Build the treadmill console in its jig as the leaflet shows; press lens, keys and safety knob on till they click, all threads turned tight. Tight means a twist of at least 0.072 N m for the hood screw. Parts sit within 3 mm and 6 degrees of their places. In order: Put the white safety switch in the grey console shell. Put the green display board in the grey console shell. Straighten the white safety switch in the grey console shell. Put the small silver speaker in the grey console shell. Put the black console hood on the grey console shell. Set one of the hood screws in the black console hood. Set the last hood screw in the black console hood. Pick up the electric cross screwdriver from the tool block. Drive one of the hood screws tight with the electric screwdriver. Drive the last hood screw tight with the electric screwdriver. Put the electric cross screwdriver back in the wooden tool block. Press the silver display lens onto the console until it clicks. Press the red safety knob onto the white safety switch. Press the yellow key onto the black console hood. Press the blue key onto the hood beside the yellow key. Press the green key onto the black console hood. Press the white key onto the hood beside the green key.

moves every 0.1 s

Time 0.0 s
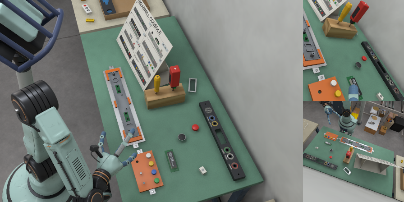C554 R471753394537515592593493464142t500418647i571541647m429541647e415680385

Rt500501500i499500500m501500500
R507501500499501501500t500512500i490494500m510494500
R518502499497502502500
R528504498491503504500t500510499i491495499m509495499
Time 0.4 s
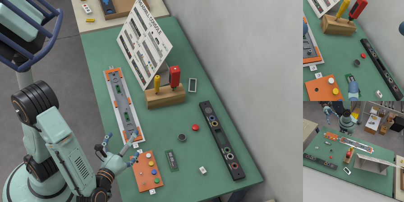C554 R477754394538519590592493462125t500429647i561535647m439535647e415680385

R534505497483506505500t500507499i491495499m509495499
R534504498478510505500t500506500i490495500m510495500
R527502499479511503500t500505500i490494500m510494500
R514500499487507501500t500506500i489494500m511494500
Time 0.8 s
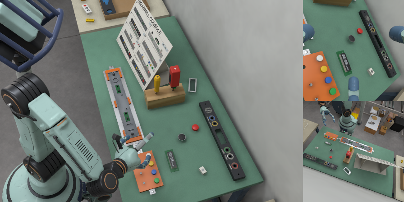C554 R490756393546545576588487454102t500437647i549529647m450529647e407679391

Rt500507500i490494500m510494500
Rt500508500i490494500m510494500
Rt500509500i490494500m510494500
Rt500509500i490494500m510494500
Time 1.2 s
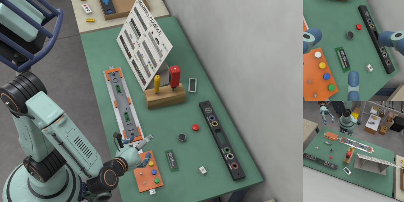C554 R490756393547547575587486453076t500448646i537522647m463522647e405679392

Rt500509500i490494500m510494500
Rt500512500i490494500m510494500
Rt500512500i496497500m504497500
Rt500512500i496497500m504497500
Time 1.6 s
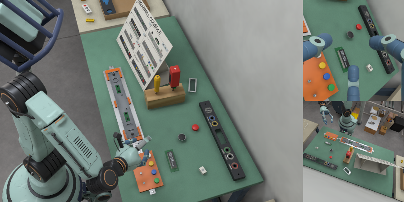C554 R490756393547547575587486453052t500462647i528516647m472516647e405679392

Rt500509500i499500500m501500500
Rt500507498i487493496m513493496
Rt500504500i498499500m502499500
Rt500509498i489494496m511494496
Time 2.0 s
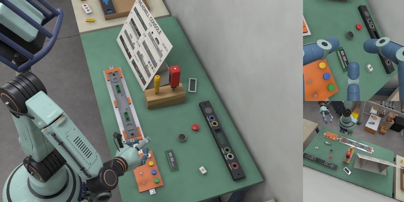C554 R490756393547547575587486453036t500471646i521512645m479512645e405679392

Rt500518494i481489490m519489490
Rt500499501i504502502m496502502
hold
hold
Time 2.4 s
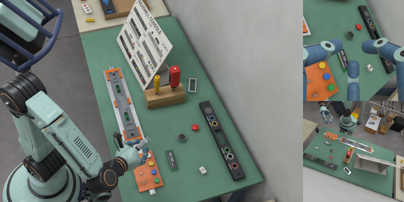C554 R490756393547547575587486453034t500473646i521512646m479512646e405679392

hold
hold
Rm499501500
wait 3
R511504500
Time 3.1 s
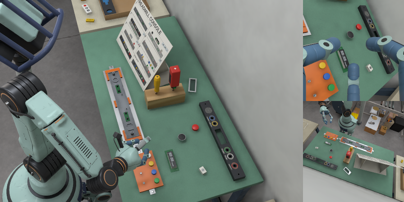C554 R491756393547547575587486453040t500472647i524514647m476514647e405679392

R522508500499501501500
R526510500499501502500
R525509501499501502500
R525509501498502502500
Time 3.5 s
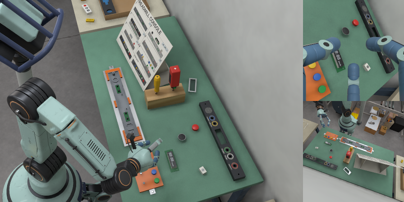C554 R502760393547549574587488453040t500472647i524514647m476514647e412679387

R525510501497503503500
R524510501497503503500
R524510500496503504500
R524510500496504504500
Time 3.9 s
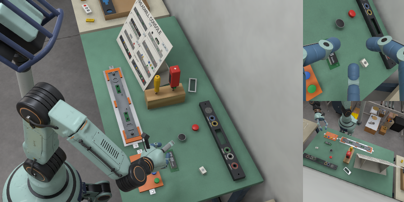C554 R513765393546556569586490450040t500472647i524514647m476514647e419681383

R524511501496504505500
R524511501495504506500
R524511501494505506500
R523512501493506507500
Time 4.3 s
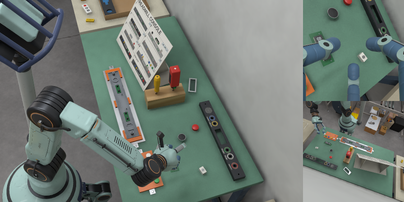C554 R523770394545565561583494445040t500472647i524514647m476514647e426683381

R523513501493506508500
R522513501493506508500
R523513501492506509500
R523514501491507510500
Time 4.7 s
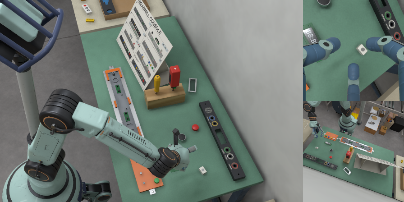C554 R533776394540577549578499438040t500472647i524514647m476514647e433685381

R522515501491507510500
R521515502491507510500
R520515502491507510500
R519516502491507510500
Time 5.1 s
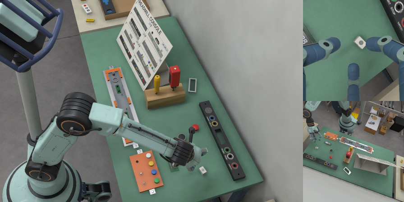C554 R542783394531589534572502430040t500472647i524514647m476514647e443690382

R518516502491508510500
R517517502491508510500
R516518501491507510500
R515519501491507510500
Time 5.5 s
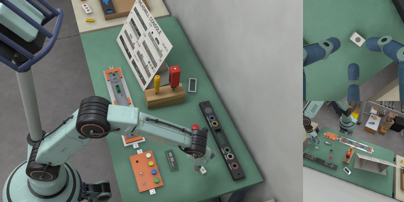C554 R549791394519596519563503422040t500472647i524514647m475514647e455698384

R514520501492507510500
R513521501492507509500
R511523502492506508500
R509524501493505508500
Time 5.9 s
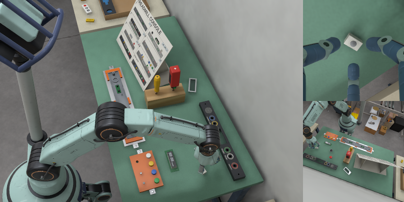C554 R554801394507600506555501416040t500472647i524514647m476514647e466709387

R508525501494505507500
R506526501496504505500
R503526501497502503500
R501523500
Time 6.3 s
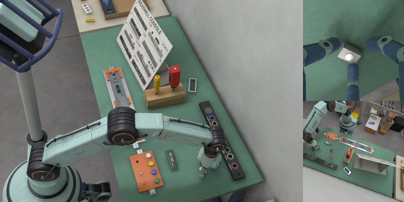C554 R556811394500600499550500414040t500472647i524514647m476513645e474719389

R500521501
R501520502m498502503
Ri502501501
Ri503501501
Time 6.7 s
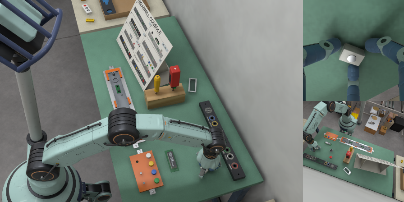C554 R556813394500600500551500414039t500473646i522513646m475514646e475720389

Rt500498501
Ri504502501
R501506500
R501501500t500497502i505502502m500501502
R501497500i505502502
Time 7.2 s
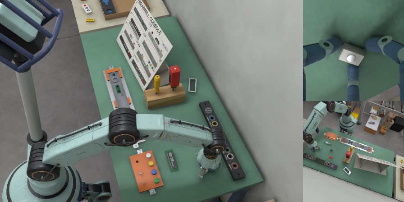C554 R556813394500600500551500414041t500471647i525514646m475514647e475720389

R500495500
R500496500
Rt500501499i499500499m500499499
Ri498499499
Rt500501499
hold
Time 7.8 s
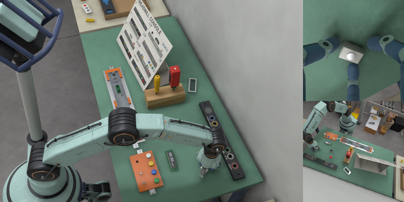C554 R556812394500600500551500414042t500471647i526515647m475514647e475720389

R498500501500498500500
R495501501500495500500
R495501501501494500500
R497501500501495500500
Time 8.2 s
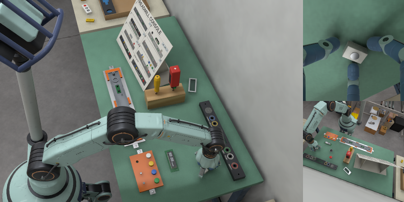C554 R555812395500600500556500417042t500471646i525514647m475514647e474718389

R499501500500497500500
hold
hold
hold
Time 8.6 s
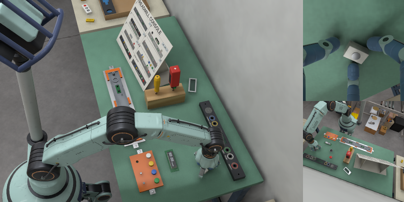C554 R554812395500600500558500418042t500471646i525514647m475514647e474718389

Rt500510500i491495500m505498500
hold
Rt500505500i496498500m505498500
Rt500503500i497498500m505497500
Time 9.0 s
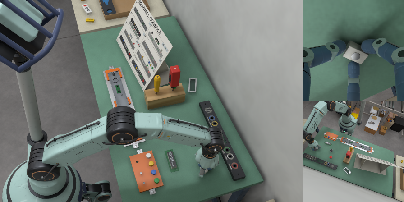C554 R554812395500600500558500418027t500480647i519511647m480512647e474718389

Rt500501500m501499500
Rt500506498i493496497m506496497
Rt500501500i499500500m501499500
Rt500503499i496498498m505497498
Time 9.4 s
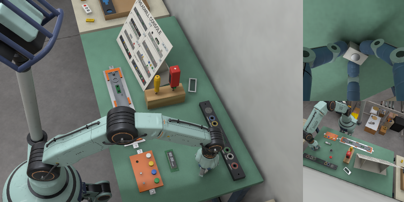C554 R554812395500600500558500418023t500482646i516509646m482510646e474718389

Rt500506497i492495496m509495496
Rt500507497i490494495m510494495
Ri492496496m508496496
Rt500505498m508496497
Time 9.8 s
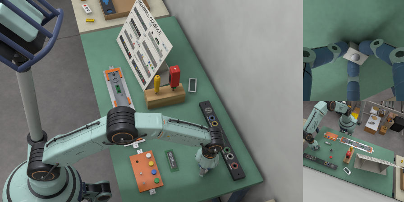C554 R554812395500600500558500418020t500483646i515508646m484509646e474718389

R500496500
R499490500m507496497
R495481503500501498500i493497497
R487473507500502496500t500504498m507497497
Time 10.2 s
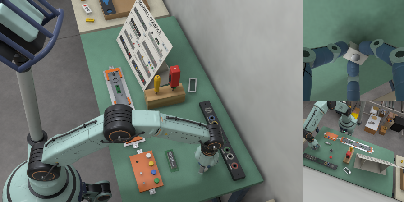C554 R553806396502600500557499418020t500483646i515508646m483509646e471715389

R477469514501502491500
R465471520503503485500i494497497
R456477524504504481500
R451482526506505481500t500505498i493497497
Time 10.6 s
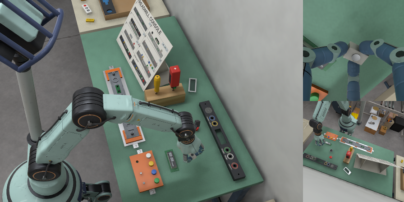C554 R538795405526596504551490415020t500483646i516508646m484509646e450695390

R450488528507505484500i492496496m508496496
R450492529507505490500
R449495530507505497500
R449497530506505503500t500506498
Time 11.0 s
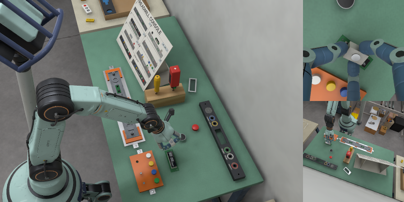C554 R516791418539591511543493410020t500483646i516508646m484509646e427683389

R450499530504505508500i491496496m508496496
R451502530502505514500
R451506531499505519500t500505498i492497497
R451509532495505522500t500504498i493497497m507496497
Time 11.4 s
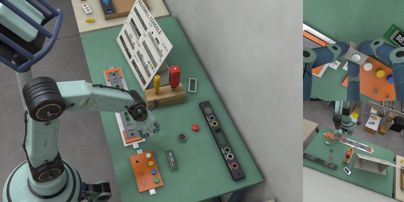C554 R493793431520597509536501407020t500483646i516508646m484509646e420681389

R455515530493505520500m506497497
R458523527494504516500t500503499i494498498m506497498
R467526520496503511500
R481526511497502506500
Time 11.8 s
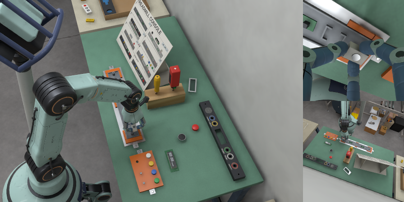C554 R477802441502600501530500405020t500483646i516509646m484510646e426684395

R492520505499501503500
R497510502t500502499i496498498m505498498
R499503500500500501500i497499499m503499499
Rt500501499i497500499m502500499
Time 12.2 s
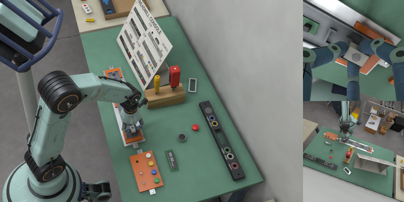C554 R476806442500600500530500405020t500483646i517508646m484509646e429685398

hold
R499501500502500501500t500502499i495499498m503499499
R498502501504501503500t500504499i492497497m507498498
R498503501506501504500t500506497i489496495m509496496
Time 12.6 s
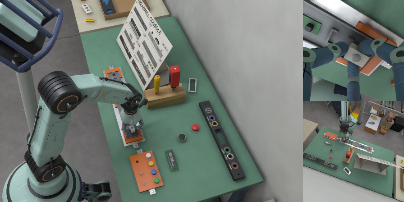C554 R475806442497600504529504404019t500484646i516508646m484509645e429685398

R498503502507501504500t500506497m509496496
R497504502507501504500t500505498i491497497m508497497
R496505503507501504500
R497506502506501504500i489497496m508497497
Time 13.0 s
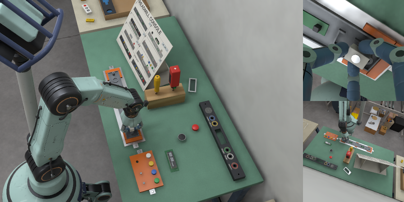C554 R474808443492599514527516405018t500484645i516507646m485509645e429685396

R499506501i490499496m507497497
R500505500t500503498i491500497m506498498
R501504499t500502499i492501498m505499499
Ri493501498m504499499
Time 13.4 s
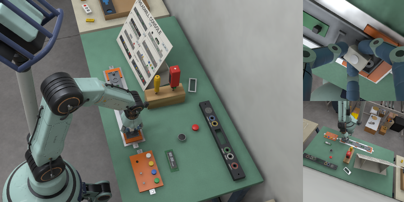C554 R474809443491598516527517405018t500483646i516507645m484508645e431685397

R502502499i492501498m505499499
R501502499500500498500t500504498
R499502500498500494500i492500498m506500498
R498503501497499493500t500503498i494500498m506501498
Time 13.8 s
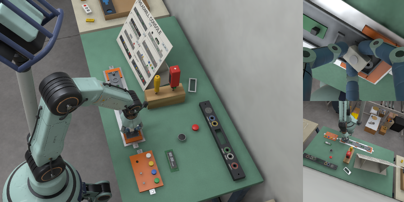C554 R474809443497599514528514405018t500484646i515507645m484507645e430685397

R497504501497499494500
R498504501498500496500i492500498
R499504500t500506498i489498496m509499498
R500504500t501509496i485496494m512497496
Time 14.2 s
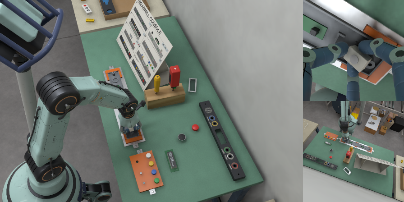C554 R473810444501599511528510405018t500484645i516507645m485508644e428685397

R501500500i484496493m512497496
Rm512497496
Rt501508496m513497495
hold
hold
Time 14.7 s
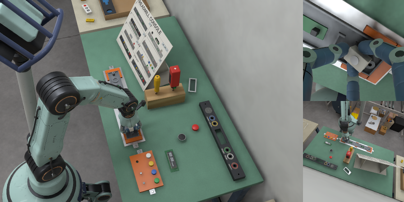C554 R473809444501599511528510405017t500485645i515507645m485508645e428685397

hold
R500500500t501506497i486498494m512497495
hold
hold
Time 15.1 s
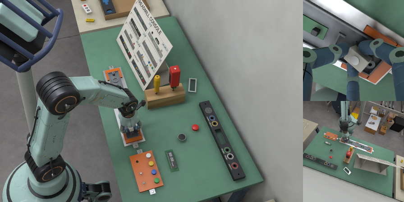C554 R473809444501599511528511405017t500485645i515507645m485508645e428684397

hold
R500500500
hold
hold
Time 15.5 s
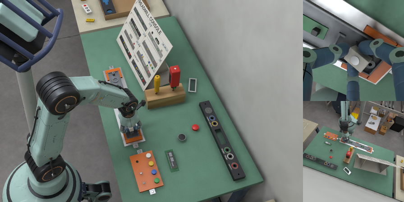C554 R473809444501599511528511405017t500485645i515508645m485508645e428684397

Rm513498495
Rt501504498i489497495m510498496
R500501499t500502500i496499499m504499499
Rt500499500i501500500m499500500
R500501499t500497500i502502500m497501500
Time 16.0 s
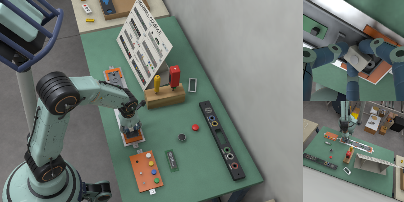C554 R473809444501599511528511405020t500483646i517507646m483508645e428684396

Rt500496499i503503500m496503500
Rt500482500i514510500m485510501
Rt500481501i516511501m484510501
Rt500485501i512508501m489507501
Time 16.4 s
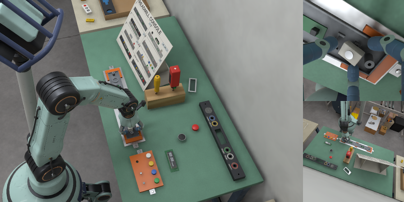C554 R473809444501599511528511405049t500466646i528516646m474515645e428684396

R500501500i508505501m490506502
Ri506504501m491506502
Ri502502500m490507502
Ri499500500m489507502
Ri499499500m489507503
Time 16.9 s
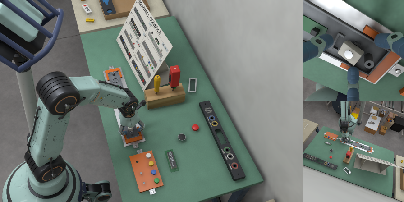C554 R474809444501599511528510405059t500462646i534520647m469517645e428684396

Rm489507503
Rm489508503
hold
R499502499m489508503
R499498499m489508503
R499494500m489508503
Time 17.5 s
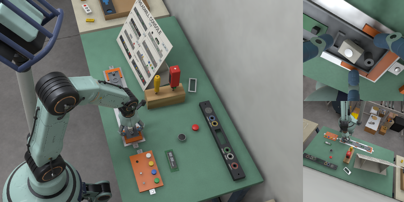C554 R473808443501599511528510405066t500462646i534519647m461524648e427684396

R501488500501499499500m496503501
R503484498501497498500m505496499
R511480490501491495500m508494498
R521477481501484491500
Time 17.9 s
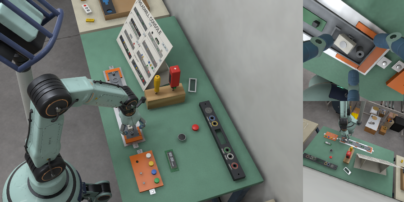C554 R477800441505599513538510408063t500462646i534519647m464521647e423682392

R529480473499478484500
R535486467497472477500m502499500
R537492464494467477500
R538496464489465481500
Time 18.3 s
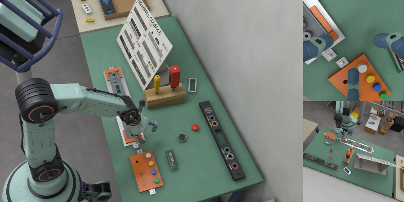C554 R492795426528595515574488433061t500462646i533519647m467519647e416680386

R540500464485463487500
R541503464483463494500
R541506464483465505500
R540509466483467514500
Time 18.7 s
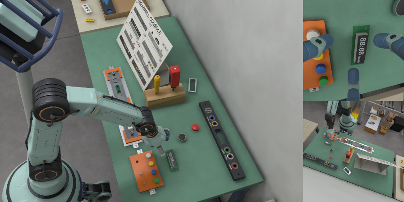C554 R510796411524597508596478485061t500462646i533519647m467519647e425682388

R538514469487471518500
R534520472491476518500
R524523480495482512500
R512522490498489506500
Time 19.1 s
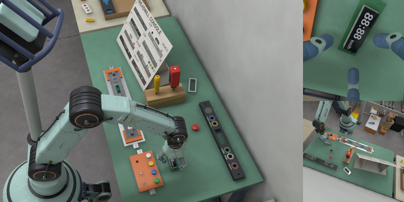C554 R522805400500600501598499519061t500462646i534519647m467519647e448693390

R504513496
R501505499499499500500
hold
hold
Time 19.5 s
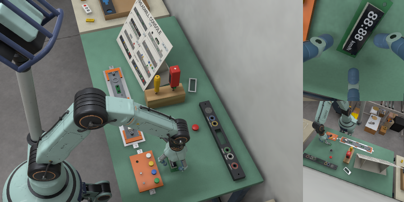C554 R522807400499600500598501521061t500462646i534519647m467519647e451696390

R502503506
R503507511500499499500
R502512508
R501514502
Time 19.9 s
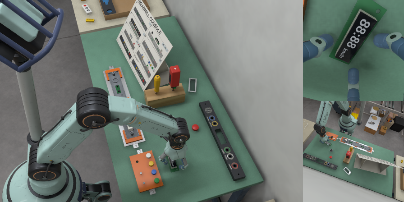C554 R523811403500600500597500522061t500462646i534519647m467519647e453697392

R500510500
R500504500
hold
hold
Rt500509500i494497500m507496500
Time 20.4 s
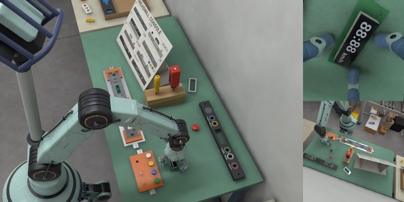C554 R523813403500600500597500522061t500462646i534519647m467519647e454698392

Rt500506502i496498501m504498501
Rt500506502i496498502m504498502
Rt500508501i495497501m505497501
Rt500510499i494497500m506496500
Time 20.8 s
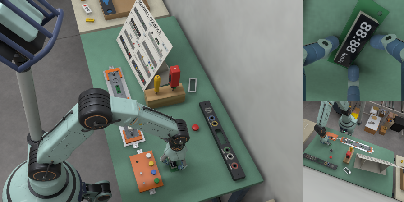C554 R523813403500600500597500522047t500471648i528516648m472516648e454698392

Rt500510498i493496499m507496499
Rt500511498i493496500m507495499
Rt500512497i495495499
Rt500512497i497495499m504494499
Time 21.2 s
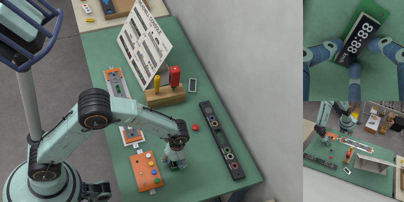C554 R523812403500600500597500522038t500476648i524517649m477516649e454698392

Rt500514495i498494499m503494499
Rt500516494i499494499m502494499
Rt500517492i500494499m501493499
R500500500
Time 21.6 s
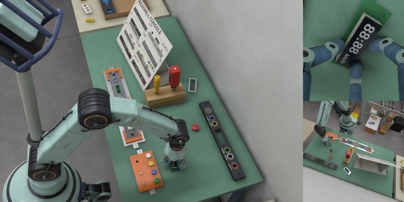C554 R523812402500600500597500522038t500479648i524519649m477519649e454698392

R500494501
R499485502
R494475508501500498500
R487468516501499495500
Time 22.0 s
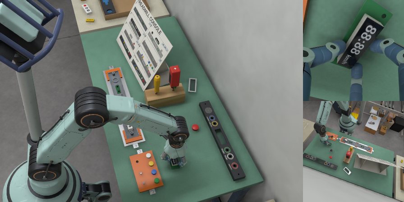C554 R522806404502600501597498522038t500480647i524520649m477520649e450695392

R476466528503499489500
R468470538505499484500
R464477544508499482500
R462483547510499483500
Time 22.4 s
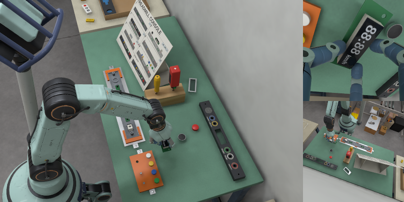C554 R510793420523597507594476523038t500480647i524520649m477520649e428684391

R462488547510498488500
R462492548509498494500
R463495548507498499500
R463498549505497504500
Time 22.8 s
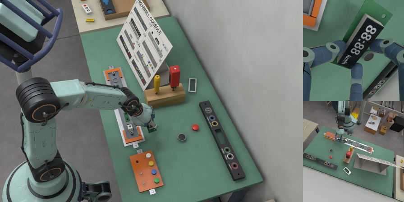C554 R494789440534592519590462521038t500480647i524520649m477520649e416680387

R463500550501497509500
R465504550497498514500
R466508551492499517500
R466512550488499517500
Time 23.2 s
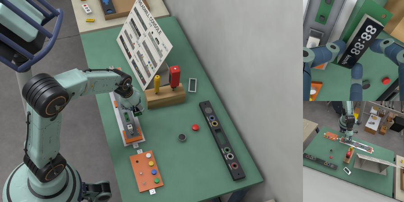C554 R478790462518597516595479524038t500480647i524520649m477520649e422682395

R467520546488499515500
R472527539490499512500
R481529527494499507500
R490526514497499503500
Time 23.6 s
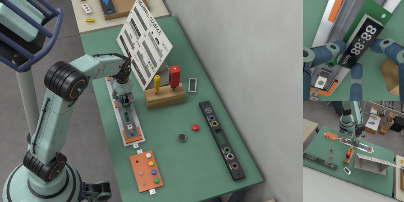C554 R465801478501600501596499527038t500480647i524520649m477520649e431690414

R496516505
R499505501
hold
hold
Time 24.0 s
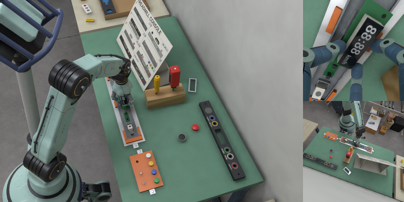C554 R464805479500600500596500528038t500480647i524520649m477520649e432692416

hold
R499500498
R498501496
R498501495501500498500
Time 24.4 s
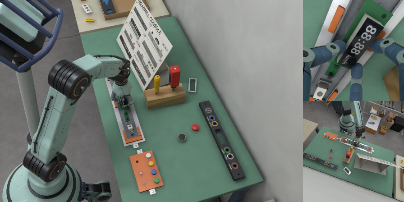C554 R464805478501600500596499528038t500480647i524520649m477520649e432691416

R499501496501500497500
R499501497500499497500
R499501498500499497500
R499501498501500497500
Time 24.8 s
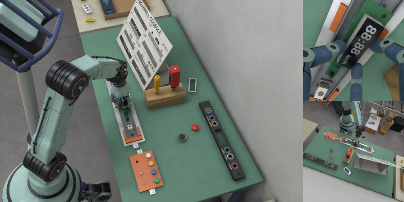C554 R463805477505600501596494529038t500480647i524520649m477520649e430690414

R498502498501500497500
R499503499
R500504499500499499500
R500505499
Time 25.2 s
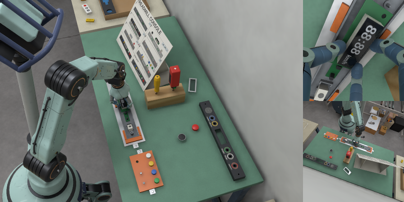C554 R463807476508600502595492529038t500480647i524520649m477520649e430690414

R500506500
R500506500
R500500500
Rm501494500
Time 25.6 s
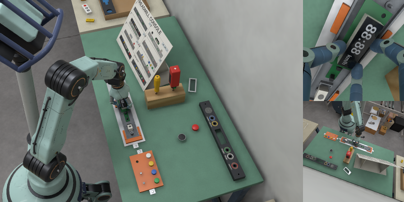C554 R463807477508600502595492529038t500481647i524520649m477520649e430690414

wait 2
Rm500493499
hold
Rt500513494
R500498500
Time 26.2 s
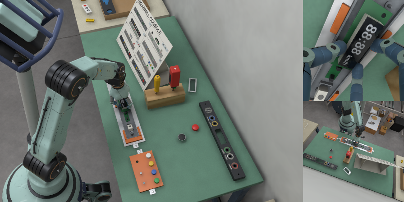C554 R463808477508600502595492529038t500481646i524521649m477521649e430690414

R500495500
R500495500
hold
hold
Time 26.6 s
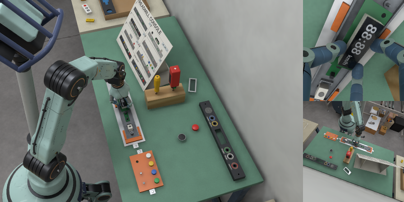C554 R463806476508600502595492529038t500481646i524521649m477521649e429690414

hold
R500500500501501500500
R500501500502502501500
R500502500502502502500
R501503500
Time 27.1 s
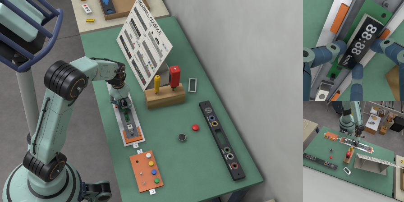C554 R463806477507600504596492527038t500481646i524521649m477521649e430690413

R501504499
R500505500501500500500
R499506500
R500500500500500500500
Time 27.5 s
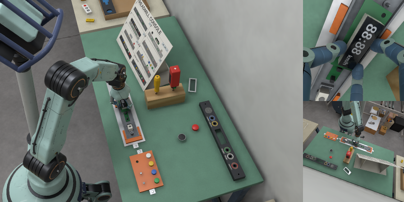C554 R463808476507600505596492527039t500481646i524521649m477521649e430690413

hold
hold
hold
hold
hold
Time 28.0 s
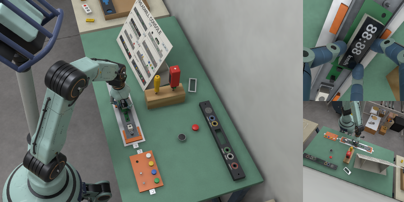C554 R463807476507600504596492527039t500481646i524521649m478521649e430690413

R500497500
R500495500
hold
hold
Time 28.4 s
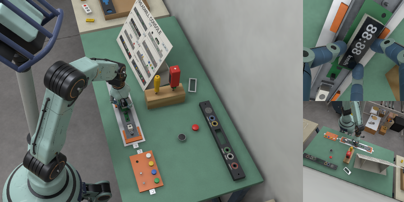C554 R463806476507600504596492527039t500481646i524521649m478521649e430689413

hold
R499500500
R499502500501500500500
R499504500
R500505500
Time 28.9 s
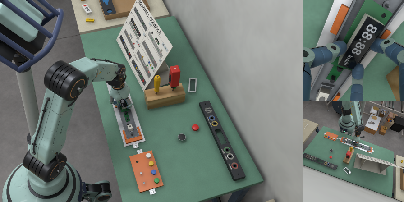C554 R463807476507600505596492527039t500481646i524521649m478521649e430689413

R500506500
R500500500
hold
hold
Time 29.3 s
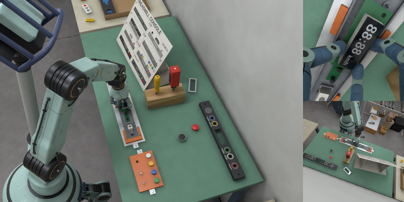C554 R463807477507600505596492527039t500481646i524521649m478521649e430690413

hold
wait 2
R500497500
R500495500
hold
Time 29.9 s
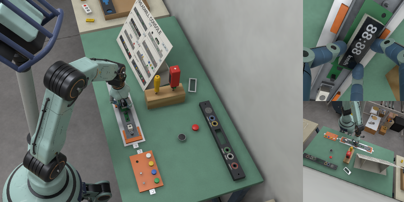C554 R463806476507600505596492527039t500481646i524521649m478521649e429689413

R500499500
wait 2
R500501500
R500503500500500501500
R500505500
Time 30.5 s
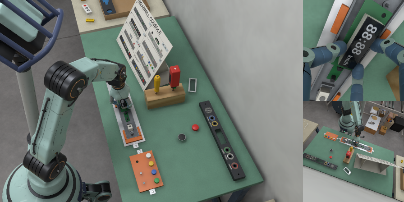C554 R463807476506600505596493527039t500481646i524521649m478521649e430689413

R500505500
R500505500
R500500500
hold
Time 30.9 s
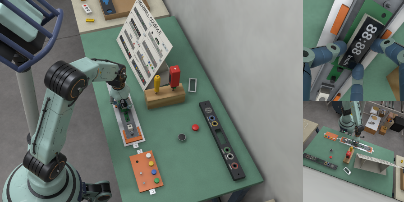C554 R463807476506600505596493527039t500481646i524521649m478521649e430690413

hold
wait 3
R500499500
R500498500
R500497501
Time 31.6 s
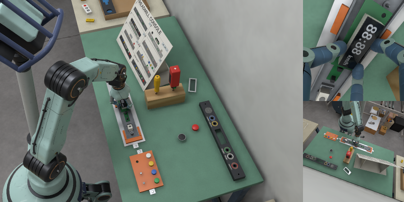C554 R463807476506600505596493527039t500481646i524521649m478521649e430690413

R499497503
R499498504
R499500505
R499500505
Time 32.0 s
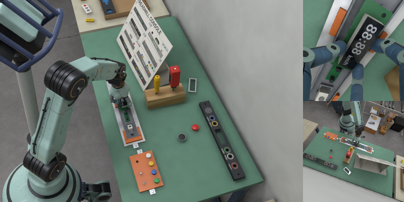C554 R462806478506600505596493527039t500481646i524521649m478521649e430690414

R498500504
R498501503
R499503501
R500504500
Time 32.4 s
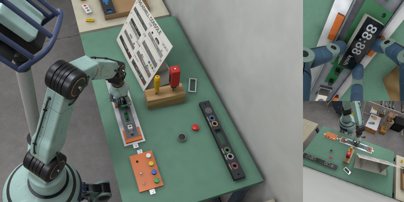C554 R462807479506600505596493527039t500481646i524521649m478521649e430690415

R500504500
R500503500
R500503500
R500503500
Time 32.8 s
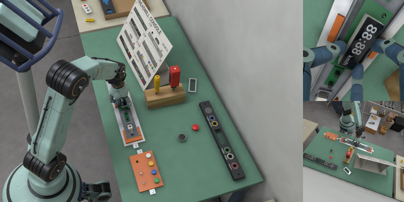C554 R462808479506600505596493527039t500481646i524521649m477521649e430691415

R500503500
R500503500
R500503500
R500500500
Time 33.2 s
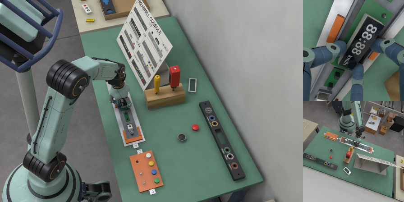C554 R462809479506600505596493527039t500481646i524521649m477521649e431691416

hold
Rt500512495
Rt500510496
Rt500508497
Rt500506498
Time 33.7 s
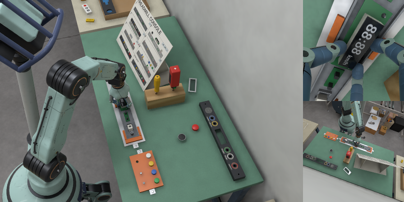C554 R462809479506600505596493527039t500481646i524520649m478521649e431691416

Rt500505498i498495499m501495499
Rt500503499i500497500m500497500
Rt500500499i500501500m500501500
Rt500498500i503502500m497502500
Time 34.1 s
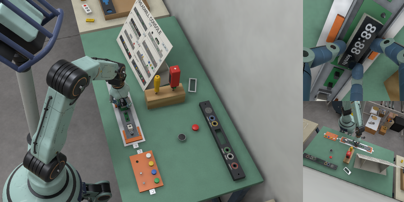C554 R462809479506600505596493527039t500480647i524520649m477521649e431691416

Rt500496500i505503500m495503500
Rt500485500i510503498m488503498
Rt500482500i510502498m484504498
Rt500484500i506499498m488500498
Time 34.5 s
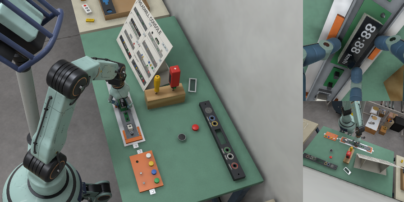C554 R462809479506600505596493527059t500468646i533523648m467524647e431691416

Rt500490500i502498499m497497499
hold
Rt500499500i500499500m503497500
Rt500501500i500499500
hold
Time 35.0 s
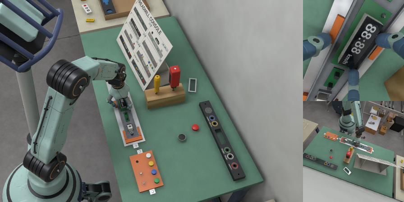C554 R462809479506600505596493527065t500459646i535521647m465520647e431691416

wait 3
R500499500
R500495500
R500491500
R500487500
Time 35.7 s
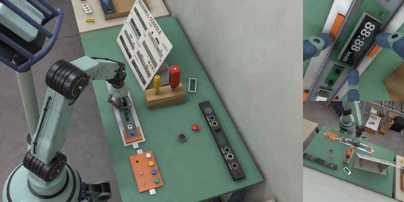C554 R462807479506600505596493527065t500459646i535521647m465520647e430690415

R500485500
R500489501
hold
hold
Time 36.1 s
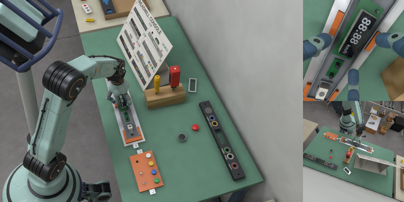C554 R462802479506600505596493527065t500459646i535521647m465520647e429689413

R502493494500508500500t500502500i498498500m502499500
R504485487500517500500t500511500i489494500m510494500
R507485477499527501500t500511500i489494500m510494500
R509490471497536502500t500511500i489494500m511494500
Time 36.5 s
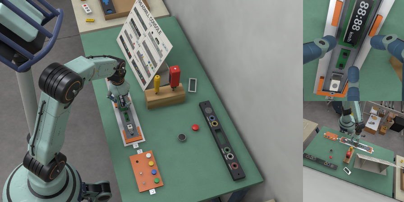C554 R463798474506600504600494503048t500468646i527516647m472516647e427687408

R510494469496542501500t500502500i496497499m504498499
R509497469496544500500t500508498i489494496m510494496
R509499470496544499500t500502500i496498499m503498499
R509502470496544498500t500507498i491495497m509495497
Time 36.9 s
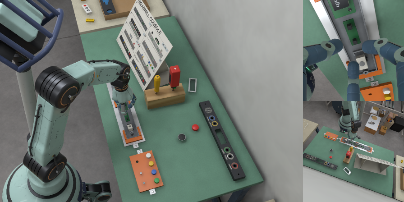C554 R468796460505600495581493442029t500476645i518511645m481511644e426685403

R510505469496544497500t500501500i500499500m500500501
R509507470496540496500t500506498i494496497m507496498
R507512476497531497500t500497502i506503503m495503503
R505515484498521497500i506504503
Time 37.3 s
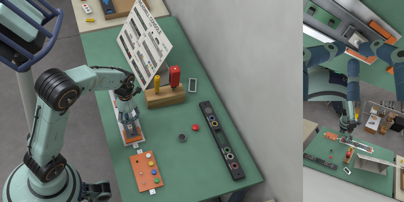C554 R471800447504599488535488407021t500479645i515508644m485509644e427685400

R502511492499510498500
R500503497
R500500500500500500500
hold
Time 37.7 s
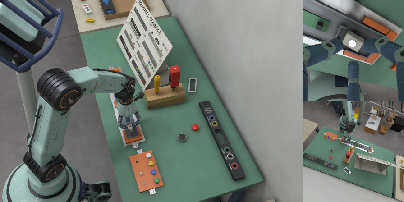C554 R472802445504599487526486405033t500475647i521512647m479512647e428685401

hold
R501501501
R501503501
R501505501
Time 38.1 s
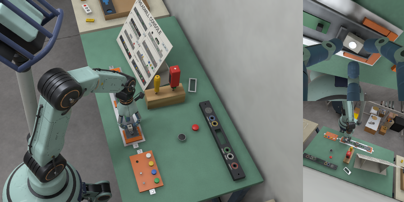C554 R472803445504599487527486405033t500475647i521512647m479512647e428686402

R501506501
R500505501
R500505500
R500505500500499500500
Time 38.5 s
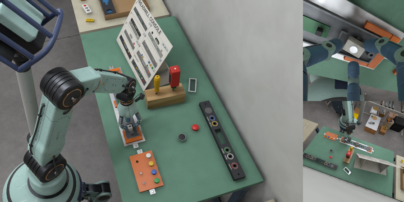C554 R472805446504599487527486405033t500475647i521512647m479512647e430686403

R500505500
R500506500
R500506500
R500505500
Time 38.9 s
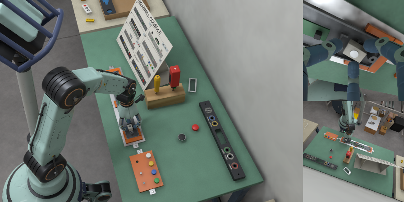C554 R473808446504599487527486405033t500475647i521512647m479512647e431687404

R500505500
hold
hold
R500500500
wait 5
Rt500505500i495497500m505497500
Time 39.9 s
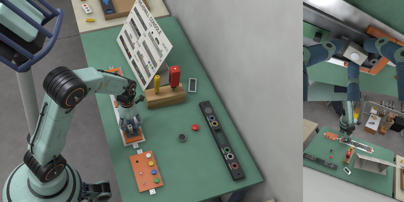C554 R473809446504599487527486405033t500475647i521512647m479512647e431687404

hold
Rt500503500i498499500m502499500
Rt500504498i495497497m505497497
Rt500509496i490494494m511494494
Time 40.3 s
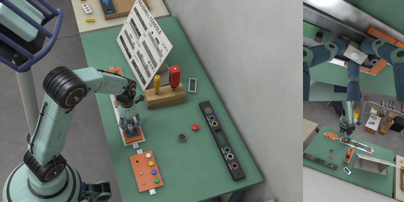C554 R473809446504599487528486405025t500478647i517510646m483510647e431687404

Rt500512494i487492492m514492492
Rt500515493i484493491m516493491
Rt500516492i483494491m517494491
R501499499i483495492
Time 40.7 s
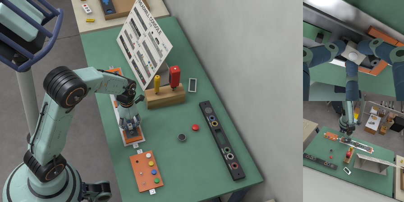C554 R472809446504599487528486405020t500479646i515506644m485506644e431687405

hold
R501498498t500515493
R501497498
R500496498501501501500
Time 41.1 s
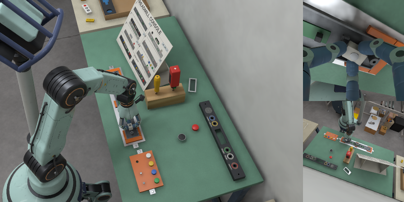C554 R473808446504599487528486405019t500482645i515507645m485507645e431687404

R500496500504501501500
R499496501508500502500t500511495i483493491m517493491
R499496501511500503500
R500497501513500504500
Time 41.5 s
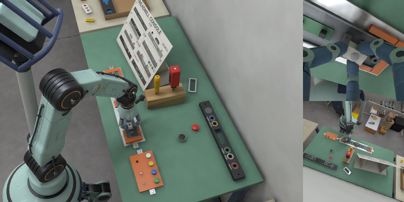C554 R472807447501600495527495404019t500482645i515508645m485508645e429686400

R499498500512500504500
R500498500510500503500
R500499500508500502500
R500500500505500501500
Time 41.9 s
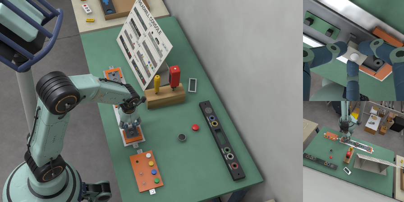C554 R472806447496599513527514405019t500482645i515508645m485508645e428684397

Ri482494490m518494490
hold
hold
R500501500500500502500
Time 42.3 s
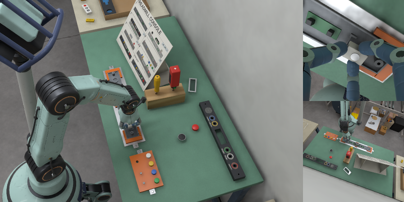C554 R472806447496599515527515405019t500482645i515508645m485508645e428684396

R501502500500501504500
R502503501500501506500
R502504501500501507500
R501504500500500506500
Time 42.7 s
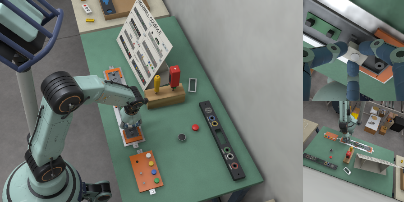C554 R472807448488598515525518405019t500483645i515508645m485508645e431686398

R500504500
R500504500
R501502500
R502501499i481494490m519494490
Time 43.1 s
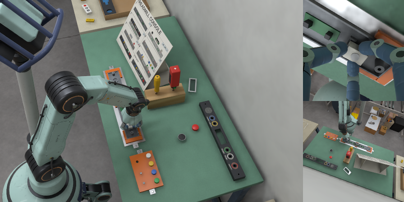C554 R472809447485598515525518405019t500483645i515508645m485508645e433687399

R502500499
R501500500499501498500
R499501501497500494500
R497501501497500492500
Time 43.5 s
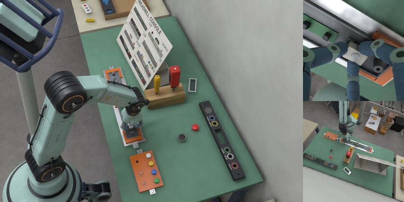C554 R473809447489599513525515404019t500483645i515509645m485508645e432687399

R497502501497500494500
R498503501498500496500
R499503500
R500502500
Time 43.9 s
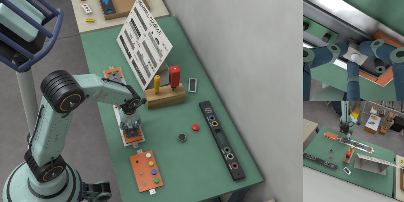C554 R472810448496599510526511404019t500483645i515508645m485508645e430686399

R500502500t500510495i481495490m520494489
hold
hold
R500501499t500505498i490497496m511497495
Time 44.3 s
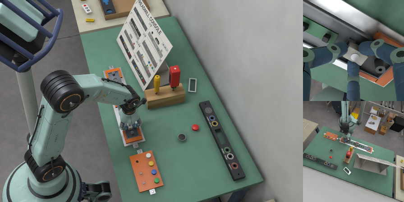C554 R472810448496599510526511404019t500483645i515508644m485509645e430686399

R500500499t500499500i499500500m500499500
Rt500498500i502501500m498501500
R500500500t500496500i503502500m497502500
Rt500490500i509507501m491506500
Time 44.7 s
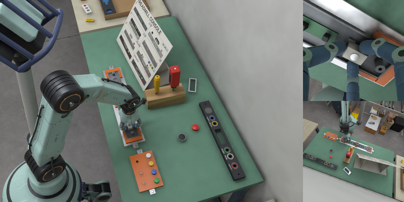C554 R472810448496599510526511404025t500479645i517508644m481510645e430686399

Rt500486501i515510502m486509501
Ri516512502m490507501
R500499500i509506501
R500495500i508505502m494504502
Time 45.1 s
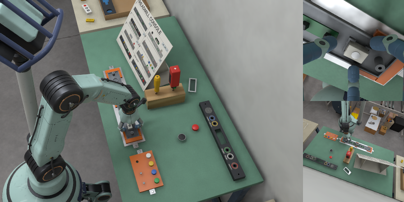C554 R472809447496599510526511404051t500467646i530517646m472517646e430686399

R501491500t500498501
R502485499i501500501m499501501
R506481498500501498500i498498500m501499500
R521478494502503492500
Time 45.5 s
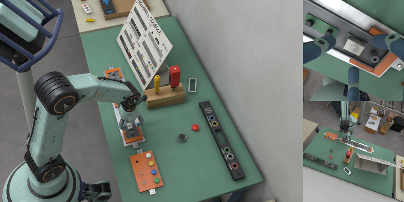C554 R475802447499599511525511404055t500465647i532518647m469518647e427684396

R537477490505505485500
R548483486506507479500
R555490484506508477500i499500500
R559495484504508483500
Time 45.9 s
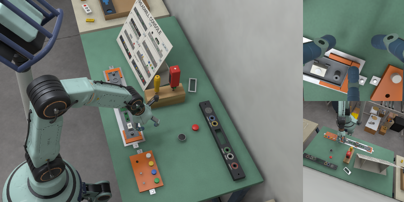C554 R497795441528594518518513403054t500465647i530518647m470517647e423682391

R560500485501508493500
R560504485496508505500
R556507486491507515500
R550512488490505519500
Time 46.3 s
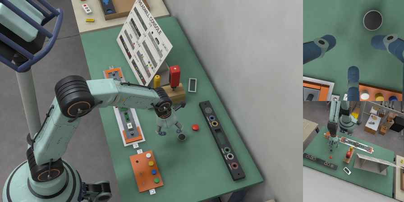C554 R521797434518598508506507400054t500465647i530518647m470517647e439689397

R543517490491504519500
R530521493494503514500
R517521496497502507500
R507513498499501502500
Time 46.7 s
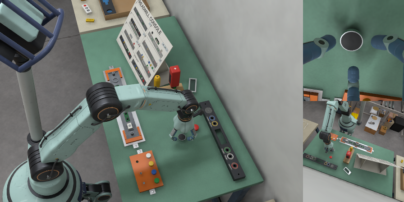C554 R532805431500600500502500400054t500465647i530518647m470517647e459704403

hold
hold
hold
hold
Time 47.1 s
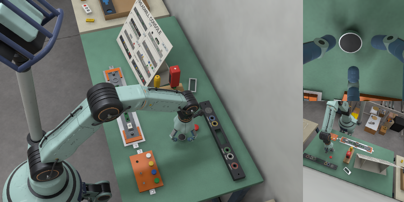C554 R532806431500600500502500400054t500465647i530518647m470517647e460705403

R501506503
R501511506
R501514505
R500514501
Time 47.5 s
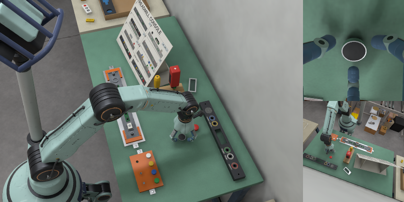C554 R533810433500600500502500400054t500465647i530518647m470517647e461707404

R500509499
hold
hold
Rt500507500i495497500m506497500
Rt500513500i489494500m511494500
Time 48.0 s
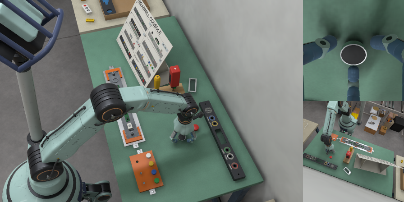C554 R533812433500600500502500400047t500469647i528516647m473516647e462708404

Rt500509500i492495500m508496500
Rt500506498i493496497m507496497
Rt500503500i496498500m503498500
Rt500507498i493496497m508495497
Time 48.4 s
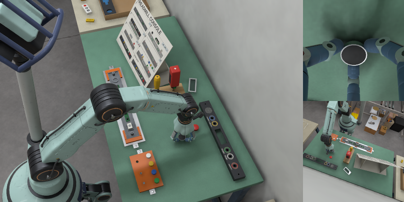C554 R533812433500600500502500400033t500476647i521513647m478513647e462708404

Rt500513495i486492494m515491493
Rt500517492i480488489m521488488
Rt500515493i482489491m519489490
Ri481489490
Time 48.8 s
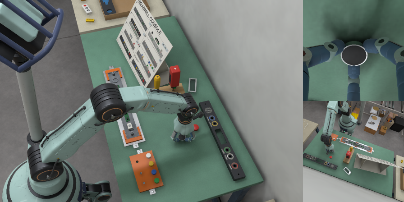C554 R533812433500600500502500400030t500478646i520512646m480512646e462708404

Rt500515493i480489490m520488490
hold
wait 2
R500499500
R499492501
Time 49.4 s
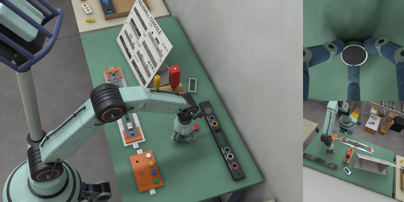C554 R533812433500600500502500400030t500478646i520512646m480512646e462708404

R498484501500499500500
R492473503501497498500
R484465507502496496500
R472461514503493492500
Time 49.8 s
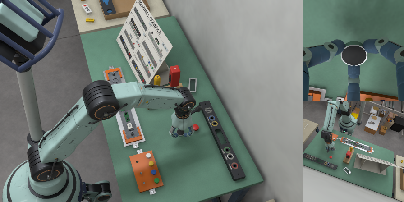C554 R529801435504600502506502400030t500478646i520512646m480512646e455701403

R461463521505490487500
R454469526507489484500
R451476530509488483500
R451482534509486484500
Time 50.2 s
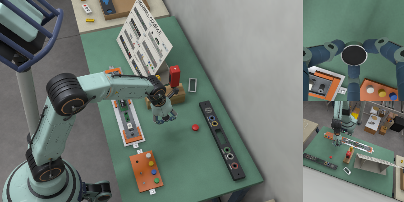C554 R511787446526596514523508403030t500478646i520512646m480512646e431685396

R453487537508485486500
R454492540507485490500
R455496542505484495500
R458499543502484499500
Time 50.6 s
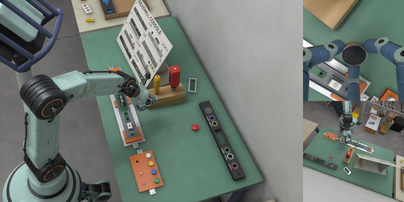C554 R491783463536588530546511412030t500478646i520512646m480512646e419681390

R460502545499485501500
R461505548496485504500
R463507549493485507500
R466510550489486509500
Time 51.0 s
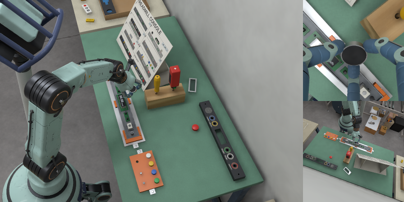C554 R473784483525592532564509424030t500478646i520512646m480512646e422683398

R467514552485488511500
R469518553483489512500
R471522553484490511500
R475527549486493508500
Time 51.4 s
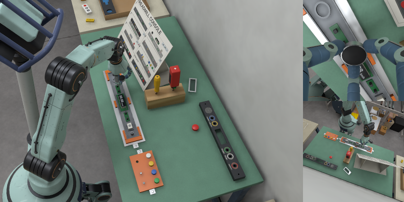C554 R459791505506599511575503434030t500478646i520512646m480512646e428694424

R479531542490496506500
R486531530494498504500
R493527516i480490490m520487489
R497515506500500500500
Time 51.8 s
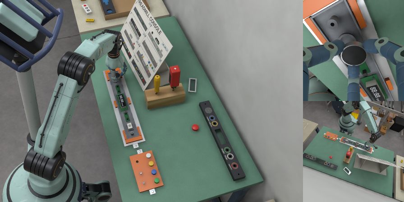C554 R452804519500600500578500437030t500478646i520512646m480512646e430708442

hold
R500500500
hold
hold
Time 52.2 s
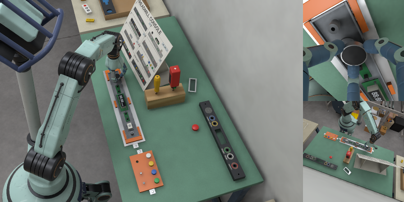C554 R452805519500600500578500437030t500478646i520512646m480512646e430708443

R498501500
R496502499
R495502499
R496502499
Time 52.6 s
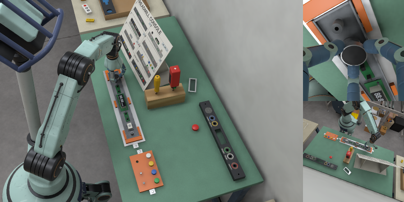C554 R450806519500600500578500437030t500478646i520512646m480512646e430708442

R497504499
R498505499
R499505500
R500505500
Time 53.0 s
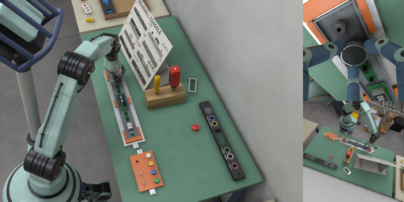C554 R449808519500600500578500437030t500478646i520512646m480512646e429708443

R500505500
R500505500
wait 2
R500500500
hold
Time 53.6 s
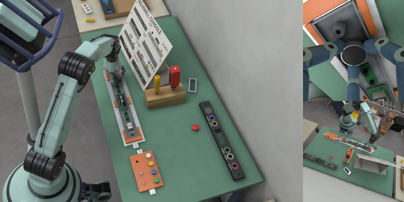C554 R449810519500600500578500437030t500478646i520512646m480512646e430709443

hold
Rm521489489
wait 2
Rt500508497i490494496m511494495
Rt500499500i499500500m500499500
Rt500498500i502501500m498501500
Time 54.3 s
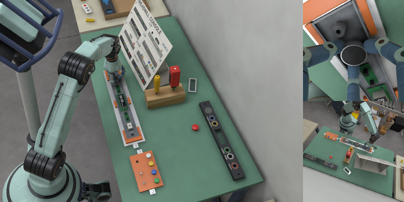C554 R449810519500600500577500437032t500476646i520512646m478512647e430708443

Rt500496500i503502500m497502500
Rt500490500i509505500m492505500
Rt500478500i523513500m481511500
Rt500472500i535519499m476514500
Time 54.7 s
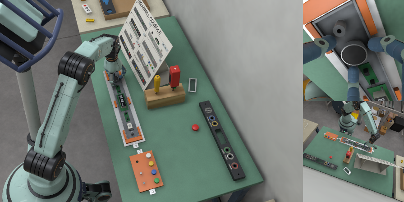C554 R450809519500600500577500437062t500462646i533519646m465520647e430708443

Rt500476500i537520498
Rt500479500i513507499
Rt500480500i498499501
Rt500479500i492496502
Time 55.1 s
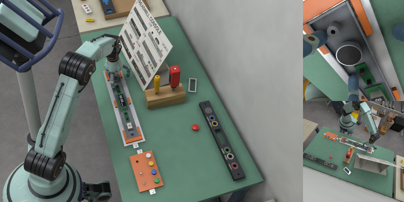C554 R451809519500600501577500436093t500453646i553530646m452528647e430708443

Rt500478499
Rt500484498
Rt500504500m498498500
Rt500510501m497497500
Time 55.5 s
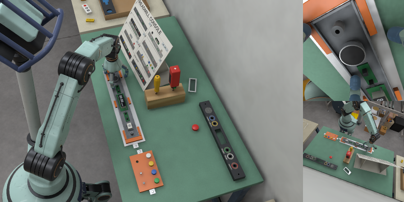C554 R450810519500600500578500437102t500436646i549528647m454530647e430709443

Rt500510501m497496500
Rt500505501m496496500
Rt500501500i498499500m499495500
Rt500506500i491495500m507492500
R499500500t500512500i485491499m513489499
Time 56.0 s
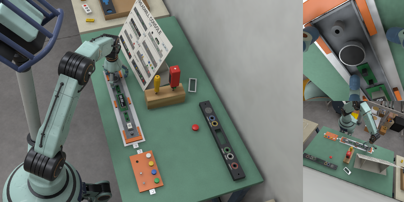C554 R450810519500600500578500437096t500442646i548528647m454529646e430709443

R500497500i488493499m510492499
R501493500t500506500i495497499
R501489500t500497500i509505500m491505501
R500488500t500491500i513508501m487508501
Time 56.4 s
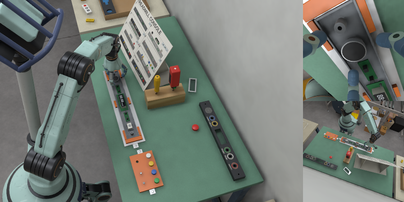C554 R450807518500600500578500437074t500452647i538522646m463521646e429707442

R500483500505500498500
R499474499512500495500
R499468497519500493500
R499465497524500491500
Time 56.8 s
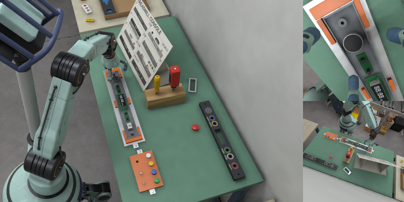C554 R450798519505599513578504437095t500444647i548528647m452528647e426698432

R499468498522500492500m499500500
R499475498514500495500
R500485500507500497500
hold
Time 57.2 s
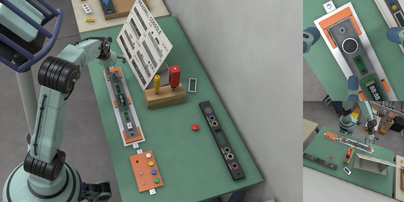C554 R450785519515591539578513439096t500444647i548528647m452528647e423689418

hold
hold
B501501500
B502506502
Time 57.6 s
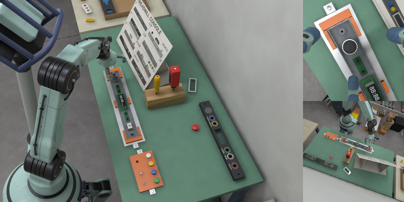C554 R450785519515591540578513439096t500444647i548528647m452528647e423689419

R500500500 B505512504
B508518506
B511523507
B512527508
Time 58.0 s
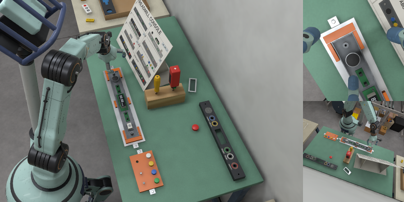C554 R449785529515591540580513441096t500444647i548528647m452528647e424689426

B514531509
B514534510
B515535511
B515535511
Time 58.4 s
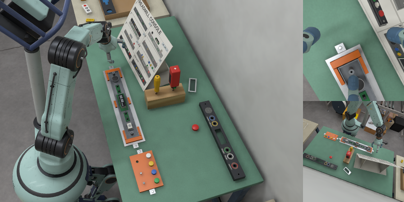C554 R448785546513591540581513443096t500444647i548528647m452528647e426689442

B515533511
B514532510
B512528509
B510524507
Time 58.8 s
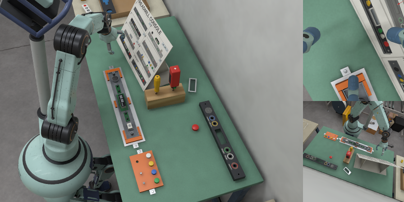C554 R446785561512591540583513446096t500444647i548528647m452528647e427689458

B509519506
B506514504
B503508502
hold
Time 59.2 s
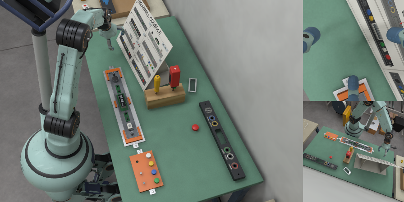C554 R446785567512591540584513447096t500444647i548528647m452528647e428689465

hold
hold
hold
hold
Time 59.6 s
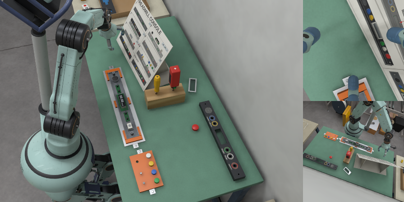C554 R446785567512591541584513447096t500444647i548528647m452528647e428689465

R499494487500499500500
R498488472500498499500
R499487457500497498500
R500491446500496498500
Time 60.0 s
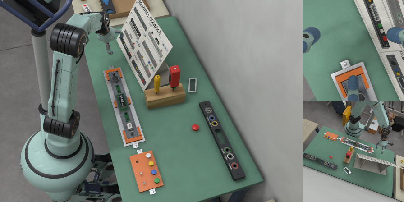C554 R445781553512590541586511450096t500444647i548528647m452528647e427685454

R503494440500495497500
R507497437499495496500
R510499439497495496500
R513500440495494495500
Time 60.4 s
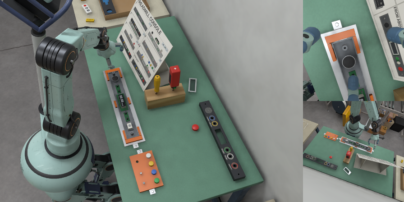C554 R449780526514590541590506457096t500444647i548528647m452528647e422680430

R516500440493493494500
R519501440492493494500
R523502442490494494500
R526502444489493493500
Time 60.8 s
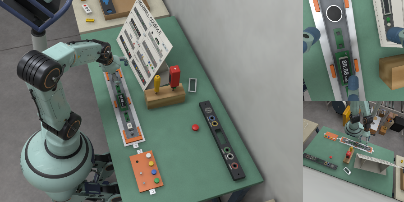C554 R457780500519593533594493467096t500444647i548528647m452528647e412679414

R530503446489493493500
R533503447489493492500
R536504448488493492500
R539504451489492492500
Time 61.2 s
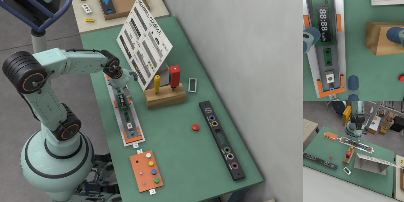C554 R472782477526594522596478480096t500444647i548528647m452528647e401679413

R543504454490492493500
R545504455490493493500
R548505458490493493500
R550505461491492494500
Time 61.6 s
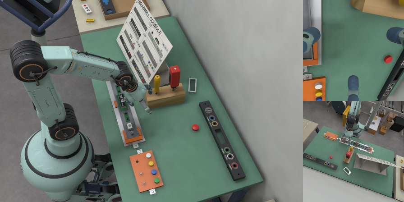C554 R492784459533594513595468495096t500444647i548528647m452528647e402678423

R553506464491492496500
R556506466491493499500
R558507469492493502500
R558507472492493504500
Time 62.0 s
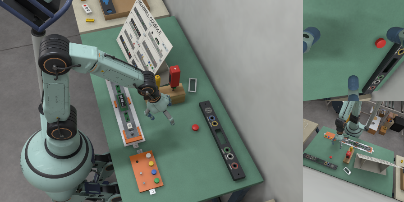C554 R515787445530595506595469510096t500444647i548528647m452528647e421679431

R560508476493493506500
R562509479494494509500
R562510482496495510500
R563510484497495510500
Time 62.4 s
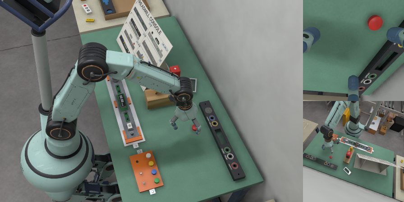C554 R541790436516599502597484521096t500444647i548528647m452528647e449689432

R562512487498495509500
R562514490498496509500
R559517494499498507500
R556520496500500505500
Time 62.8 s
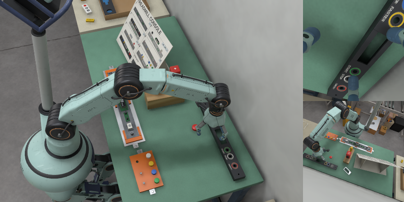C554 R567796432502600500597498526096t500444647i548528647m452528647e478712431

R543522498500500503500
R529523499
R515515500
R506506500
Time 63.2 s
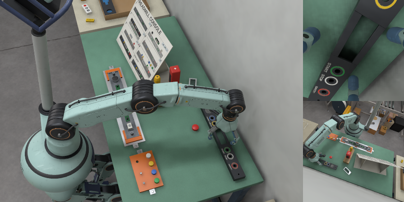C554 R577804431500600500597500526096t500444647i548528647m452528647e491733430

hold
hold
R504502503
R507505506
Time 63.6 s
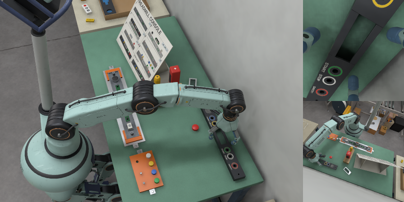C554 R579804432500600500597500526096t500444647i548528647m452528647e491735430

R506512506
R504516504
R502515502
R501512501
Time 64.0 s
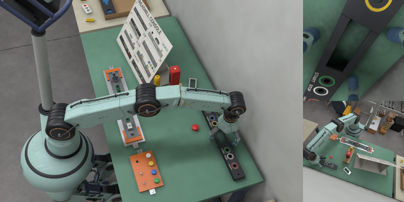C554 R580810434500600500597500526096t500444647i548528647m452528647e493740431

R500507501
hold
hold
hold
Rt500511500i492495500m510495500
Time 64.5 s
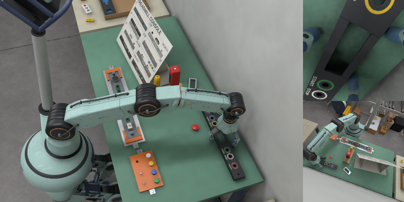C554 R580812434500600500597500526096t500444647i548528647m452528647e494740431

Rt500515500i490494500m510494500
Rt500514500i490494500m510495500
Rt500511500i491495500m508495500
Rt500512500i492495500m508495500
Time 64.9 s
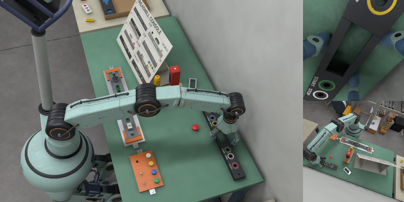C554 R580812434500600500597500526071t500459647i538522647m462523647e494740431

Rt500513498i492495499m508494499
Rt500515497i491493498
Rt500517496m506494499
Ri493492498
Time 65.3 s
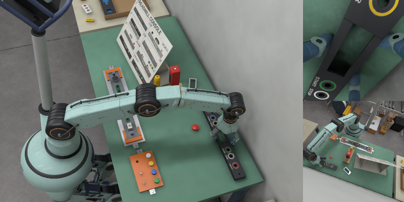C554 R580812434500600500597500526067t500462647i535523647m464524647e494740431

Rt500516496
Ri494492499m505493500
hold
R500499500
R500495500
R499490499
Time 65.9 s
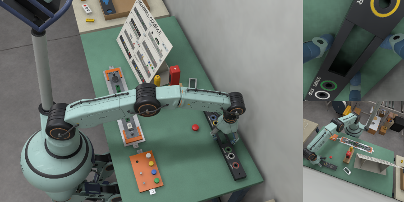C554 R580811434500600500597500526067t500463647i535524647m463525648e493739431

R493483495
R484479491
R472477486
R461477481
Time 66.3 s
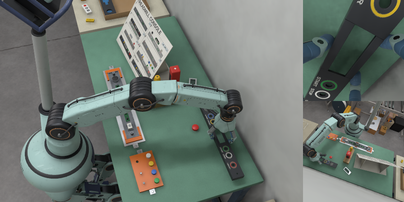C554 R573803430501600500597499526067t500463647i535524647m463525648e487726430

R454479481500500501500
R451481483
R449483486
R449485490
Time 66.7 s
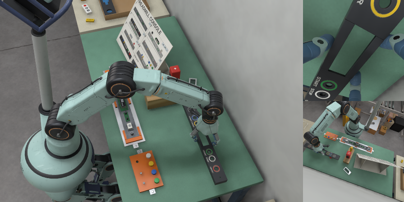C554 R552795423501600500597499526067t500463647i535524647m463525648e470704428

R449487493
R447489496
R447490501499499501500
R447491506
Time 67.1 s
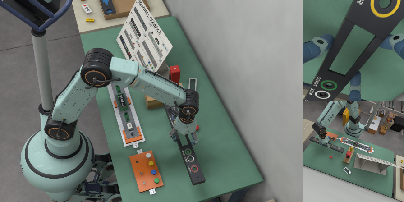C554 R529790421501600500597499526067t500463647i535524647m463525648e451690429

R448493511
R449495516
R451496521
R453498526
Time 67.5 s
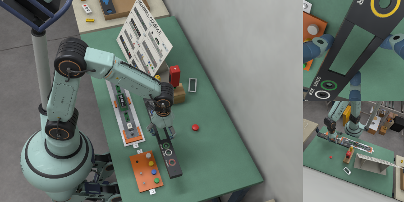C554 R507788427501600499596499526067t500463647i535524647m463525648e431682431

R457500530501499501500
R459501534
R462503538
R465504541
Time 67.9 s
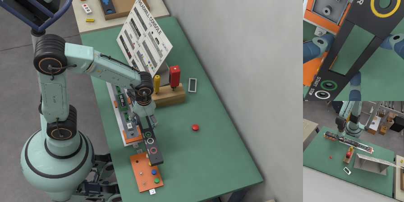C554 R489789442501600499596499527067t500463647i535524647m463525648e416679430

R468506544
R472507545
R475509547
R477510549501499501500
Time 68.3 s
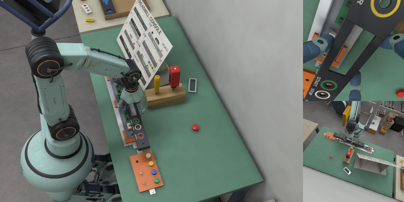C554 R476792461501600499596499527067t500463647i535524647m463525648e414678427

R480512550
R484513548
R489515541501500501500
R493515531
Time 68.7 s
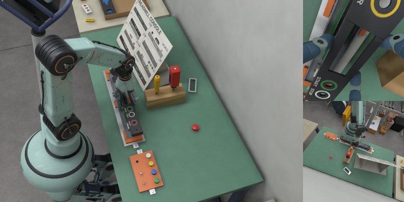C554 R468798480500600499596500528067t500463647i535524647m463525648e423680432

R497509517
R499503506
hold
hold
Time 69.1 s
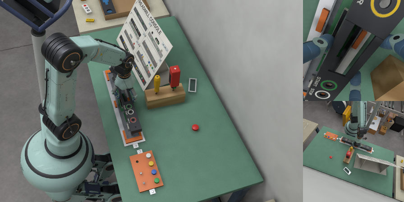C554 R467801484500600500596500528067t500463647i535524647m463525648e425681435

hold
R498500501
R496500500501500499500
R496500499501500498500
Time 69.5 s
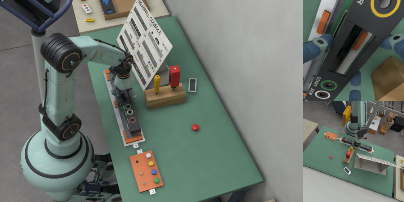C554 R466801484501600501596499528067t500463647i535524647m463525648e425680434

R496500499501500498500
R495501500501500498500
R495502500
R495502499501500498500
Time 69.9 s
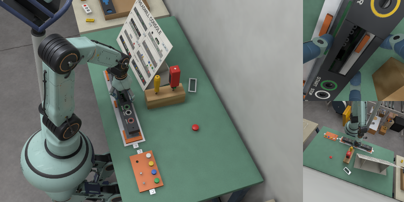C554 R464802484504600502596496528067t500463647i535524647m463525648e423680433

R495502499
R495502499501499499500
R496502500501499499500
R497503500500500499500
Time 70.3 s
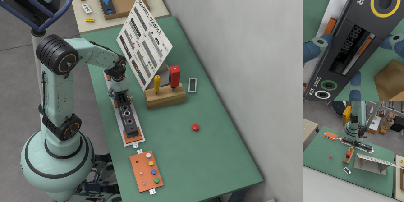C554 R462803484506600503596494529067t500463647i535524647m463525648e422680432

R499504500
R500505500
R500505500
R500505500
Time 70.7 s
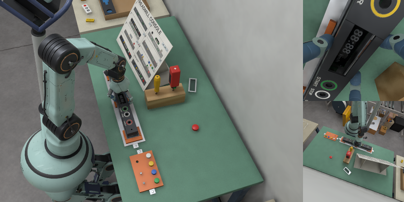C554 R462805484506600503596494528067t500463647i535524647m463525648e423680433

R500505500
R500504500
R500504499
hold
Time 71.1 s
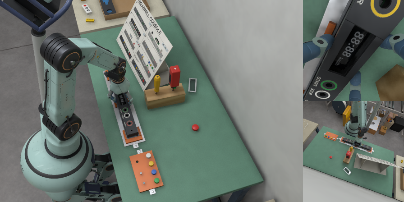C554 R462807484506600503596494528067t500463647i535524647m463525648e425680434

R500501499500501500500
R500500499
R500500499500501500500
R500500499500501502500
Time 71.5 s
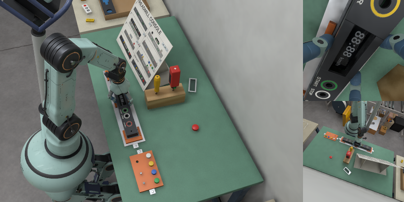C554 R462807483506600503596494527067t500463647i535524647m463526648e425680434

R501501500499500503500
R501502500499499503500
R501502500499499502500
R501502500499500501500
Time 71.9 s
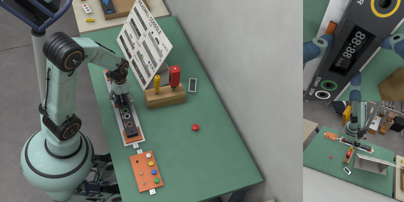C554 R463808483502600501596498528067t500463647i535524647m463526648e426681436

R500502501
R500503501499500500500
R500503501
R500502501499500500500
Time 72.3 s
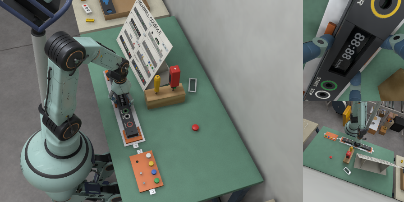C554 R463809484502600500596498528067t500463647i535525647m463526648e427681437

R500502500
hold
hold
R500496501
R501489501
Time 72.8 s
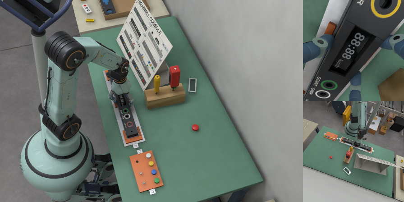C554 R463808484502600500596498528067t500463647i535525647m463526648e427681437

R504484501
R507483502
R510487503
R512492503
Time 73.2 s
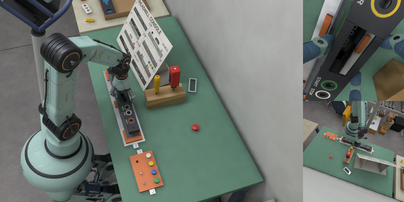C554 R465802485502600500596498528067t500463647i535525647m463526648e425680435

R509496502
hold
hold
hold
R499500500
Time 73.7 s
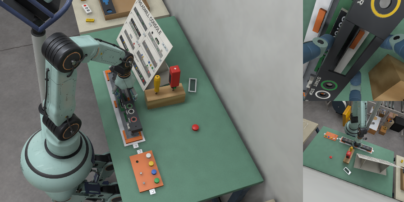C554 R468801485502600499596499528067t500463647i535525647m463526648e425681435

R497500499500500499500
R495500499501500499500
R494500499501500499500
R494501498501499498500
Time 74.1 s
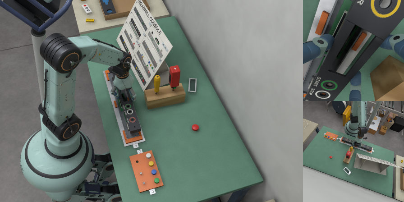C554 R466801485503600500596497528067t500463647i535525647m463526648e424680434

R495502498
R495502498501500499500
R495502499501500499500
R495502499501500499500
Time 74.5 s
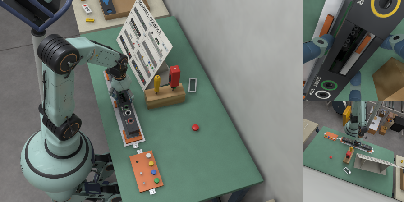C554 R464802484505600502596494528067t500463647i535525647m463526648e423680432

R495501499501500499500
R496502499
R498504499
R499505500
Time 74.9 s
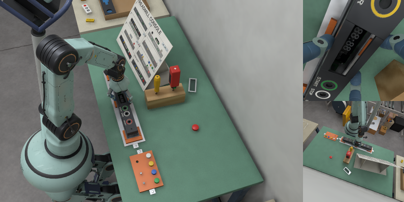C554 R462803484506600503596493528067t500463647i535525647m463526648e422680432

R500505500
R500504500
R500504500
R500505500
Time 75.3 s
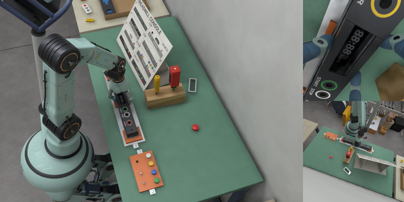C554 R462805484506600503596493528067t500463647i535525647m463526648e424680433

R500505499
R500503499
hold
R500500499500501499500
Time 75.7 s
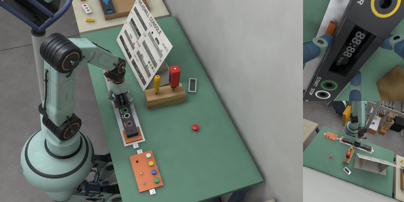C554 R462807484506600503596493528067t500463647i535525647m463526648e424680434

R500500499
R500501499500501501500
R501501500500500503500
R501501500499500504500
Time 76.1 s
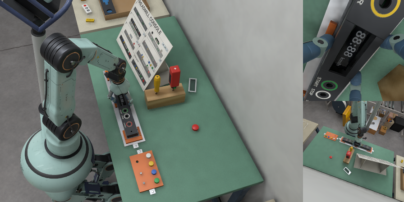C554 R462807483505600502596495527067t500463647i535525647m463526648e425680435

R501502500499500503500
R501503500498499502500
R500502500
R500502501499500500500
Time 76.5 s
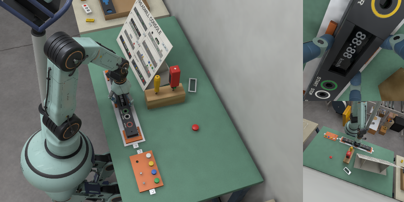C554 R463809483502600500596498528067t500463647i535525647m463526648e427681437

R500503501
R500502501499500499500
hold
Rt500502499i495492499
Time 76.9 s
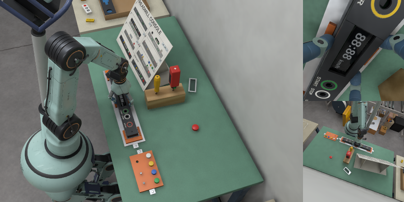C554 R463809484503600499596498528067t500463647i535525647m463526648e427681437

Rt500502498
Rt500504498
R499501500t500504499i497497500m503497500
Rt500502500i500501500m500501500
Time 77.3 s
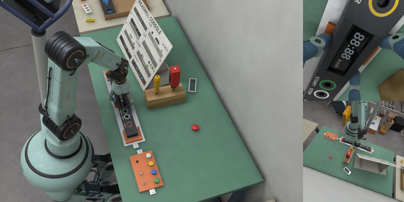C554 R463809484503600500596497528067t500460647i535523647m464524648e427681438

R499500500t500500501i502502500m498502500
Rt500497500i504503500m496503500
R500500500t500489500i509504500m491504499
Rt500487499i514505499m488504498
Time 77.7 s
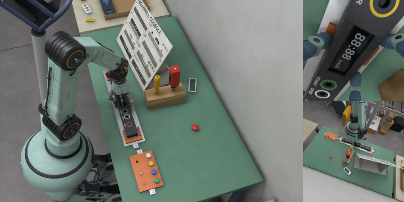C554 R462809484503600499596498528077t500456647i538526647m459527648e427681438

Rt500491500i508501500m493501499
R500499500t500497500i503499500m499498500
R500497500i499498500m502497500
R500493500
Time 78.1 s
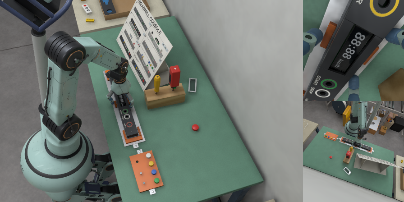C554 R462809484503600499596498528091t500448647i546527647m454527647e427681437

R500490500
R500487500
R500485500
R500485500
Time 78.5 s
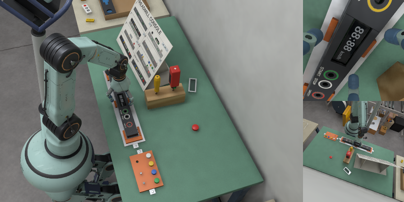C554 R462803483503600499596498528089t500448647i546527647m454527647e424680434

R500489500
R500495500
hold
hold
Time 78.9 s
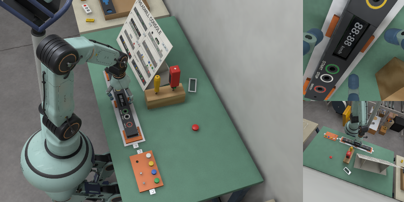C554 R462800483503600499596498528089t500448647i546527647m454527647e422680432

hold
Rt500496501i503501501m497501501
Rt500487502i511506502m489506502
Rt500480501i519511501m481511501
Rt500477499i521512499m480512499
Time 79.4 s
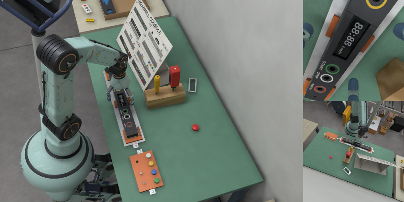C554 R462800483503600499596498528124t500430649i560535649m439535649e422680432

Rt500486499m486508498
Rt500490498i507504498m493504498
hold
Rt500498499
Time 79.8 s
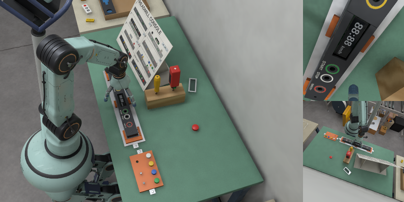C554 R462800483503600499596498528142t500417647i571541647m429541647e422680432

R500499500t500505500i496498500m504498500
R501490497500502500500t500513500i490494500m510494500
R502480493501505500500t500512500i490494500m510494500
R503478487501507500500t500509499i491495499m509495499
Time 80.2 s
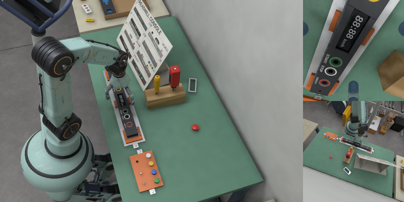C554 R463795481503600500597497523124t500430647i560535647m440535647e419679429

R505479480501508499500t500506500i491495500m509495500
R506483476501509499500t500505500i490494500m510495500
R506487473501510499500t500506500i490494500m510494500
R507490471501512498500t500507500i490494500m510494500
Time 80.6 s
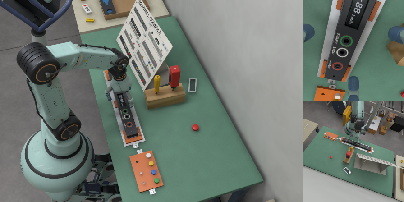C554 R466788470504600502600496509101t500438647i549528647m451528647e410678421

R507493471501513498500t500508500i490494500m510494500
R507494471501513499500t500508500i490494498m510494498
R506495470501514499500t500508500i490494494m510494494
R507497470501514498500t500509500i490494490m510494490
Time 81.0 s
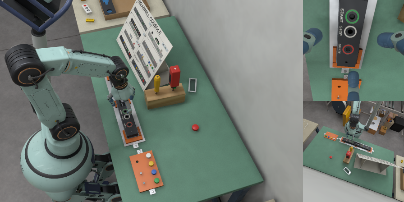C554 R469785457507600504599494488073t500448647i535520643m465520643e400678419

R507498470500515498500t500509500i489494488m511494488
R507498469500516499500t500512494i490494492m510494492
R507499470500516499500t500512490i490494496m509495496
R507500470500516499500t500512488i491495499m508495499
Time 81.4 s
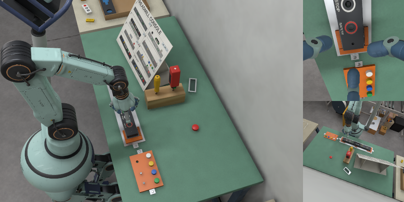C554 R472785444509600503593493465044t500463639i523513633m477513633e393679424

R507501470499517500500t500511491i495497499m505497499
R507502470499517500500t500509496i496498500m505497500
R507502470499517500500t500506499
R507503470500517500500t500505500m502499500
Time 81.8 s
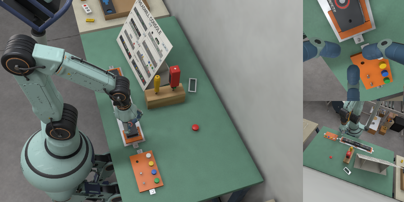C554 R475785431509600501581493442029t500474633i518510633m482510633e394679430

R507504470500517500500t500504500
R507504470499516500500t500504499i499499499m501499499
R507505470499516500500t500505498i496497497m505497497
R507507470500516501500t500501499i498499499m502499499
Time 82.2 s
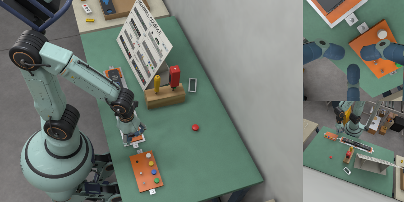C554 R478787417509600500564494424021t500480632i515509631m485508631e400679435

R507507471500516501500t500503499i496498498m504498498
R507508471499515501500t500500501i502501502m497502502
R507509471499514501500
R507511472500514502500
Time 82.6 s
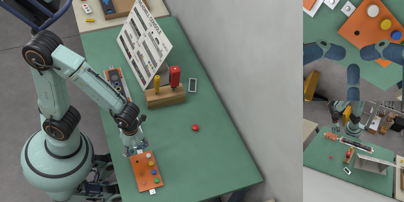C554 R481791405507600498546496411022t500480632i516509633m483509633e411679436

R506513472500513503500
R506515473500512503500
R506517475501511502500
R505520478501510502500
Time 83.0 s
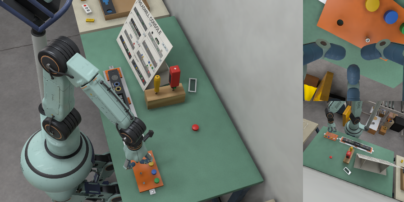C554 R483798393502600500529499404024t500480632i517509633m483510633e424680430

R505523481500509502500
R503525487500507502500
R501524492500506501500
R500515496
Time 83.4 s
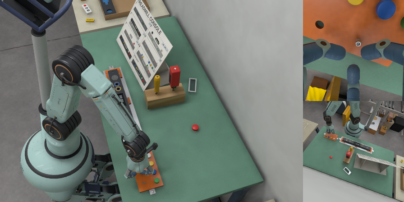C554 R484809388499600500519501402024t500480632i517509633m483510633e436683424

R500505499
hold
hold
hold
R501502500
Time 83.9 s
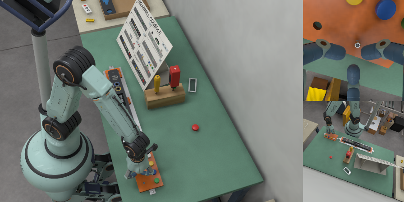C554 R485809388500600500519500402024t500480632i517509633m483510633e436683423

R502504501
R503505501
R503505500
R503504500
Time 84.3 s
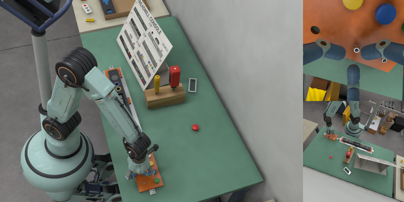C554 R486811388500600500519500402024t500480632i517509633m483510633e438684422

R503504500
R503505501
R503505501
R502504500
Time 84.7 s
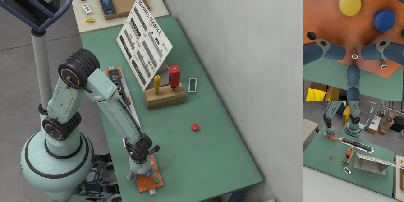C554 R487813388500600500519500402024t500480632i517509633m483510633e440685421

R501504500
R500504500
R500504500
R500503500
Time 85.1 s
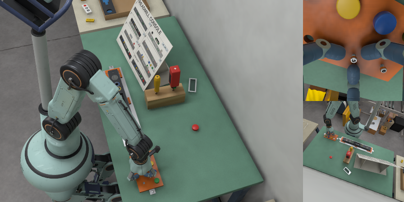C554 R487815388500600500519500402024t500480632i517509633m483510633e442686421

R500503500
R500503500
R500500500i501501500
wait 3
R500500500
hold
Rt500505500i496498500m504497500
R500499500
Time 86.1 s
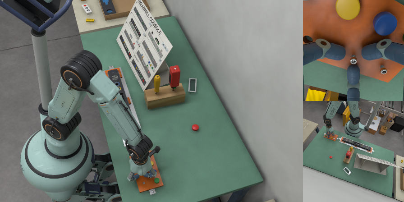C554 R487815388500600500519500402022t500481633i517510632m483509633e442686420

Rt500505500i496498500m505497500
Rt500504500i496497500m505498500
Rt500504500i496497500m505498500
Rt500504500i496497500m505497500
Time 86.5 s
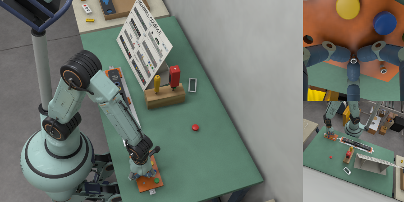C554 R487815388500600500519500402010t500487633i512506633m489506633e442686421

Rt500504500i496498500m505497500
Rt500500499i499500499m501499499
Rt500501498i496498497m503498496
Rt500503497i494497495m505497495
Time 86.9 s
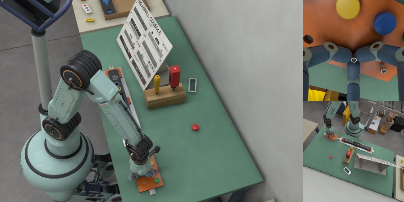C554 R487815388500600500519500402006t500489632i510506633m491505633e442686421

R500497500
R500492500i496497497
R500487501
R500483502500499500500
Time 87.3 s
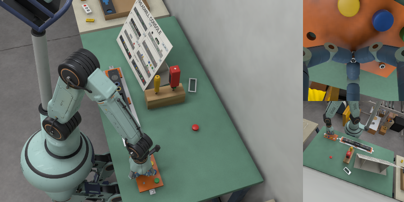C554 R487811388500600500519500402005t500489632i510505632m492504632e439685422

R498479510500495500500m504498497
R494474524500489500500
R490473538500482500500
R487478549500476500500
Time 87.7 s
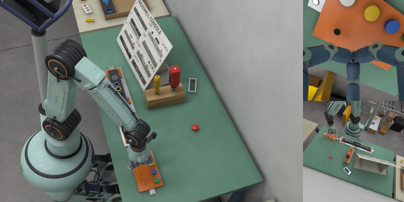C554 R485801398500600499535499406005t500489632i510505632m492504632e427681429

R486485556500473501500
R485492558501472501500
R485499557502472501500
R486507554502476501500
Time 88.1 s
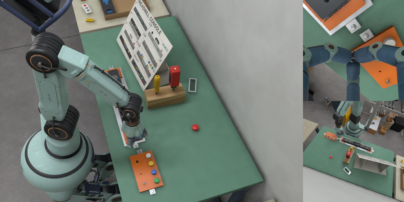C554 R478797423500600499569499428005t500489632i510505632m492504632e412678432

R488514546501481500500
R492519530501488500500
R496517515502494500500
R499509506
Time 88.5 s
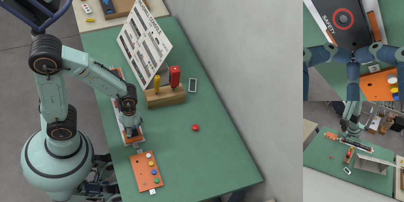C554 R475803437500600499582499443005t500489632i510505632m492504632e414679430

hold
hold
Rm504499498
R500501500
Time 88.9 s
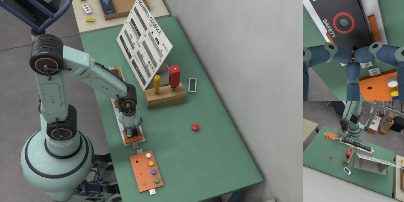C554 R475804437500600500583500443005t500489632i510505632m492504632e415679430

R501503500
R502505500
R502505500
R501504500
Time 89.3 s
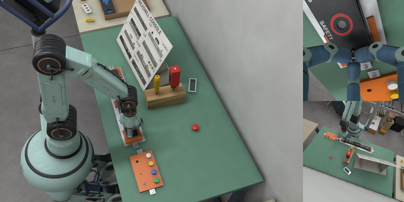C554 R475806437500600500583500444005t500489632i510505632m492505632e417679431

R500503500
R500503500
R500503500
R500503500
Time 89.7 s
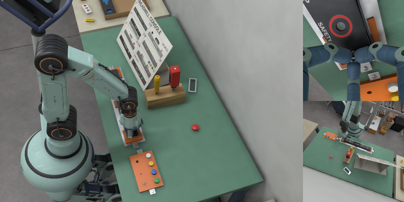C554 R475807437500600500583500444005t500489632i510505632m492505632e418679431

R500503500
R500503500
R500503500
R500503500
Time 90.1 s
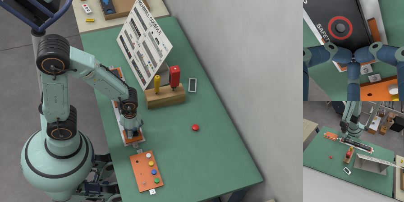C554 R475808437500600500583500444005t500489632i510505632m492505632e420679431

hold
hold
hold
Rt500502499i498499499m502499499
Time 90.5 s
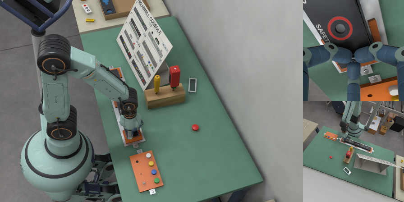C554 R475809437500600500583500444005t500489632i510505632m492505632e420679431

Rt500499500i499500500m501500500
Rt500498500i502501500m498501500
Rt500496500i504502500m496502500
Rt500492501i507504500m491505500
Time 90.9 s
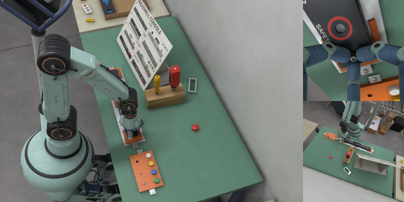C554 R475809437500600500583500444011t500486632i513506632m489507632e420679431

Rt500493500
Rt500496500
Rm498501500
Ri500501500
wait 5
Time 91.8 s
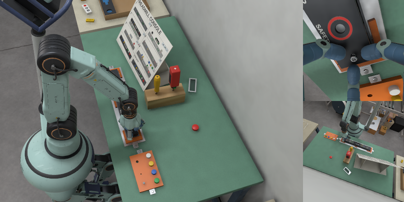C554 R475809437500600500583500444024t500480632i517510632m483510632e420679431

R500496500
R500490499
R502484493500503500500
R504478483500506501500
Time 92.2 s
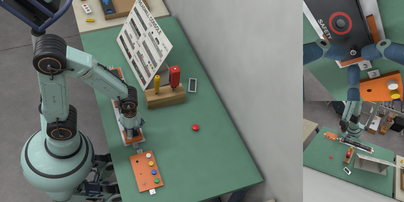C554 R476805436501600500582500442024t500480632i517510632m483510632e416679431

R508477468500512500500
R512483453499518497500
R514489442499523494500
R514495438498527491500
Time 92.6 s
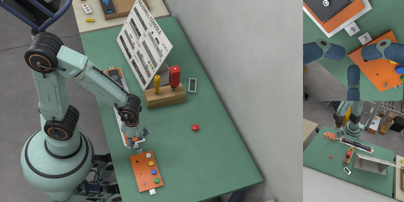C554 R481797417505600500565497424024t500480632i517510632m483510632e413679433

R514501438497528492500
R514506438498528495500
R515513441500526500500
R515520444502523507500
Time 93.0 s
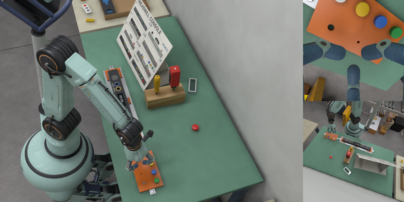C554 R487799391511599497529494404024t500480632i517510632m483510632e426680429

R512525455503517510500
R507527472503511507500
R502521488501506503500
R500509497
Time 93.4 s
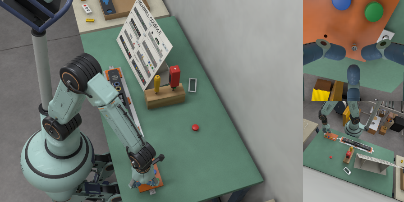C554 R490809377500600501511501401024t500480632i517510632m483510632e442686417

hold
hold
R500502500
R501504500
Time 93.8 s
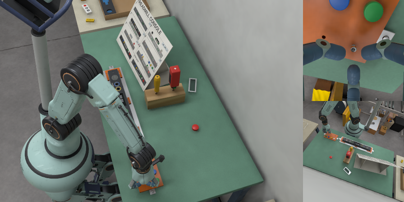C554 R490810377500600500511500401024t500480632i517510632m483510632e443686417

R501505501
R501505501
R501506501
R501506501
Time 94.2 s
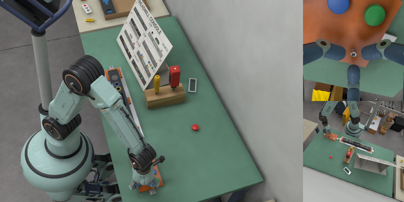C554 R490812377500600500511500401024t500480632i517510632m483510632e444687416

R501505500
R501505500
R500505500
R500504500
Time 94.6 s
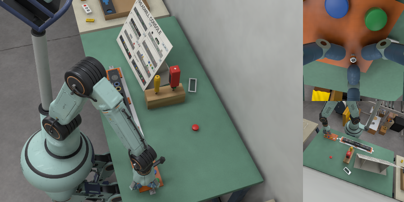C554 R491814378500600500511500401024t500480632i517510632m483510632e446688415

R500503500
R500503500
hold
R500500500
Rt500500501
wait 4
R500500500t500505500i496498500m504498500
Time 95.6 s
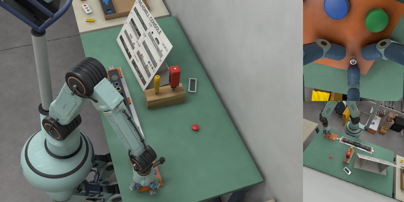C554 R491815378500600500511500401023t500480633i517510632m483510632e446688415

R499499500
Rt500504500i496498500m504498500
Rt500504500i496498500m504497500
Rt500504500i496497500m504497500
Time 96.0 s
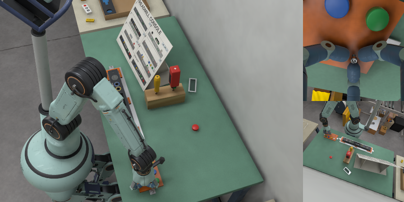C554 R490815378500600500511500401013t500486633i512508632m487508632e446688415

Rt500504500i496497500m504497500
Rt500504500i496497500m504498500
Rt500500499i499500500m501500500
Rt500501498i497499497m503498497
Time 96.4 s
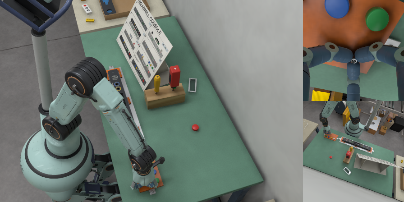C554 R491815378500600500511500401006t500489633i510505633m490506633e446688415

R501499500t500503497i495497495m505497495
R500495500i495497496
R500489500m504498497
R500484502500499500500i496498498
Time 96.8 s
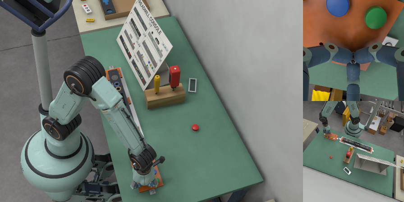C554 R491812378500600500511500401005t500489632i509505631m491505631e444687416

R498480507500498500500m504498498
R495473519500494500500
R491469533500490501500
R488472545500487501500
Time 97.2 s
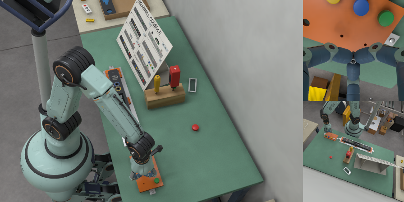C554 R489801386500600499519499402005t500490632i509505632m491505632e434683424

R486478552500485500500
R485483556501483500500
R484486557501481501500
R484489558501479501500
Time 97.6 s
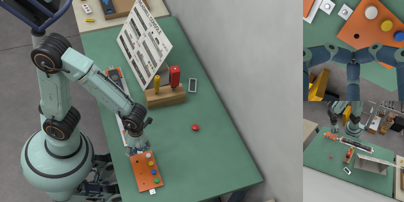C554 R482793410500600498544498410005t500490632i509505632m491505632e416679433

R484491558501478501500
R484493559502476501500
R484495560502475501500
R485496559502475501500
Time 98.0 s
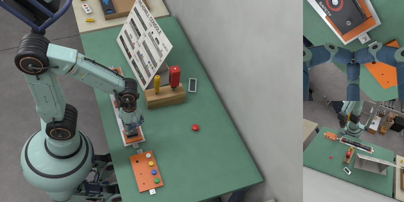C554 R475789435500600498572499431005t500490632i509505632m491505632e403678429

R485497559502474501500
R484498560502474501500
R484499560502474501500
R484500560502474501500
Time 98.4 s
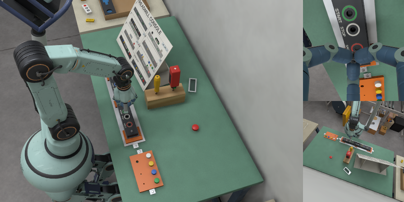C554 R468788461500600498593499463005t500490632i509505632m491505632e407678422

R484501561501474501500
R484503560501475501500
R484505560502477501500
R484506560502478501500
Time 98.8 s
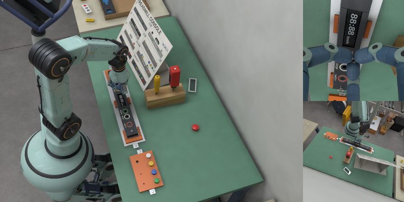C554 R461789486500600498600500499005t500490632i509505632m491505632e419679428

R484507560502479501500
R483510560501480501500
R484514558501482501500
R485519556502484501500
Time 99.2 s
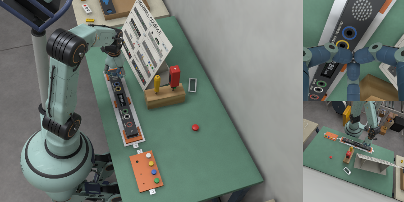C554 R454793512500600498596500529005t500490632i509505632m491505632e428683445

R487524550502487501500
R490526535501491500500
R494526521501494500500i497497497m504497497
R497516509
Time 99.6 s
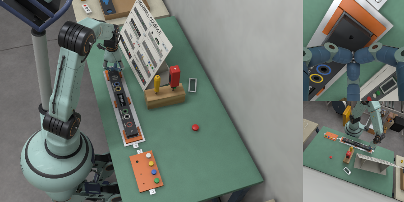C554 R450803528500600499590500543005t500490632i509505632m491505632e432689461

R499506502
R500501500
hold
hold
R498501500
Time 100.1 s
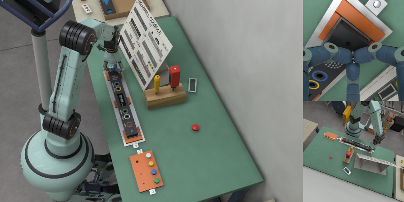C554 R450805528500600500590500543005t500489632i509504631m491505632e432689462

R496501500
R496501500
R496501501
R496502501
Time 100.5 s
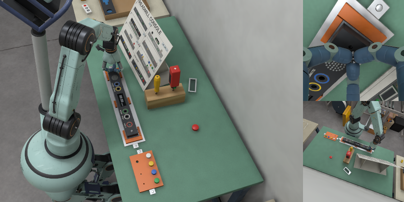C554 R448805528500600500590500543005t500489632i509504631m491505632e432689462

R496502500
R497502500
R499502500
R500503500
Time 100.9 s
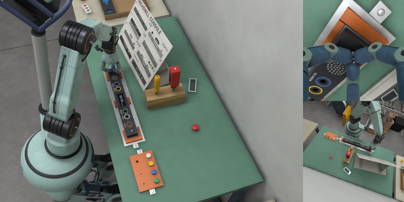C554 R447806528500600500590500543005t500489632i509504631m491505632e432689463

R500503500i497499499
R500503500
R500503500
R500503500
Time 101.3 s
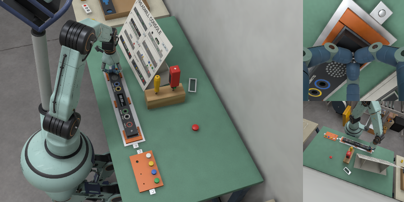C554 R447807529500600500590500543005t500490632i509505632m491505632e432690463

R500503500
R500503500
R500503500
hold
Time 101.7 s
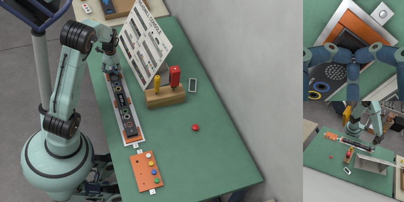C554 R447809528500600500590500543005t500489632i509505632m491505632e432690464

hold
hold
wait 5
Rt500502499i498499499m502499498
R500500500t500501500i499500500m501500500
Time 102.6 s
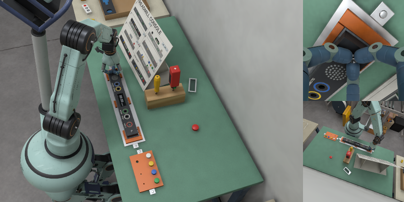C554 R447809528500600500590500543005t500489632i509505632m490505632e432690464

Rt500498500i502501500m498501500
Rt500496500i504502500m497502500
Rt500494500i506503500m495503500
Rt500494500
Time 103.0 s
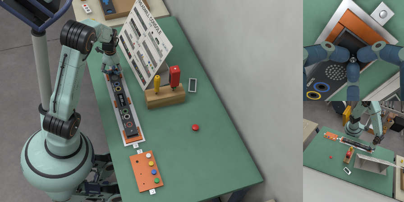C554 R447809528500600500590500543015t500484632i513507632m487507632e432690464

Ri503502501
Rt500498501
Rt500500501m499501501
Ri501501501
hold
Ri501501501
hold
R500500500
R500498500i501501501
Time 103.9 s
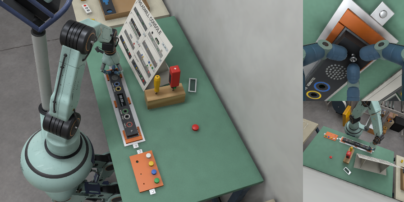C554 R447808528500600500590500543020t500482633i515509633m485509633e432690464

R500495500
R500490500
R500486500i500500499
R500484500
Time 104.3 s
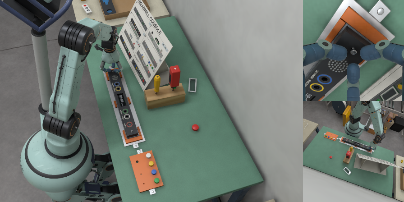C554 R447804528500600500590500543020t500482633i516509633m485509633e431689462

R501486501
R501491500
R500496500
hold
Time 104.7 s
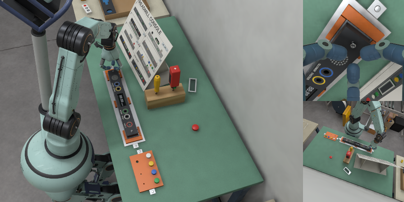C554 R447800529500600500590500543020t500482633i516509632m485509633e431688459

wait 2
Rt500498501i502501502m498501501
Rt500486510i512507511m488507510
Rt500464517i532518517m468519517
Rt500448512i544525512m456526512
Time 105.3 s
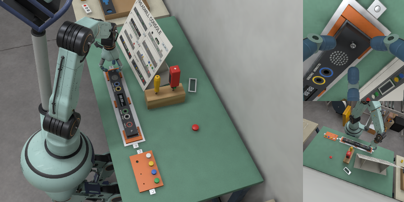C554 R447800529500600500590500543070t500456648i537521648m463521648e431688459

Rt500454503i540523503m459524503
Rt500472497i526515497m474515497
hold
hold
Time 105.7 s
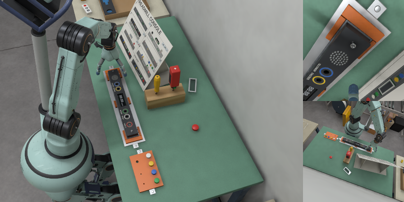C554 R447800529500600500590500543142t500419647i570540647m430540647e431688459

hold
R501489500500502500500t500511500i491495500m509495500
R503475499502505499500t500513500i490494500m510494500
R507462496506510498500t500510499i491495499m509495499
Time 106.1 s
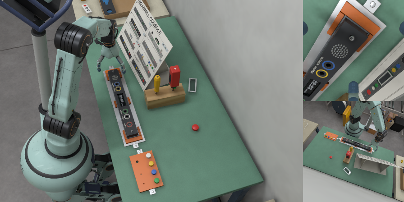C554 R448793528501600502592498538126t500430647i561535647m439535647e430686456

R512453493510515496500t500507499i491495499m509495499
R519449489517520494500t500505500i490494500m510494500
R525450485523524492500t500505500i489494500m511494500
R530454482527526492500t500506500i489494500m511494500
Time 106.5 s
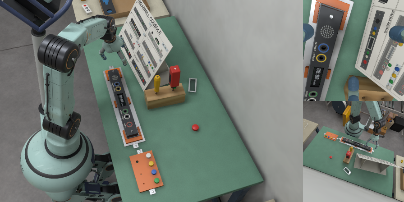C554 R457771524515595528599483504103t500437647i549529647m451529647e423680433

R533459480529527492500t500507500i490494500m510494500
R537463479526528494500t500508500i490494500m510494500
R541465479522529497500t500509500i496497500m504497500
R544470478518529500500t500509500i496497500m504497500
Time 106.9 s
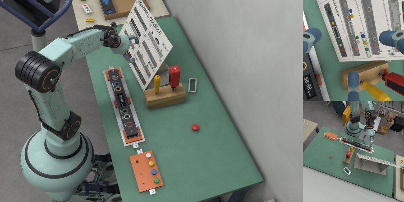C554 R475754515538578550589485457081t500447647i540523647m460523647e411679413

R547473478514529504500t500509500i497498500m503498500
R550476477506529510500t500505500i499500500m501500500
R551481477498528516500i494497499m506497499
R550487479491526521500t500504500i498499500m501499500
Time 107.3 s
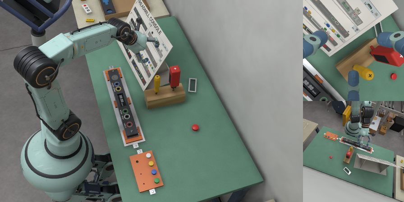C554 R496745504542583537564502423070t500454647i536521646m464521646e409679417

R548491481487523524500i496498500m504498500
R546496482486521525500i501501501m499501501
R545502482486520525500m499501500
R544511482487517522500i502501500
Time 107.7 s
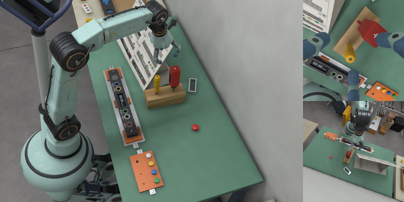C554 R515744495515598510536504407068t500457647i536521647m464521647e430682438

R541519483489515518500
R528525488492511512500
R515525493496507506500
R505515497498504502500
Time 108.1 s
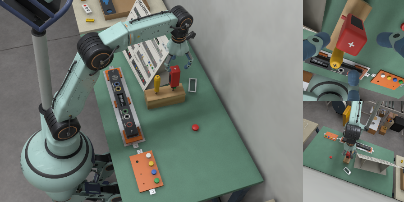C554 R525753490500600500521500402069t500457647i537521647m463521646e449691447

R501506499
hold
hold
R499507500500499500500
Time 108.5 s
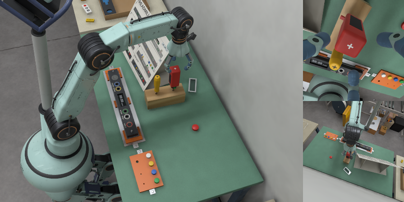C554 R525754490500600500521500402069t500457647i537521647m463521646e449692447

R498516499
R498527499
R499534499
R500538500
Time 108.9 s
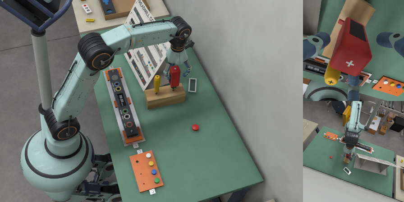C554 R524767490500600500522500402069t500457647i537521647m463521646e450692447

R500538500
R500532500
R500522500
R499511500
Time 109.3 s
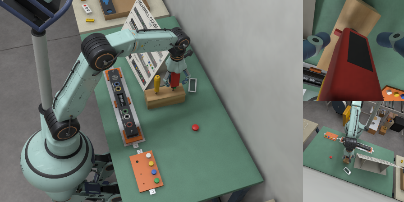C554 R524778490500600500522500402069t500457647i537521647m463521646e452693449

hold
hold
hold
Rt500505500i496497500m504497500
hold
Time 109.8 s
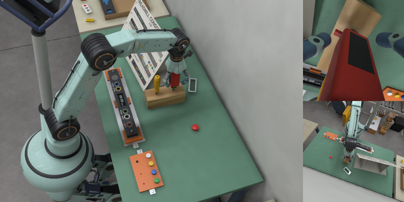C554 R524779490500600500522500402065t500460647i535520647m465520646e452693449

Rt500505500i496497500m504498500
Rt500506500i495498500m504498500
Rt500506500i495498500m504498500
Rt500506500i495498500m504498500
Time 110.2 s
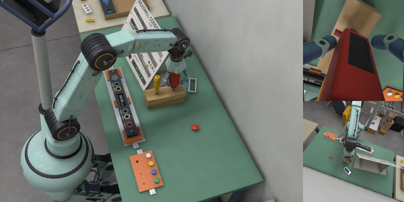C554 R524779490500600500522500402052t500467647i530517647m470518646e452693449

Rt500506500i496497500m504498500
Rt500506500i496497500m504498500
Rt500501500i499499500m504498500
Rt500506498i493495498m507496498
Rt500518493i478487490m521487491
Rt500529486i465480479m533481481
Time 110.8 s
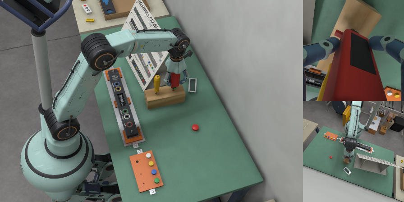C554 R524779490500600500522500402044t500472647i527515647m474515646e452693449

Rt500531483i463479475m536479476
Rt500530484
Rt500528485i464479476
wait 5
R500497500
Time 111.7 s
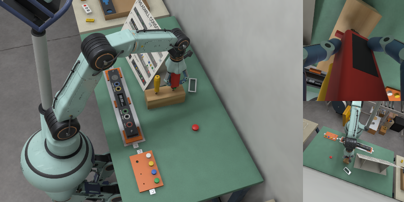C554 R524779490500600500522500402041t500474646i525515646m474515646e452693449

R500487500
R500475499
R500466500m536481476
R501463499
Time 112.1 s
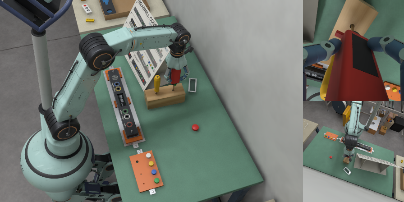C554 R524770490500600500522500402041t500474646i525515646m474515646e450692448

R501464497
R499468491
R492477476500502500500
R485487462500505500500
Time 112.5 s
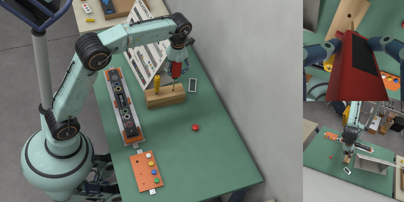C554 R523757485500600500521500402041t500474646i526515646m475515646e446689444

R478495456500507500500
R473501457500507501500
R469505459500508501500
R466507461499509500500
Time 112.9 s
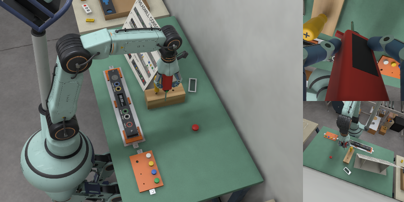C554 R512757466500600501510501400041t500474646i526515646m475515646e432682435

R462507463499510500500i463480476
R460508466499510500500
R459508468499509501500
R459508470500509501500
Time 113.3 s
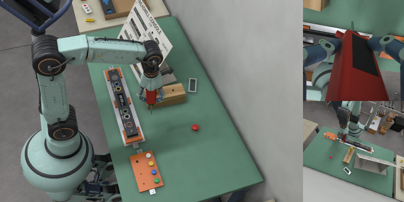C554 R495761451500600500495500400041t500474645i526515646m475515646e413678429

R458509472500508501500
R458509474499506500500
R465507480499504500500
R475504487499503501500
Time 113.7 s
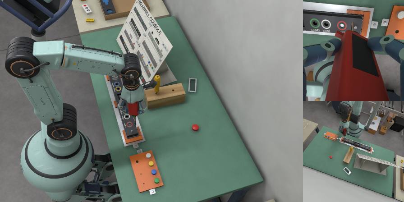C554 R478766440501600500486501401041t500474645i526515646m475515646e395679427

R487502493
hold
R500499500
hold
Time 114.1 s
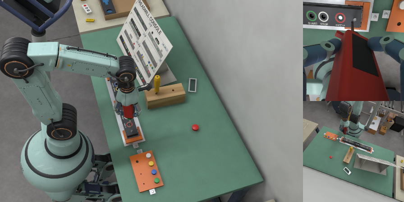C554 R474766438500600500484500401041t500474645i526515646m475515646e392679427

R500500500t500527486i462481475
R502503498499500500500
R503507497498500501500
R502509498
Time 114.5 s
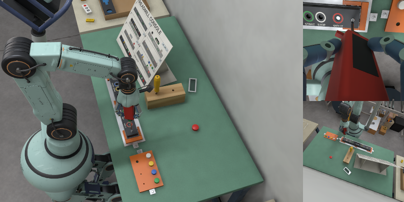C554 R475769437499600498484498401041t500474645i525515646m474515646e394679427

R500509500
R499505500
R500501500m537482476
hold
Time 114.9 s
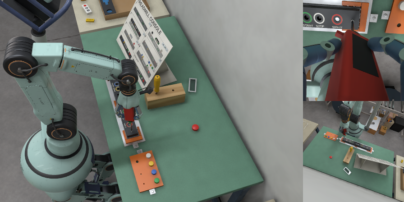C554 R475771437499600498484498401041t500474645i525515646m474515646e395679428

hold
R499500500
R499501500
R500503500
R500504500
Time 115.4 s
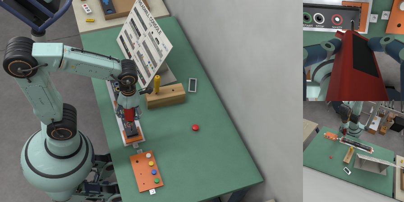C554 R475771437499600498484498401041t500475645i526515646m475515646e395679427

R500504500
hold
R500504500500501500500
hold
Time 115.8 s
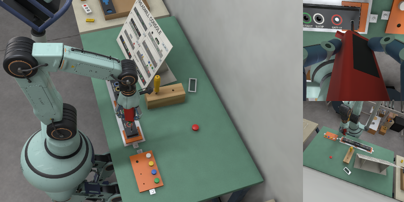C554 R475771437499600498484498401041t500475645i526516646m475516646e395679427

hold
Rt500526487
hold
R500504500
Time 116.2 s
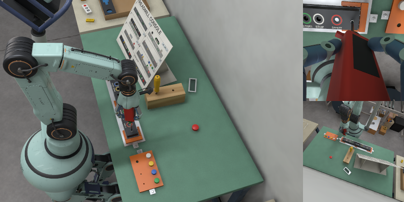C554 R475771437499600498484498401041t500475645i526515646m475516646e395679427

hold
hold
hold
R500504500
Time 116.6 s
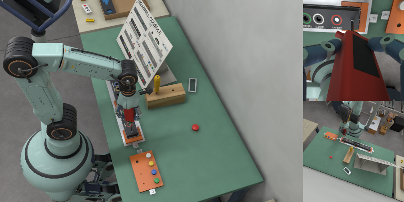C554 R475771437499600498484498401041t500475645i526516646m475516646e395679427

R500504500500501500500
hold
hold
R500504501
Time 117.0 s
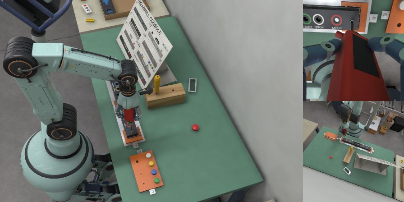C554 R475772437499600498483498402041t500475645i526515646m475516646e395679427

hold
R500504500
hold
R500505500
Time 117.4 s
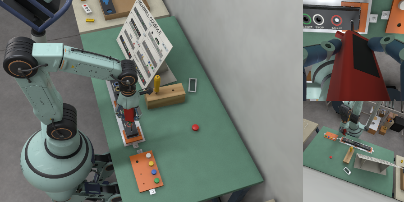C554 R475772437499600498483497402041t500475645i526516646m475516646e395679427

Rt500525488i461481475
R500504500
hold
R500504500500501500500
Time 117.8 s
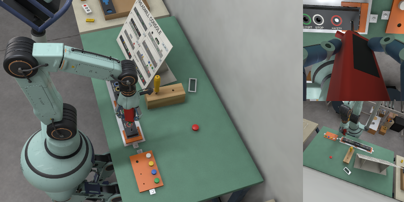C554 R475772437499600498483497402041t500475645i525516646m474516646e395679427

hold
hold
hold
hold
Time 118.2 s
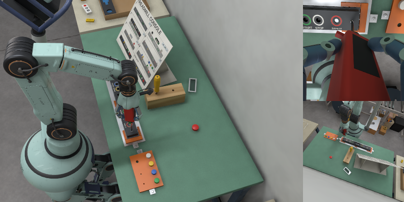C554 R475772437500600497482497402041t500475645i525516646m474516646e395679427

R499504500m538482475
hold
R500504500
hold
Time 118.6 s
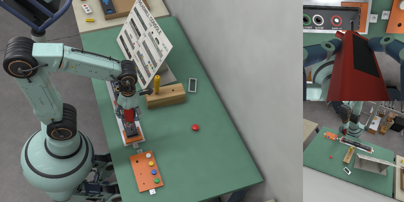C554 R475772437500600498482497402041t500475645i526516646m475516646e395679427

R500504500500501501500
hold
hold
R500504500
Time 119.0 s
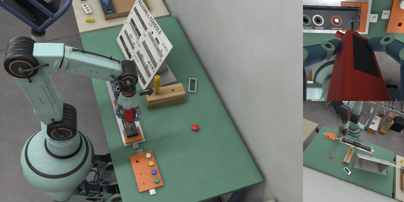C554 R475772437499600497481497402041t500475645i526516646m475516646e396679428

hold
hold
R499504500
Rt500524489i461481474
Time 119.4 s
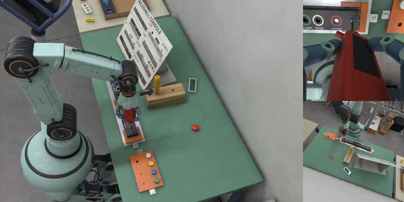C554 R475772437499600497481497402041t500475645i526516646m475516646e396679428

R500504500500501500500
R500499500500500500500i461483475m537481475
R500499500
hold
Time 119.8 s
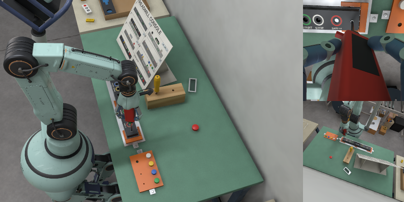C554 R475772437499600498482497402041t500475645i527515646m476517645e395679427

Ri459484474m536480475
hold
hold
R500500500500498500500
R500500500500495500500
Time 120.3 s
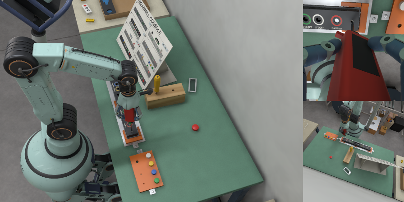C554 R475772437500600498484498401041t500475645i526515646m475516645e395679427

R500500500500495500500
hold
hold
R500500500500496501500
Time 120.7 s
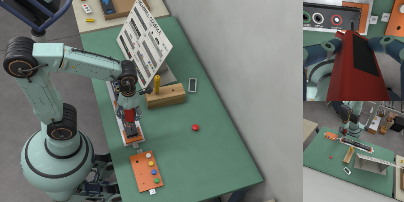C554 R475772437500600498488498401041t500475645i526516646m475516646e395679427

R500500500500492501500
R500499500500494500500
R499497500
R499496500
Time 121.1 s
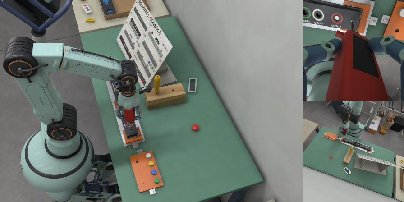C554 R475772437499600498496498400041t500475645i525516646m474515646e395679427

R500495500
R501496500
Ri460482473
hold
hold
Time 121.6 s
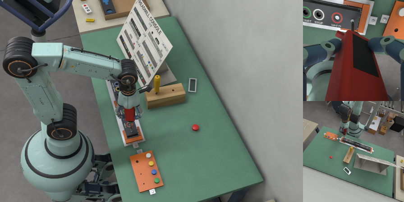C554 R475771437499600498495498400041t500475645i525516646m474515646e395679427

R499491501
R499482504500498500500
R496474513500495500500t500523489m538482474
R492469525500493500500
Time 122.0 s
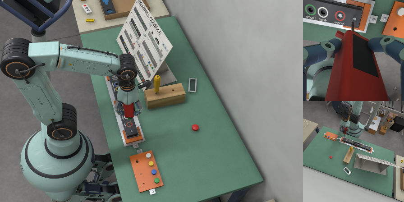C554 R474764440500600498499498400041t500475645i525516646m474515646e392679426

R489472535500491500500
R487477542500488500500
R485483547500486501500
R484488549501485501500
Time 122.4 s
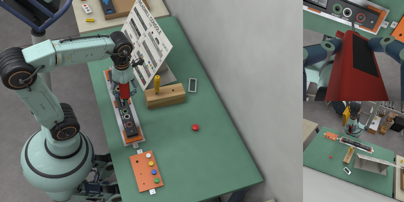C554 R469754457500600497516497401041t500474645i525516646m474515645e395679415

R484491550501484501500
R484493549501483501500
R484496550501483500500
R483498551501482500500
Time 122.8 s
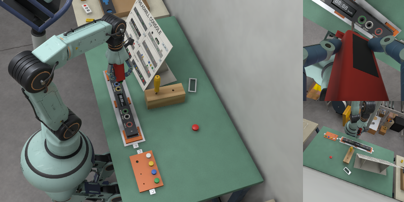C554 R462751479501600497540497408041t500474645i525516646m474515645e407679413

R483500550501482501500
R483502551501482501500
R484504550501483501500
R484506550501484501500
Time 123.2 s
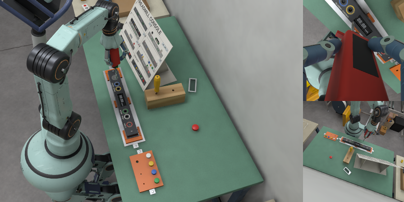C554 R455751500502600497563497422041t500474645i525516646m474515645e418679424

R484509550501485501500
R484513549501486500500
R485519545501488500500
R487525539501490501500
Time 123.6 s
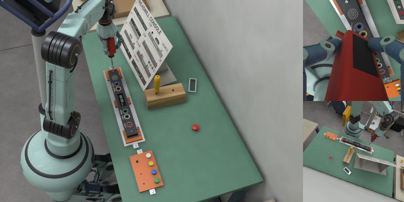C554 R448757521502600497577497437041t500474645i525516646m474515645e424681440

R491527527501492501500t500523490i460481473m539483474
R495525514501495500500
R498515505
R499504501500499500500
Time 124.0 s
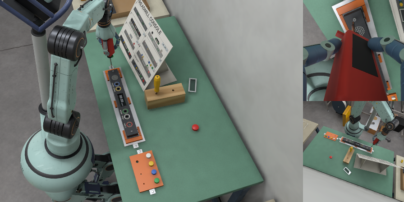C554 R445767529502600498582497443041t500474646i525516646m474515646e426683448

R500500500
hold
hold
R503502498501500501500
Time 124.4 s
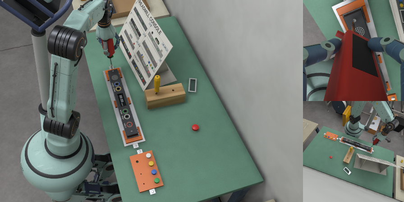C554 R445767529502600498582497443041t500474646i525516646m474515646e426683449

R505505497502500502500
R504507498
R502508499
R500505500
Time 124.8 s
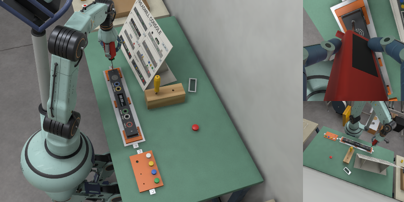C554 R447771528500600499582500443041t500474646i525516646m474515645e427683448

hold
hold
R500500499
R500502499
R500503500
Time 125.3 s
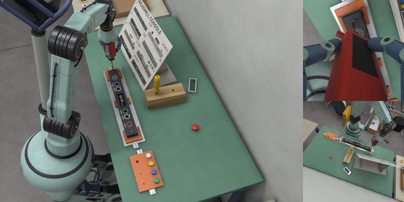C554 R447771528500600499582500443041t500474646i525516646m474515645e427683448

R500504500
hold
R500505500i461482474m539484475
R500505500500501500500
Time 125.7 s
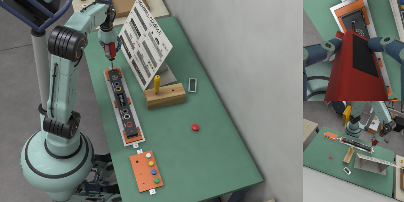C554 R447771528500600500582500443041t500475646i525516646m474515645e427683448

hold
hold
hold
hold
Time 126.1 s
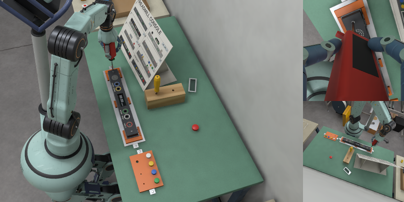C554 R447771528500600500582500443041t500475646i525516646m475516645e427683448

hold
hold
R499505500
hold
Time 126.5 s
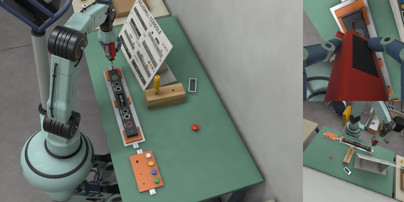C554 R446771528500600500582500443041t500475646i525516646m475516645e427683448

hold
hold
R500505500499501501500
hold
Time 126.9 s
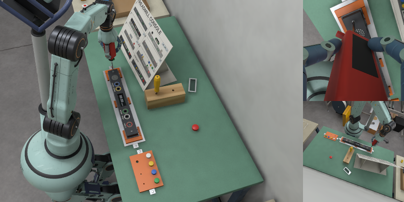C554 R447772528500600499581500442041t500475646i525516646m475516645e427683448

Rt500522490i461483475
R500504500500500500500
hold
R500505500
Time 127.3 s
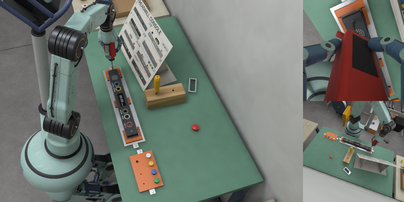C554 R447772528500600500581500442041t500475646i525516646m475516645e427683448

hold
hold
hold
R500504500500501500500
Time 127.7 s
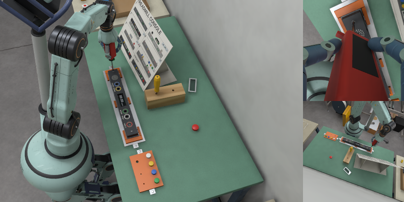C554 R447772528500600500581500442041t500475646i525516646m475516645e427683449

hold
R499505500
hold
R500504500
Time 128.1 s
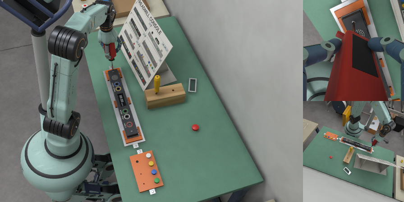C554 R446772528500600500581500441041t500475646i525516646m475516645e427683448

hold
R500505500
hold
hold
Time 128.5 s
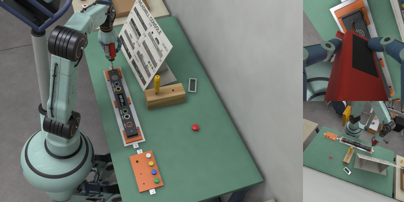C554 R447772528500600500581500441041t500475646i525516646m475516645e427683448

hold
R500504500499501500500
R500505500
hold
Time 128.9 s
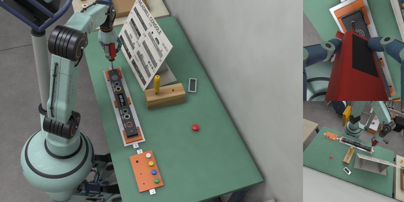C554 R447772528500600499581499441041t500475646i526515646m475516645e427683449

hold
R500499500500500500500
Rm539482474
hold
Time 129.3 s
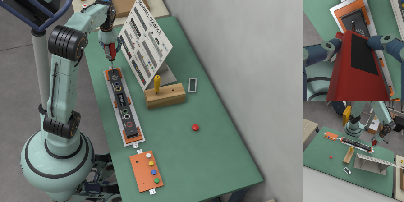C554 R447772528500600499581499441041t500475646i527514646m477518645e427683449

hold
Ri458486474m537480474
R500500500500500500500
R500500500500497500500
R500500500500494500500
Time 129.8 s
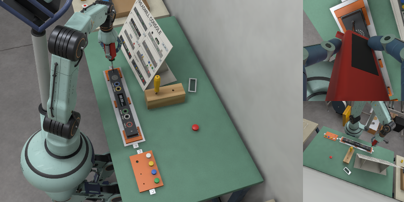C554 R447772528500600500583500444041t500475646i527515646m476517645e427683448

R500500500500495500500
hold
hold
R500500500500496500500
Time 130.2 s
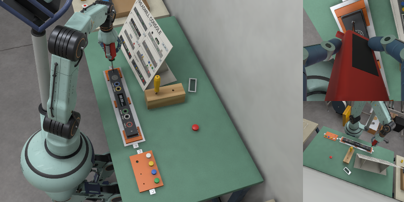C554 R447772528500600500585500447041t500475646i526515646m475516645e427683448

R500500500500492500500
R500499500i458485473m537482475
R500498500
R500496500
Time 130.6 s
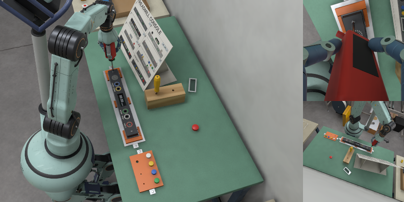C554 R447772528500600500588500453041t500475646i525516646m474515645e427683448

R500494500t501521491i458483472
hold
hold
hold
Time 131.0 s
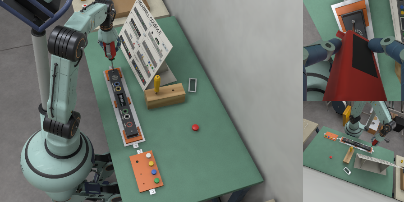C554 R447771528500600500588500453041t500474646i525516645m474515645e426683448

R501490500
R503480498
R512471493
R523465488
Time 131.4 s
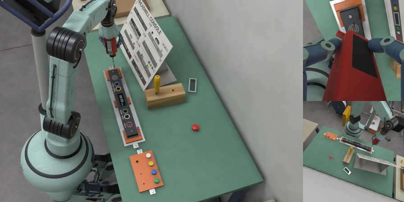C554 R450761527500600500588500453041t500474646i524516645m473515645e426682446

R533466483499500500500t501522490i460482473m540484475
R540471479
R543477478500504500500
R545480478500509500500
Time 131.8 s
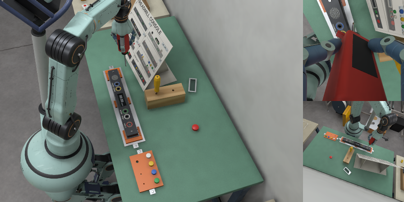C554 R468750517500600500586500449041t500474646i525516645m474515645e427682441

R548482477499513499500
R548485478499517499500
R548487478500520500500
R549490477500521500500
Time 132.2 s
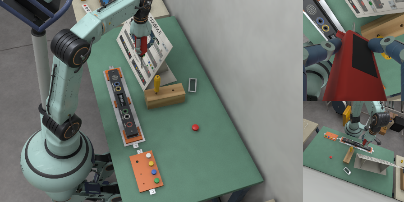C554 R488743508499600500570501429041t500474646i525516645m474515645e431683442

R550494477499522499500m540485475
R550497478499523499500
R550504478499522499500
R547512479499521499500i461482474m540485475
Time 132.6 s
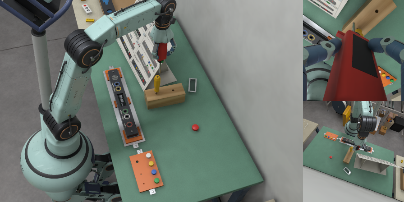C554 R510744498499600499543500410041t500475646i525516645m474515645e440687446

R541524482499519499500
R533533485499516499500
R520534491500511499500
R508530496500507499500
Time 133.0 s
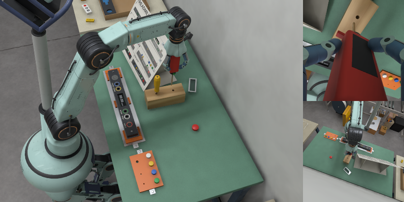C554 R522757492499600499524500403041t500475646i525516645m474515645e448691448

R501518499
hold
hold
hold
R500499500
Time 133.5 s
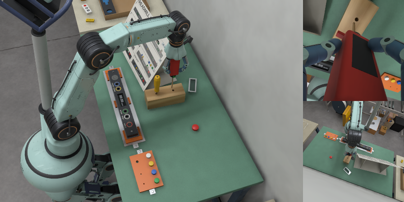C554 R522760492499600499522499402041t500475646i525516645m474515645e449691448

R502500499
R503501498
R503502497
R503502497501499500500
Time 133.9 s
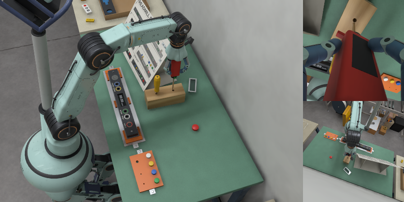C554 R523761491499600499522499403041t500475646i525516645m474515645e449692448

R502503498
R501504499
R501504499
R500504500m540486474
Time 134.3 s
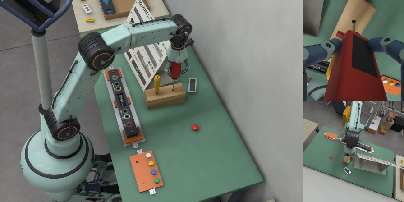C554 R524763491499600500523500403041t500475646i525516645m474515645e450692448

R500504500
R500504500
R500504500t500521491i461483476m540485475
R499504500
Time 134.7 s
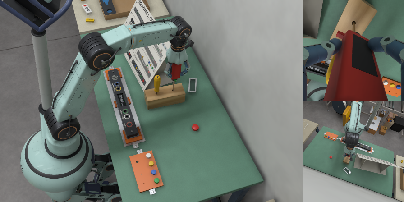C554 R524765491499600500523500403041t500475646i525516646m474516645e450692448

hold
Ri460482474m540485474
hold
Ri461483475m540485475
R500500499
R500506499
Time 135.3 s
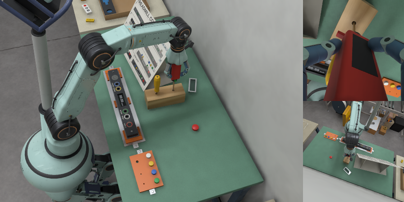C554 R524766491499600500523500403041t500475646i525516646m475516645e450692448

R500514500
R500521500
R500524500
R500521500
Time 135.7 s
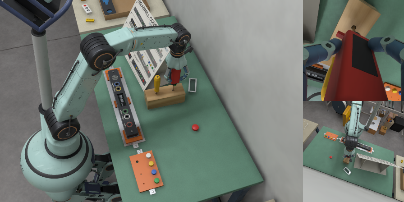C554 R524775491499600500523500403041t500475646i525516646m475516645e451693449

R499516500
R499509499
hold
hold
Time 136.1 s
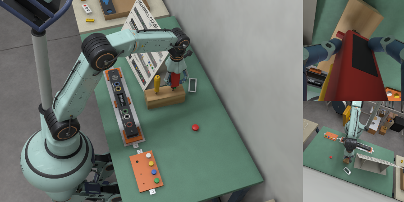C554 R524779491499600500523500403041t500474646i526515646m474516645e452694449

hold
R500500500t500516493i469485483m531485483
Rt500505498i488495496m512496496
Rt500499500i501501500m499501500
Rt500497500i502502500m498502500
Rt500496500i503502500m497502500
R500500500t500481500i514508500m486508500
Rt500483500i515508500m485508500
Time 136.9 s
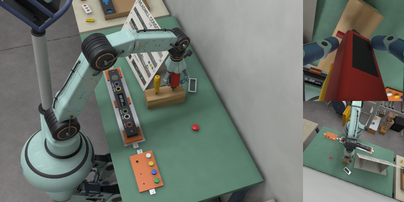C554 R524779491499600500523500403056t500466647i532519646m468519646e452694449

Rt500489500i508504501m492504501
Ri501500500
hold
Rm501499500
hold
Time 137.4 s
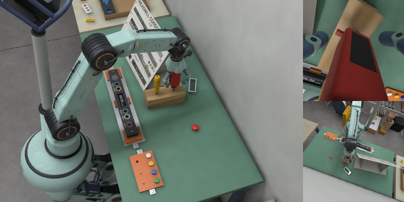C554 R524779491499600500523500403075t500455647i539523646m460523647e452694449

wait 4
R500497500
R500487500
R500476500
R500467500
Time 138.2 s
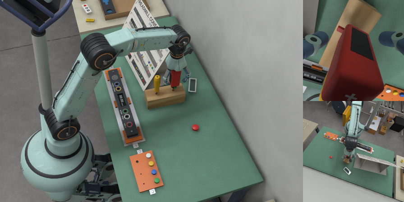C554 R524774491499600500523500403075t500455647i539523646m460523647e451693448

R500461500
R501460500
R505462499
R519472493
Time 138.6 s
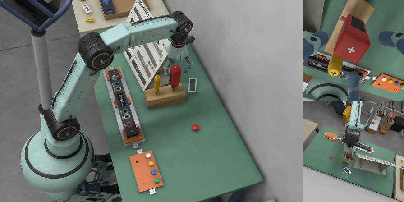C554 R525757491500600500523500403075t500455647i539523646m460523647e450692448

R534485489500498500500
R545504494500490500500
R548521504500481500500
R541535515500474500500
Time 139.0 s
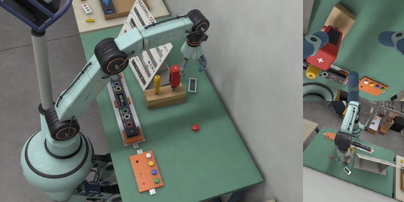C554 R542756489499600500537500407075t500455647i539523646m460523647e464703452

R531544523500469500500
R520548527500466499500
R512551527501464499500
R507553525501463499500
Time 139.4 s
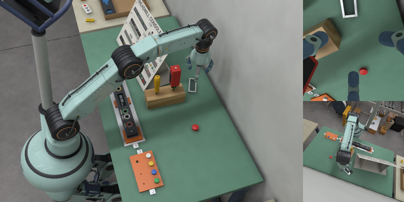C554 R552777499499600500577500437075t500455647i539523646m460523647e475719460

R504553522500466499500
R502554517500470499500
R501551511501476500500
R500540505501484500500
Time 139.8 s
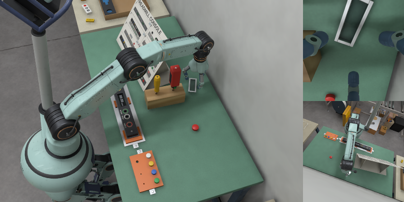C554 R553800507500600500597500477075t500455647i539523646m460523647e478727465

R500528502500491499500
R499514501500496499500
hold
hold
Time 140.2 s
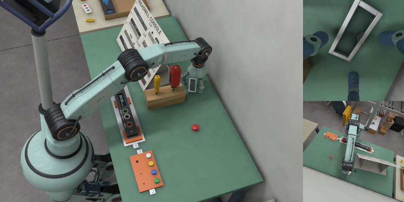C554 R553807508500600500599500486075t500455647i539523646m460523647e479728465

hold
R502503506
R503506512
R502511510500501501500
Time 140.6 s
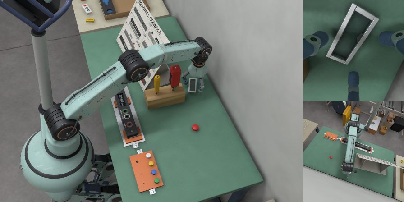C554 R554809510500600500599500486075t500455647i539523646m460523647e480731467

R500514504
R500509501
hold
hold
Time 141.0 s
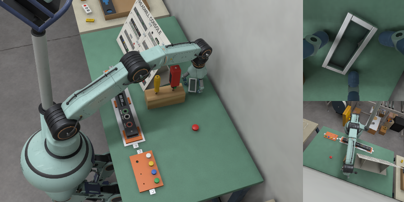C554 R554812511500600500599500485075t500455647i539523646m460523647e481734468

Rt500511500i493496500m507496500
Ri494496501
Rt500510500i494496500m507496500
Rt500509500i494496500m506496500
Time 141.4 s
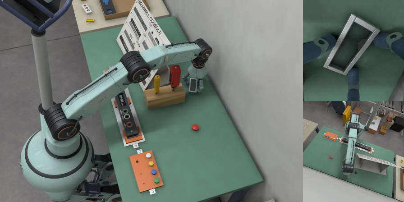C554 R554812511500600500599500485058t500465647i533519647m467519647e481734468

Rt500509500i493496500m506496500
Rt500511499
Rt500513498i494496500m506495500
R500501500t500515496i493494499
Rt500517494
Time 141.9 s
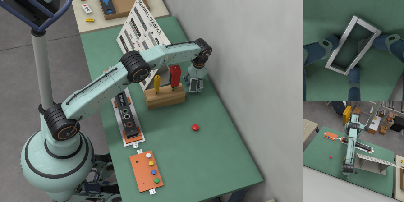C554 R554812511500600500599500485055t500470648i531521648m468521648e481734468

Rt500516494i494493499
Ri495493499
hold
R501500500
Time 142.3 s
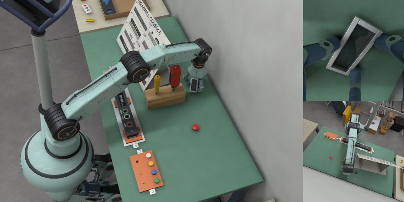C554 R554812511500600500599500485055t500471647i531522648m468522648e481733468

R501494499
R501485496500499500500
R503473488
R506465478500498500500
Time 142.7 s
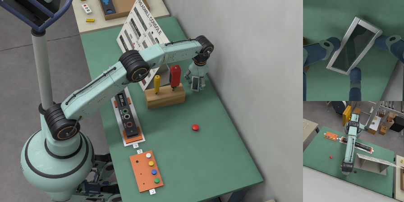C554 R555804508500600500599500486055t500472647i531523649m468523649e480731466

R506463465500497500500
R504463455500497500500
R499465449500496500500
R493467448500495500500
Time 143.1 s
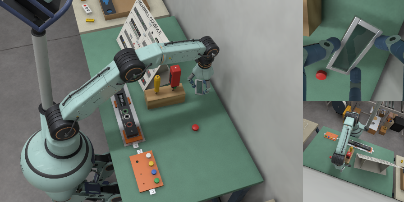C554 R555788488500600501600500492055t500472647i531523649m468523649e477718456

R484468449500495501500
R476469451499495501500
R468472455499495500500
R460475460500494500500
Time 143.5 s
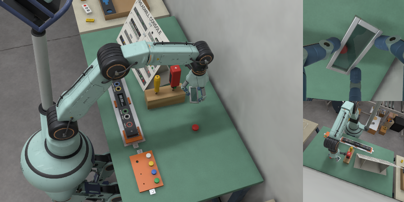C554 R544776467501600501600499499055t500472647i531523649m468523649e464701444

R452478468500494501500
R446481476499494501500
R442486484499494501500
R439491492499494501500
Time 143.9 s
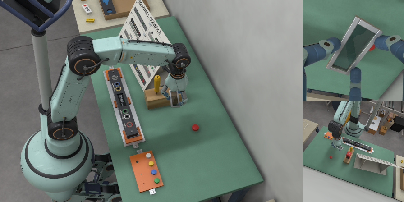C554 R520769458501600501600499509055t500472647i531523649m468523649e441686436

R439496500499494501500
R438501506500494501500
R439506513500494501500
R442511518500494501500
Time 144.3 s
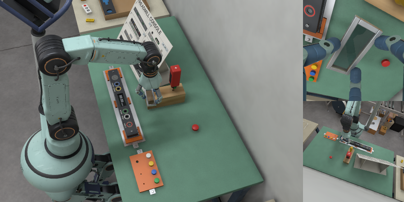C554 R493770461501600500598499518055t500472647i531523649m468523649e419679430

R445517523500495501500
R449522527500495501500
R453528530500495501500
R458533532500496501500
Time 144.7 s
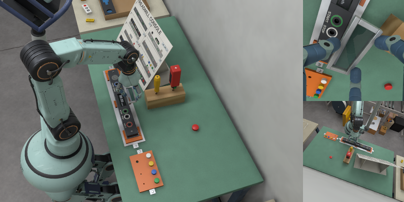C554 R474779471502600500597499524055t500472647i531523649m468523649e411678424

R466539531501497502500
R473543528
R483539520501499501500
R490532512
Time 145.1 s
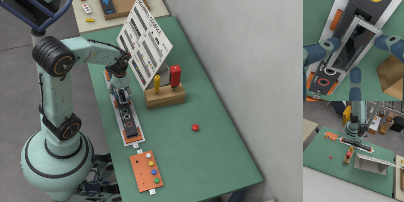C554 R462797482500600499596500527055t500472647i531523649m468523649e420679429

R496519506
hold
hold
hold
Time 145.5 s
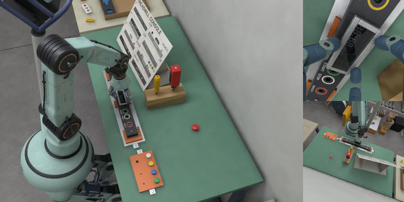C554 R462800483500600500596500527055t500472647i531523649m468523649e423680432

hold
R499501500501500499500
R499502499501499498500
R499502499501499497500
R499502500501499497500
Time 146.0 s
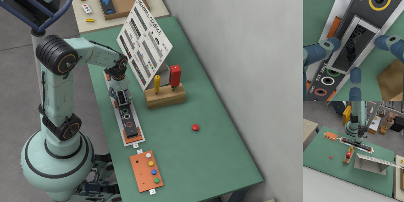C554 R462801483503600501596497528055t500472647i531523649m468523649e422680431

R499502499501499497500
R500502499501499497500
R500502500501499498500
R499503500501500498500
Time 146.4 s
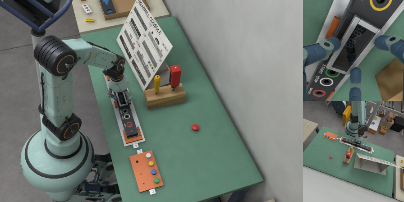C554 R462802483507600503595493529055t500472647i531523649m468523649e421679430

R500504500
R500505500
R500505500
R500504500
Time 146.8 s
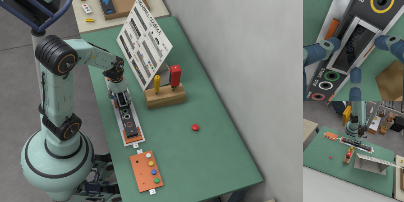C554 R461804483508600503595491529055t500472647i531523649m468523649e422680431

R500503500
hold
R500500500
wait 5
R500500500498500504500t500499500i496494499m504494499
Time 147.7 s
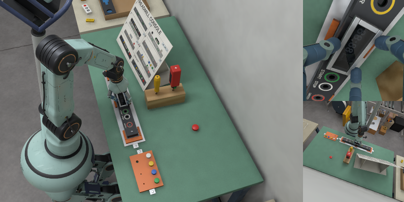C554 R461804483508600503595491529054t500472647i531523649m469523648e422680431

R501500500497500508500t500499500i499498500m501498500
R501501501498500506500i501501500m499501500
Rt500499500i503502500m497502500
R499500500t500497500i505503500m495503500
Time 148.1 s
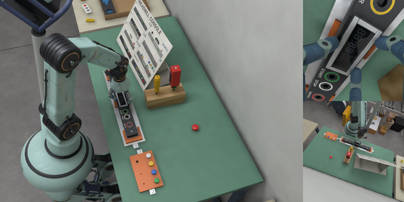C554 R461804483500600500596499529058t500469647i532524648m468524648e424680434

Rt500488499i509502499m491502499
Rt500490499i508500498m493499498
R500499500i502497499m499497499
R498493499t500499500i497496499m503496499
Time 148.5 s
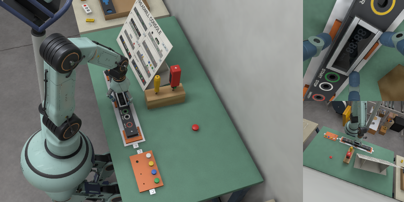C554 R461804483500600500596499529073t500459646i539524647m461524647e424680434

R495489498
R489494496i497497499m503496499
R487500495m502498500
R491502497i499499500
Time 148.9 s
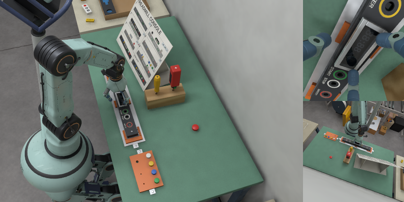C554 R457802482501600500596499529067t500459646i536521646m464520646e421679430

hold
hold
hold
R500501500
R500503499
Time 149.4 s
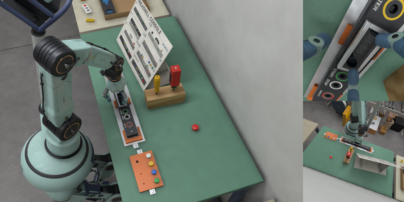C554 R457802481501600500596499529066t500459647i535520646m465520647e421679430

R501505499500500501500
R501505500
R500505500m499501500
R499506500
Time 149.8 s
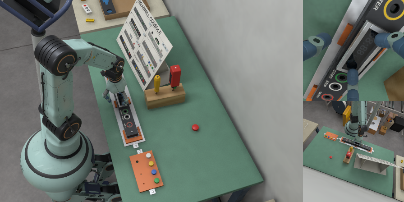C554 R457803481500600500596500529065t500459647i535520646m465519646e421679431

R499507500i501501501m499502501
R499508500m499502501
R499510500
R499511500499500501500i502502502m499503502
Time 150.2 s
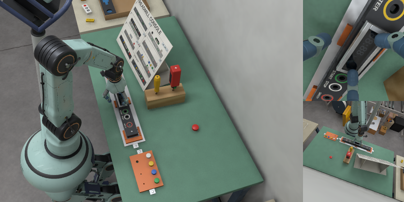C554 R457803481501600501596499529065t500459647i534519645m464519645e421679431

R500500500500500501500
hold
R500502500499500501500m499503501
Rm499501501
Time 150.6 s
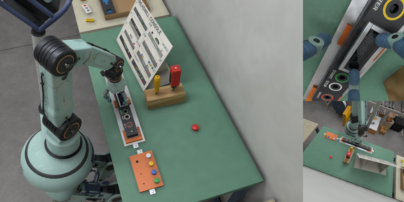C554 R457803481501600501596499529066t500459647i535521647m465521647e421679430

hold
Ri502500500
Rm498500500
R500503500
R500505500i502499500m498499500
R499506499
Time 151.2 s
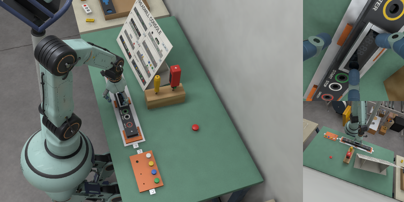C554 R457803481501600500596499529066t500459647i535521646m465521646e421679431

R499507499
R499508500
R499508500i502500501
R499509499m498500501
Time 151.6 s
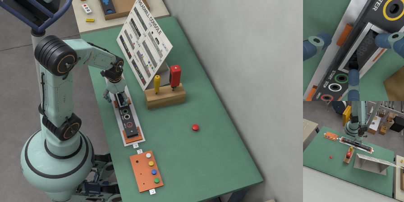C554 R457804481502600501596498529065t500459647i535520646m465520646e421680431

Ri503500502
R498509499m497500502
R498510499
Ri503501502
R499511499
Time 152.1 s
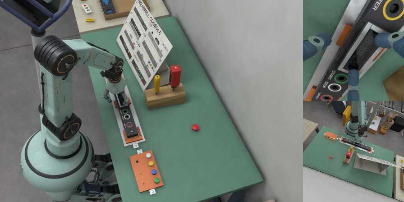C554 R457804481502600501596497529065t500459647i535520646m465520646e421679431

R499512499
R498513499i503501503m497501503
Rm496501503
R501500501500500500500i504502503
Rm496502503
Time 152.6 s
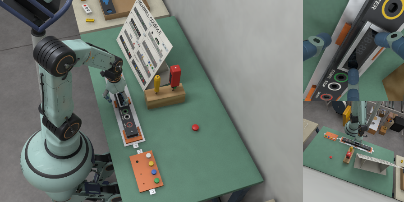C554 R458803482504600502596496529065t500459647i535520648m464520648e421679430

hold
R500503500
Ri504502501
Rm496502500
Ri504503500
R500499500
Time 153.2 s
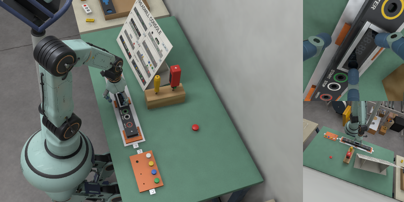C554 R458803482503600501596497529065t500459647i535520647m465520647e421679430

R500494500i505503500
R500489500
R499487500i500499499m500500499
R499491500i497498499m502499499
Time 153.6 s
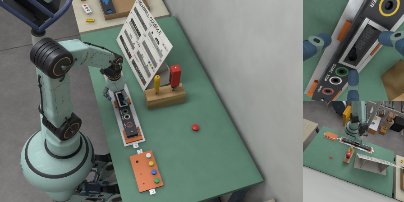C554 R457799481503600501596497529070t500459647i538522647m462521647e419679427

Rm503499499
hold
hold
R507492493t500505500i496497500m504497500
R516485485
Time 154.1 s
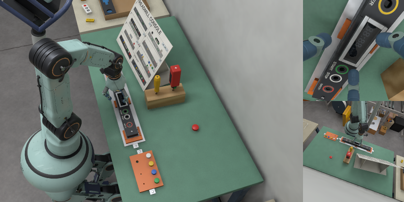C554 R458797480502600501596497529065t500460647i535520647m465520647e417679426

R528486474501501498500t500505500i496498500m504497500
R538490465502502496500t500505500i495498500m505498500
R546494461503507493500t500501500i499500500m501500500
R549498461504512490500t500505499i493496498m507496498
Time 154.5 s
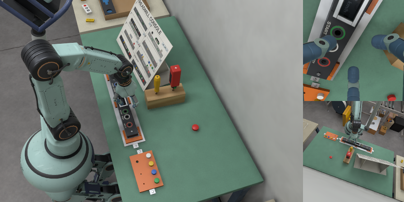C554 R474792467508600505597491524053t500466647i530518647m470517647e411678425

R551502463505516486500t500501500i498498500m502499500
R553504465506519484500t500506499i493496498m507496498
R555506468505521486500t500499501i501500501m499501501
R557507472504522490500
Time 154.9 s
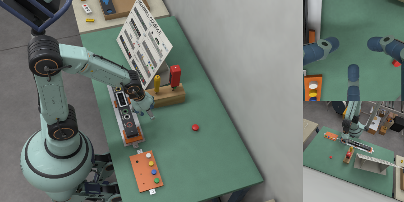C554 R497793452528596509596472496043t500470646i526515645m475515645e415679430

R560508476503523498500
R562510480502523506500t500499500i501501500
R561511486501521513500
R559512491500519516500
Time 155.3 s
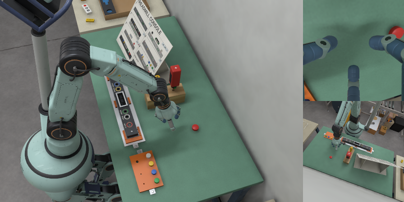C554 R523797443522597504591480465049t500467647i528516646m472516647e440685433

R559514497500517516500
R556516502499514514500
R544516506499510509500
R530513508500506503500
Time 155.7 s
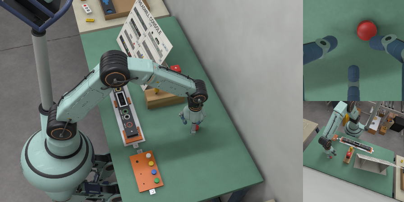C554 R546804443501600500584499446049t500467647i528516646m472516647e468702436

R515507505500503500500
hold
hold
hold
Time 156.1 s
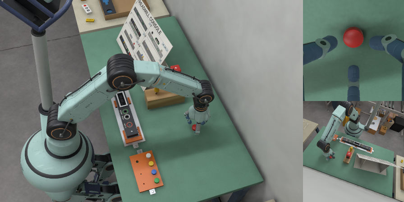C554 R550805444500600500583500444049t500467647i528516646m472516647e471706436

R501505505
R501511509
R501515507
R500515502
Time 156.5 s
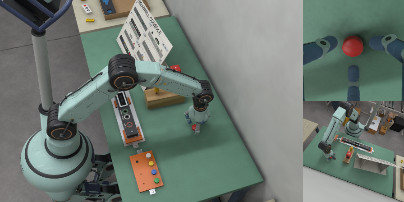C554 R550809447501600500583500444049t500467647i528516646m472516647e473708437

R500509500
R500503500
hold
hold
Rt500506500i495497500m505497500
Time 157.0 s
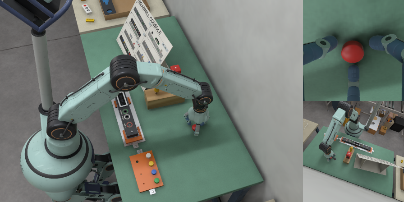C554 R550812447501600500583499444049t500467647i528516646m472516647e474708437

Rt500512500i490494500m510494500
Rt500512500i490494500m510494500
Rt500503499i496498499m504497499
Rt500508497i490495496m510494495
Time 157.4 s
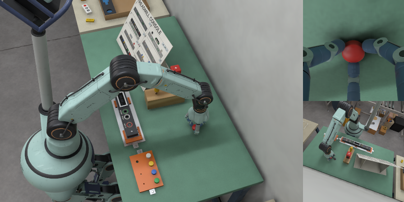C554 R550812447501600500583499444029t500478647i519511646m480512647e474708437

Rt500513494i485492492m516490491
Rt500514494i484491492m517490491
Rt500510496i489493495m513492494
hold
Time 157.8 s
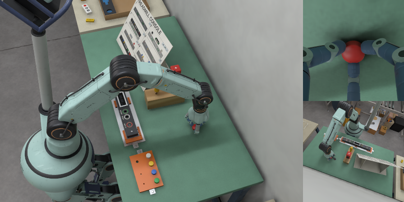C554 R550812447501600500583499444025t500479646i517510645m482511646e474708437

hold
hold
hold
R500498500
R499493500
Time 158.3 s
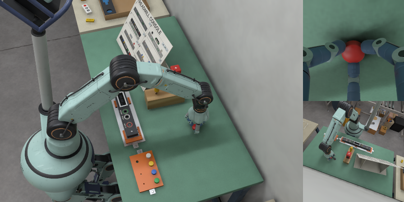C554 R550811447501600500583499444025t500479646i518510645m482511646e474708437

R497486500500500499500
R490475500501500496500
R481467500501500492500
R468467499502500486500
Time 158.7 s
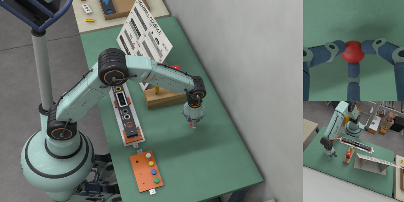C554 R544800447510599501582492444025t500479646i518510645m482511646e464700437

R458473499503499482500
R451478499503499480500t500511495i487493493m513491493
R448482499503500481500t500510496i488494494m512491494
R444487499503500488500
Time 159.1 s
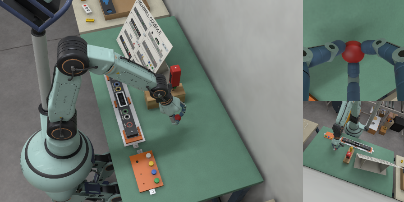C554 R524791447538592506577472443025t500479646i517510645m482510646e434683433

R441490499502500496500
R440494499500500507500t500511495i488493494m514491493
R441497500498500517500t500513494i486492493m516490492
R442501500496500525500t500514493i484491491m518489490
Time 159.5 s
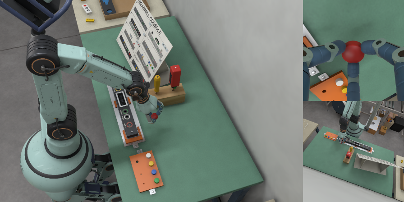C554 R497788446527596506580481443025t500479646i517510645m482510646e412678430

R442506500495500528500t500515493i483490491m519489490
R445513499495500522500
R452520499497500513500
R466524500
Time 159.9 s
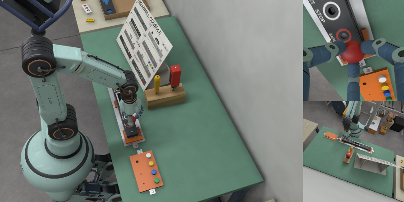C554 R474795446502600500583499444025t500480646i517510645m482511646e409678428

R482523500
R493514500t500512495i486492493m515490492
Rt500510496i488493494m513491494
Ri489493494m512491494
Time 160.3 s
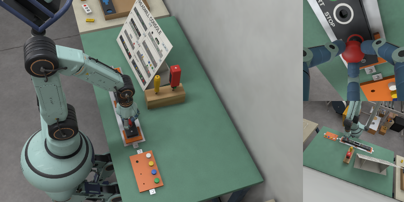C554 R471800446501600500583500444025t500479646i517510645m482510646e410678428

hold
Rm513492494
R502501501
R502503503
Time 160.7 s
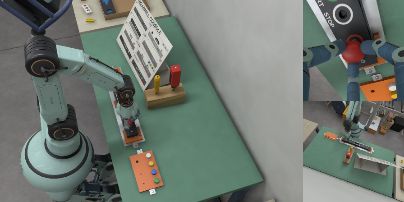C554 R472801446500600500583500444025t500479646i517509645m482510646e411678428

R502503503
R502503502
R501504501
R500505500
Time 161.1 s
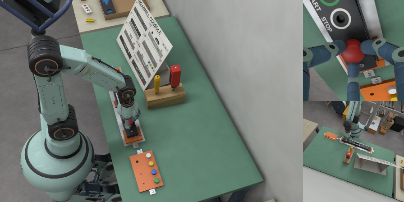C554 R472802447500600500583500444025t500479646i517509645m482510646e413678429

R500505500
R500504500
R500502500
R500501500
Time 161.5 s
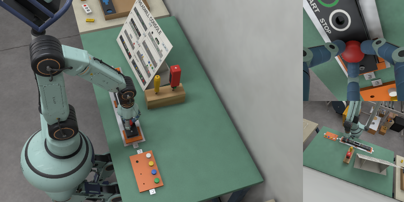C554 R472804447500600500583500444025t500479646i517509645m482510646e415679429

hold
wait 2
R500502500
R500503500
R500504500
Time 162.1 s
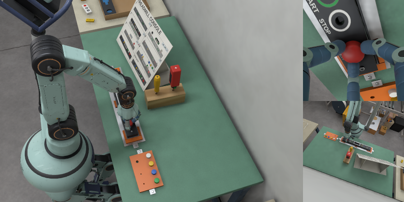C554 R472804447500600500583500444025t500479646i517509645m482511646e415679429

R500506500t500512495i487492494m515490492
R500506500t500510496i489493495m513491494
R500506500t500512495i487492494m515490493
R500506500t500513494i485491492m516489491
Rt500515493i483490490m519489489
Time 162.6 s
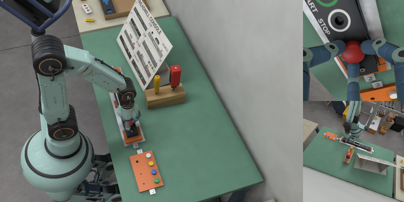C554 R472805447500600500583500444025t500480646i517510645m482510646e416679430

hold
Rm519489490
Rt500511496i487493494m514491493
R500503500t500504499i495497498m505497498
R500501500t500499500i501500500m499500500
R500501500t500497500i503501500m498501500
R500501500t500495500i504502500m496502500
Rt500493500i506504500m494503500
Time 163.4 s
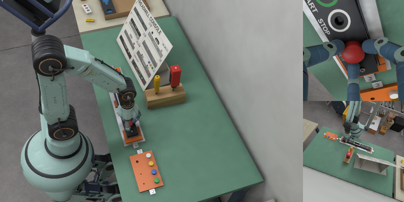C554 R472805447500600500583500444030t500477646i520511645m480512645e416679430

Rt500492501i505504501m493504501
R500500500t500493501m494504501
R500499500t500494501i502501501m495503501
R500495500t500496501m496502501
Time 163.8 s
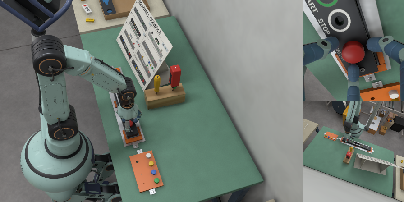C554 R472805447500600500583500444045t500469646i525515646m473516646e416679430

R500490499t500502499i497498499m503498499
R503483495500503500500t500510497i490494496m512493496
R507479488500508500500t500503499i497498499m503498499
R515481473500517499500t500507499i493496498m508495498
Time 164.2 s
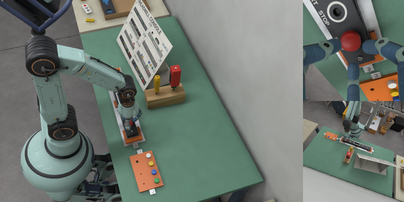C554 R474798445501600500580500439032t500474645i519511644m479512644e410678428

R522484458500525496500t500497502i507504503m495503503
R526491451501532491500m495503502
R528497447501538488500i507504502
R528503446501540491500
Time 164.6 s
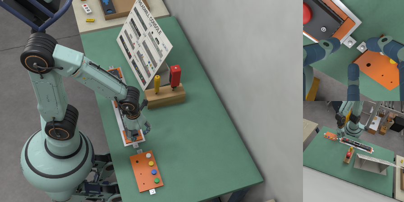C554 R485794424512599501544495410041t500471646i525514647m475514646e410678432

R528508446501538496500t500499500
R528515450501534505500
R525521457502528512500
R517525470502519511500
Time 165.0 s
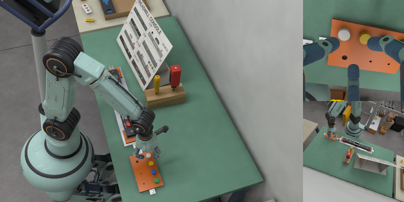C554 R496799403505600499495499400043t500470646i526515647m474515646e431682428

R509524484501511506500
R503514494500505502500
R500504499
hold
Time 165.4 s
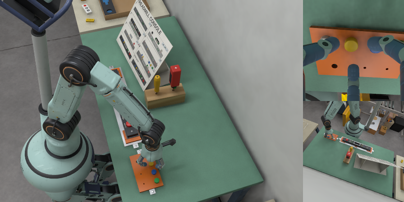C554 R498806399499600500485500401043t500470646i526515647m474515646e440685425

hold
R500506502t500505500i496498500m504498500
R499511503500501500500
R499512503t500501500i499499500m501499500
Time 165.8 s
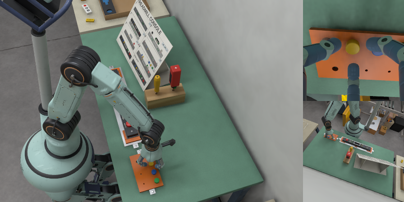C554 R498808400499600500484500401037t500474646i523513647m477514646e441685424

R500511501t500504499i494497498m506497498
R500507500t500501500i499500500m501500500
R500503500t500505499i494496498m506496498
Rt500509496i489493495m511493495
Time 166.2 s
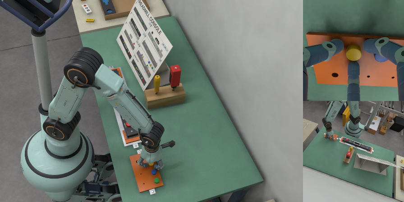C554 R498811400500600500484500401031t500477646i520512646m480512646e443686424

Rt500498501i502501501m499501501
Rt500502502i500500503m500500503
Rt500498502i502501502m498501502
Rt500507498i490495496m510494496
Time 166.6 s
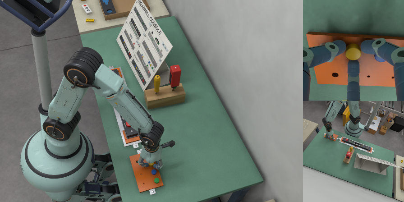C554 R498811400500600500484500401024t500480646i517510646m483510646e443686424

Rt500514493i482489490m518490490
Rt500515493i482490490m518490490
hold
R500499500
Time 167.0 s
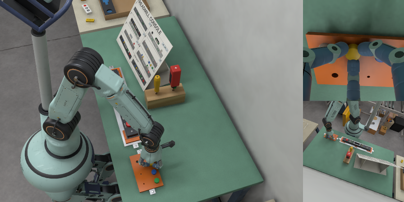C554 R498811400500600500484500401015t500484645i513507644m487508644e443686424

R500494500
R500488501500499499500
R499481503500497499500
R497475507499493499500
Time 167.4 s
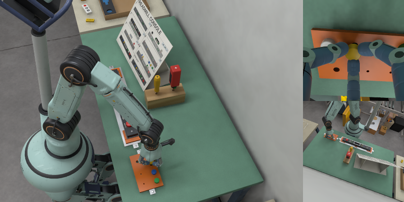C554 R498806400500600500486500401015t500484645i513508644m487508644e439684425

R492468520499486496500
R485464534498478494500
R479468546497471492500
R477475553497465491500
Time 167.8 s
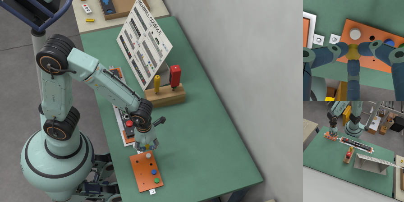C554 R492792414510599498517496401015t500484645i513508644m487508644e418679432

R476482557498460492500
R475487558498458494500
R476491558497455496500
R476493558497454499500
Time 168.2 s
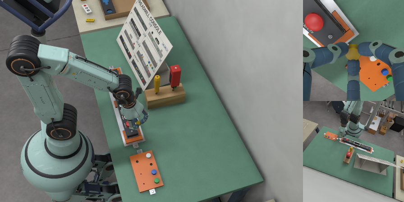C554 R482786439521598502570486430015t500484645i513508644m487508644e396678428

R476496560497453500500
R476499560496453501500
R476502560496454503500
R477504560495456505500
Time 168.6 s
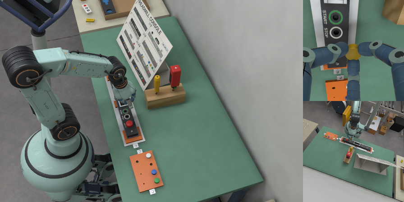C554 R471785464516598507598484492015t500484645i513508644m487508644e400679417

R477508560494458507500
R477513560494461507500
R477520557494466507500
R480527550495472506500
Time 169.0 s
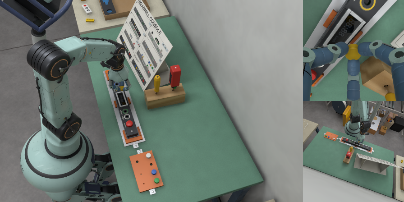C554 R461790489505600502587495549015t500484645i513508644m487508644e419679428

R486530534497481504500
R492528518499488503500
R497517507
R499507502501498501500
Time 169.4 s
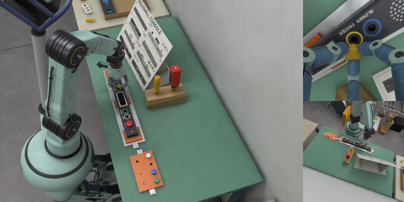C554 R457800499500600499576500565015t500484645i513508644m487508644e427682440

hold
R500500500
hold
R498501501
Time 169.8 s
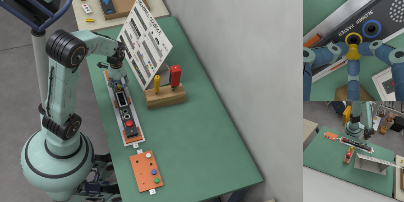C554 R457801499500600500575500566015t500484645i513508644m487508644e428682440

R496501502
R496502502
R496503502
R498504501
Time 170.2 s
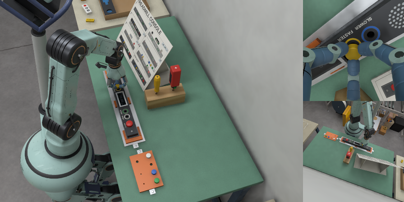C554 R455802500500600500575500566015t500484645i513508644m487508644e428682441

R499504500
R500505500
R500505500
hold
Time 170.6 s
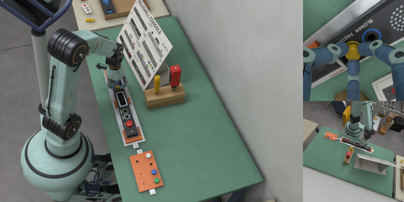C554 R455804500500600500575500566015t500484645i513507644m487508644e428682442

hold
R500500500
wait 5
R500501500t500511494i483492490m516490490
R500504500
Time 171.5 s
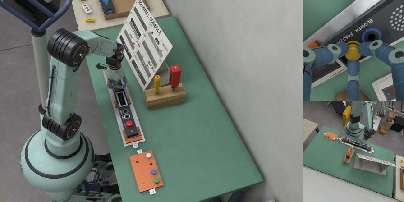C554 R455804500500600500575500566015t500484645i513508644m487508644e428682442

R499506500
R499506500
R499506500
R499507500
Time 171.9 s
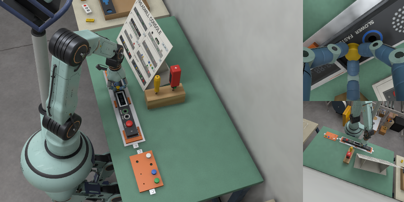C554 R455805500500600500575500566015t500484644i512508644m486507644e429683444

R500508500
Rt500511495i485490491m516491491
hold
R500500500
hold
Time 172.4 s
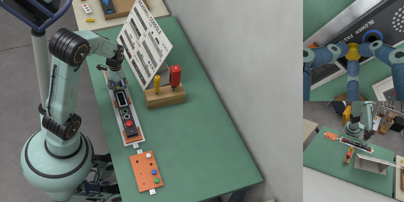C554 R455805500500600500575500566015t500484644i513508644m486508644e429683444

hold
R499501500
hold
hold
R500500500
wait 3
Rt500507497i490494495m510494495
R499501500t500501499i498499499m502499499
Rt500498500i501501500m499501500
Rt500496500i503502500m497502500
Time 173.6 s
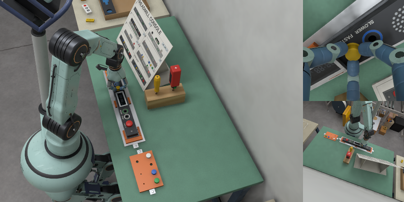C554 R455805500500600500575500566018t500482644i514509645m485508645e429683444

Ri503501500
Rm498501500
Ri502501500
Rt500498500m498501500
Ri502501500
Rt500498501i502501501
Rm499500501
hold
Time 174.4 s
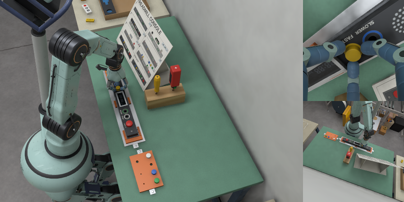C554 R455805500500600500575500566025t500479645i517510644m482510645e429683444

hold
R500500500
R500498500
R500494500
R500487499500501499500i502501501m499501501
R502479494500503499500t500498501i503501501m498502501
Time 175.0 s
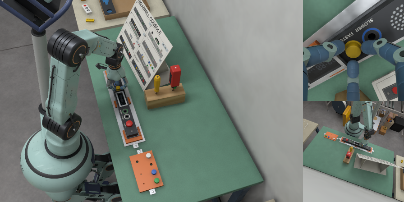C554 R455802500500600500576500565027t500478645i518511645m481510645e428682441

R506474485501507499500i503501501m497502501
R513472469503512498500t500498501i503501501
R518474455504517497500t500498501
R520480448505521496500
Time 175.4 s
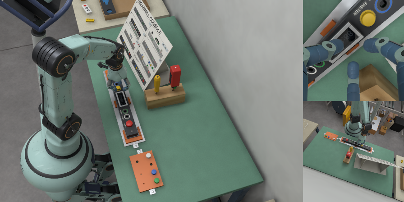C554 R460791488503600504585495552033t500476646i521512646m479512646e418679426

R521487445504524495500
R522491444503526495500
R523494443503528495500
R523496443502530496500
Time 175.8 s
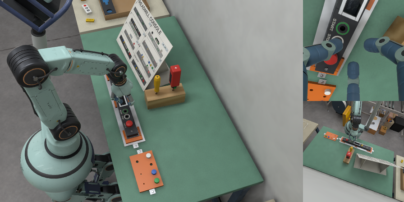C554 R470786464512599508598486515034t500475647i522512646m479512646e400679418

R523498443501531498500
R524500442500532499500
R524502442500532499500
R523504442500531500500
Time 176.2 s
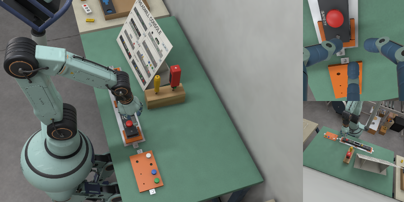C554 R480786439517598505594486469034t500475647i522512646m479512646e396678428

R524506442499531501500
R524509443499530502500
R524511443500528504500
R524514443501526507500
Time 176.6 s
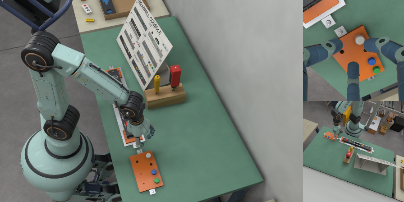C554 R490789414513599499572490431034t500475647i522512646m479512646e413679434

R523519446501523508500
R521526450501520507500
R517531459501516506500
R511531474500511504500
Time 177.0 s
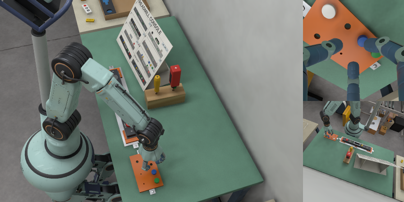C554 R499799393502600501549500413034t500475647i522512646m479512646e437684425

R505525488499506502500
R501513496499503500500
hold
hold
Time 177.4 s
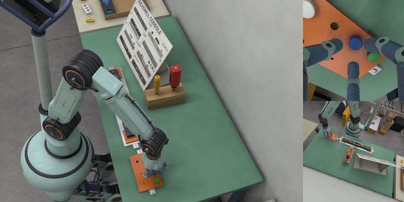C554 R500806390500600500543500410034t500475647i522512646m479512646e443686421

hold
R503505501
R505509502
R504512501
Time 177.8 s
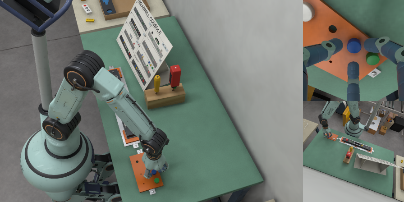C554 R501808390500600500544500410034t500475647i522512646m479512646e445687421

R501512501
R500507500
hold
hold
Rt500506500i495498500m504498500
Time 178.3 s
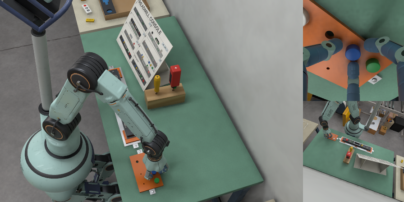C554 R501811390500600500544500410034t500475647i522512646m479512646e447688420

Rt500503500i498499500m501500500
Rt500507497i491495496m508496497
Rt500512494i484491492m516491492
Rt500515493i481489490m520489490
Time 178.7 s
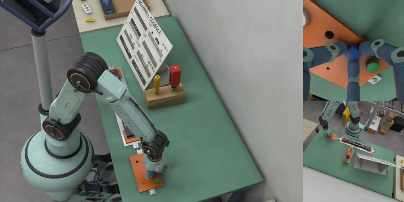C554 R501811390500600500544500410017t500483644i514508644m486508644e447688420

Rt500497502i503502502m497501502
Rt500503500i496498499m504498499
Rt500510496i488493494m512493494
Rt500513494i485491491m515491491
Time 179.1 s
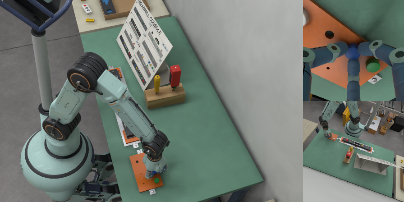C554 R501811390500600500544500410015t500484645i513507644m487508644e447688420

Rt500514494i484491491m516490491
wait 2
R500500500t500513493
R500496500
R500490501
R499483502500498500500
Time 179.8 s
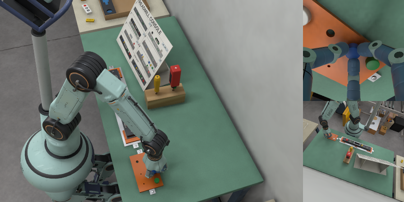C554 R501809390500600500544500410015t500484645i512508644m487508645e445687421

R497478506499496499500
R492471517499493498500
R487467530499489496500
R483470542498485493500
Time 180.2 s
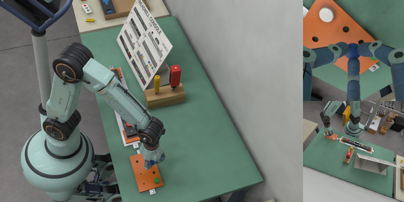C554 R498797398504600499553497415015t500484645i512508644m487508645e432682427

R480476550498482492500
R477481554498479492500
R477485553499477493500
R477489554500475495500i486490491
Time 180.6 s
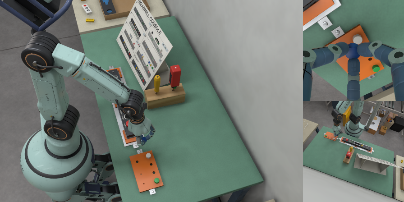C554 R489788420517598498575486435015t500484645i512508644m487508645e407678433

R478492555500474497500
R478494556500473499500
R478495555500473500500
R478496556500472501500
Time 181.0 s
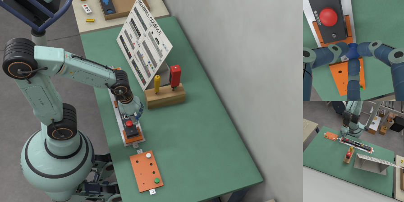C554 R479785444520598503593482470015t500484645i513507644m487508645e394679425

R477498557500471501500
R477501557500472503500
R477502558499473504500
R479504558498474505500
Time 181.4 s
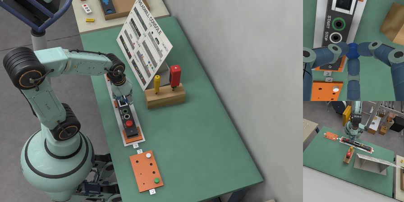C554 R469784469515598508598484511015t500484645i513507644m487508645e402679416

R479506557497475506500
R478510557496477507500
R478514556495479506500
R479520552495482505500
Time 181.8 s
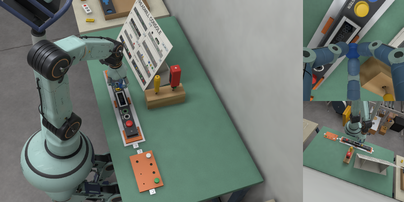C554 R459788493505600504590494544015t500484645i513507644m487508645e419679427

R482525546496485505500
R488527532498490504500
R493526518500494502500
R497516508501497501500
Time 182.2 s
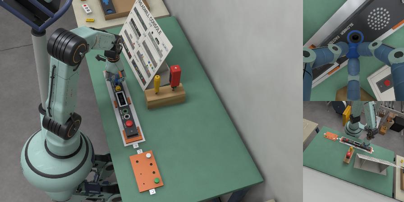C554 R453799507500600499581500558015t500484645i513507644m487508645e428683444

hold
Rm515489490
R500500500500500500500
R500501500
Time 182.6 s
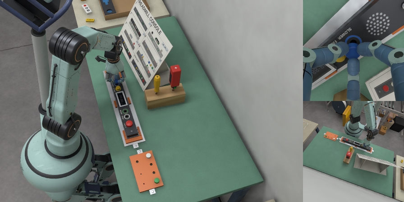C554 R453800508500600500581500559015t500484645i513507644m487508645e429683445

R499502501
R499504501
R499505501
R500505500
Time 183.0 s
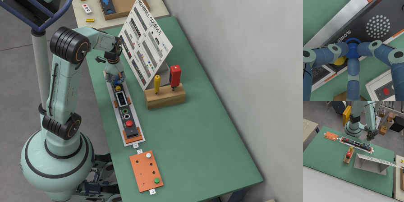C554 R453802508500600500581500559015t500484645i513507644m487508645e429683446

R500505500
R500505500
R500503500
hold
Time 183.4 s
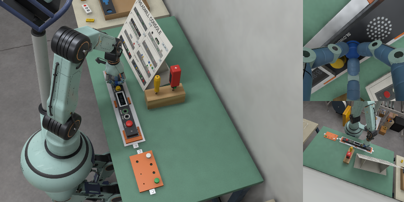C554 R453804508500600500581500559015t500484645i513507644m487508645e430684447

hold
R500501500
R500504500
R500505500
R500506500
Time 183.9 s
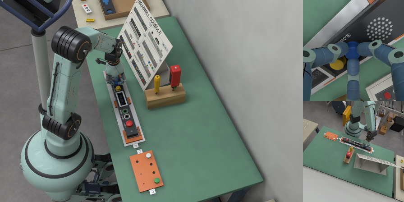C554 R453805508500600500581500559015t500484645i513507644m487507644e430684448

R500508500
R500509499
R500509499i486491492m514490491
Rt500513494i484492491m515491491
hold
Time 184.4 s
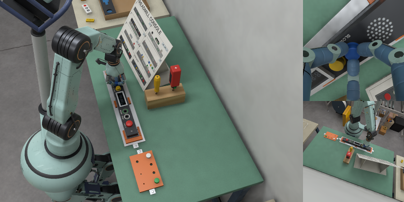C554 R453805508500600500581500559015t500484645i512507644m487507644e430684448

R500500500
hold
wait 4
R500500500
hold
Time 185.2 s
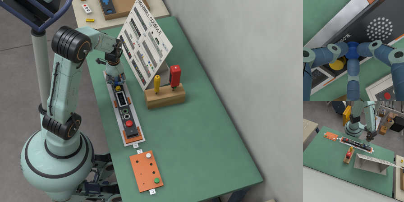C554 R453805508500600500581500559016t500483645i513507644m486508645e430684448

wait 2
Rt500509496i489494494m511494494
R500501500t500503499i497498499m503498499
R500502500t500499500i501501500m499501500
Rt500497500i503502500m497501500
Rt500496500i503502500m497502500
Rm498501500
Ri502501500
hold
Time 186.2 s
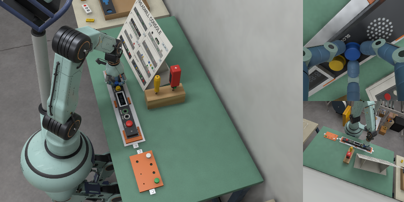C554 R453805508500600500581500559024t500479645i517510644m483510644e430684448

hold
Rt500499500
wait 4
R500498499
R500494499
R500488499t500499501i502501501m498501501
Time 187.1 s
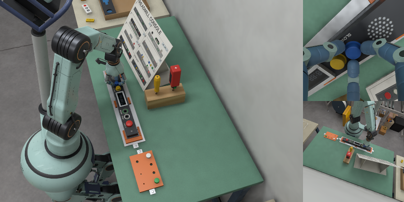C554 R453804508500600500581500559025t500478645i517510644m483510644e430684447

R502480494501502500500t500498501i503502502m497502502
R506475485501505499500t500498501i503502502m497502502
R512473469502510498500i503501501m497502501
R518475455504514497500
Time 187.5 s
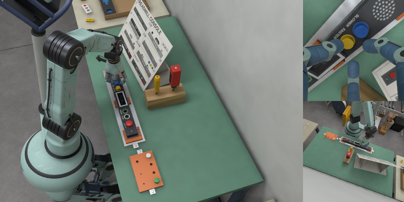C554 R456794501501600502585498552031t500476646i520512646m480512646e425680436

R521480447504516496500t500499500i501501500
R522485443504519496500
R522490443503522496500
R522494442502523496500
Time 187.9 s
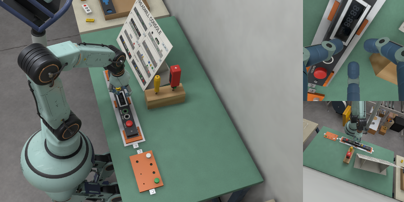C554 R465787477508599508596490526033t500475646i521512646m479512646e409678419

R522496441501524496500
R523497441501526496500
R523499442500527497500
R523500441499528498500
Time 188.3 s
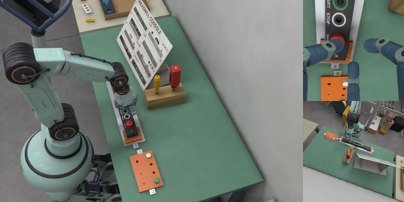C554 R475785451515599507598485488033t500475646i521513646m479512646e396679422

R524502441499528499500
R524503441499528499500
R524504441499527499500
R523506441499526500500
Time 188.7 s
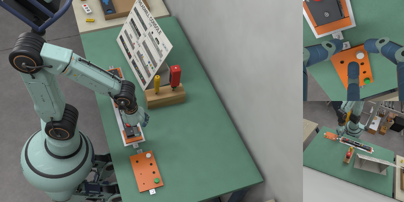C554 R486786426518598501585485450033t500475646i521513646m479512646e402678433

R524508441499525502500
R524511441500524504500
R524514441501522507500
R523518443502520508500
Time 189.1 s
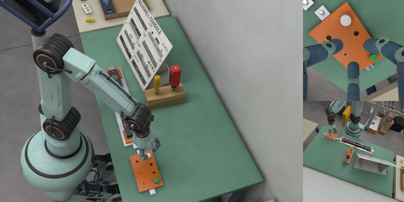C554 R495791400511599498563492423033t500475646i521513646m479512646e423680431

R522524447502517508500
R519529454501514507500
R513530469500510504500
R507527483500506501500
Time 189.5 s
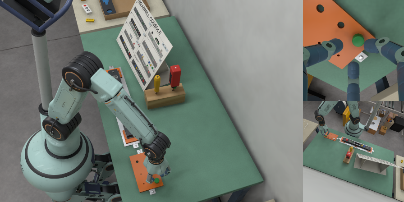C554 R503802381500600500546500411033t500475646i521513646m479512646e444687419

R502516494499503500500
R500506498499501500500
R500501500
hold
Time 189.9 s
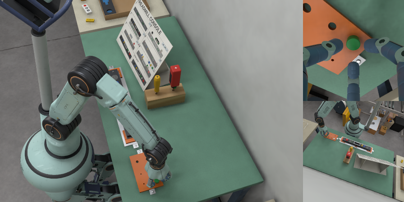C554 R504806380500600500544500410033t500475646i521513646m479512646e447689417

R501501501
R501505502
R502510503
R501512502
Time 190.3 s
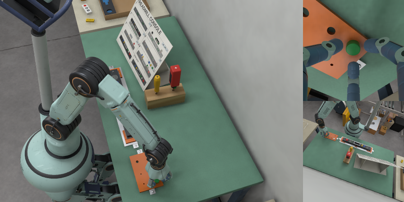C554 R504809381500600500544500410033t500475646i521513646m479512646e449689416

R500511501
R500506500
hold
hold
Rt500506500i495497500m506497500
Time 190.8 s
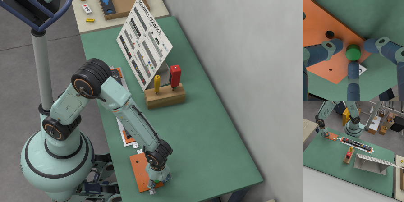C554 R504811381500600500544500410033t500476646i521512646m479512646e450690416

Rt500503499i497498499m504498499
Rt500509497i489493495m511493495
Rt500514494i482489490m518489490
Rt500514494i483490491m517490491
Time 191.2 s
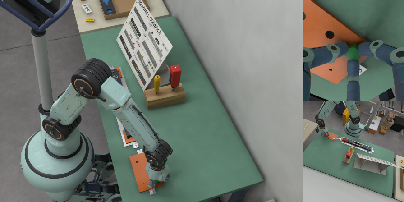C554 R504811381500600500544500410015t500483645i513508643m487507644e450690416

hold
hold
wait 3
R500499500
R500494500
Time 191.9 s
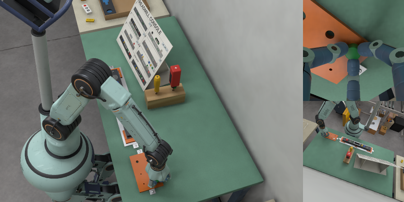C554 R504811381500600500544500410015t500483645i513508644m487507644e450690416

R500488501
R499481503500499499500
R497475507499497498500
R491468520497494495500
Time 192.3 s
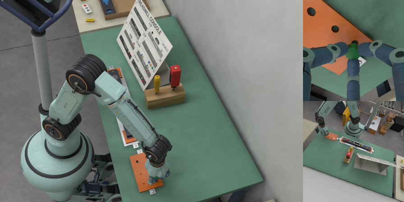C554 R504803382502600499546498411015t500483645i513507644m487507644e445687419

R483464535496491491500
R477468546495488487500
R474476553496485486500
R474483555498483492500
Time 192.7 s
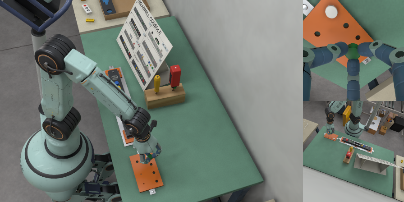C554 R495790401520598494559483421015t500483645i513507644m487507644e417679433

R474488557500482498500
R475492557501482504500
R475495557502481509500
R476498557502481511500
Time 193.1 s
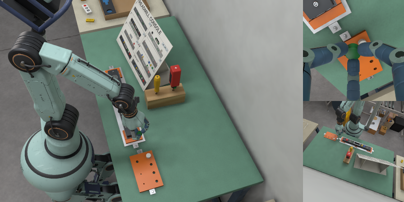C554 R484786426518598499579485440015t500483645i513507644m487507644e399678433

R476501558501481512500
R475506559500482511500
R475511558499484509500
R477519554500487507500
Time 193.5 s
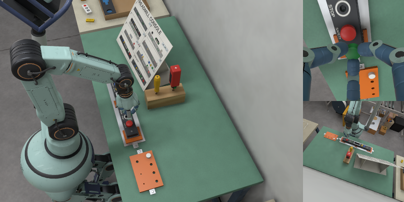C554 R472788451504600500593496463015t500483645i513507644m487507644e402678424

R480526546501489505500
R486528531501492502500
R492526517501495501500
R497515507
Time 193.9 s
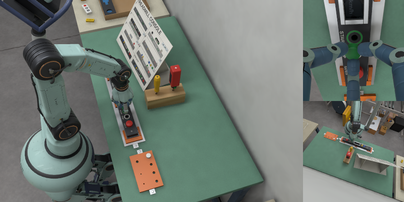C554 R466799465501600499597499475015t500483645i513507644m487507644e414678426

R500505502
hold
hold
hold
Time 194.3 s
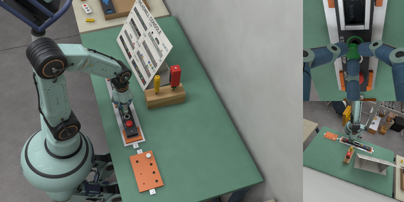C554 R466800466500600500597500475015t500483645i513507644m487507644e415679427

R501502501
R502503501
R502504501
R501504500
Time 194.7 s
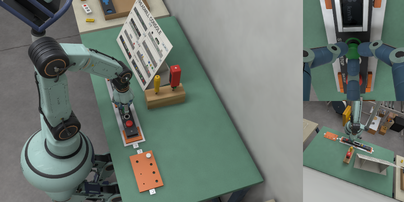C554 R466802466500600500597500475015t500483645i513507644m487507644e416679428

R500505500
R500505500
R500504500
R500504500
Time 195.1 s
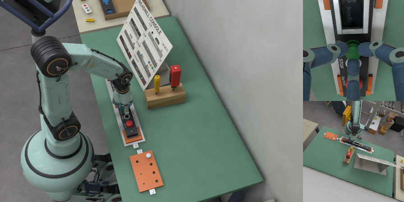C554 R466803466500600500597500475015t500483645i513507644m487507644e418679429

hold
hold
hold
R500501500
R500504500
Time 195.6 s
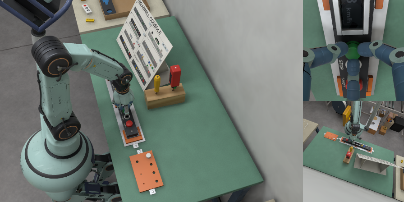C554 R466804466500600500597500475015t500483645i513507644m487507644e418679429

R500505500
R500505500
R500507500
R500508500
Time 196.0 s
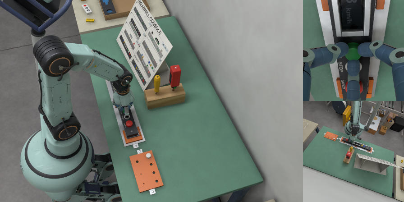C554 R466806466500600500597500475015t500484644i513508644m487508644e420679430

R500508501
hold
R501500500
R500500500
hold
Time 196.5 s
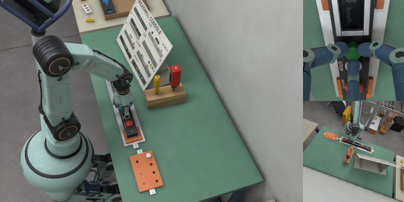C554 R466805466500600500597500475015t500484644i513508644m487508644e419679430

hold
hold
hold
R500500500
hold
hold
hold
R500500500
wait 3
Rt500510495i487492492m513492492
R500501500t500505498i494496497m506496497
Rt500499500i501500500m499500500
R500501501t500497500i502501500m498501500
Rt500497500i502501500m498501500
R500501500i502501500
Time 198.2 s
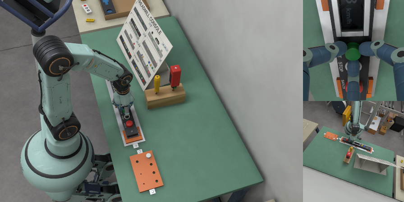C554 R467805466500600500597500475020t500481644i515509644m485509644e420679430

Rm499501500
hold
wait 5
R500496500
R500491500
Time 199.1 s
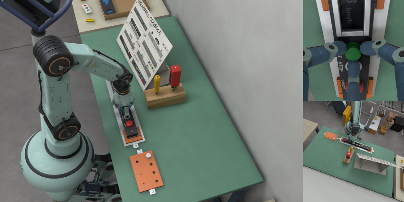C554 R466805466500600500597500475023t500480644i516510644m484510644e419679429

R501485497500501500500t500498501i502501501m498501501
R503481493500503500500t500497502i504502502m496502502
R510479480500508499500t500497502i504502502
R518480465501513498500t500497501
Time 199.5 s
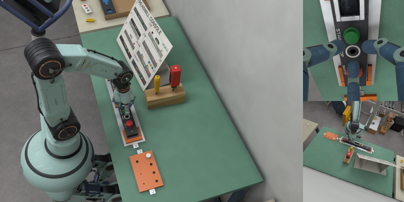C554 R469797462501600501595499469029t500477646i519511646m481511646e412678426

R523484455501518496500m498501500
R525491450501522494500i501501500
R526497447501524493500
R526501446501526493500
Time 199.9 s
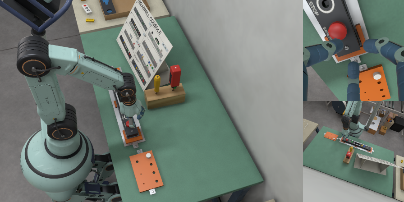C554 R479792441509600503581495442033t500476646i521512646m479512646e405678429

R526506447500526496500
R527510447499524500500
R526516451499521505500
R523523456499518509500
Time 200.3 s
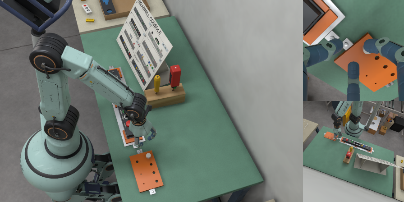C554 R491796418509600501556496417033t500476646i521512646m479512646e419679432

R517526468499513509500
R509525482500508505500
R503518492
R500508497499502500500
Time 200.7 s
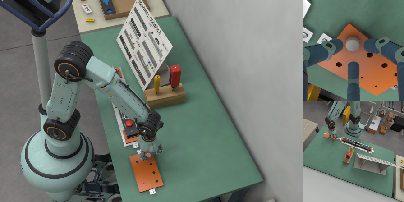C554 R495806409500600501544501410033t500476646i521512646m479512646e436683428

hold
hold
R500504502
R500508504
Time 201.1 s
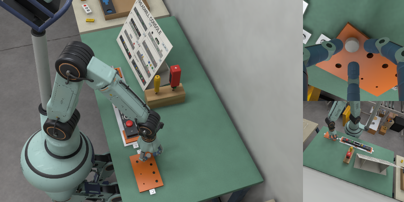C554 R495807409500600500543500410033t500476646i521512646m479512646e437683428

R500510503500499500500
R500510501
R499507500
hold
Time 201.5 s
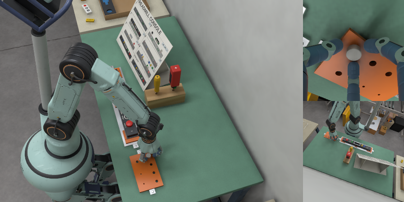C554 R495811410500600500544500410033t500476646i521512646m479512646e439684427

R500500500
hold
Rt500506500i496497500m504498500
Rt500503500i499499500m501499500
Rt500506498i492495497m508495497
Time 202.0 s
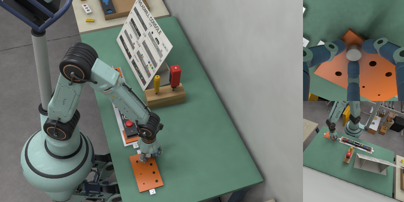C554 R495811410500600500544500410027t500479646i519511646m481511646e439684427

Rt500505500i497498500m503498500
Rt500504501m502499501
Rt500503501i499499502m497502502
Rt500499500i497498501
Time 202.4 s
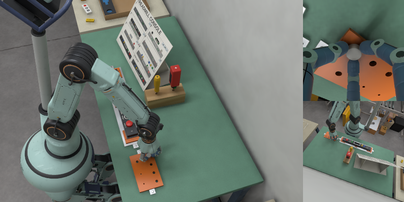C554 R495811410500600500544500410020t500484647i516509646m483510646e439684427

Rt500502500i499500500m501499500
Rt500507497i493496496m510494496
Rt500510496i490494494m513492494
Rt500510496i489494494m512493494
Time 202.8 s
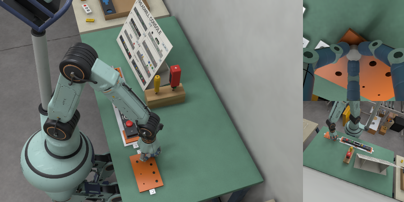C554 R495811410500600500544500410016t500486646i513508646m484509646e439684427

Rt500511495i488493493m514492493
hold
hold
R500499500
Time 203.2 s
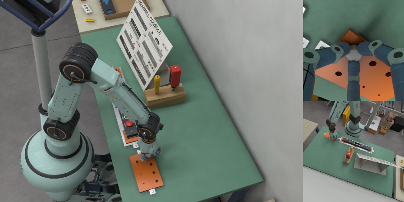C554 R495811410500600500544500410015t500486646i513508645m484509646e439684427

R500494500
R500489500
R499483502500499499500
R496478507499498497500
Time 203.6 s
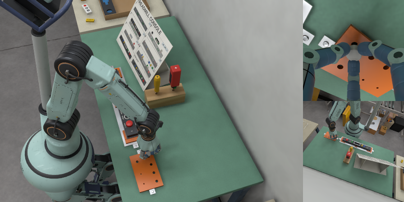C554 R495805410501600500545499411015t500486646i513508645m484509646e435683428

R488473521499495493500
R479471535499491490500
R473475546499487492500t500511494i488493493m514491492
R471483552500485498500t500512493i486492492m516490490
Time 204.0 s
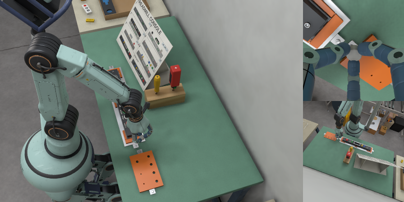C554 R486794427513599499557491418015t500487646i513508645m484509646e412678432

R471491555501485505500t500514493i484491491m518489489
R471497555501485509500t500514492i483491489m519488488
R472505553500487509500
R474513548500489507500i483491490
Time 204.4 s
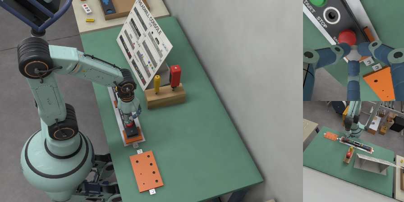C554 R473794450503600499573497432015t500487646i513508645m485509646e406678426

R481519535500492505500
R489520520501495503500
R495513509
Rt500512494i487493492m517490490
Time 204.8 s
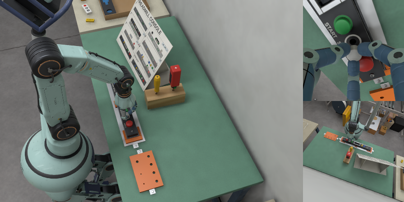C554 R469800458500600499577500437015t500487646i513508645m485509646e413678427

R500501500t500510495i489494494m515491492
Rm514492493
hold
Rm514491492
R500500501
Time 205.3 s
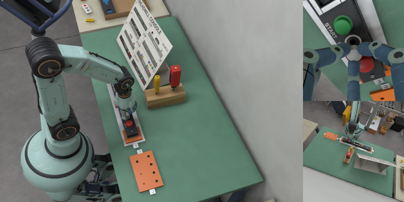C554 R469801457500600500577500437015t500487646i513508645m485510646e413678427

R500501503
R500503504
R500504503
R500504502
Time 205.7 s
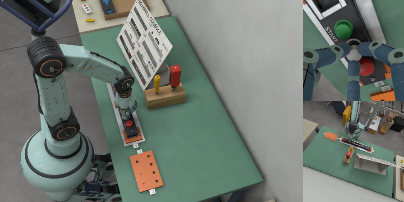C554 R469802459500600500577500437015t500487646i513508645m484509646e415679428

R499504501
R499505500
R500505500i489495495
R501504500
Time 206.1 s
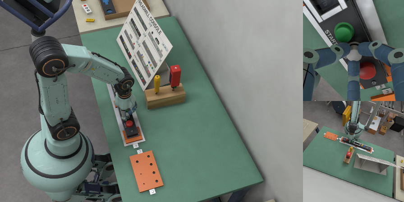C554 R469804459500600500577500437015t500487646i513508645m484509646e417679428

R500502500i488494494m515490491
Ri488493493m516490491
Rt500511495
Ri487493493m516490490
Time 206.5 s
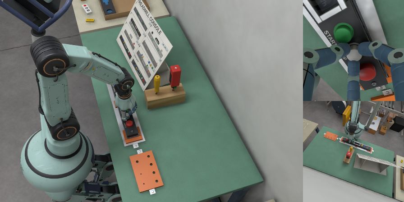C554 R469804459500600500577500437015t500487646i513508645m485509646e417679429

R500501500t500512494m517490490
R500503500i486493493
R500505500i486492492
R500506501t500513493m518489489
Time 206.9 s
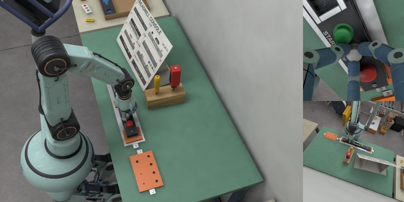C554 R469805459500600500577500437015t500487646i513508645m485509646e418679429

R500507501t500514493i484491491m520488488
R500509500
R500510500i483490489m519488489
R500500501
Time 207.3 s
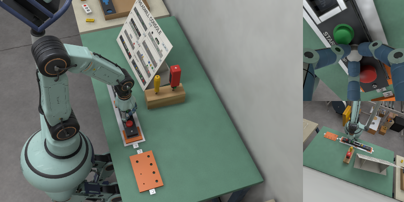C554 R468805459500600500577500437015t500487645i513508645m485510645e418679429

hold
Rt500514493
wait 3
Rt500509495i489493493m513492493
Rt500502499i497498499m503498499
Rt500498500i501501500m499501500
Rt500496500i503502500m497502500
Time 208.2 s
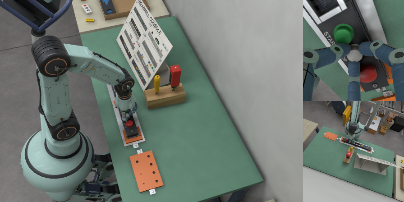C554 R469805459500600500577500437018t500486645i514509646m483511646e418679429

R500501500t500491500i506503500m494503500
Rt500478500i517509500m483509500
Rt500474501i519510500m481509500
Rt500477501i518509500m483509500
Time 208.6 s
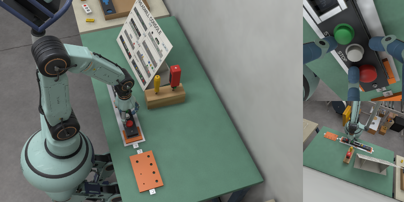C554 R469805459500600500577500437056t500463646i530518646m468519646e418679429

Rt500489501i507503501m488506500
Rt500499501i502501501m492504500
Rt500503501i497499501m501499501
Rt500504500i496498500m509495501
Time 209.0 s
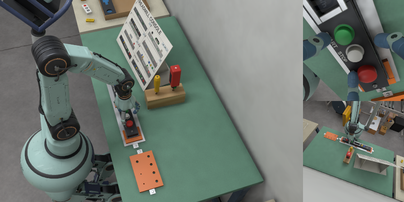C554 R469805459500600500577500437067t500459647i534519647m461522646e418679429

Rt500505500i496498500
Rt500505500m504498500
Rt500504500i498499500m504498500
Rt500505499i493496499m507496499
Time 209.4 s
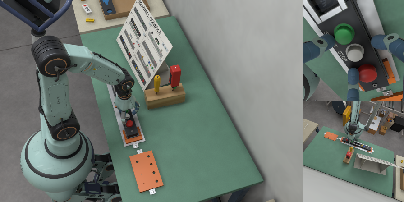C554 R469805459500600500577500437056t500464647i530517646m467518646e418679429

Rt500511497i485491495m515492496
Rt500516495i481489492m520489493
Rt500497501i506503501m497502501
Rt500491503m490506504
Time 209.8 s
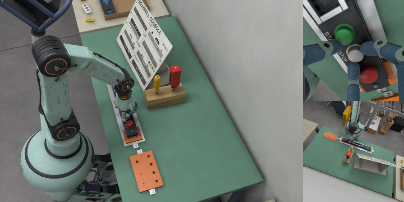C554 R468805459500600500577500437036t500471645i521512644m478513644e418679429

Rt500488503i514508505m488507504
Rt500492502i506504502
Rt500494502i502501501
R500500500m497501501
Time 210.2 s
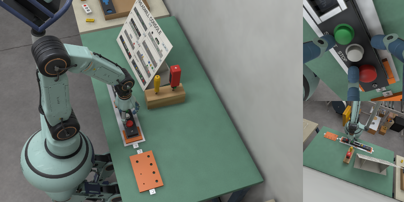C554 R469805459500600500577500437054t500464647i530517647m470517646e418679429

R500499500m498501501
R500495500t500498500m500500501
R500489500500500499500m501500500
R500483500500500498500t500503499
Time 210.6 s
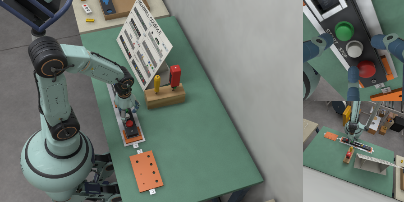C554 R469802459501600500577500437057t500461647i530517647m470518647e415679428

R501475501502500496500t500504499
R502463502505500490500
R504454502508500484500
R506451503509500482500
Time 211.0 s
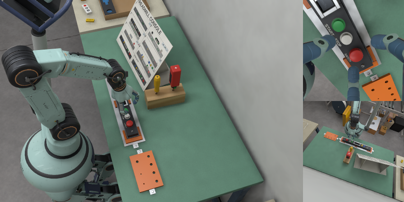C554 R470784460519598509577491436054t500465647i530517647m470518647e398679418

R510457505508500485500
R512471506505500491500
R511484506502500496500
R506494503501500498500
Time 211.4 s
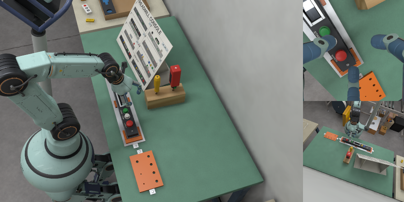C554 R475773462530594515575486436054t500465647i530517647m470518647e387681412

R502499501
hold
hold
hold
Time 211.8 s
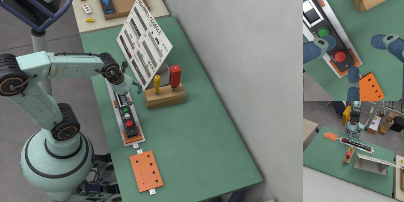C554 R475773463531594516575486435054t500465647i530517647m470518647e387681412

hold
hold
hold
hold
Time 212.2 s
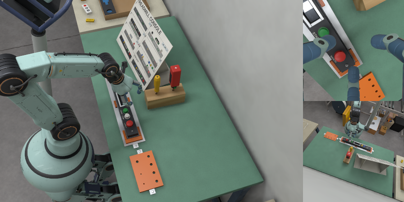C554 R475773463531594516575486435054t500465647i530517647m470518647e387681412

hold
hold
hold
hold
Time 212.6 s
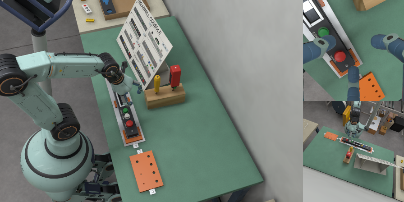C554 R475773463531594516575486435054t500465647i530517647m470518647e387681412

done
